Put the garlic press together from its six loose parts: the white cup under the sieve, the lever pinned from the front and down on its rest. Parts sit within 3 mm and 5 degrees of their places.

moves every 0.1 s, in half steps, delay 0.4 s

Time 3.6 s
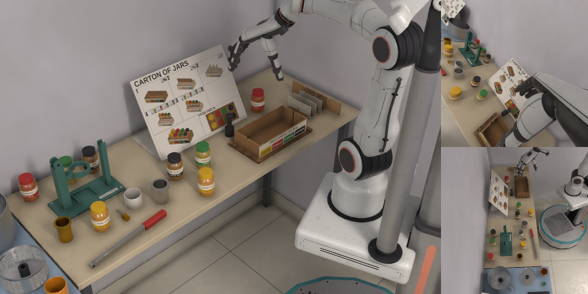C537 R523730652500600500410500544136t521485675i530648677m506649678r482650673l460647646e599656549

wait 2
Ri501500500m501500500r500485502l500497502
Ri503500500m502500500r501441491l502469509
Rm503500500r502417458l509424494
Ri502501500r503433425l510416454
Rr502472437l506449436
Rr501496469l501488453
R500500500r501500493l500501483
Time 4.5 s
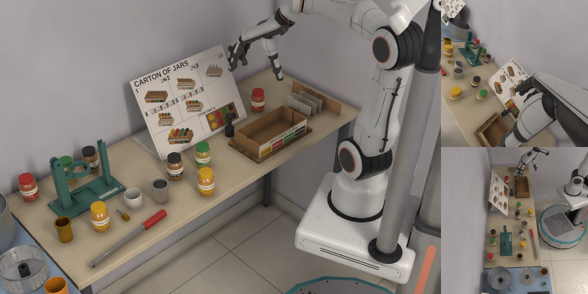C537 R523730652500600500410500544136t521485675i532648677m507649678r483604669l462623654e599656549

Rr501500497l500502494
Rr500500498l501501496 B501504500
Rl501500497 B503514500
Rl501500498 B506528500
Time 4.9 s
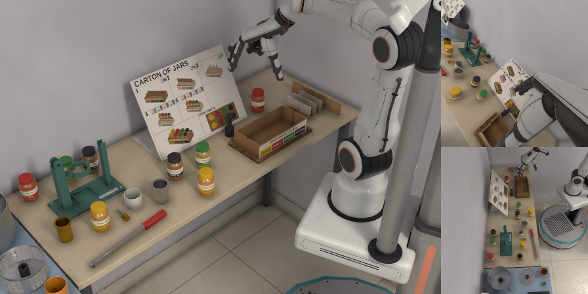C537 R523730652500600500410500544136t521484675i533648677m509649678r485557597l469554592e599656549

B509541500
B511551500
B512556500
B513559500
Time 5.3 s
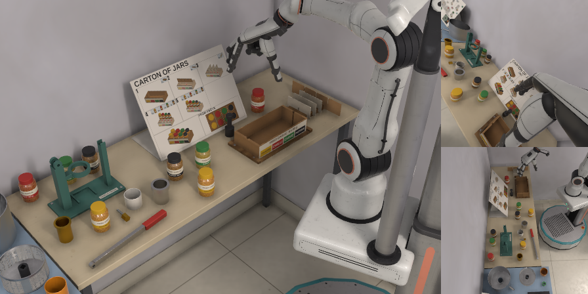C537 R521730650500600500410500544136t521484675i533648677m509649678r486557594l470555586e598656547

B512557500
B511550500
B509541500
B506531500
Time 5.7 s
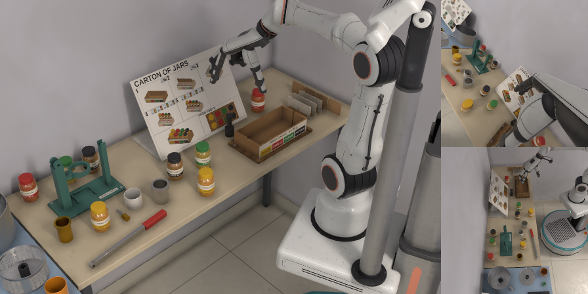C537 R506730631500600500410500544136t521484675i533648677m509649678r486557594l470555585e585656531

B503517500
hold
hold
hold
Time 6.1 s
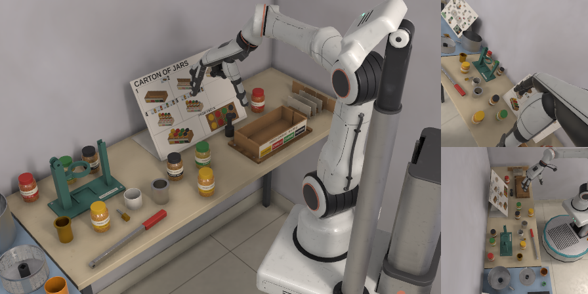C537 R493730614501600501410500544136t521484675i533648677m509649678r486557594l470555585e571656513

hold
hold
hold
hold
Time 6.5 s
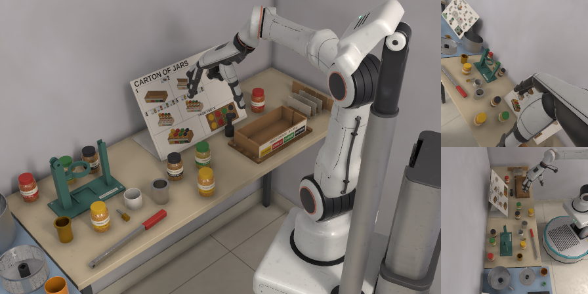C537 R492730612501600500410500544136t521484675i533648677m509649678r486557594l470555585e568656509

R485522493502504498500t500505502i501494501m500494500
R466546484505508497500t500511502i501489501m500489500
R449570475507512495500t500511501i500490500m500488500
R442584472509514493500t500511500m500488500
R440586472511514494500t500509499i500493499m500488500
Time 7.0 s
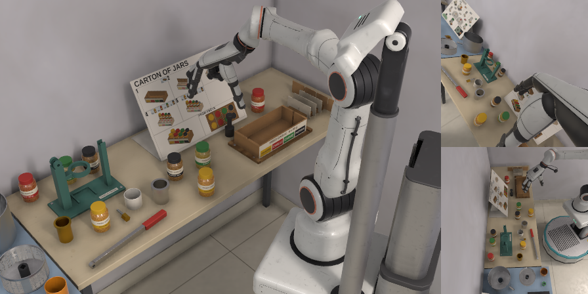C537 R492730612500600500410500544136t521484675i533648677m509649678r486557594l470555585e568656509

R441580474511514496500t500511500i500490500m500488500
R445576475511514498500t500512500i500489500m500488500
R451568476509512497500t500511500i500490500m500495500
R453566476509510497500t500503500i500497500m500495500
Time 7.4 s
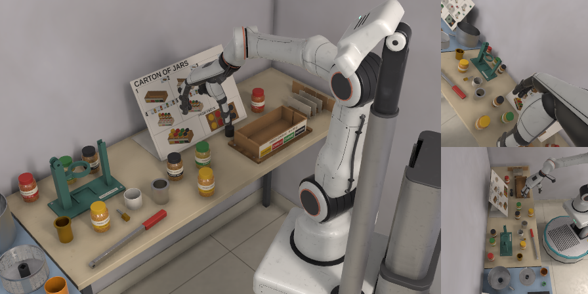C537 R482744608505600504414503551116t522497677i533635678m509635678r486557594l470555585e569655511

R453562478509510497500t500503500i500496500
R453564478509510497500t500505500m500496500r500500499l500500499
R455562480509510497500t499500500i500500499m500499500r500501500l500500499
R453566480509510497500t499500500i500499500r500500501l501500500
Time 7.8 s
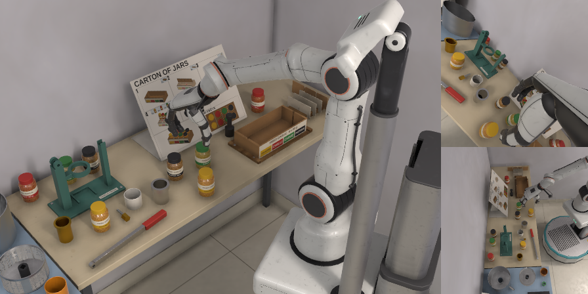C537 R471761603511599509420503560088t522512677i533622678m509621678r486557594l470555585e565655518

R447574477509512497500t500499500m500501500r500500501l501500500
R443578474509512495500i500499500
R451564478509510495500
R466546484506508499500
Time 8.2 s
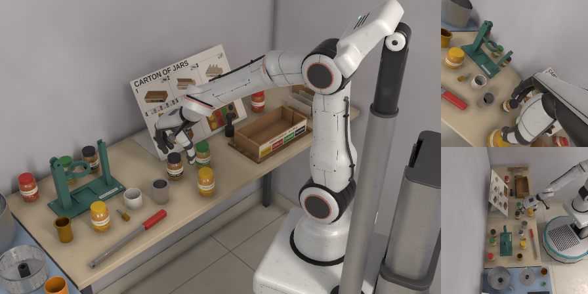C537 R461774599515598514425502567080t521516677i533618678m509617678r486557593l470555584e554655525

R487520494
R498504498
hold
hold
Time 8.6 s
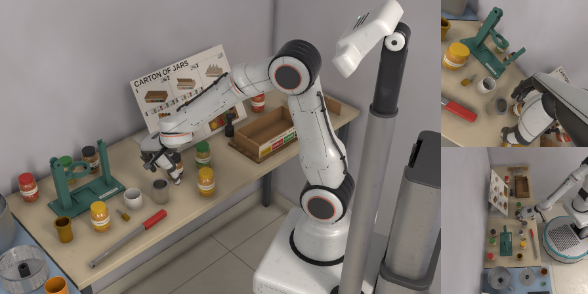C537 R450790594521596518432501573081t521515677i533618678m509618678r486557594l470555585e536660531

R502500500
Rt500501500i500499500m500499500
R495504507t500505500i500495500m500495500
R487512518500498498500
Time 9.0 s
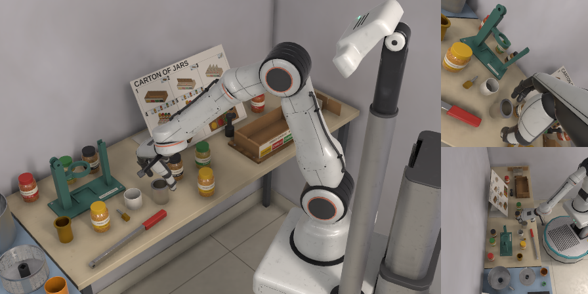C537 R448793593520596518433500574082t521515677i533618678m509618678r486557594l470555585e533661532

R487522518t500505500i500495500m500495500
R492526509t500499500i501500500m500499500
R498526502t500504500i500498500m500497500r500500499l500500499
R502526500t500502500m500498500l500500501
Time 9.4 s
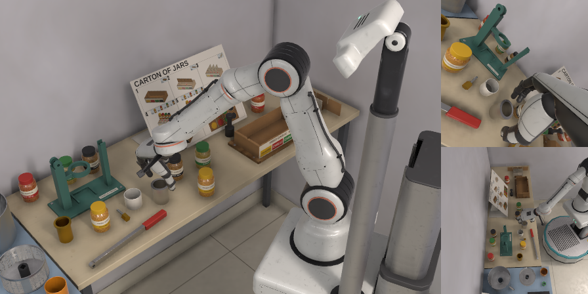C537 R447794595520596518433500574076t521518677i533615678m509615678r486557594l470555585e532661532

R502518498t500504500i500497500m500497500l500500499
Rt499500500i500499500m501500500l500500501
Rm500501500
R502498500t500501500i500499500m500499500r500500501
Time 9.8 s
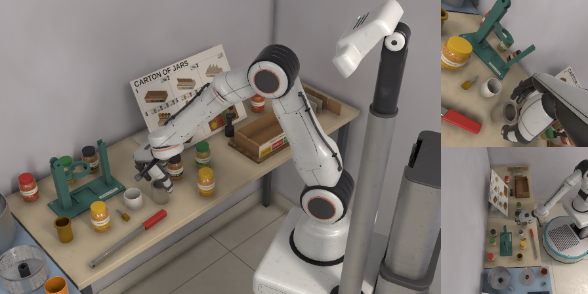C537 R445800597521596518432501574069t522521677i534612678m509611678r486557594l470555584e527664535

Rt500507500i500493500m500492500l501500500
Rt500512500i500488500m500488500
Rt500511500i500489500m500490500
Rt500502499i500502500m500501499r500500499l500500499
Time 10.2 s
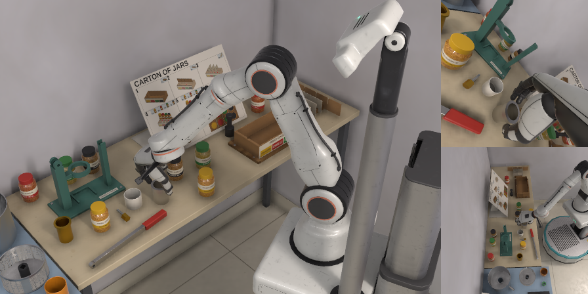C537 R445801596521596519432501574067t521522677i534610678m509611678r486557593l469555585e525665535

Rt501508498i499501499m500499498r500500496l500500497
Rt501514497i499497499m500496498l501500496
Ri499495499m500494498r500500496l501501496
Rt501514498i499492499m500491498r500500496l501501496
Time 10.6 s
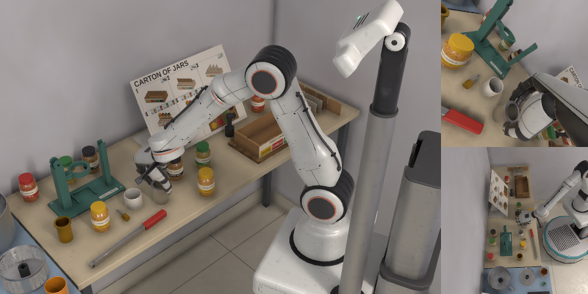C537 R445801597521596519432501574054t521527677i534602679m509603679r486557594l470555585e525665535

Rr500500496l501501496
Rr500501496l501501497
Rr500501496l500501497
Rr500501496l500501497
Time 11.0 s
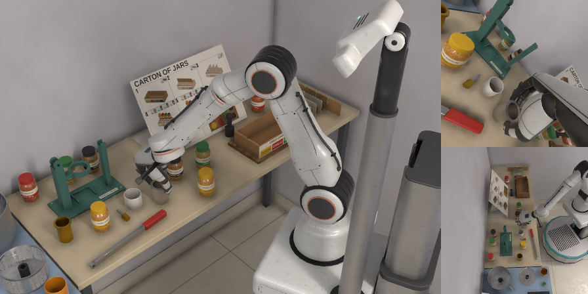C537 R445802596521596519432501574053t522529676i533604678m509604678r486557590l470556581e525665535

hold
R504494499r499501497l500501497
hold
Rt500515497r499502498l500501498
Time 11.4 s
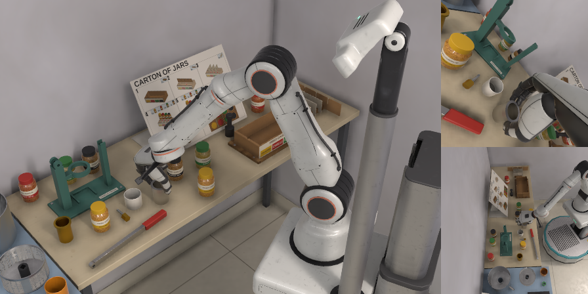C537 R445802597521596519432501574053t522529677i533603678m509603678r486557584l470558576e525665535

hold
hold
R500476500r500502499
R498450502
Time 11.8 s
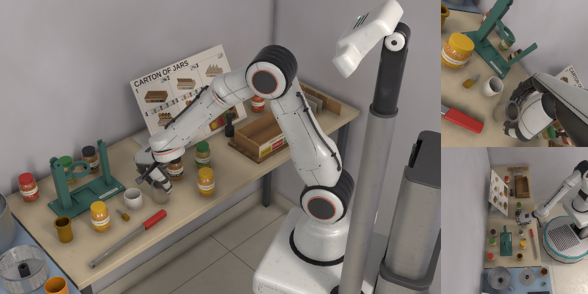C537 R446801596521596519432501574053t522529677i533603678m509603678r486558580l469559573e526665535

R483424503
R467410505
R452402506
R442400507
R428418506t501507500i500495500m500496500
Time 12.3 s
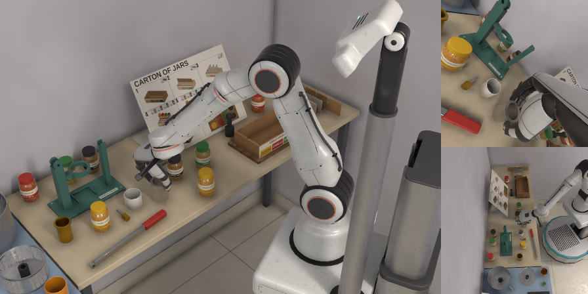C537 R445796597521596519432500574053t522529676i533603678m509603678r486561579l469559572e528663534

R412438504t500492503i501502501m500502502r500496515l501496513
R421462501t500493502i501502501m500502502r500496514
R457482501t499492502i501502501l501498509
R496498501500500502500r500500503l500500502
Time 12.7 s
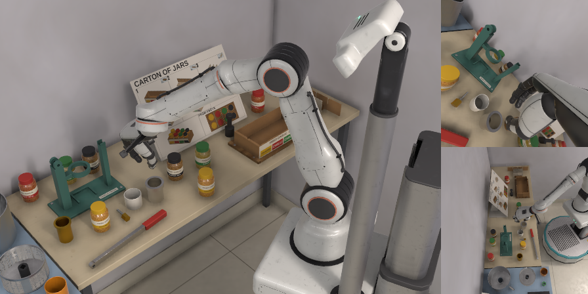C537 R435776598521596519432500574032t522543674i533597677m509596676r486561579l469559572e532662532

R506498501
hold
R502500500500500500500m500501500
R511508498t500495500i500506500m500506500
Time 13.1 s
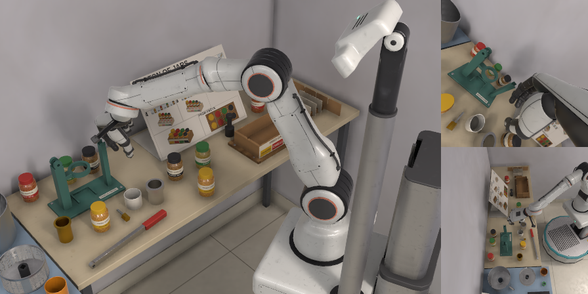C537 R419767599522596518433501574039t522537676i534598678m509597678r486557593l470555584e523666534

R523522496t500489500i500511500m500512500
R538536492t500484500i500515500m500515500
R548548490t500485500i500514500m500515500
R559560489
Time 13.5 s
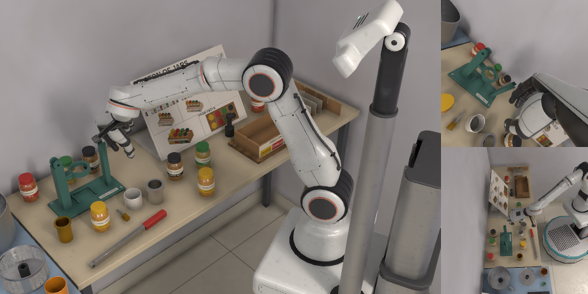C537 R420767599521596518432501574040t521535677i534597678m509597678r486557594l469555584e523665534

R563566488
R563566488500500502500
R555556489
R544544491
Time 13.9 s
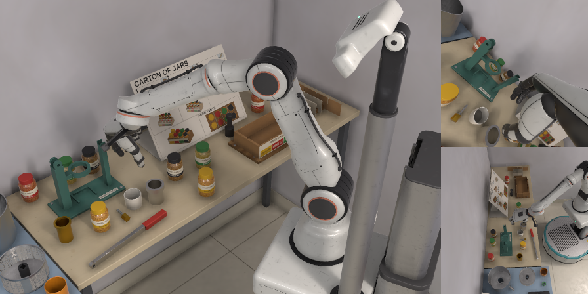C537 R427775597521596518432501574073t521520677i534614678m509614678r486557594l469555584e526664533

R532532493
R519518497
hold
hold
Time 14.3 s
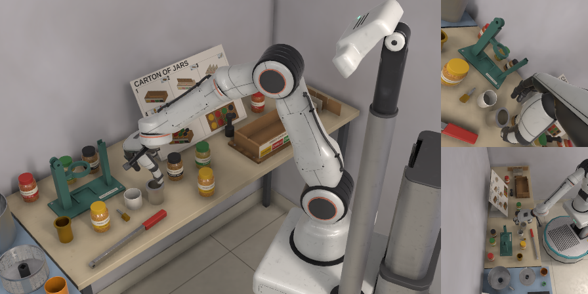C537 R439789594520596518432500574081t521515677i534617678m509618678r486557594l469555584e530662532

R492504509t500504500i500499500m500499500
R485512518t500507500i500495500m500495500
R488522514
R495526507i500495500m500495500
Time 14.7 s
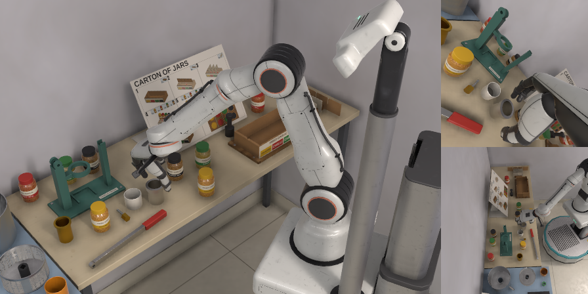C537 R444794594520596518432500574081t521515677i534617678m509618678r486557594l469555584e530662533

R500524502502500500500i500499500m500499500
R502522500t501508499i499496499m500496499r500501497l501501498
R502514498t500501500i500498500m500499500r500501500l501500500
Rt500498500i500499500m500499500r500500501
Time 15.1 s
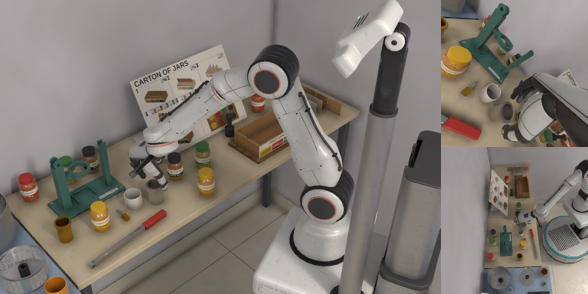C537 R441797596521596518432501574071t521521677i534613678m509614678r486557594l469555584e526664534

Ri500501500
Rt500503500i500497500m500498500
Rt500510500i500491500m500492500
Rt500512500i500488500m500488500
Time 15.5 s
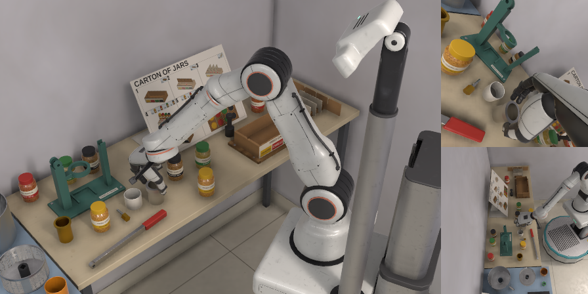C537 R441802596521596518432501574063t522526677i533609678m509611677r486558592l470556583e523666536

Rt500499500i500495500m500489500
Rt500504499i500498499m500501500r500500499
Rt501513497i499496498m500500498r500500496l500501497
Rt502522496i499494499m500498498l501500496
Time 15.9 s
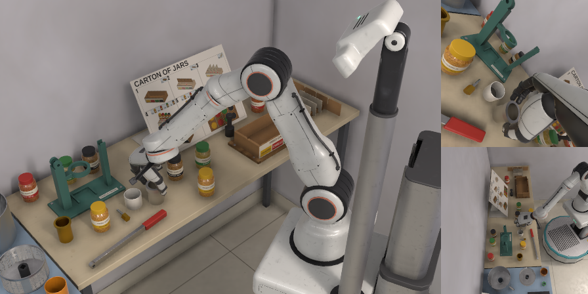C537 R441802596521596518432500574059t521527677i534606678m509608678r486557594l470555584e523666536

Ri499491499m500494498r500500496l501501496
Ri499489498m499492498r500500496l501501496
Ri499488498r500500496
Rr500501496l500501497
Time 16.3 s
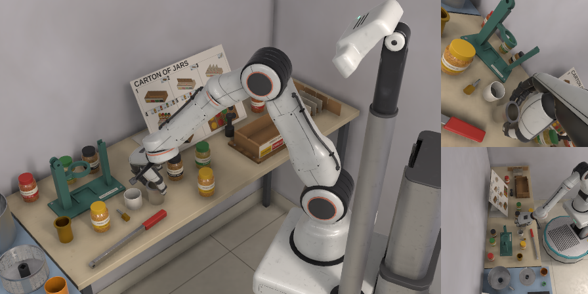C537 R441802596521596518432500574054t521528677i534604678m509604678r486557592l470555583e523666536

Rr500501496l500501497
hold
R502494500r499501496l500501497
R502476500
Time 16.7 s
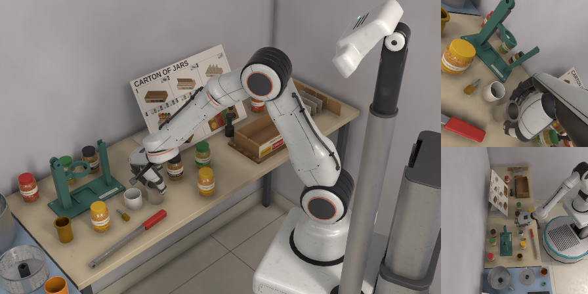C537 R441802596521596518432500574053t522530676i534604678m508604677r486557587l470557578e523666536

R502450502
R497422504r500502498l500501499
R491400507
R478390509
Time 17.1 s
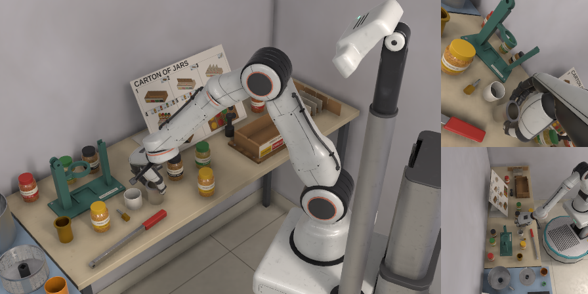C537 R441802596521596518432500574053t522530676i534604678m508604677r486558582l470558575e523666536

R464392510
R436412508
R408434505
R392462500
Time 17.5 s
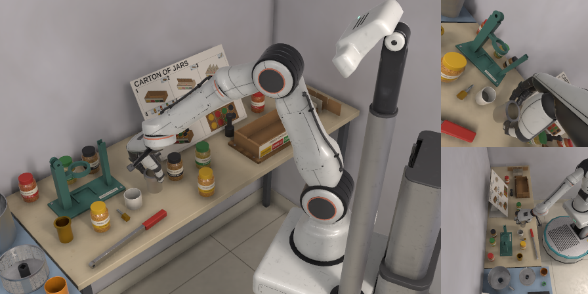C537 R440787597520596519432500574052t522530676i534604678m508604677r486560580l469559573e530662533

R385478499
R385488499
R385494499t500518496i498489498m501493498r499501499
R392496500
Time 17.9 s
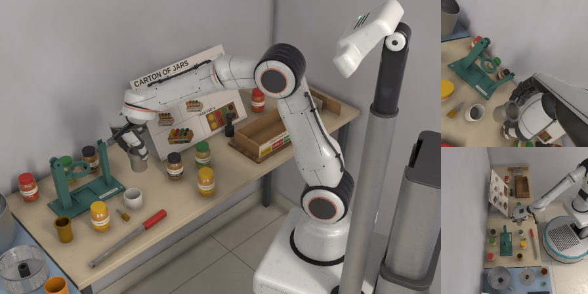C537 R427768599521596518433500574052t522530676i534604678m508604677r486560580l469559573e528663533

R401496500
R423494499
R443496501
R471496501
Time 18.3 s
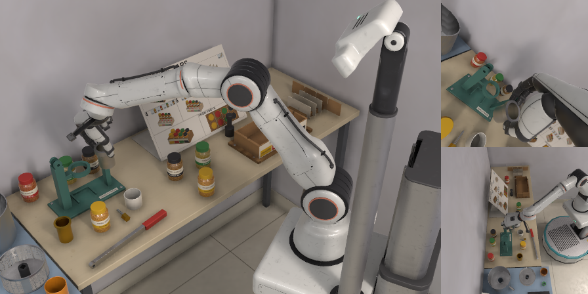C537 R401766599522596518433502574052t522530676i534604678m508604677r486560579l469559573e509675536

hold
hold
R502494500502500502500
hold
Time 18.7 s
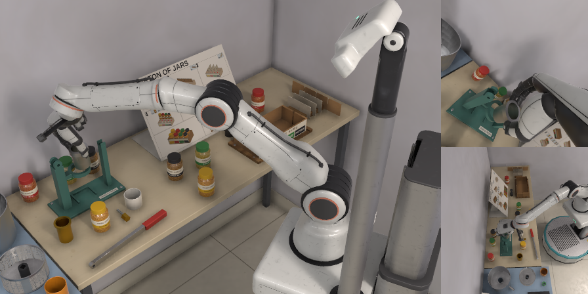C537 R383766599522596518433501574052t521530676i534604678m509604677r485561579l469560572e495690538

R502496500
hold
hold
R504494503
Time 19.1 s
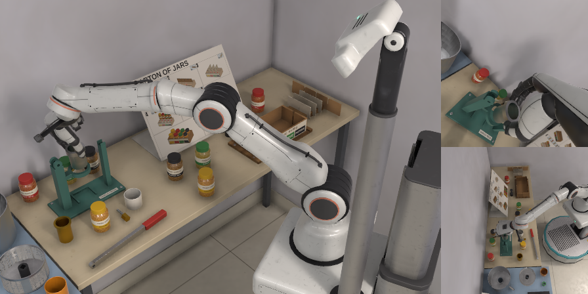C537 R382766599521596519433500574052t521530676i534604678m509604677r485561579l469560572e494691538

hold
hold
hold
R504500501497500504500
R506502501495500507500
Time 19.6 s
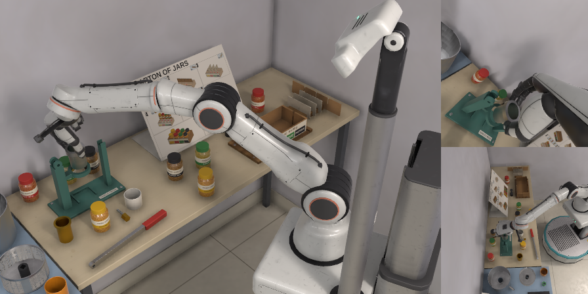C537 R382766599521596519433500574052t521530676i534604678m509604677r485561579l469560572e494691538

R506506501497500508500
R504510501
R502518498
R502522500
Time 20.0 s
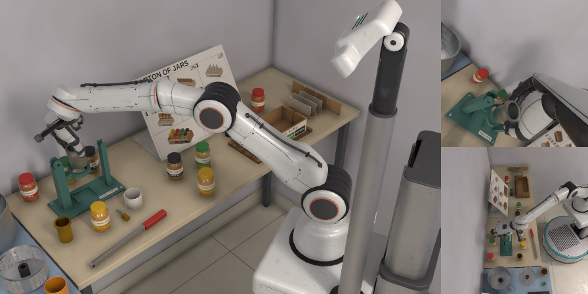C537 R382766599520596519433500574052t521530676i534604678m509604677r485561579l469560572e495690538

R502530500
R502534500
R502532500
R502526500
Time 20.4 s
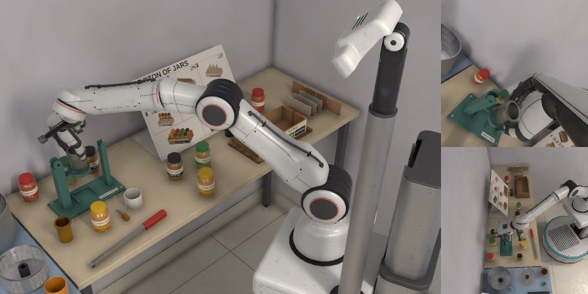C537 R382769599517597517433499574052t521530676i534604678m509604677r485561579l469560572e496689539

R504518501
R504512501
R502504500
hold
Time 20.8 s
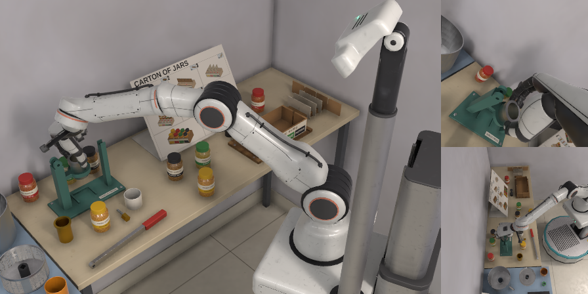C537 R382776599517597517433499574052t521530676i534604678m509604677r485561579l469560572e495690539

hold
R504498501t501514498i498491499m500494499
Rt500505500i499497500m500498500
Rt500499500i500501500m500501500
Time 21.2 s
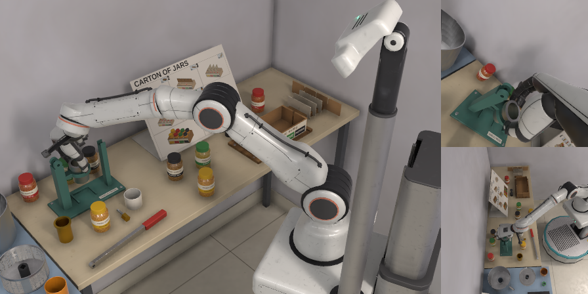C537 R382781599517597517433499574052t521530676i534604678m509604677r485561579l469560572e494691539

Rt500499500
Rt500499500i500502500m500502500
Rt500498500i500502500m500503500
Rt500494500i500506500m500506500r500499502l500499502
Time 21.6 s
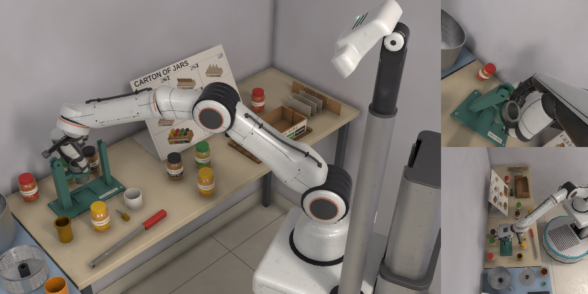C537 R382781599517597517433499574054t522529677i534604679m509604678r485561579l469560572e494691539

Rr501496504l500500504
Ri500503500r500498508l501497507
Rr500499506l502496506
Rr500500504l501498506
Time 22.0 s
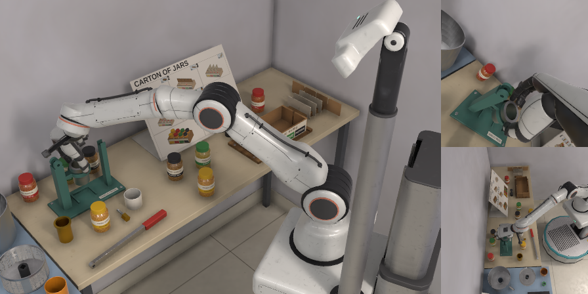C537 R382781599517597517433498574058t521527677i534606678m509606678r485561579l469560572e494691539

Rr500500503l501499504
Rr500500503
Rr500500503l500500502
Rr500500503
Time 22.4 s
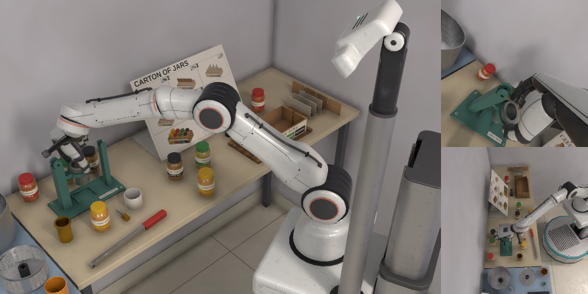C537 R382781599517597517433498574068t521522677i534611678m509611678r486557587l470556580e494691539

R502494500r500500503
R505478497
R510460488t500499500i499501500m500501500
R523456461498500502500
R537464435495500503500
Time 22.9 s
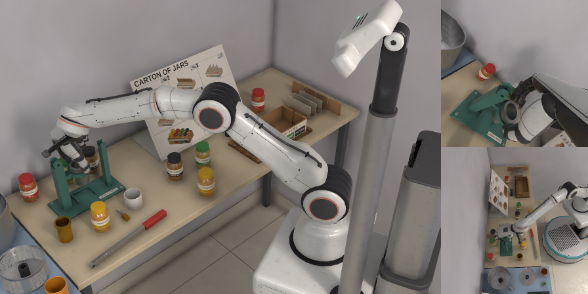C537 R382781599517597517433499574068t521522677i534611678m509611678r486557592l469556584e494691539

R545474414495500503500
R544486406495500503500
R525510401493500503500
R502534403491500503500
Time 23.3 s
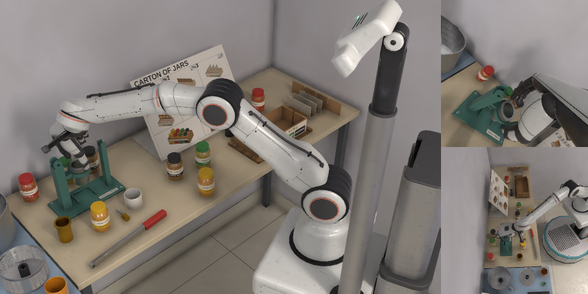C537 R384775595516597517433499574069t521521677i533612678m509612678r486557594l469556584e498686537

R481556410491500503500
R466564421493500503500
R460564437493500503500
R462560449495500505500
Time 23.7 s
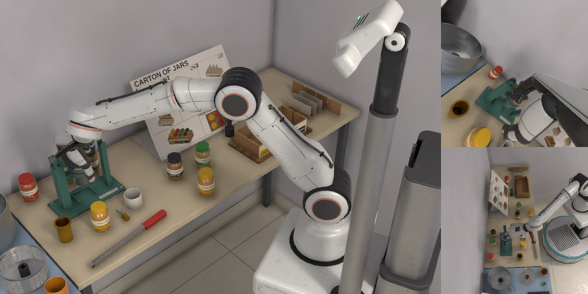C537 R392772575512598514432498574070t521521677i533612678m509612678r486557594l469556584e507675529

R470548463
R478532474497500504500
R490512488
hold
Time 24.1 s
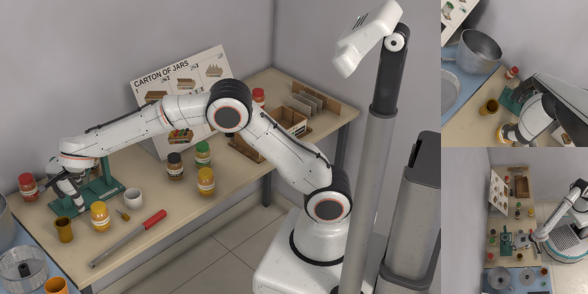C537 R386784559510599510433500574070t521521677i533612678m509612678r486557594l469556584e500681524

R502498500
hold
hold
hold
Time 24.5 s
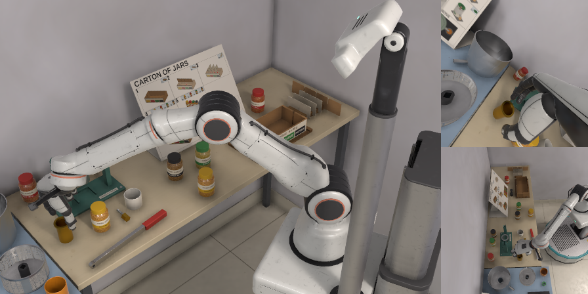C537 R379793551508599508433500574070t521521677i533612678m509612678r486557594l469556584e495687522

R494502511t500505500i500495500m500495500
R487510520
R489518516t500505500i500495500m500495500
R497522508t500505499i500497499m500498499r500500499
R500522502500500502500t500501500i500499500m500499500r500500501
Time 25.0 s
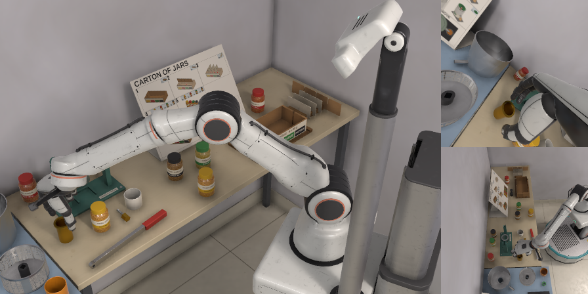C537 R379794551508599507433500574070t521521677i533612678m509612678r486557594l469556584e495687522

R502520500
R502510500
hold
hold
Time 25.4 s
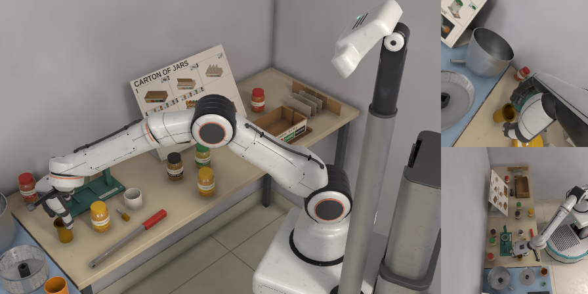C537 R377797554508599507433500574059t522526677i533607678m509606678r486557594l469556584e492690523

Rt500503500i500496500m500498500r500500499
Rt500508500i500491500m500492500
Rt500512500i500487500m500488500
Rt500511500i500494500m500489500
Rt500503499i500498499m500501499l501500500
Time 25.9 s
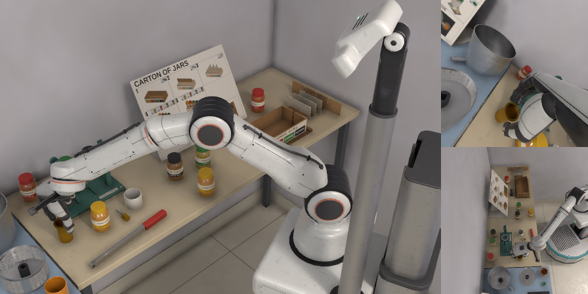C537 R376800554508599507433500574058t521526677i533606678m509606678r486557594l469556584e491691523

Rt501511497i499495498m500499498r500500496l501500497
Rt502518495i499491497m500495497l501501496
Rr500500496
Rt501519496i499488498m500491498r500500496l501501496
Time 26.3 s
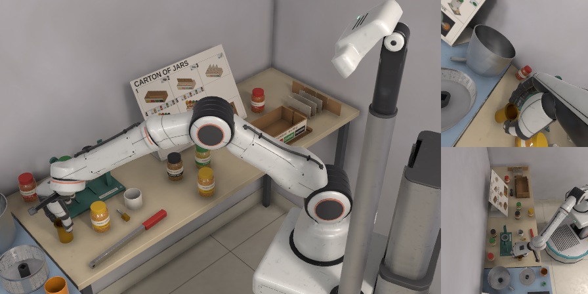C537 R376800554507599507433500574045t521532678i534598679m509598679r486557594l469556584e491691523

Rt501518496r500500496
Rr500501496l500501497
Rr500501496l500501497
hold
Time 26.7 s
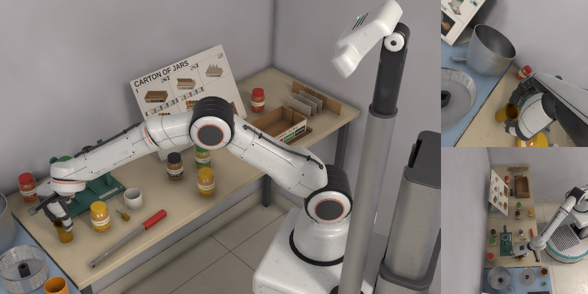C537 R376801554508599507433500574044t522534676i534599678m509600677r486557590l470556581e491691523

R504494501r499501496l500501497
R504476503
R505450505
R516422513500504500500r500502498l500501499
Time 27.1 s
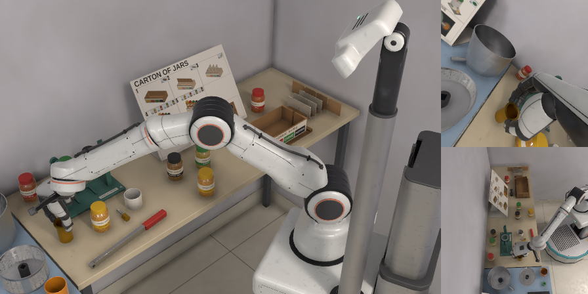C537 R376800554507599507433500574044t522534676i534599679m509599678r486558585l470558576e491691523

R530404525500508500500
R538396541498512500500
R540398553498512500500
R535406571500512498500
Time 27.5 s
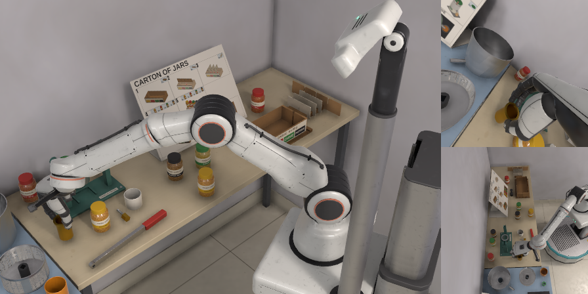C537 R377796555507599507433500574044t522534676i534599679m509599678r486558581l469559573e493689523

R530422586500510498500
R520440601500510498500
R510452611500512498500
R493474604500520500500
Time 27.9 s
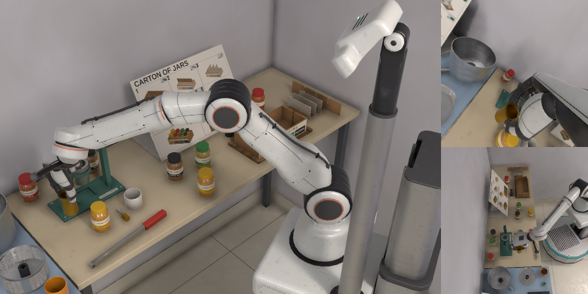C537 R383775562507600506438499579044t522534676i534599679m509599678r486560580l469560573e502679526

R480490594500528500500
R476502569500526500500
R480504547502518500500
R490500523504508501500
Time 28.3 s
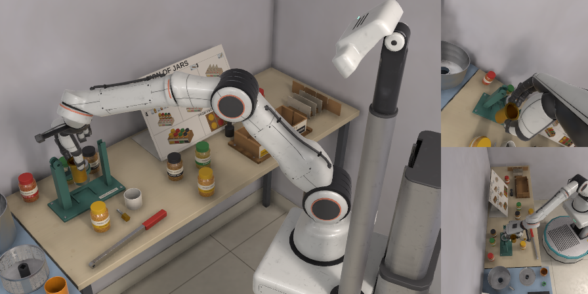C537 R387762583508600505445500584044t522534676i535599679m509599678r486560580l469560573e504678532

hold
Rt502518496i498488497r499501499
hold
hold
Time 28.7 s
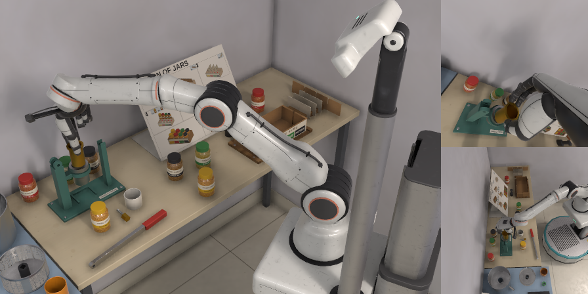C537 R383762599509600503461501592044t522534676i535599679m509599678r486560580l469560573e494691539

hold
hold
R502498498
hold
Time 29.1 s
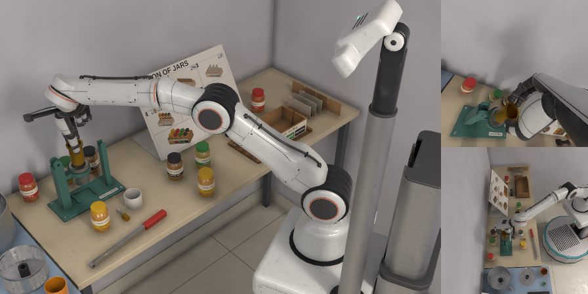C537 R382762600509599504462500592044t522534676i534598679m509599678r485561579l469560573e494692539

hold
R502496500
hold
R504498501
R504504501500500502500
R504510503
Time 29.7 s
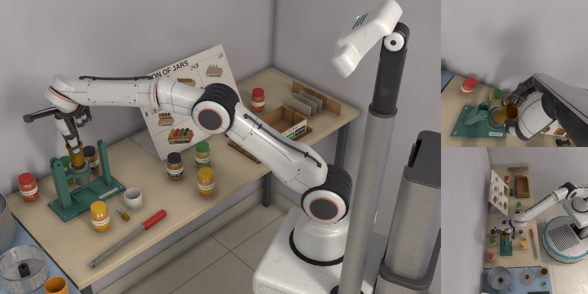C537 R382762599509599504462500592044t522533676i534598679m509599678r485561579l469560573e494692539

R504514503
R504520501
R502526500
R502532500
R502536498
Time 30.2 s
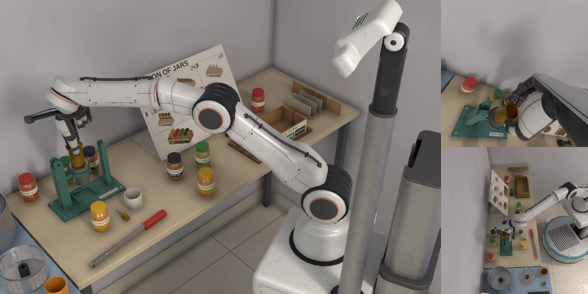C537 R382763600508600504462499592044t522533676i534598678m509599678r485561579l469560573e494692539

R502532498
R504524501
R504520501
R502514500
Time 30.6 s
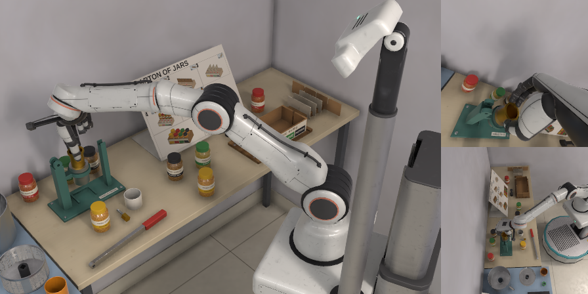C537 R382768600509600504461500592044t522533676i534598678m509599678r485561579l469560573e493692540

R502510500
hold
hold
hold
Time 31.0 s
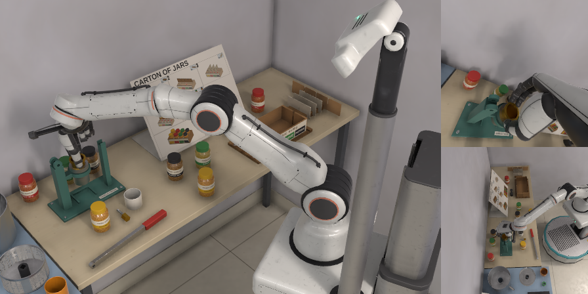C537 R382776600509600504461500592044t522533676i534598678m509599678r485561579l469560573e493693540

Rt502514498i498491498m500493498
Rt500505499i499497499m500498499
Rt499500500i500501500m500501500
Rt500499500i500501500m500502500
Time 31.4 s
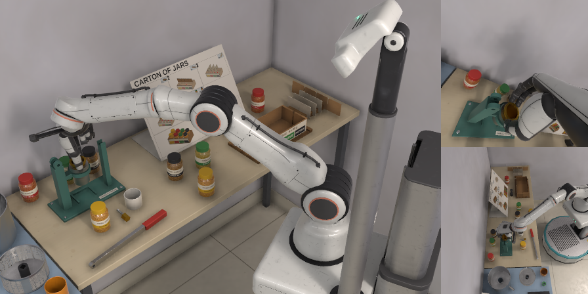C537 R382778600508600504462500592044t522533676i534598678m509599678r485561579l469560573e492694540

Rt500499500i500502500m500502500
Rt500496500i500506500m500505500r500499502l500499502
Rt500494500i500508500m500507500r501495505l501497507
Rr500498508l501498505
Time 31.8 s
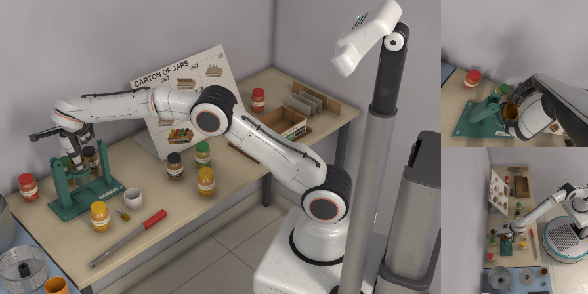C537 R382778600508600504462500592047t522532677i534600679m509600678r485561579l469560573e492694540

Rt500497500i500502500r500499505l502497505
Rr500500503l501498504
Rr500500503l501499505
Rr500500503l500500503
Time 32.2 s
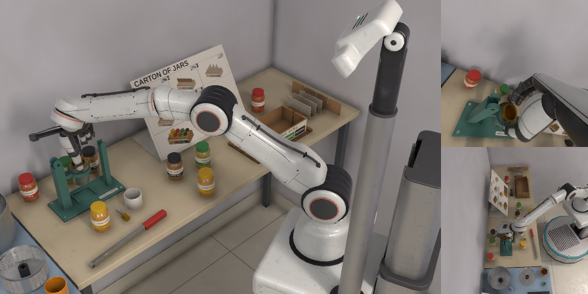C537 R382778600508600504462500592057t522527677i534607679m509606678r486557583l469557577e492694540

Rr500500503l500500502
Rr500500503l500500502
Rr500500503
R504496501
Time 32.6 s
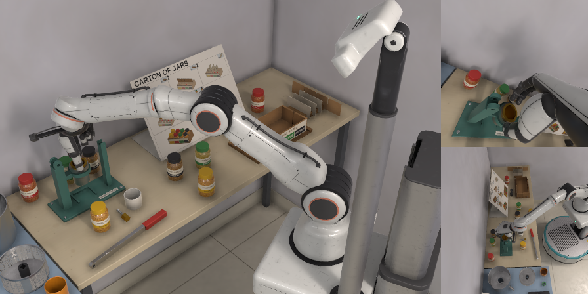C537 R382778600508600504462500592060t522526677i534607679m509607678r486557589l470555583e492694540

R506476503l501500500
R514454511502498500500t499503500i500496500m500497500
R537442535502490500500t499505500i500493500m500495500
R561446557500482498500t500505500i500493500m500495500
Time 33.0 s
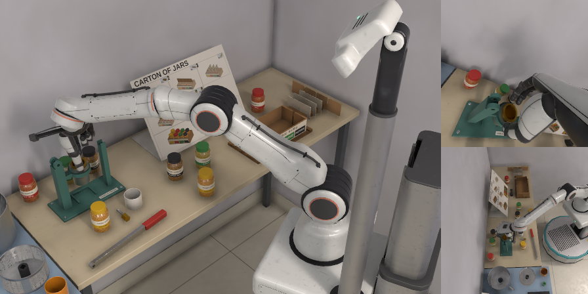C537 R382778600508600504462500592060t522526677i534607679m509607678r486557593l469555585e492694540

R579456572498478498500t500504500i500495500m500495500
R587466575500478498500t500504500m500495500
R597480577500484498500t500500499i500498500m500499500
R599494573500488498500t500505499i499497499m500498499r500500499l500500499
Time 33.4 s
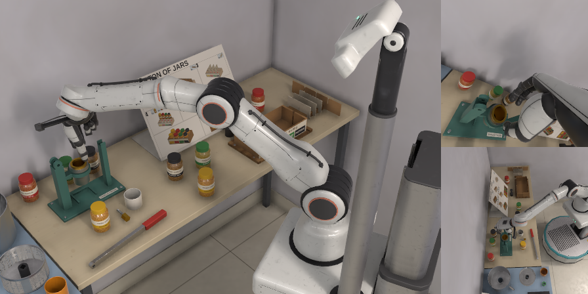C537 R387769605509599506457499590052t521529677i534602679m509604678r486557593l470555585e497688540

R604508572500492498500t500502500i500500499m500499500r500500501l500500499
R600514567500496500500t500503500i500498500m500498500r500501500
R603520566500496500500t501508499i500496499m500495499r500501497l500501497
R603524564t500500501i500501500m500501500r500500501l500500501
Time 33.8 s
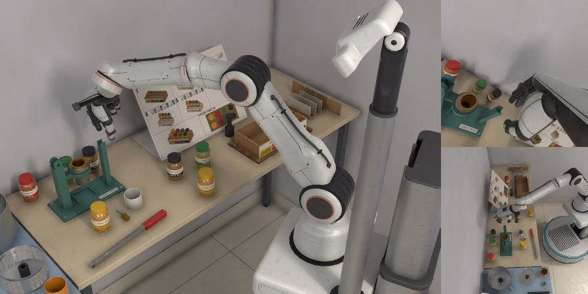C537 R407763621510599507444499583045t521532676i534598678m509599678r486557593l470555585e511676545

R601526561500498498500m500502501r500499501
R603528564500496498500
R603526566t500498500
R603528564500498500500
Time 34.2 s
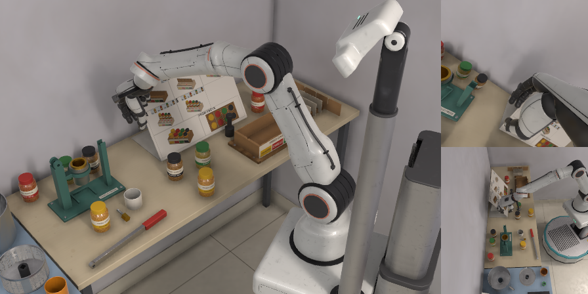C537 R429767636509599508440499580034t522539676i534594677m509595677r486558592l469556582e524669548

R601526561500496500500
R605526564502496498500
R603526564502496498500
R603528564
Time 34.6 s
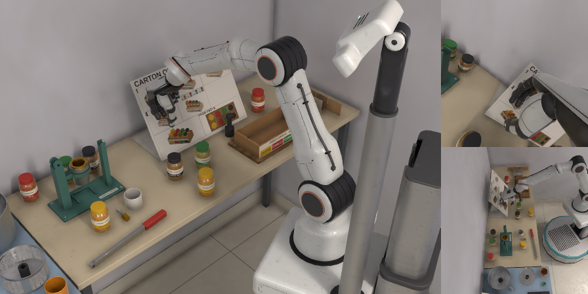C537 R451773650509599508438500579042t521535677i534598678m509599678r486557594l469555585e532667552

R599526561500498500500
R599526561500496500500
R599524561502496498500
R596522559502496498500
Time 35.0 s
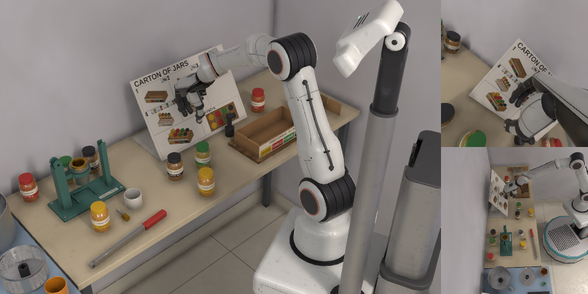C537 R473780664510599509436500576042t521535677i534598678m509599678r486557593l469555585e539667557

R578520545
R559516534
R532506517502498498500
hold
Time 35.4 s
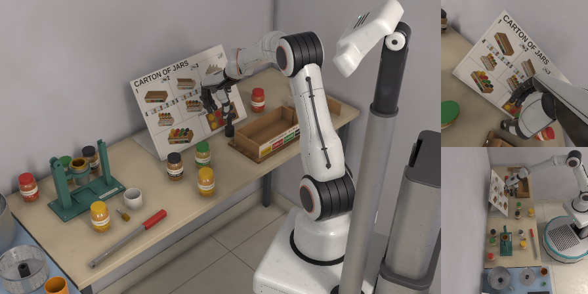C537 R495786678510599509434500575042t521535677i534598678m509599678r486557593l469555585e545670565

hold
hold
R500498498500500500500
hold
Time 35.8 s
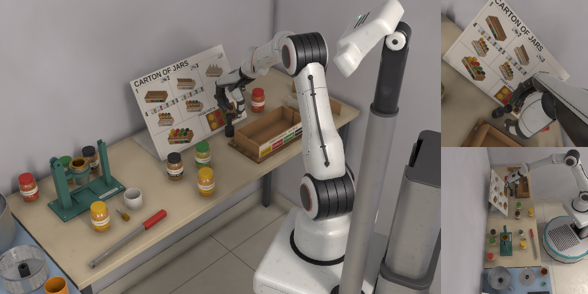C537 R505789684510599509432500574042t521534677i534598678m509599678r486557593l469555585e549672571

R497502504t500506500i500496501m500494500
R488508514502502500500
R485518516t500501500i500499500m500499500
R490526509t500506499i499496499m500497499r500500499l501500499
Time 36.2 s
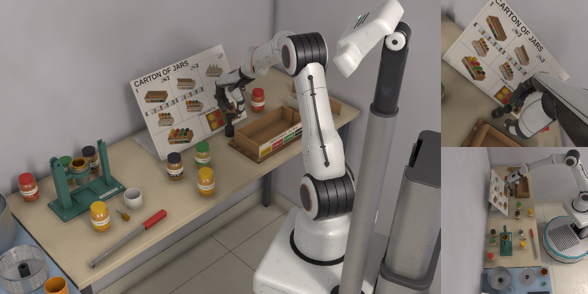C537 R505789684510599509432500574042t521534677i534598678m509599678r486557593l469555585e549672571

R498526502t500501500i500498500m500499500r500500501l501500500
R500526498i500498500m500499500r500500501
R501520496
hold
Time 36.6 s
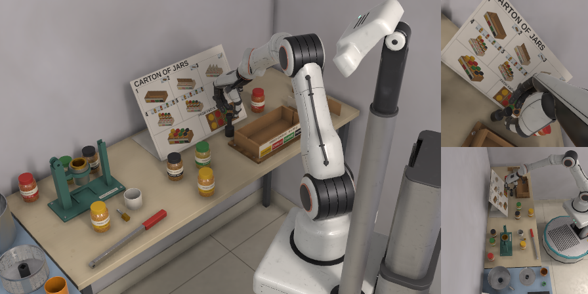C537 R503792687510599509433500574034t522539677i534595678m509594678r486557593l469555585e547675573

hold
hold
R500498498t500506500i500494500m500494500
Rt500511500i500488500m500488500
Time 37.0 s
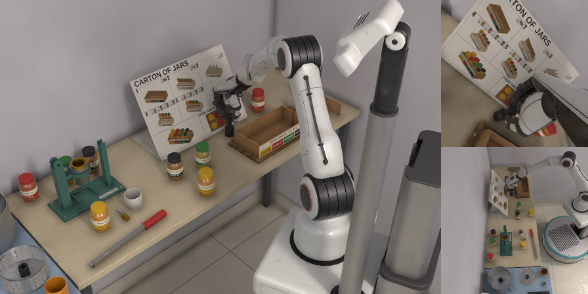C537 R503797687510599510433500574030t522541677i534592678m509593678r486557594l470555585e546677576

Rt500506500i500494500m500495500
Rt501506497i499498498m499499498r500501498l500500499
Rt502515494i498496497m499497496r500500496l500500496
Rt502516495i499494497m500495497r500500496l501500496
Ri499492498m500494498r500500496l501501496
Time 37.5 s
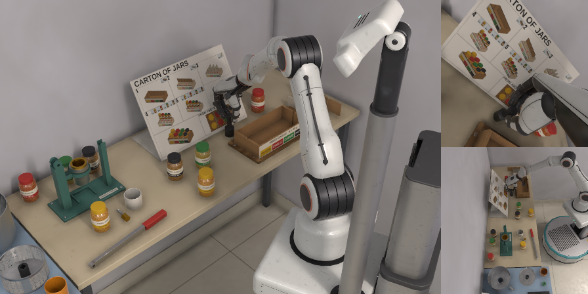C537 R502797687510599510433499574021t521545677i534587679m509587679r486557594l470555585e546677576

Rt501512497i499491498r500500496l501501496
Rr500500496
Rr500501496l500501497
Rt501513496m500495498r499501496l500501497
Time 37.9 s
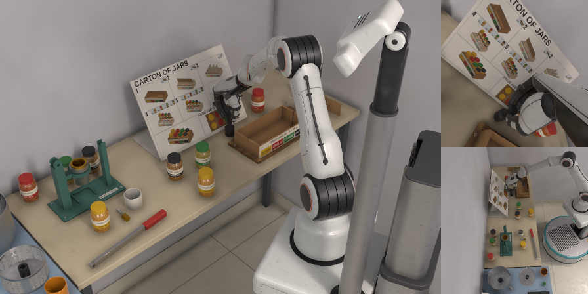C537 R502797687510599510433500574019t522547676i534588678m509587677r486557590l470555582e546677576

hold
Rr499501496l500501497
R499496496
hold
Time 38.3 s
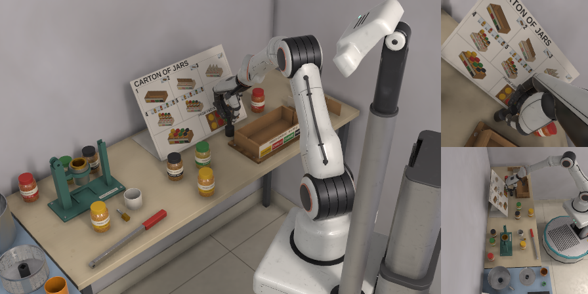C537 R502797687510599510433499574019t522547676i534588678m509586677r486557585l470557577e546677576

Rr500502499l500501499
hold
hold
R499474496r500502499
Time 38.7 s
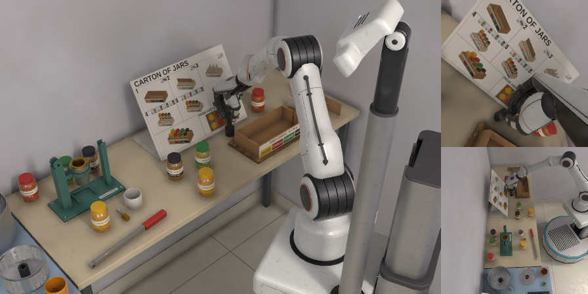C537 R502797687510599510433499574018t522547676i534588678m509586677r486558581l469558574e546677576

R494452489
R471438467t501514496i498491497
R449440443t501513496
R431436430t501515496i498490497m500494498
R428436423t502518495i498489497
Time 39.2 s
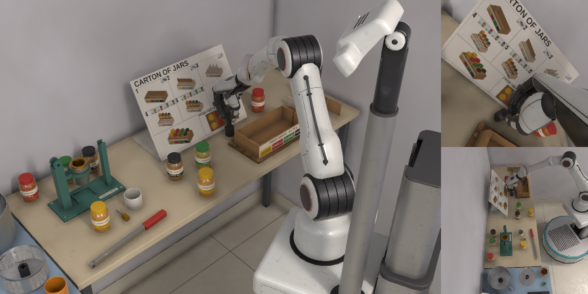C537 R502795687510599510433500574018t522547676i534588678m509586677r486560580l469559573e546676575

R426444421t502520494i498488496m500492497
R422450418
R423458416498502500500
R421460412498506500500
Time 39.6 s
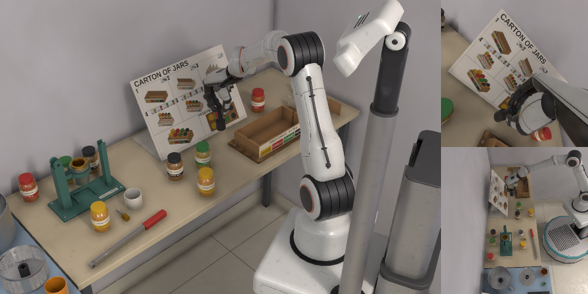C537 R494784679510599510433499574018t521547676i534587678m509586677r486561579l469559573e545669564

R423464412498506500500
R421468412498506500500
R421472412498506500500
R419472412498504500500
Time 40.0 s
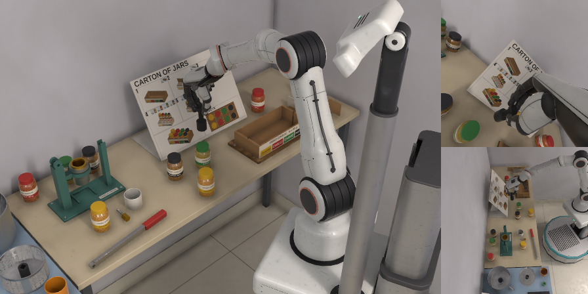C537 R475772660510599511434499575018t521547676i534587678m509586677r486561579l469559573e544663552

R419470412498504500500
R421472412498504502500
R422474410498506502500
R419474412498506500500
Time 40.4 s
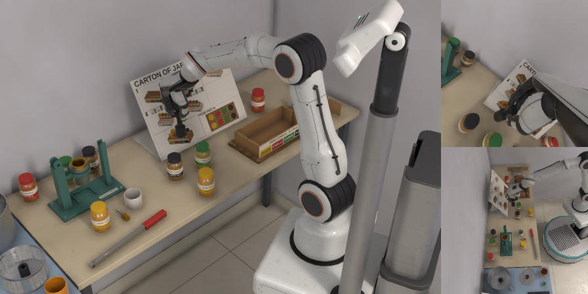C537 R458765641511599510437499578018t521547676i534587678m509586677r486561579l469559573e542661542

R414476419500504500500
R407478426500504500500
R401484437498504500500
R395490446498504502500t504519494m499492497
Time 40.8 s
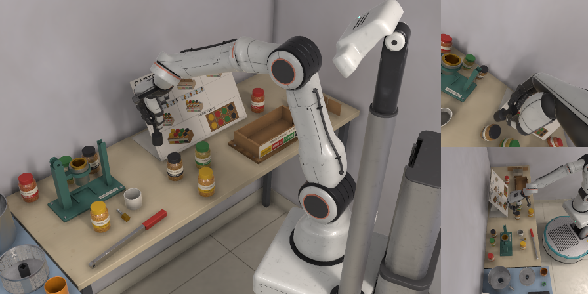C537 R440759622511599509441499580018t521547676i534587678m509586677r486561579l469559573e538660537

R389496459498504502500
R387498471
R393502484500502502500
R402506494
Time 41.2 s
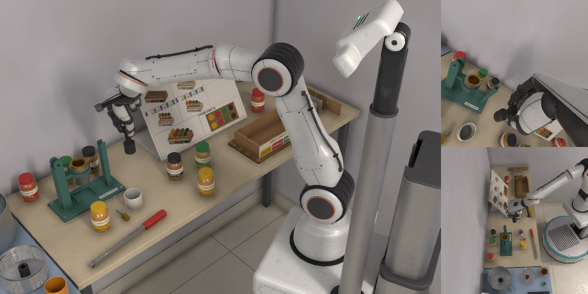C537 R420755606512599509444499583018t521547676i534587678m509586677r486561579l469559573e527664535

R423506501
R447504503500500502500
R475498504
hold
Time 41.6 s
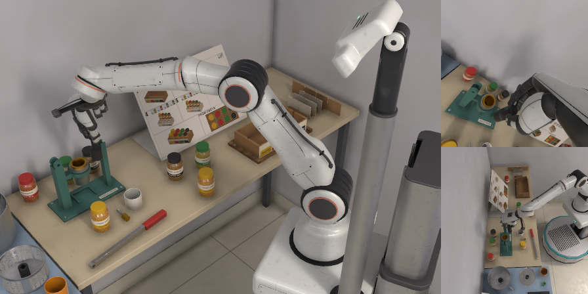C537 R395755599512599508446500584018t522547676i534587678m509586677r486561579l469559573e507677537

hold
R504496503502500502500
hold
hold
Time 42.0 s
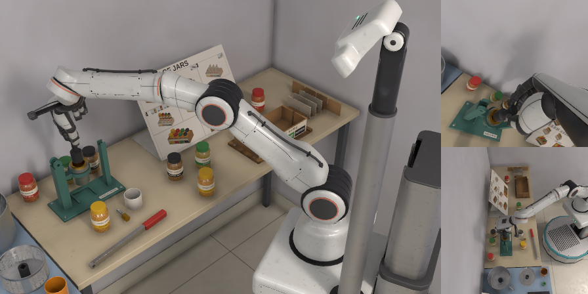C537 R382756599513599507447501585018t522547676i534587678m509586677r486561579l469559573e496689539

hold
hold
R504498503
R506498503
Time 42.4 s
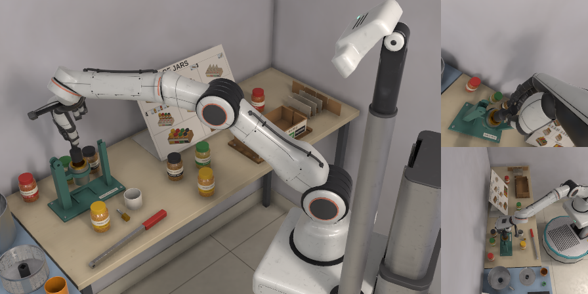C537 R382756599511599508447499585018t522547676i534587678m509586677r486561579l469559573e496688539

hold
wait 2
R504504501500500502500
R506512499499500504500t502519494i497487496m500494498
R506514501
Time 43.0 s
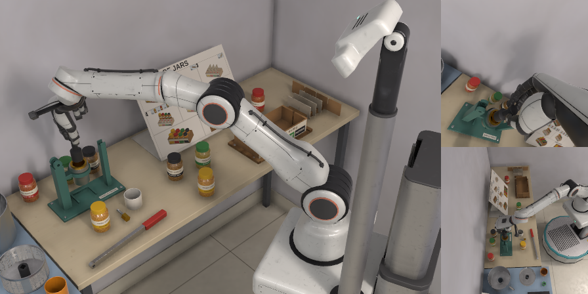C537 R382756600511599508447499585018t522547676i534587678m509586677r486561579l469559573e497688539

R504514501500500502500
R502518500
R502524500
R502530500
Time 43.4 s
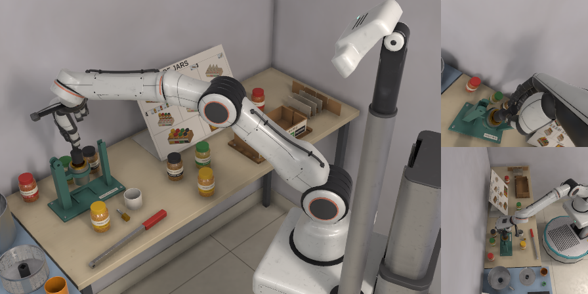C537 R383758599510599508447499585018t521547676i534587678m509586677r486561579l469559573e498687539

R502536500
R502538498
R502536500
R502528500
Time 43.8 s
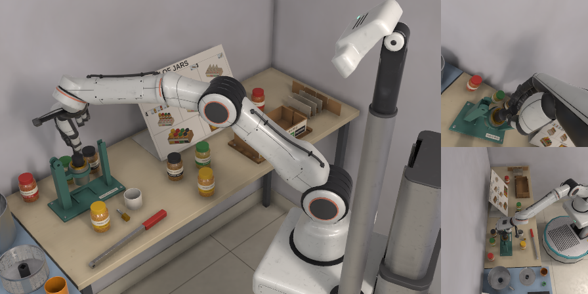C537 R383763600509599508447499585018t521547676i533587678m509586678r486561579l469559573e498687539

R502524500
R502518498
R502514500
R502506500
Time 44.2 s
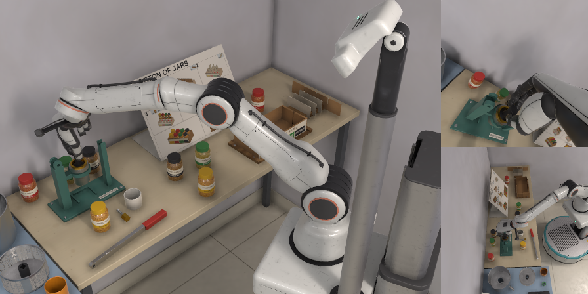C537 R382771599510599508447499585018t521547676i533587678m509586678r486561579l469559573e496688539

hold
hold
R504498499500500502500
hold
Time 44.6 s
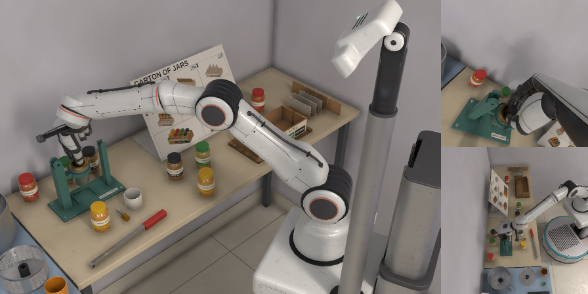C537 R382776599509599508447498585018t521547676i533587678m509586678r486561579l469559573e496689540

R504498499500500502500
hold
hold
Rt502514496i498490497m500495498
Rt501505499i499497499m500498499
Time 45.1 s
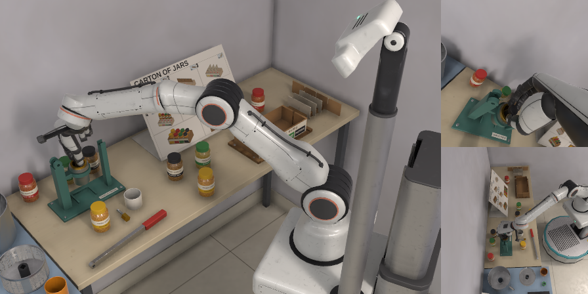C537 R383776599509599508447498585018t521547676i533587678m509586678r486561579l469559573e496689540

Rt500499500i500501500m500501500
Rt500499500i500501500
Rt500499500i500502500m500502500
R502498500t500498500i500502500m500503500
Rt500496500i500504500m500504500
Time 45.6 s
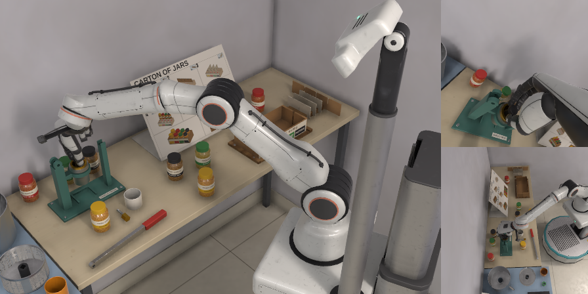C537 R383776599508599508447498585019t521547676i533588678m509586678r486561579l469559573e496688539

Ri500503500
Rt500498500i500501500m500502500r500499501l500499501
Rr500498506l501497504
Rt500499500r500498505l502496506
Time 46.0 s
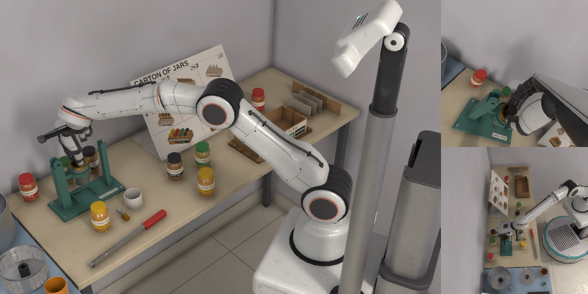C537 R383776599508599508447498585024t521545676i533591678m509589678r486561579l469559573e496688539

Rr500498509l501498507
hold
Rr500499507l500500503
Rr500500503l501500502
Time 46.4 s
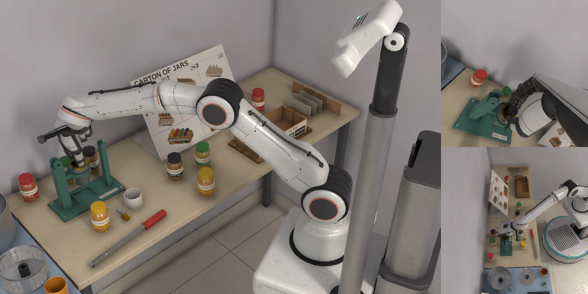C537 R382776599508599507447498585030t521541676i533593678m509592678r486560580l468559573e496689539

R502494500r500500503l501500503
R507474497
R509456493502504502500t501497500i500502500m500503500
R514460490504520511500t501491500i500508500m500509500l500500501
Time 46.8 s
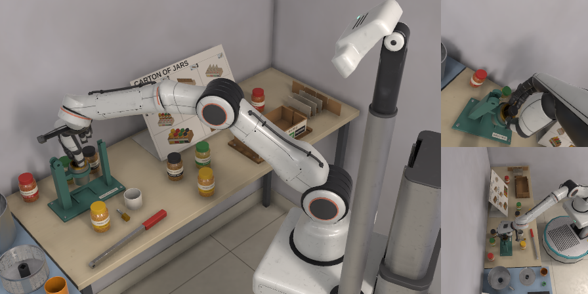C537 R382776599508599507447498585030t521541676i533593678m509592678r486557591l469556581e496689539

R518482489507538517500t500487500i500513500m500514500
R518494487511546520500t500484500i500516500m500516500
R519498483513550520500t500488500i500512500m500512500
R523502482513552520500
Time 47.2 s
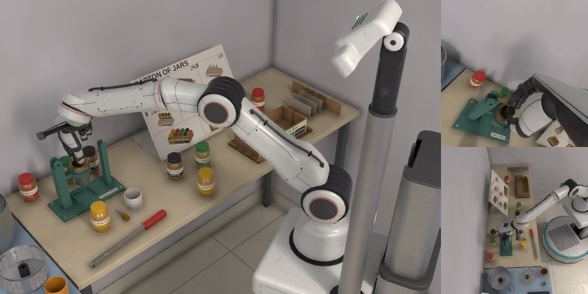C537 R383771598507599508448497585032t521540676i533593678m509593678r486557594l470556584e498686539

R527508482513550520500t500497500
R532516481511548520500
R537524482511550520500
R541530487511550520500
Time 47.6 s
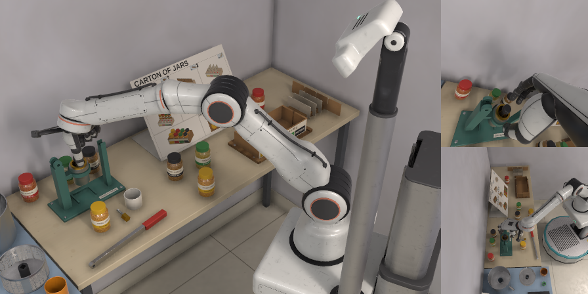C537 R386768596496599514479485597067t521523676i533611678m509611678r486557594l470555585e499684534

R541536487513552520500
R538532490513550520500
R534532489511550520500
R534532491511550520500
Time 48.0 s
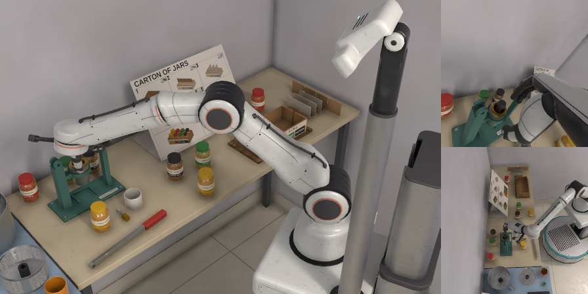C537 R392771592486596526518477596072t521520676i533613678m509613678r486557594l470555585e497685529

R536538492511552520500
R537538494511552520500
R537538494511550520500
R539544494511550522500
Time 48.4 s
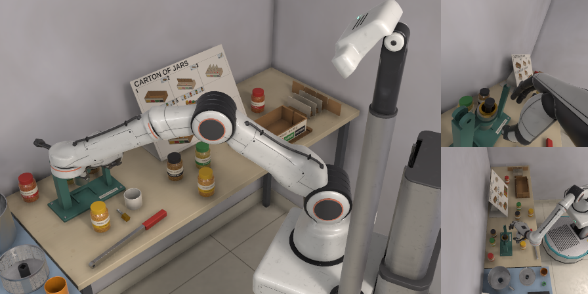C537 R399777591483590540556476579072t521520676i533613678m509613678r486557594l470555585e492691526

R541546495511550522500
R541544495511548522500
R541544495511548520500
R535536498507540517500
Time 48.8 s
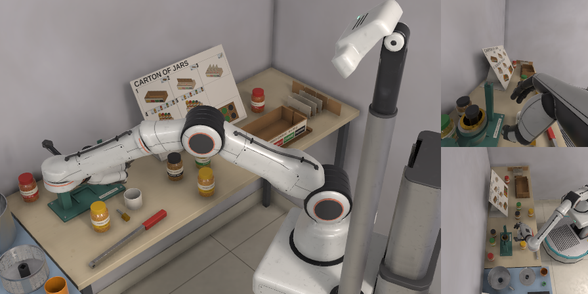C537 R407785590486583554585481550072t521520676i533613678m509613678r486557594l470555585e486701526

R527526498504528513500
R516512499501516506500
R508504499500506502500
hold
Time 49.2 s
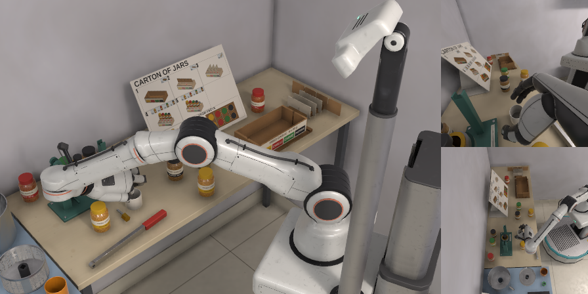C537 R416794589495576565599494515072t521520676i533613678m509613678r486557594l470555585e481709528

hold
R518506503t500502500i500498500m500498500
R530514505t500505500r500500499l500500499
R524520504t500502500r499500500l501500500
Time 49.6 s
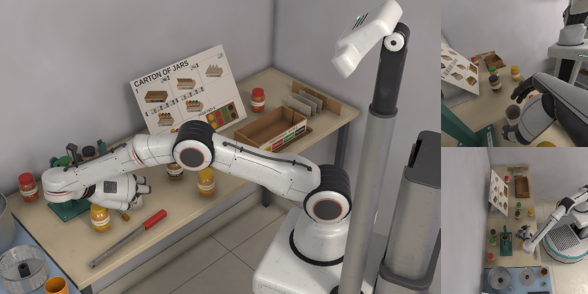C537 R419798589499574567600500500072t521520676i533613678m509613678r486557594l470555585e481712530

R510524502500500498500
R504530501
R502530500t500499500
R504530501
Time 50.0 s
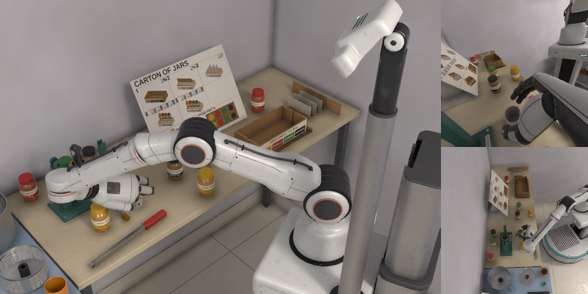C537 R422800589499574567600500501068t521522677i533611678m509612678r486557594l470555585e482710530

R504526501
R502514500
R502502500
hold
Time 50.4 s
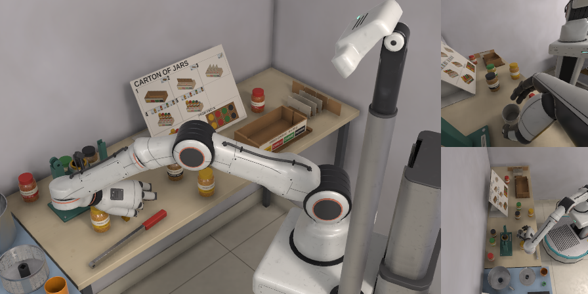C537 R423806589500574567600499500067t521522677i533611678m509611678r485557594l470555585e480713530

Rt500503500i500496500m500497500
Rt500508500i500491500m500492500
Rt500512500i500487500m500488500
Rt500511500i500494500m500489500
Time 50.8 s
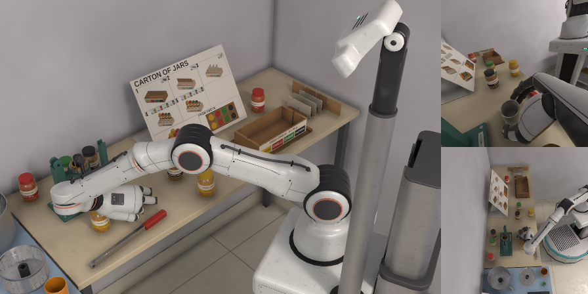C537 R423810589500574567600499501068t521522677i533611678m509611678r485557594l470555585e480715530

Rt500498500m500495500
Rt500501500i500495499m500500499
Rt501507499i500492499m500499499r500500497l500500498
Rt501514497i499492498m500496498r500500496l501500496
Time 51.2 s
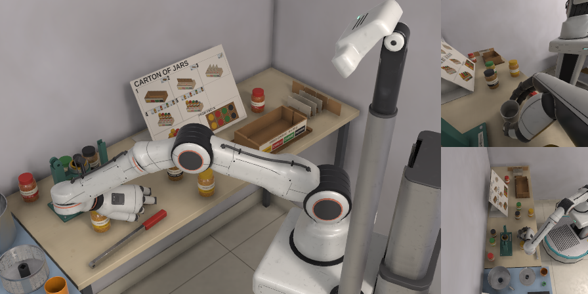C537 R423810589500574567600499501052t521529677i533602679m509603678r485557594l470555585e480715530

Rt501515497i499492498r500500496
Rt501515497i499490498m500494499r500500496l501501496
Rr500500496l501501496
Rr500501496
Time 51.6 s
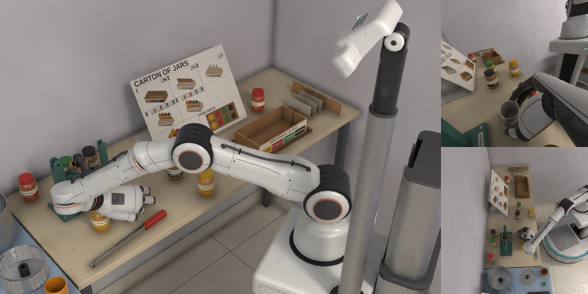C537 R423810589500574567600499501049t521529677i534600679m509599677r485557593l470556584e480715530

Rt502514498r500501496l500501497
R502496500
R500478502r500501496l500501497
R491462505500496502500
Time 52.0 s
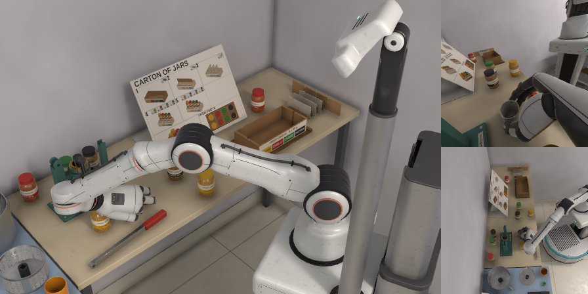C537 R423810589500574567600499501047t521531676i534600678m509598677r486557588l470556579e480715530

R474468512500482502500t502515497r500501497l500501497
R454486521500468500500
R441496527500460500500r499502498l500501499
R437500526500458500500
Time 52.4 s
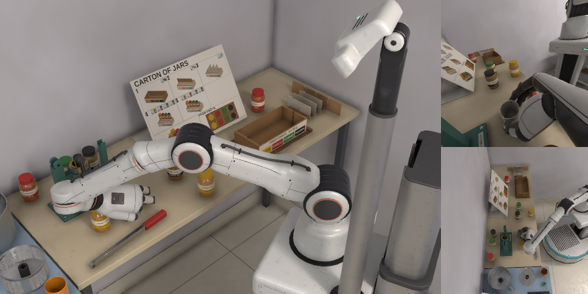C537 R423809589500574567600499501047t521530677i534600678m509598677r486558583l469558575e480714530

R442500519502456500500
R450498510502456500500
R460496499500456502500
R469496491500456502500
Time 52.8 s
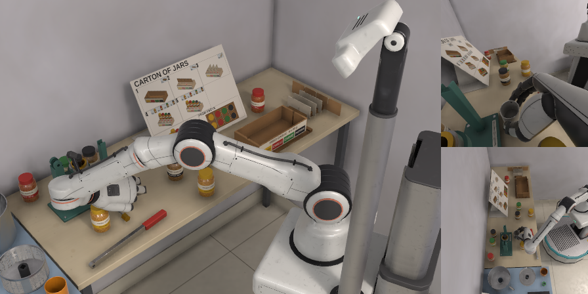C537 R413805593486575565598500521047t521530677i534600678m509598677r486559580l469559572e481711529

R481496481500456502500
R488496474500458500500
R492496474500462500500
R491498480498464500500
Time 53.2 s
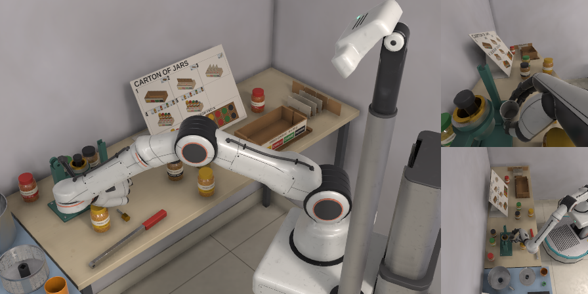C537 R400805595467574558586499550047t521530676i534600678m509598677r485560580l469559572e483707528

R487500494498476500500
R485502508
R488502510500498500500t503515497i498490498r500501499
hold
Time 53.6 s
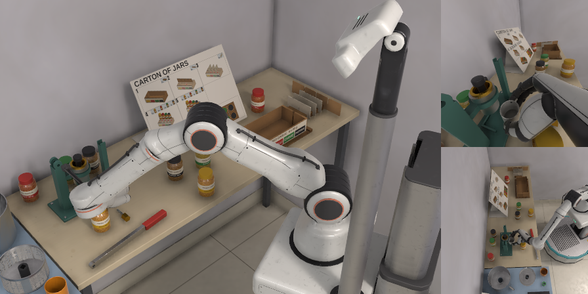C537 R396805590452574547569499572047t521530676i534600678m509598677r485560580l469559572e488696526

hold
R504498501
R502500502
R494502513
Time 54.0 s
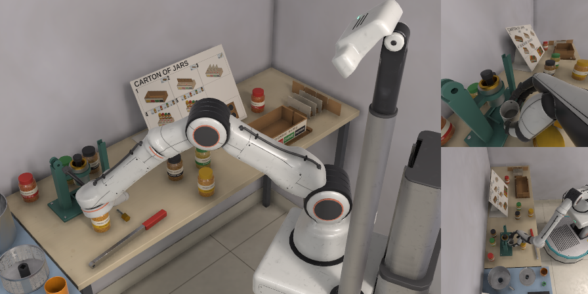C537 R392806589446575539558499581047t521530676i534600678m509598677r485560580l469559572e489695527

R486504524
R483504528
R484504524
R484500522
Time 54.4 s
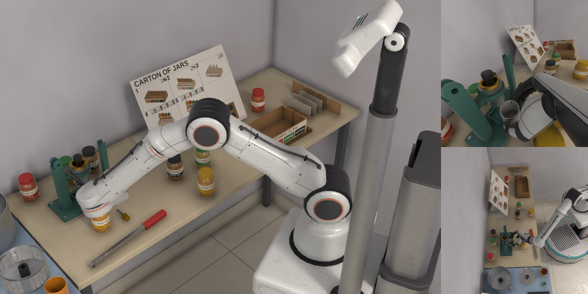C537 R392806589446575539558499581047t522530676i534600678m509597677r486561579l469559572e489695527

R485502520
R489502514
R495502507
hold
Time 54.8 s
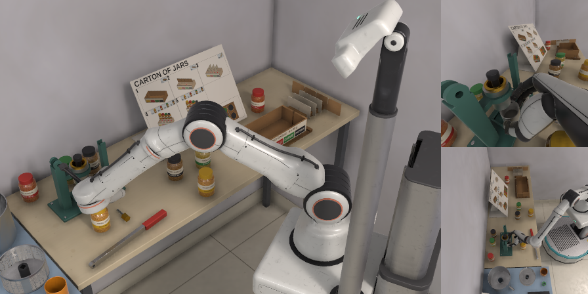C537 R388807595446575539558499581047t522530676i534600678m509597677r486561579l469559572e487698529

hold
hold
Rt500507499i499495499m500498499
Rt499500500i500499500m500499500
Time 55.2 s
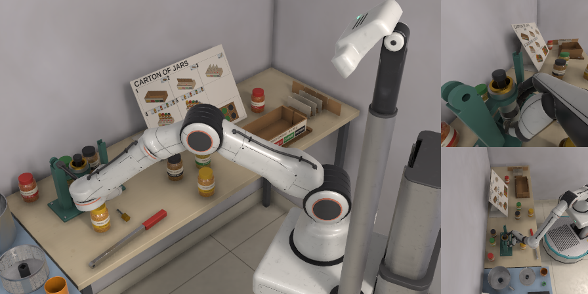C537 R385808598446575539558499581047t522530676i534600678m509597677r486561579l469559572e486701531

Rt500499500i500501500m500501500
Rt500499500i500502500m500502500
Rt500499500i500502500m500503500
Rt500498500i500503500m500503500
R502498502t500495500i500506500m500507500r500500504l501498503
Rt500496500m500507500r500498505l501496505
Rt500499500i500503499r500497510l501497507
hold
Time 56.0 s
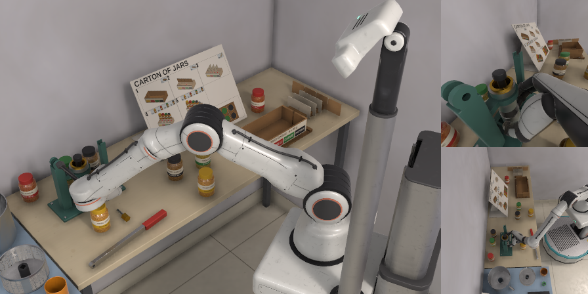C537 R385808598446575539558499581052t522528677i534602679m509600677r486561579l469559572e486701531

Rr500500505
Rr500500503l501500502
Rr500500503l501500502
Rl500500503
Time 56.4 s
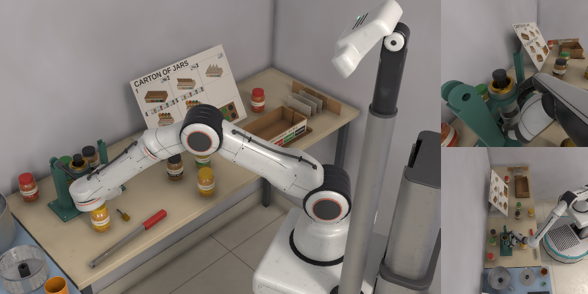C537 R385808598446575539558499581062t522524677i534608678m509607677r486558586l469556578e486702531

Ri500499500r500500502
R512494492l500500502
R526488478
R540480476500496498500t499506500i500496500m500495500l501500501
R552476492501488494500t499511500i500490500m500490500
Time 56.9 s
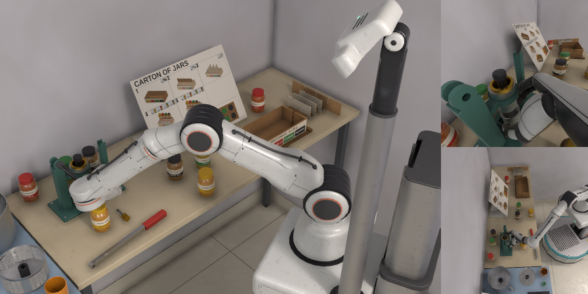C537 R385808598446575539558499581062t522525677i534608678m509608678r486558593l469555583e486702531

R562472506500480488500t500512500i500489500m500489500
R569466512501470482500t500505500i500494500m500494500
R567468499502462478500t500503499i500499500m500499500r500500499l500500499
R564480480502456474500t499500500i500499500m500499500r500499500l500500501
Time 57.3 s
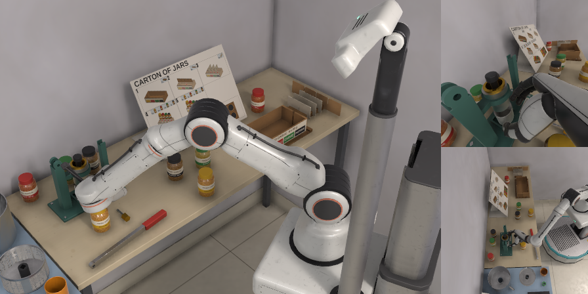C537 R391805594446575538556499583055t521528677i534605678m509605678r486558594l470555584e489696529

R560492459503452472500t500503500i500496500m500496500l500500501
R563496448503452472500
R565498438503452472500t501504500i500499500m500499500r500500499l500500499
R560500433503454472500t500501500i500499500m500499500r500501500l501500500
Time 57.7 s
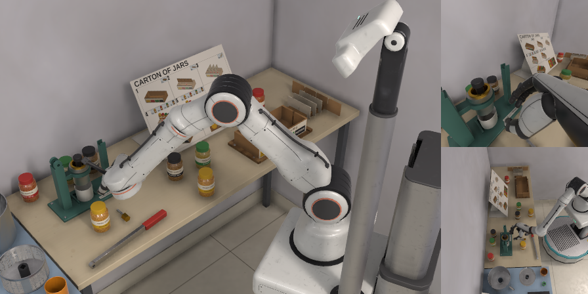C537 R405800594449582525533491594038t521537676i534597678m509597678r486558594l470555584e501681531

R550504429503452472500t500502500i500498500m500499500r500500499l501500499
R539508425503452472500t500507498i499496499m500496499r500501496l501501497
R527512425503452472500t500499500i500500501m500500501r499500500l500500501
R514514429501452472500t500498501i500501501m500501501r500500502l500500501
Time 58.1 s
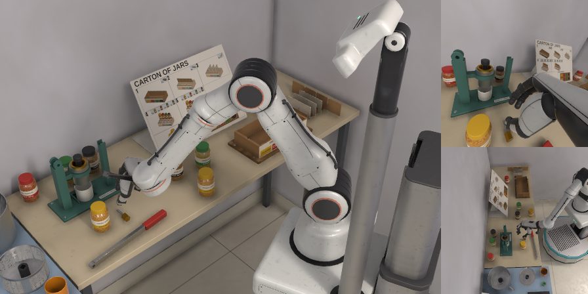C537 R419800580460591511494486599031t522540676i534593678m509593678r486557594l469555585e515670529

R503516432501452472500t500496501
R493514432500454474500
R490514438500458478500
R492512452499468484500
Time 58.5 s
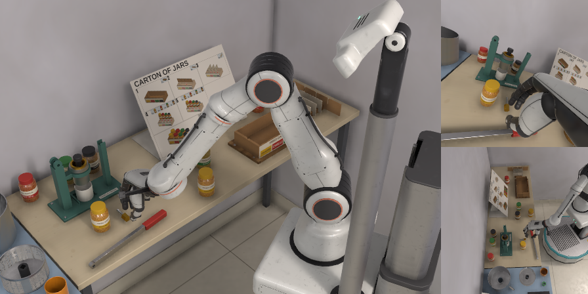C537 R428802564478598503456488589027t521543676i533592678m509592678r486557593l470556584e524664526

R493508470500480490500
R496502487
hold
hold
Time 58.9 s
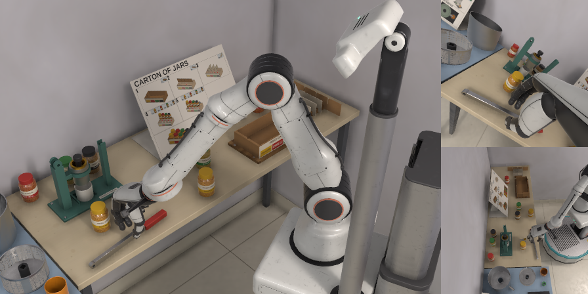C537 R428806550497600500429498570031t521540676i534592679m509592678r486557594l470556585e524664524

hold
R492506511t500505500i500495499m500495499
R483512517
R486520514t500501500i500498500m500499500
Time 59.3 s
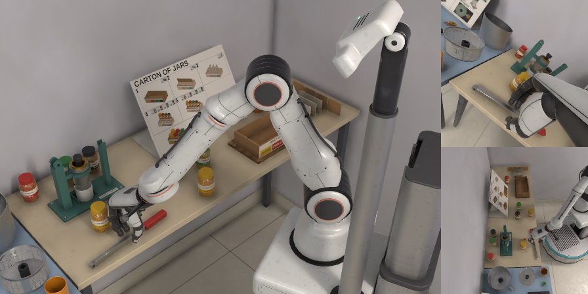C537 R427807547500600500425500566031t521540676i534592679m509592678r486557594l470556585e523664523

R493524505500500500500t500507498i499496499m500497499r500500498l500500499
R500526502t500501500i500499500m500499500r499500500l501500500
R502522500t500505499i500498499m500498499r500500499l500500499
R502512500t501511497i499495498m500495498r500501496l500501497
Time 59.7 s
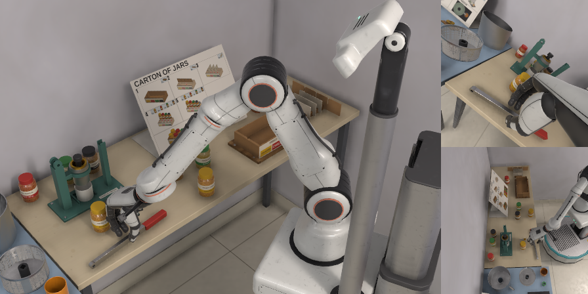C537 R424809549500600499425500566022t522544676i534588678m509588677r486557594l470556585e521666524

Rt500500501i500501500m500500501r500500501l500500501
Rt500503499i500499500m500498500r500500499l501500499
Rt501509497i500496499m500496498r500500496l501501496
Rt502521492i499489497m499489495r500500496l501501496
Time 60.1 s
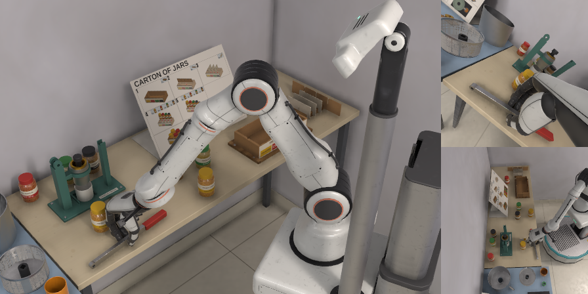C537 R424815550500600499425501566016t522549675i533585677m509587677r486557593l470556584e516668525

Rt502524491i498488496m499489495r500500496l501501497
Ri498488496r500501496l500501497
Rm500489496l500501497
Rt503523491i498487496r500501496l500501497
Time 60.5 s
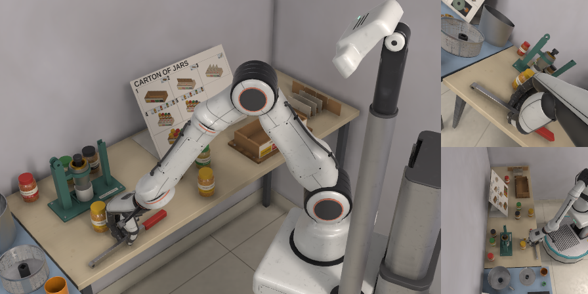C537 R424815550500600499425500566008t522554674i533583676m509583676r486557589l470557580e516669525

Rr500501496l500501497
Rt503524491i498487496m499488495l500501497
Rt503525490r499501497l500501497
R502496500
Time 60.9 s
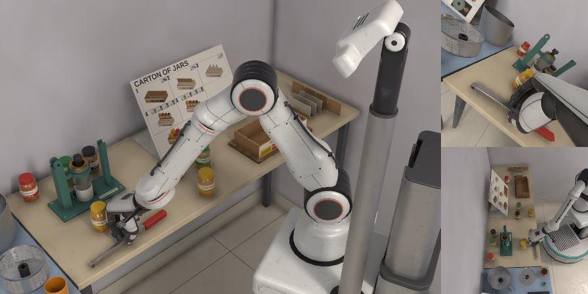C537 R424815550500600499425500566006t522555674i533582677m509582676r486558585l470558577e516669525

R504484501i498487495r499502499
R504470503
R501458508
R495452517500502500500
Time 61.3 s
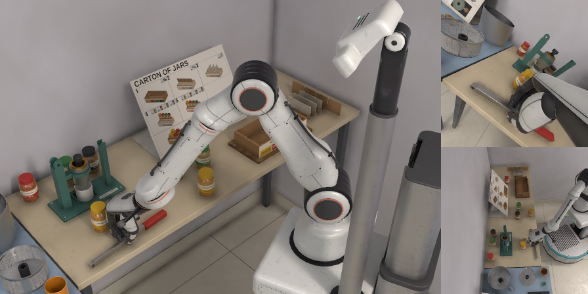C537 R424815550500600499425500566006t522555674i533582677m509582676r486559580l469560573e516669525

R490440537502502498500
R487430555502504498500
R480416570502504498500
R477408577505504497500
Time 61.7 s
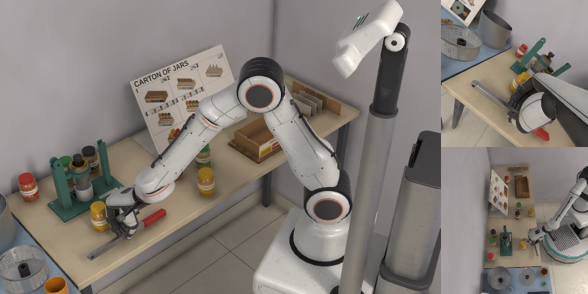C537 R424809551500600499425500566006t522555675i534581677m509582677r485560580l469560572e519667525

R477406579505504497500
R475408579504504499500
R468412582506504499500
R461416587506504499500
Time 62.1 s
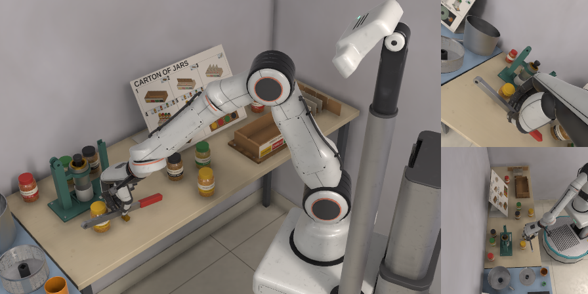C537 R419793564500600501427500568006t522555675i534581677m509582677r485560580l469560572e525664527

R455428590504504499500
R448440593504504499500
R443454588506504499500
R442466578506504501500
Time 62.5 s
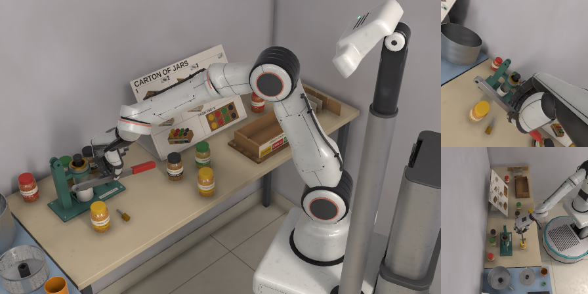C537 R412774582502600504429499571006t522555675i534581677m509582677r485560580l469560572e527663531

R451478563506502501500
R466486543506502501500
R484492522
R497494506
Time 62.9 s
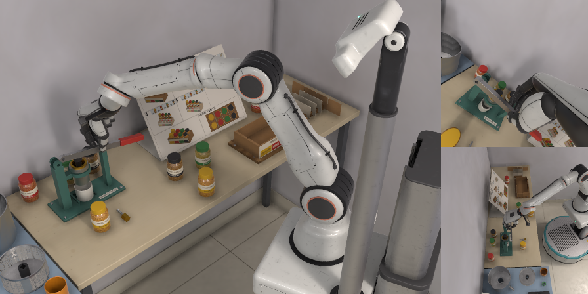C537 R400763601503600505432499573006t522555675i534581677m509582677r485560580l469560572e518669538

hold
hold
hold
hold
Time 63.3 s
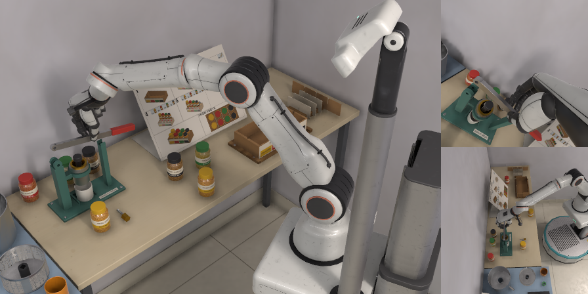C537 R394761609504600507432498574006t522555675i534581677m509582677r485560580l469560572e511676543

R502498498
hold
hold
R502496500
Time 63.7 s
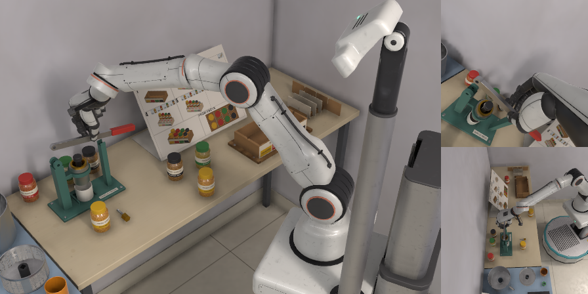C537 R394761609503600507433497574006t522555675i534581677m509582677r485560580l469560572e511675542

hold
R502496500502500498500
R500496498507500495500
R499498496514500490500
R497502493519500485500
R495504493521500483500
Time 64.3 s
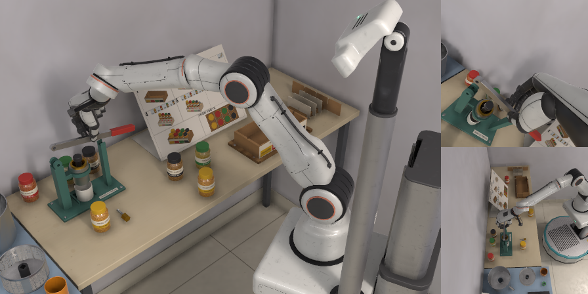C537 R394762609503600508432496574006t522555675i534581677m509582677r485560580l469560572e511675542

R497502495518502489500
R499502496513500492500
R500506498
R502512498
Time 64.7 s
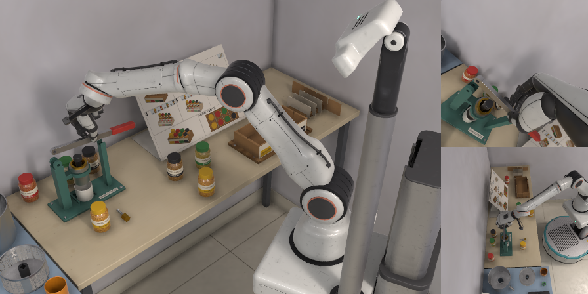C537 R393762609511598518432495573006t522555675i534581677m509582677r485560580l469560572e508677541

hold
hold
hold
Rt503526490i497485495m499487494r500501499
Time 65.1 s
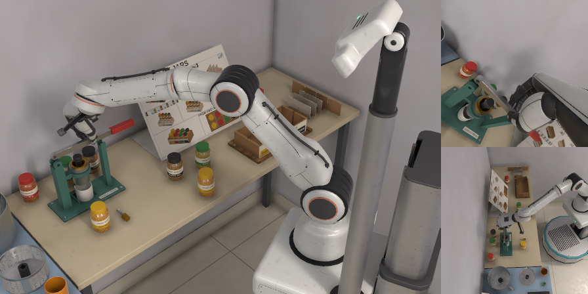C537 R393764609516596525432492573006t522555675i534581677m509582677r485560580l469560572e505679539

hold
R500496498505500497500
R501494496511500494500
R499492494516500490500
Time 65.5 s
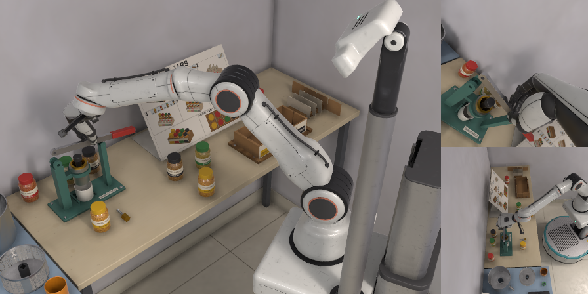C537 R393765609516596525432492573005t522555675i534581677m508582677r485560580l469560572e505679539

R499490494518500491500
R501492494515500492500
R503498496511500494500i496484494
R502506498
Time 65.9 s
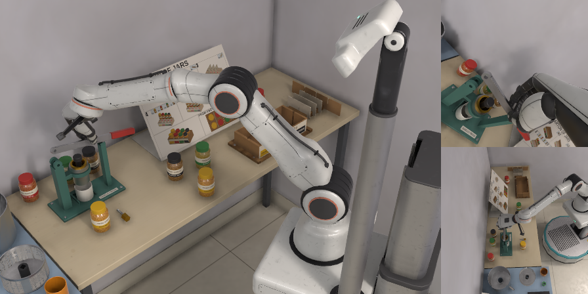C537 R393764609519594530431491572003t522556675i534582678m508580676r486561579l469560572e504680539

R502508500502500498500
R502506500
hold
hold
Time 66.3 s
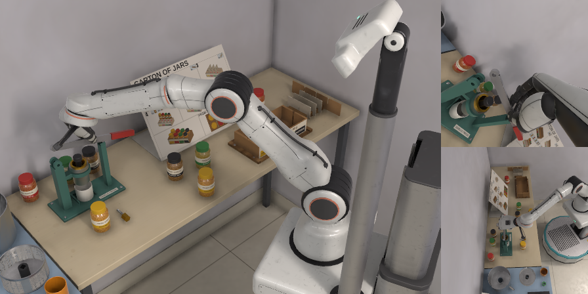C537 R393764608523589539431487571003t521556674i533582678m508580676r486561579l469560572e502682536

hold
R505498497508502501500t506523491i498483493
R505498495518502501500
R504496490529502499500
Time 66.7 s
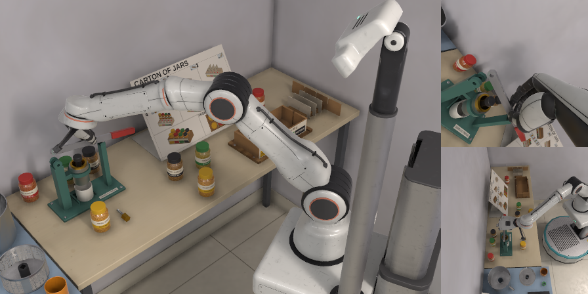C537 R393765608524589539431487571003t520557674i532582678m508580676r486561579l469560572e501682536

R502492490533502497500
R502494490529502499500
R501496494522502500500
R500502498512500500500t506523491i496480492m500496499
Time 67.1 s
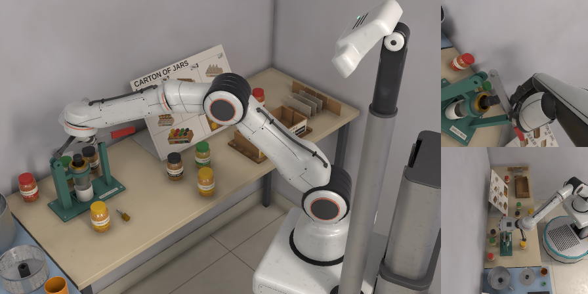C537 R393765608524585547431481570003t521556674i533582678m508580676r486561579l469560572e501682535

R500510498504500499500
R502506500
hold
R504498503
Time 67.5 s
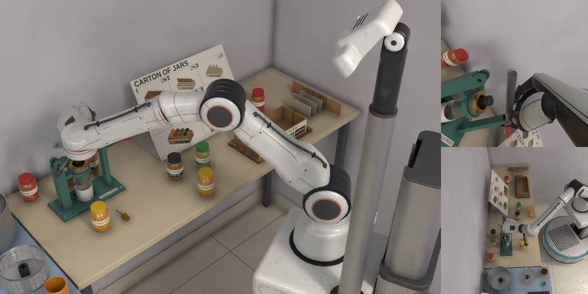C537 R393764607525575562432468566000t521558674i534582678m508571672r486561579l469560572e498684531

Ri495478491m500496498
hold
R502500502502502500500
R502502500506506501500
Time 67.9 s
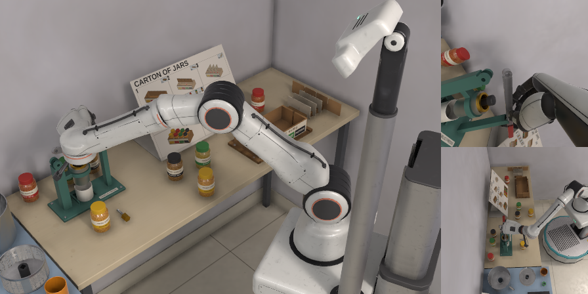C537 R393765607526574562432468566000t521559674i534582678m508571673r486561579l469560572e497685531

R500502500508510501500
R500502500510510502500
R500504500510512502500
R500504500510512502500t508523491
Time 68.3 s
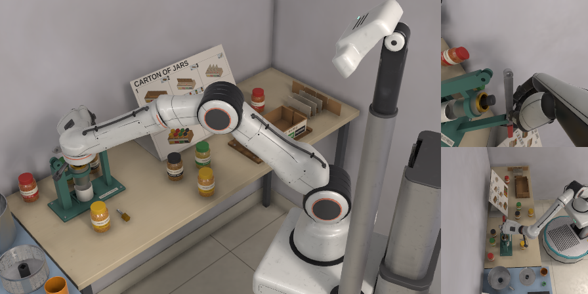C537 R393765607527573563433467567000t520558674i533582678m508571673r486561579l469560572e497686531

R500502500510512502500
R500504498510512502500
R500504498510512502500
R500504500510512500500
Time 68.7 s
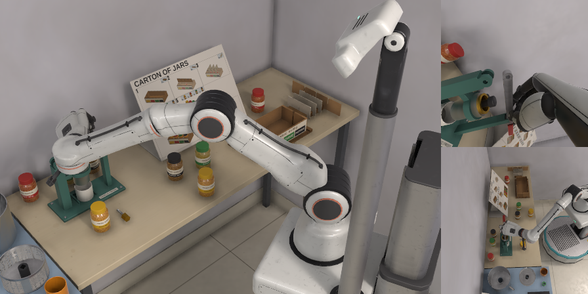C537 R393766607531569565439462570000t520558674i533582678m508571673r486561579l469560572e492691530

R500502500508512499500
R500504500508512501500
R502502500508510501500
R502502500506506501500
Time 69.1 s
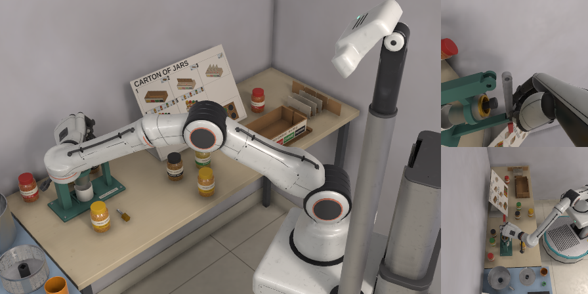C537 R393767607537565567446456572000t520558674i533582678m508570673r486561579l469560572e488698529

R502500500504504501500
hold
hold
R504498501
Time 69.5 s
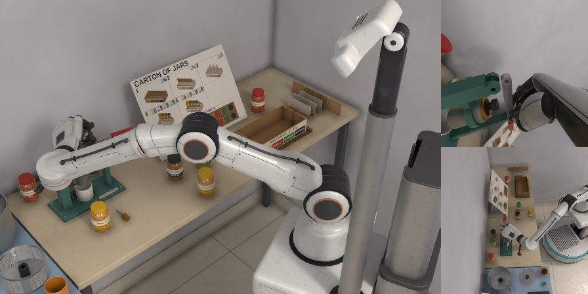C537 R392768607541562567452452573000t520558674i533582678m508570673r486561579l469560572e483706528

hold
R504498501498498500500t510523491i496478491
R504498503
R504498503498498498500
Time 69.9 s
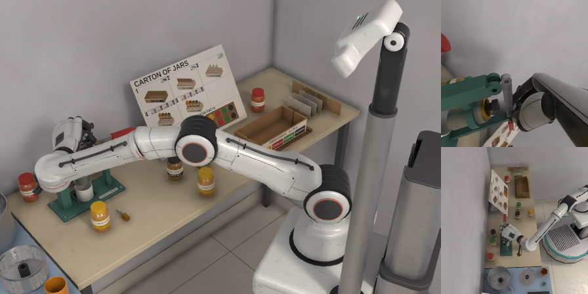C537 R392768607542560568453451573000t520558674i533581678m508570673r486561579l469560572e482708528

R502502502501500494500
R502504500505500495500
R502504500507500495500
R502506500505500493500
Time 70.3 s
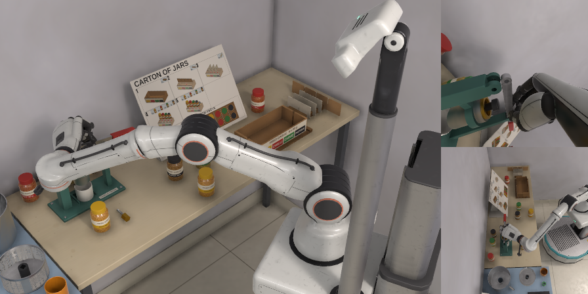C537 R392768607542561568452451573000t520558675i533581678m508570673r486561579l469560572e483707528

R502508500505500493500
R504496501500500500500
R504496501500500502500
hold
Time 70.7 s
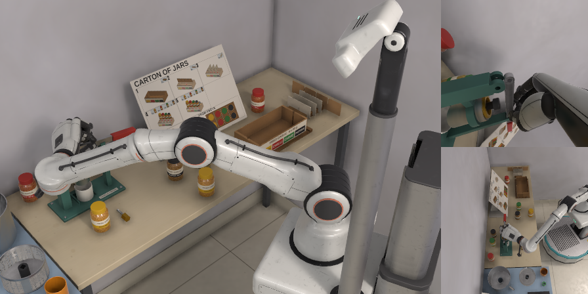C537 R392768607545556570450451571000t520558674i533582678m508570673r486561579l469560572e482709528

hold
hold
hold
R504498503500500498500
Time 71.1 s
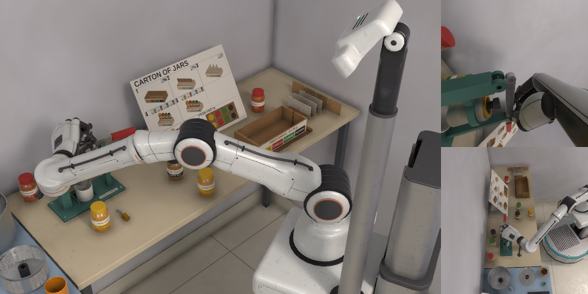C537 R392768607545555570449451571000t520558675i533582678m508570673r486561579l469560572e481710528

R504496503498500500500
R504496501495500503500
R504494501495500507500t511524491i496477491
R504494501495500507500
R504494501493500507500
R504496501495500505500
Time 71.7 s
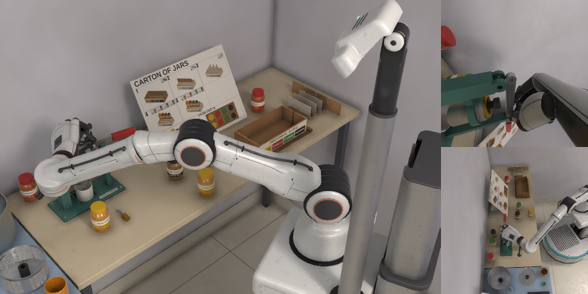C537 R392768607546555570449452571000t520558675i533581678m508570673r486561579l469560572e481710528

R504494503497500504500
R502496500
hold
hold
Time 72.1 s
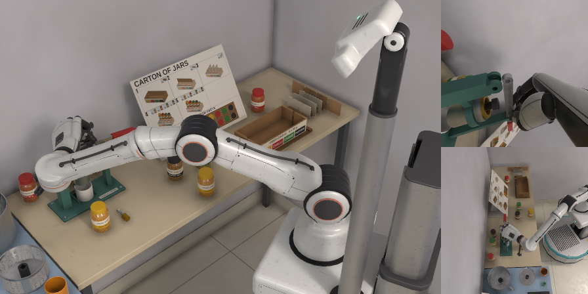C537 R393768607543560567451452573000t520558675i533581678m508570673r486561579l469560572e483707528

hold
R502500500500498498500
R500500498501498494500
R500500498501498492500
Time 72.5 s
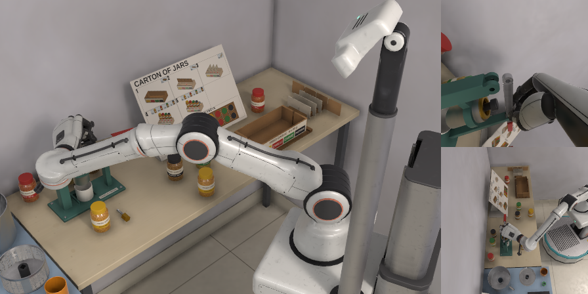C537 R393767607542561567452453574000t520558675i533581678m508570673r486561579l469560572e483706529

R500500500501498494500
R502500500501498494500
hold
R502500498500500498500t512524490i496476489
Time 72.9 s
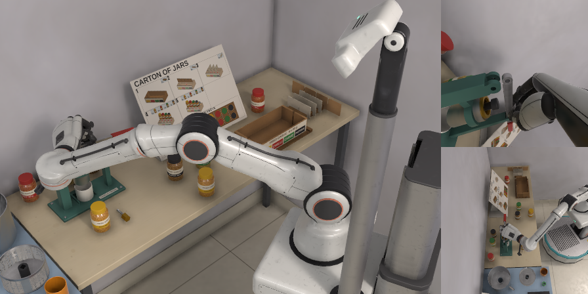C537 R392767607543560567450454573000t521558675i533581678m508570673r486561579l469560572e483707528

R502500498502500498500
hold
R504500499502498498500
R504500501503500496500
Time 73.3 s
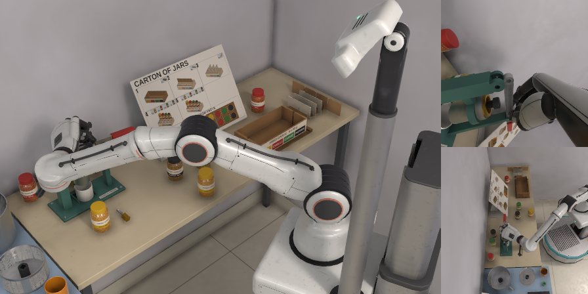C537 R392768607545558568447455572000t521558675i533581678m508570673r486561579l469560572e482708528

R502502500505500495500
R502504500505500495500
R502504500505500495500
R502504502505500495500
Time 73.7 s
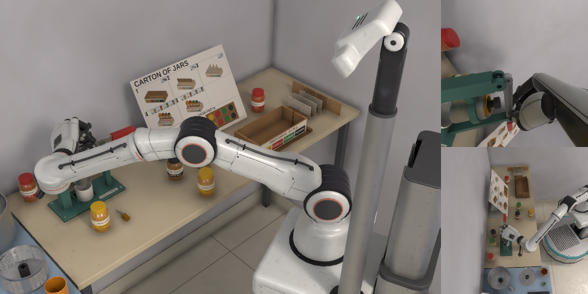C537 R392768606545556569447455572000t521558675i533581678m508570672r486561579l469560572e482708528

R502504502505500495500
R502502502505500495500
hold
hold
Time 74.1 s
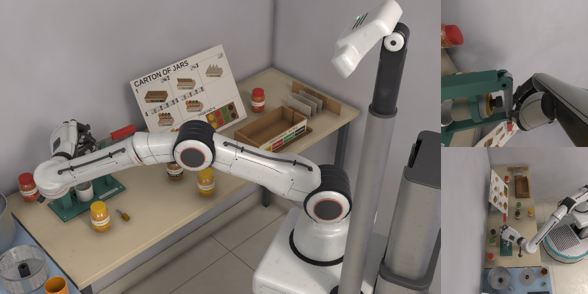C537 R392769606548552571445455570000t521558675i533581678m508570672r486561579l469560572e481711528

hold
R506500503
hold
hold
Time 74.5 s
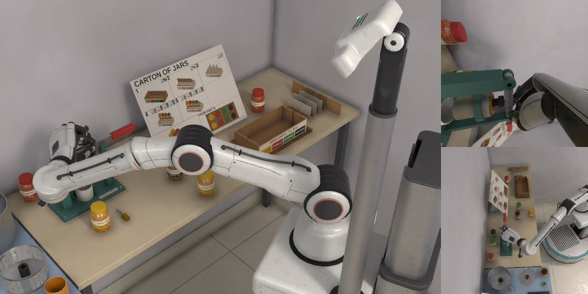C537 R392769606550547573443455569000t521558675i533581678m508570672r486561579l469560572e480714527

hold
R505498505
hold
hold
hold
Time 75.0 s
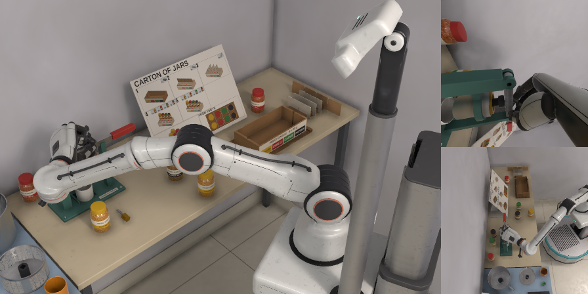C537 R392769606549547573443455568000t521558675i533581678m508570672r486561579l469560572e480714527

R502496500
Rt512524491
hold
hold
R504500501t511520492i496480492m500497499
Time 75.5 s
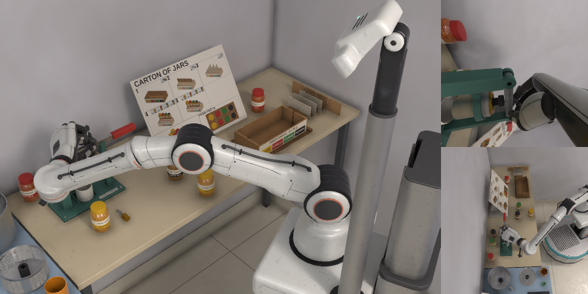C537 R392769607550548573443455569000t521558675i533581678m508570672r486561579l469560572e480713528

Rt505509497i498491497m500499499
Rt500499500i500501500m500501500
R504498503t500499500
Rt500498500i500501500m500502500
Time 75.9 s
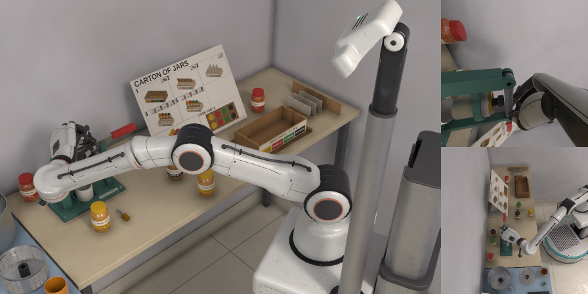C537 R392769607550548573443455569000t521557676i533581678m508570672r486561579l469560572e480713528

Rt500498500i500501500m500503500
Rt500495500i500504500m500505501r500500501l500500501
R502498500t500491500i500507499m500511503r501499502l499499502
Rt500492501i500505500m501512504r501497509l500497507
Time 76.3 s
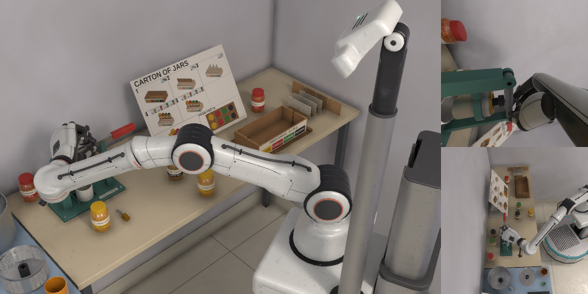C537 R392769607550547573443455568000t521556676i534584678m508571673r486561579l469560572e480713528

Ri500501500m501509503r500498506l502495507
R504496501i500498500m501505502r500496506l502498507
R504480501r500498505l501501504
R504460503m500502501l500501504
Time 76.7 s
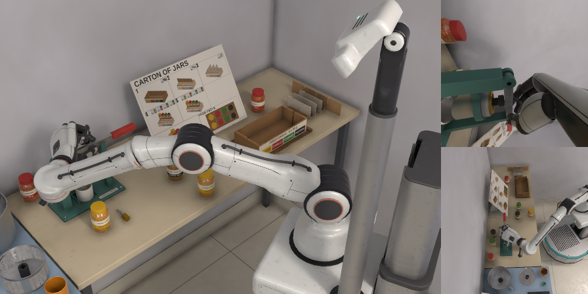C537 R392769607550548573443455568011t521550676i534588678m508577674r486561580l468559573e480713528

R504452503
R504458503r499501502
R504472501r499501502l501499501
R504486501
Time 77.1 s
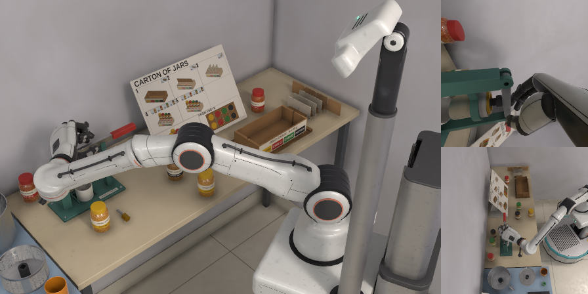C537 R392767607550547573443455568021t521545677i534588678m509587677r487556590l470556582e480713528

hold
hold
hold
Rt500495501i500506502m500497498
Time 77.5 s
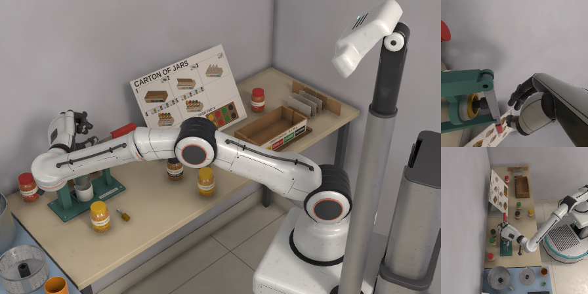C537 R393759607549548573443455569021t521545677i534588678m509588678r486557593l470556585e482709528

Rt500479503i498524504m498483484
Rt501463503i494543502m498472457
Rt501450498i491547497m500482444
Rt501463496i493532495m502494452
Rt500478495i494516495m501501475
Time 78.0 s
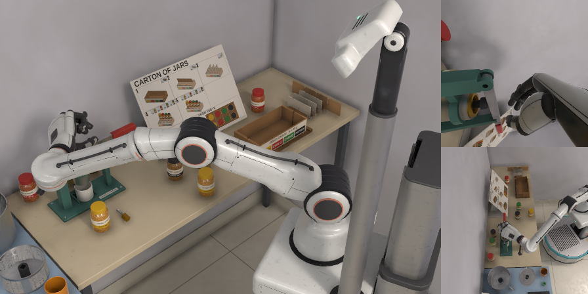C537 R393759607549548573443455568023t521544677i534590679m509587677r486557593l470555585e482708528

Rm501500489
Rm500500496
Ri499501500
hold
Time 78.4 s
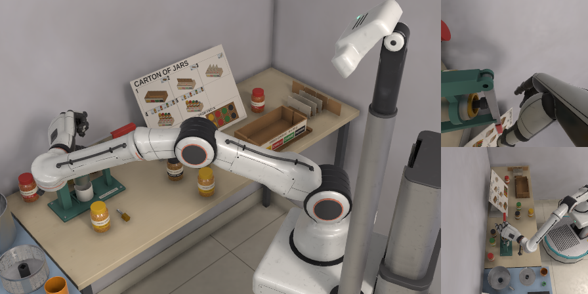C537 R393759607550547573443455568080t522498679i526639679m508561623r486557593l470555585e482709528

hold
hold
hold
hold
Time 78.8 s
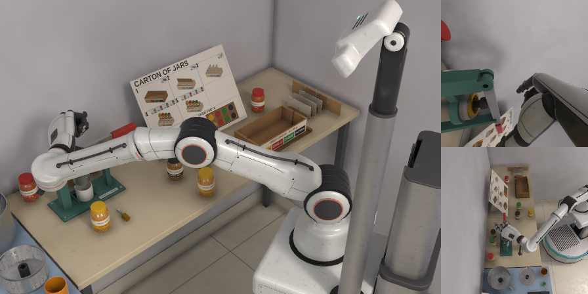C537 R393759607550547573443455568099t521485675i522649676m509562605r486557593l470555585e482709528

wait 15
R514506490498504510500t500509502i500498501
R526514480495510519500t500514502i500493502
R537520470493514529500t500517501i500489501
R542524464490516535500t500512500i500488501
R547530459490518537500t500511500i500488500
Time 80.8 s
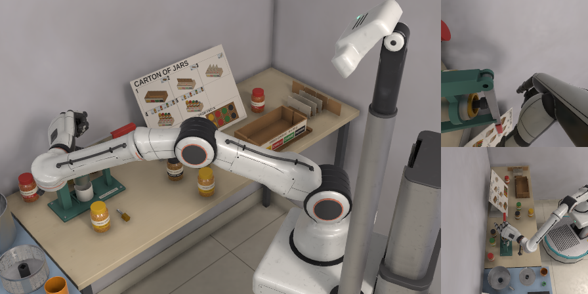C537 R393760607549548573443454569099t521485675i521648676m509562605r486557593l470555585e482709528

R549530460489520539500t500513500i500488500
R549534460489522539500t500514500i500489500
R545534461488522538500t500512496i500489500
R543540463488522538500t500509493i500488499
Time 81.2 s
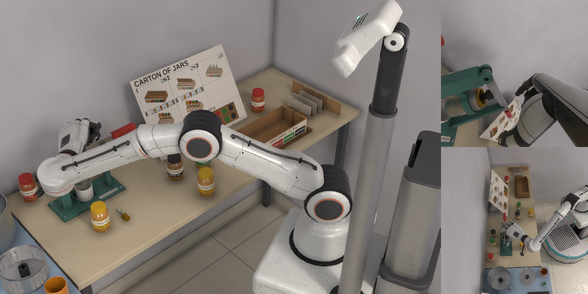C537 R400766599543563565462447576072t522504677i522634678m509562605r486557593l470555585e485702525

R538540466488520538500t500509486i500488493
R536544467488520538500t501507485i501488484
R534544469488522538500t500503492i502489481
R531546471489522539500t501506492i501491487
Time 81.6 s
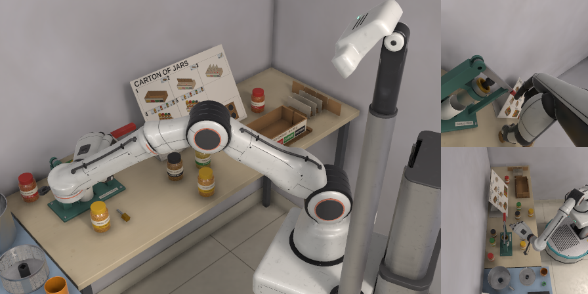C537 R409775590530579554490446584048t522521674i522619678m509562605r486557593l470555585e490694523

R527548472489520539500t502508494i499502504
R522552475488518538500t501511494i499500506m500500497r500500498l500501498
R520554477488518538500t500500499i501498496m500500501r500500501l501500500
R518556479488520538500t500497501i501498492m500500501r500500501l500500501
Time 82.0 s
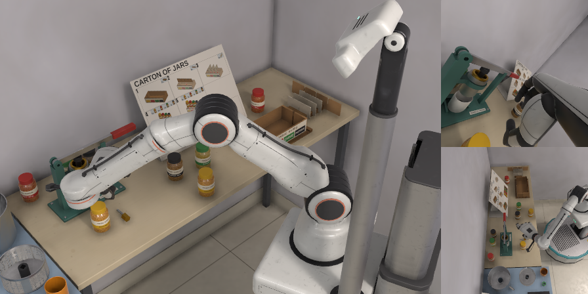C537 R415786582512589544519454587030t522530660i523601659m509562605r486557593l470555585e494688521

R515558480488520538500t500497501i501500495l500500501
R511558484490518537500t500501500i500497499
R507554485490516535500t500501500i500498500
R506544489491512529500
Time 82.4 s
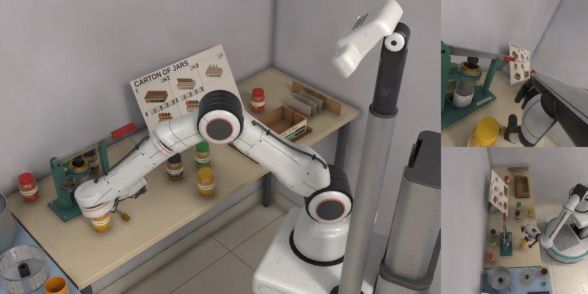C537 R418798576491592537543470585021t524537654i523598659m509562605r486557593l470556584e496685521

R505530493493508519500t500499500
R505514497494506509500
hold
hold
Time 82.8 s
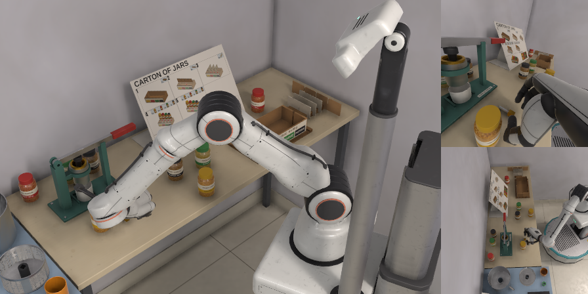C537 R419811572470589534559490580022t524536654i524597656m509562606r486557594l469556585e496686520

hold
hold
hold
R502496502
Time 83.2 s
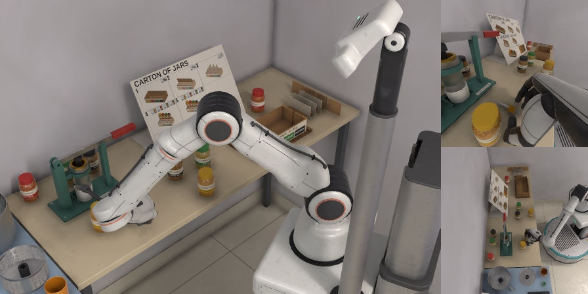C537 R419814571465588533563496578023t524536654i524598656m509562606r486557594l469556585e495686520

hold
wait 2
R504500513t500502500i500499500
R506502525t500503499i500497499m500500499r500500499l501500499
R506508523t500502500i500498500m501500500r500501500l501500500
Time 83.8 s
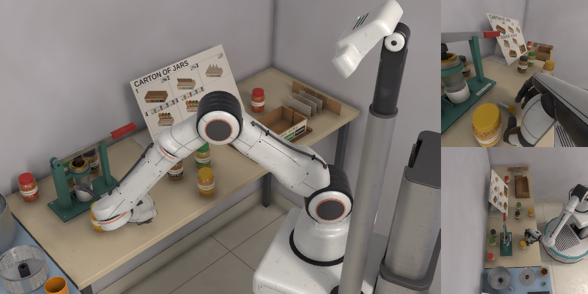C537 R419814571466588532563496578023t524535654i524598656m509562606r486557594l469556585e496686521

R504514511i500499500m501500500r500501500
R502516502t501504499i501496499m500500497r500500498l500500498
R502518500t500499500i500500501m499500500r500499500l500499500
R502518500t500502499i500497499m499500500r500500499l500500499
R502516500t500500501i500500501m500500502r500500502l500500501
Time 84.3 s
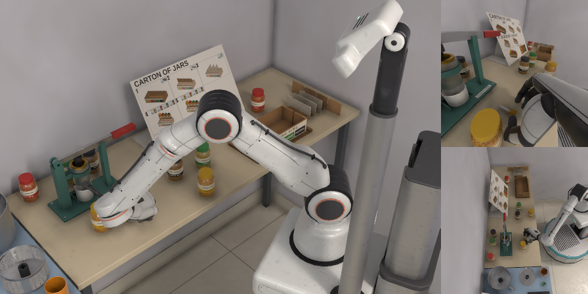C537 R419815575466588532562496578020t524538654i524596656m509562605r486557593l470556584e495686522

R502508500t500502500i500497499r500501500
Rt501505499i501494498m500500496r500501497l501501497
R504500501t500500501i500500501m500500501r500500501l501500500
Rt500500501i500499501m500500502
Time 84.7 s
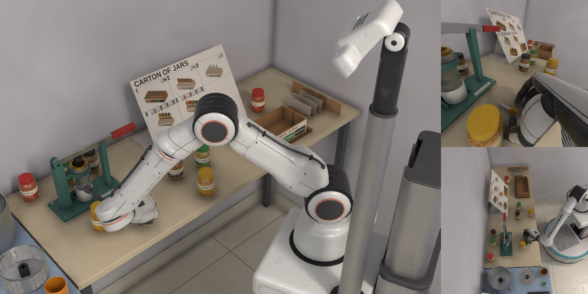C537 R419819575466588532562496578018t524539654i524594656m509562604r486557593l470555584e493689523

Rt500502501i500497501
Rt500503501
Rt500504500i501495500
Rt499504500i500495500
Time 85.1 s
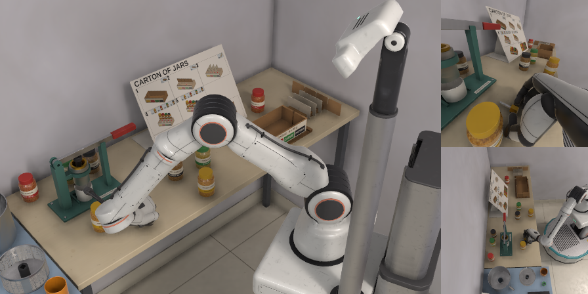C537 R419820575466588532562496578012t525542653i525590655m509561603r486558592l470556583e493690523

Rt499503500i500495500
Rt500499500i500499499r500500499
Rt500503498i501496497m500500497r500500497l500500498
Rt501507497i502493496m500499495r500500496l501500496
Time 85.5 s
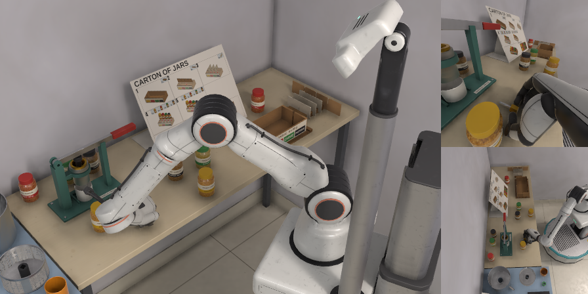C537 R419820575465588532562496578008t525545654i525587656m509561605r486557594l470556584e493689523

Rt500508497i501492497r500500496
Rt500506498i500494498m500500495r500500496l501501496
Rt500503499i500497499m500500495r500500496l501501496
Rt500504499m500500496r500500496
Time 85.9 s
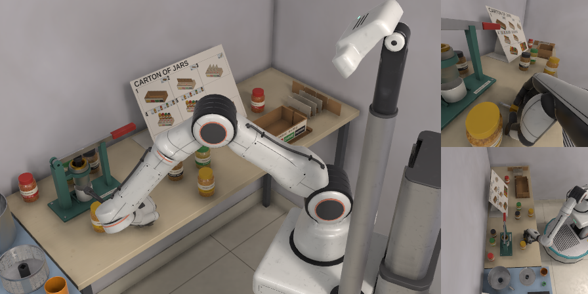C537 R420820575466588532563496578007t525545654i525586657m509561605r486557594l470556584e493689523

Ri501495499m500500496r500501496l500501497
Rt501506498i501494498m500500496r499501496l500501497
R502498500t501507497i501493497m500500496r499501496l500501497
R502486500t501509497i501492497m500501497r499501497l500501497
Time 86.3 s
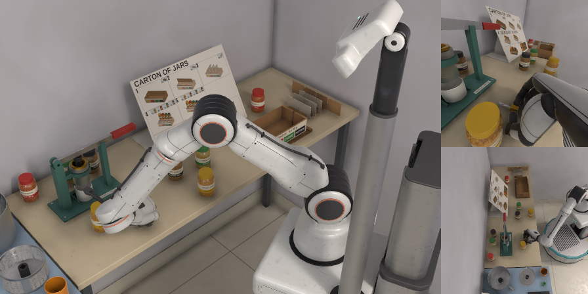C537 R420820575466588532563496578005t525546654i525584656m509561598r486557587l470557578e493689523

R502472500t501507497i501493497m500502498r500502498l500501498
R502464498498500502500t500503499i500497499m500502498r500502498
R501460494495502503500t500502499i500498499m500502498r500502499l500501499
R505448485490508509500r499502499
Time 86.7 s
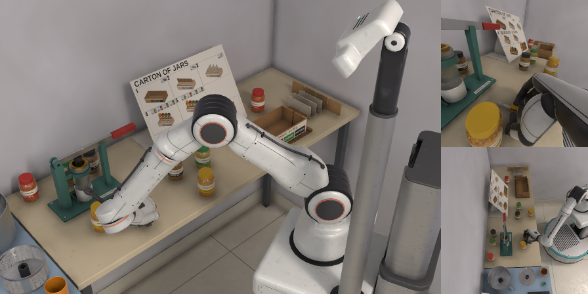C537 R420820575466588532563496578004t525547654i525584656m509561592r486557583l470558575e493689523

R502434476485512516500t500504499i500496499
R486418475480516521500t501506498i501495498
R465408478478518521500i501494497
R437412489481514517500t501507498i502493497
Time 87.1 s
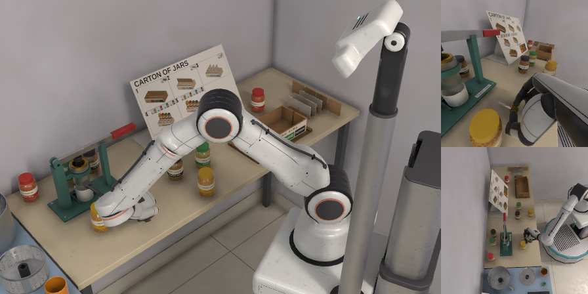C537 R419813575465588531563498578004t525548654i526583656m509563589r486560580l469559572e496685522

R418424503486508512500t501508497i502492496
R407434511490506509500t501509497i502491496
R404438514492506509500t501509496
R410446515492504509500t501510496i501490495
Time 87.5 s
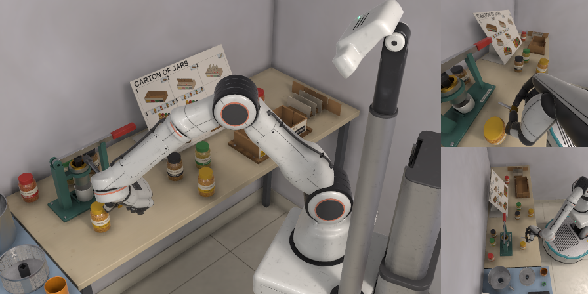C537 R417799569457586525570514570004t525548654i525583657m509564589r485561580l469560572e506676522

R424454516495504507500
R442466519497502508500
R462480520
R486490514
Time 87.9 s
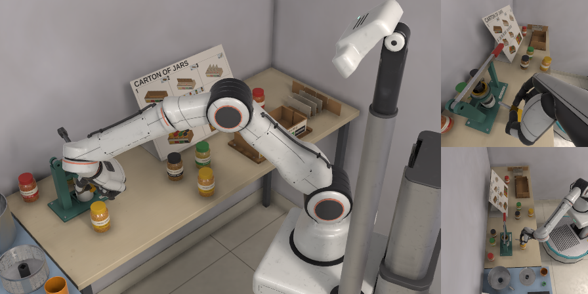C537 R395782570451585520573527563003t525549654i526583657m509564589r485561580l469560572e500681524

R497494506
hold
hold
R502498502496496501500
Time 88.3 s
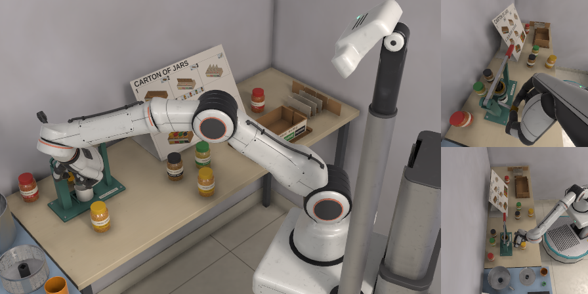C537 R382775574449584519574531560003t525549654i525582657m509564589r485561580l469560572e493689527

R502496502492494501500
R503496507488492500500
R503496505484488499500
R503494507482488501500
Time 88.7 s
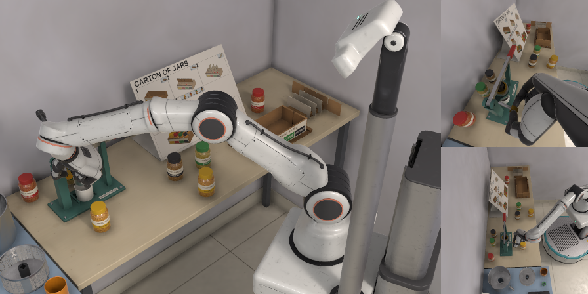C537 R381775574448583519573532560003t525549654i525582657m509564589r485561580l469560572e493689527

R501492506482488501500
R501494506482488499500
R501496506484488499500
R503498505488490500500
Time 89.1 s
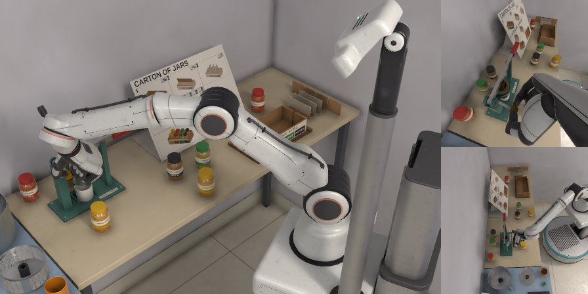C537 R381775574448585508569537562003t525549654i525582657m509564589r485561580l469560572e495688529

R503496505490494500500
R502496502494496501500
hold
hold
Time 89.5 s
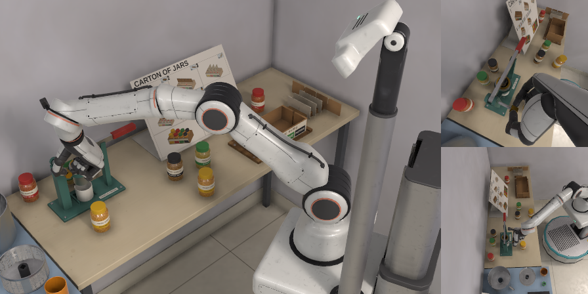C537 R381774574448585494565544562003t525549654i525582657m509564589r485561580l469560572e496687533

hold
R502498502
R499498506500502500500
R498496510
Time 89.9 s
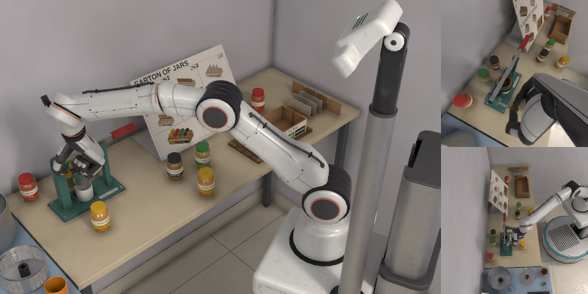C537 R381774575448584487562548562003t525549654i525582657m509564589r485561580l469560572e496687535

R496496510
R494496509
R494498509
R496498510
R496496510
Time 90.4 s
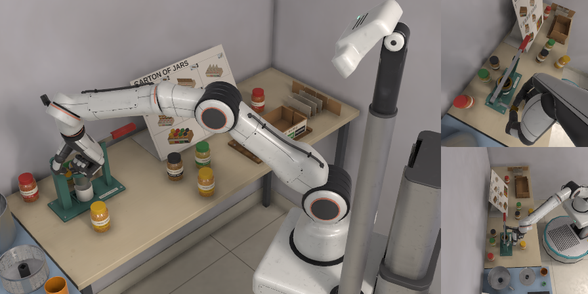C537 R380774576448585487563548562003t525549654i525582657m509564589r485561580l469560572e495688535

R494498509
R494498509
R496498510
R497496508
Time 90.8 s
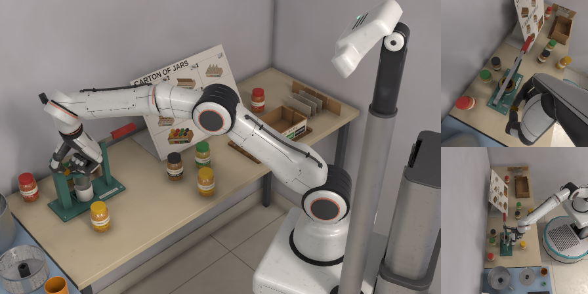C537 R378774578448585487563548562003t525549654i525582657m509564589r485561580l469560572e494691536

R494498509
R494498509
R494498509
R496496510
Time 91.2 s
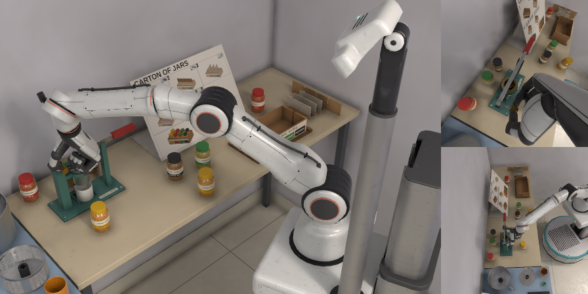C537 R377774579448585487563548562003t525549654i525582657m509564589r485561580l469560572e492693537

R496498510
R494496509
R497496508
hold
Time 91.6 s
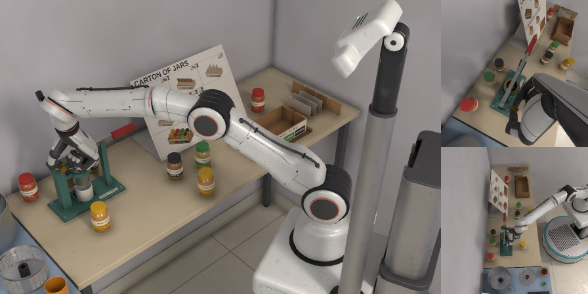C537 R375774581448585487563548562003t525549654i525582657m509564589r485561580l469560572e490696538

hold
Rt500507497i501492496
Rt500502499i500497499
Rt500499500i500501500
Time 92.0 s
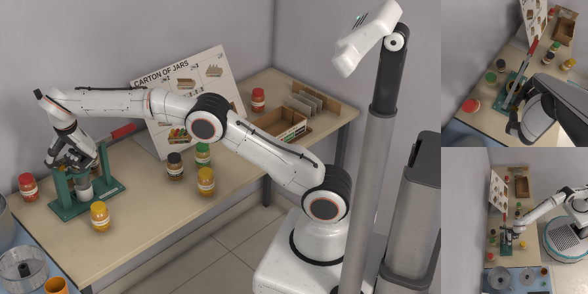C537 R373774583448585487563548562003t525549654i525582657m509564589r485561580l469560572e489699539

Rt500498500
Ri500502500
Rt500497500i499503500
Rt500495500i499507500m500499503r500499502l500499502
Rm500499508r501496505
Rm500499508r500497509l501497507
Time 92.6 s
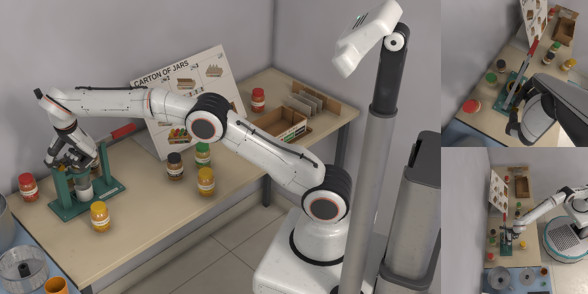C537 R373774583448584488562548562005t524548655i525584657m509564589r485561580l469560572e489699539

Rm500500509r500500506l502496506
Rm500499508r500500504l501498507
Rm500499506r500500503l501499505
R505498497m500500503r500499504l500501504
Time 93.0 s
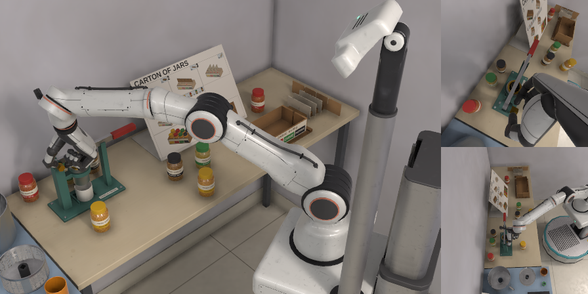C537 R373774583448584487563548562013t524543654i524590657m509563595r486558583l468558574e489699539

R514496486m500500502r500500503l501500502
R529492472t500498500i500502499r500500503
R538482464t499492500i499508499
R543474459t498489502i498511501
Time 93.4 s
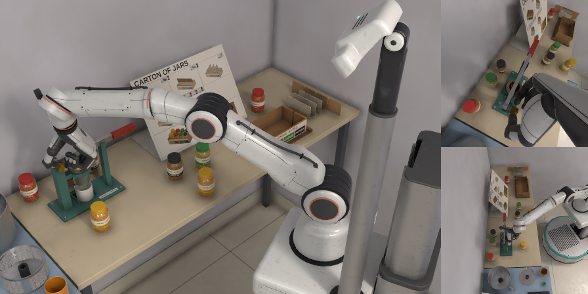C537 R373774583448584487563548562013t524542655i524591657m509562604r486557590l470555583e489699539

R546466453t499492502
R546462453
R539466462
R529476472
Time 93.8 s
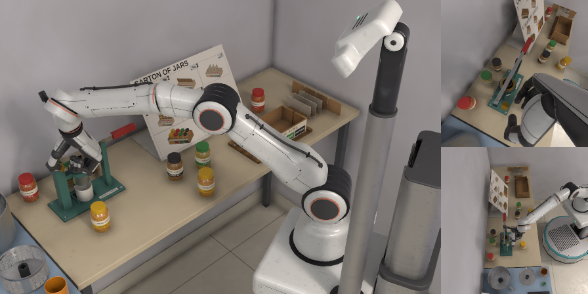C537 R379772577447584487562548562021t524537655i524596656m509562605r486557594l470555584e494690536

R514488486
hold
hold
hold
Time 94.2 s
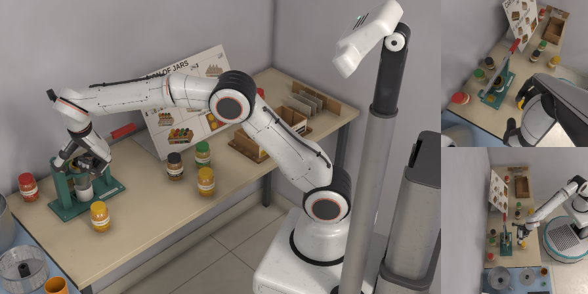C537 R388765567447584488562548562030t523531656i523602658m509562605r486557594l470555584e504679531

hold
hold
R504498501
hold
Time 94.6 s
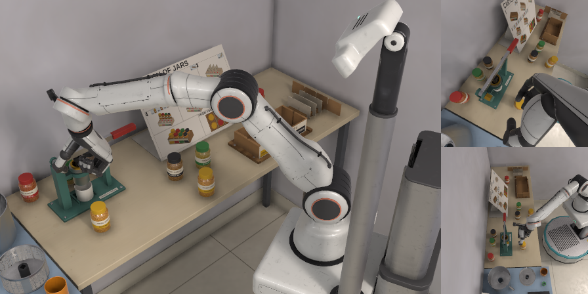C537 R389764566448584487562548562029t523531656i523602658m509562605r486557594l470555584e505677530

hold
hold
hold
hold
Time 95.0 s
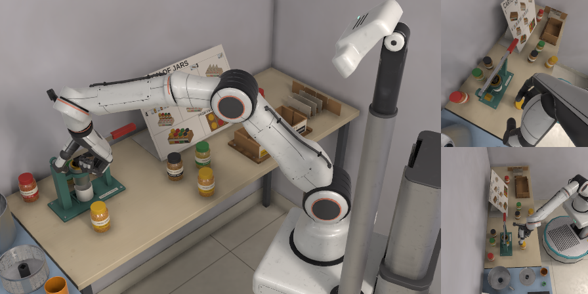C537 R389764566448584487562548562029t523531656i523602658m509562605r486557594l470555584e505678530

hold
hold
hold
hold
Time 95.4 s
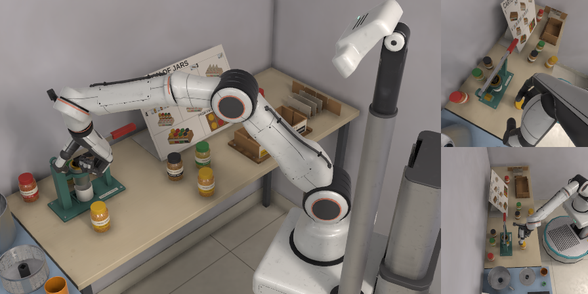C537 R389764566448584487562548562029t523531656i523602658m509562605r486557594l470555584e505677530

done
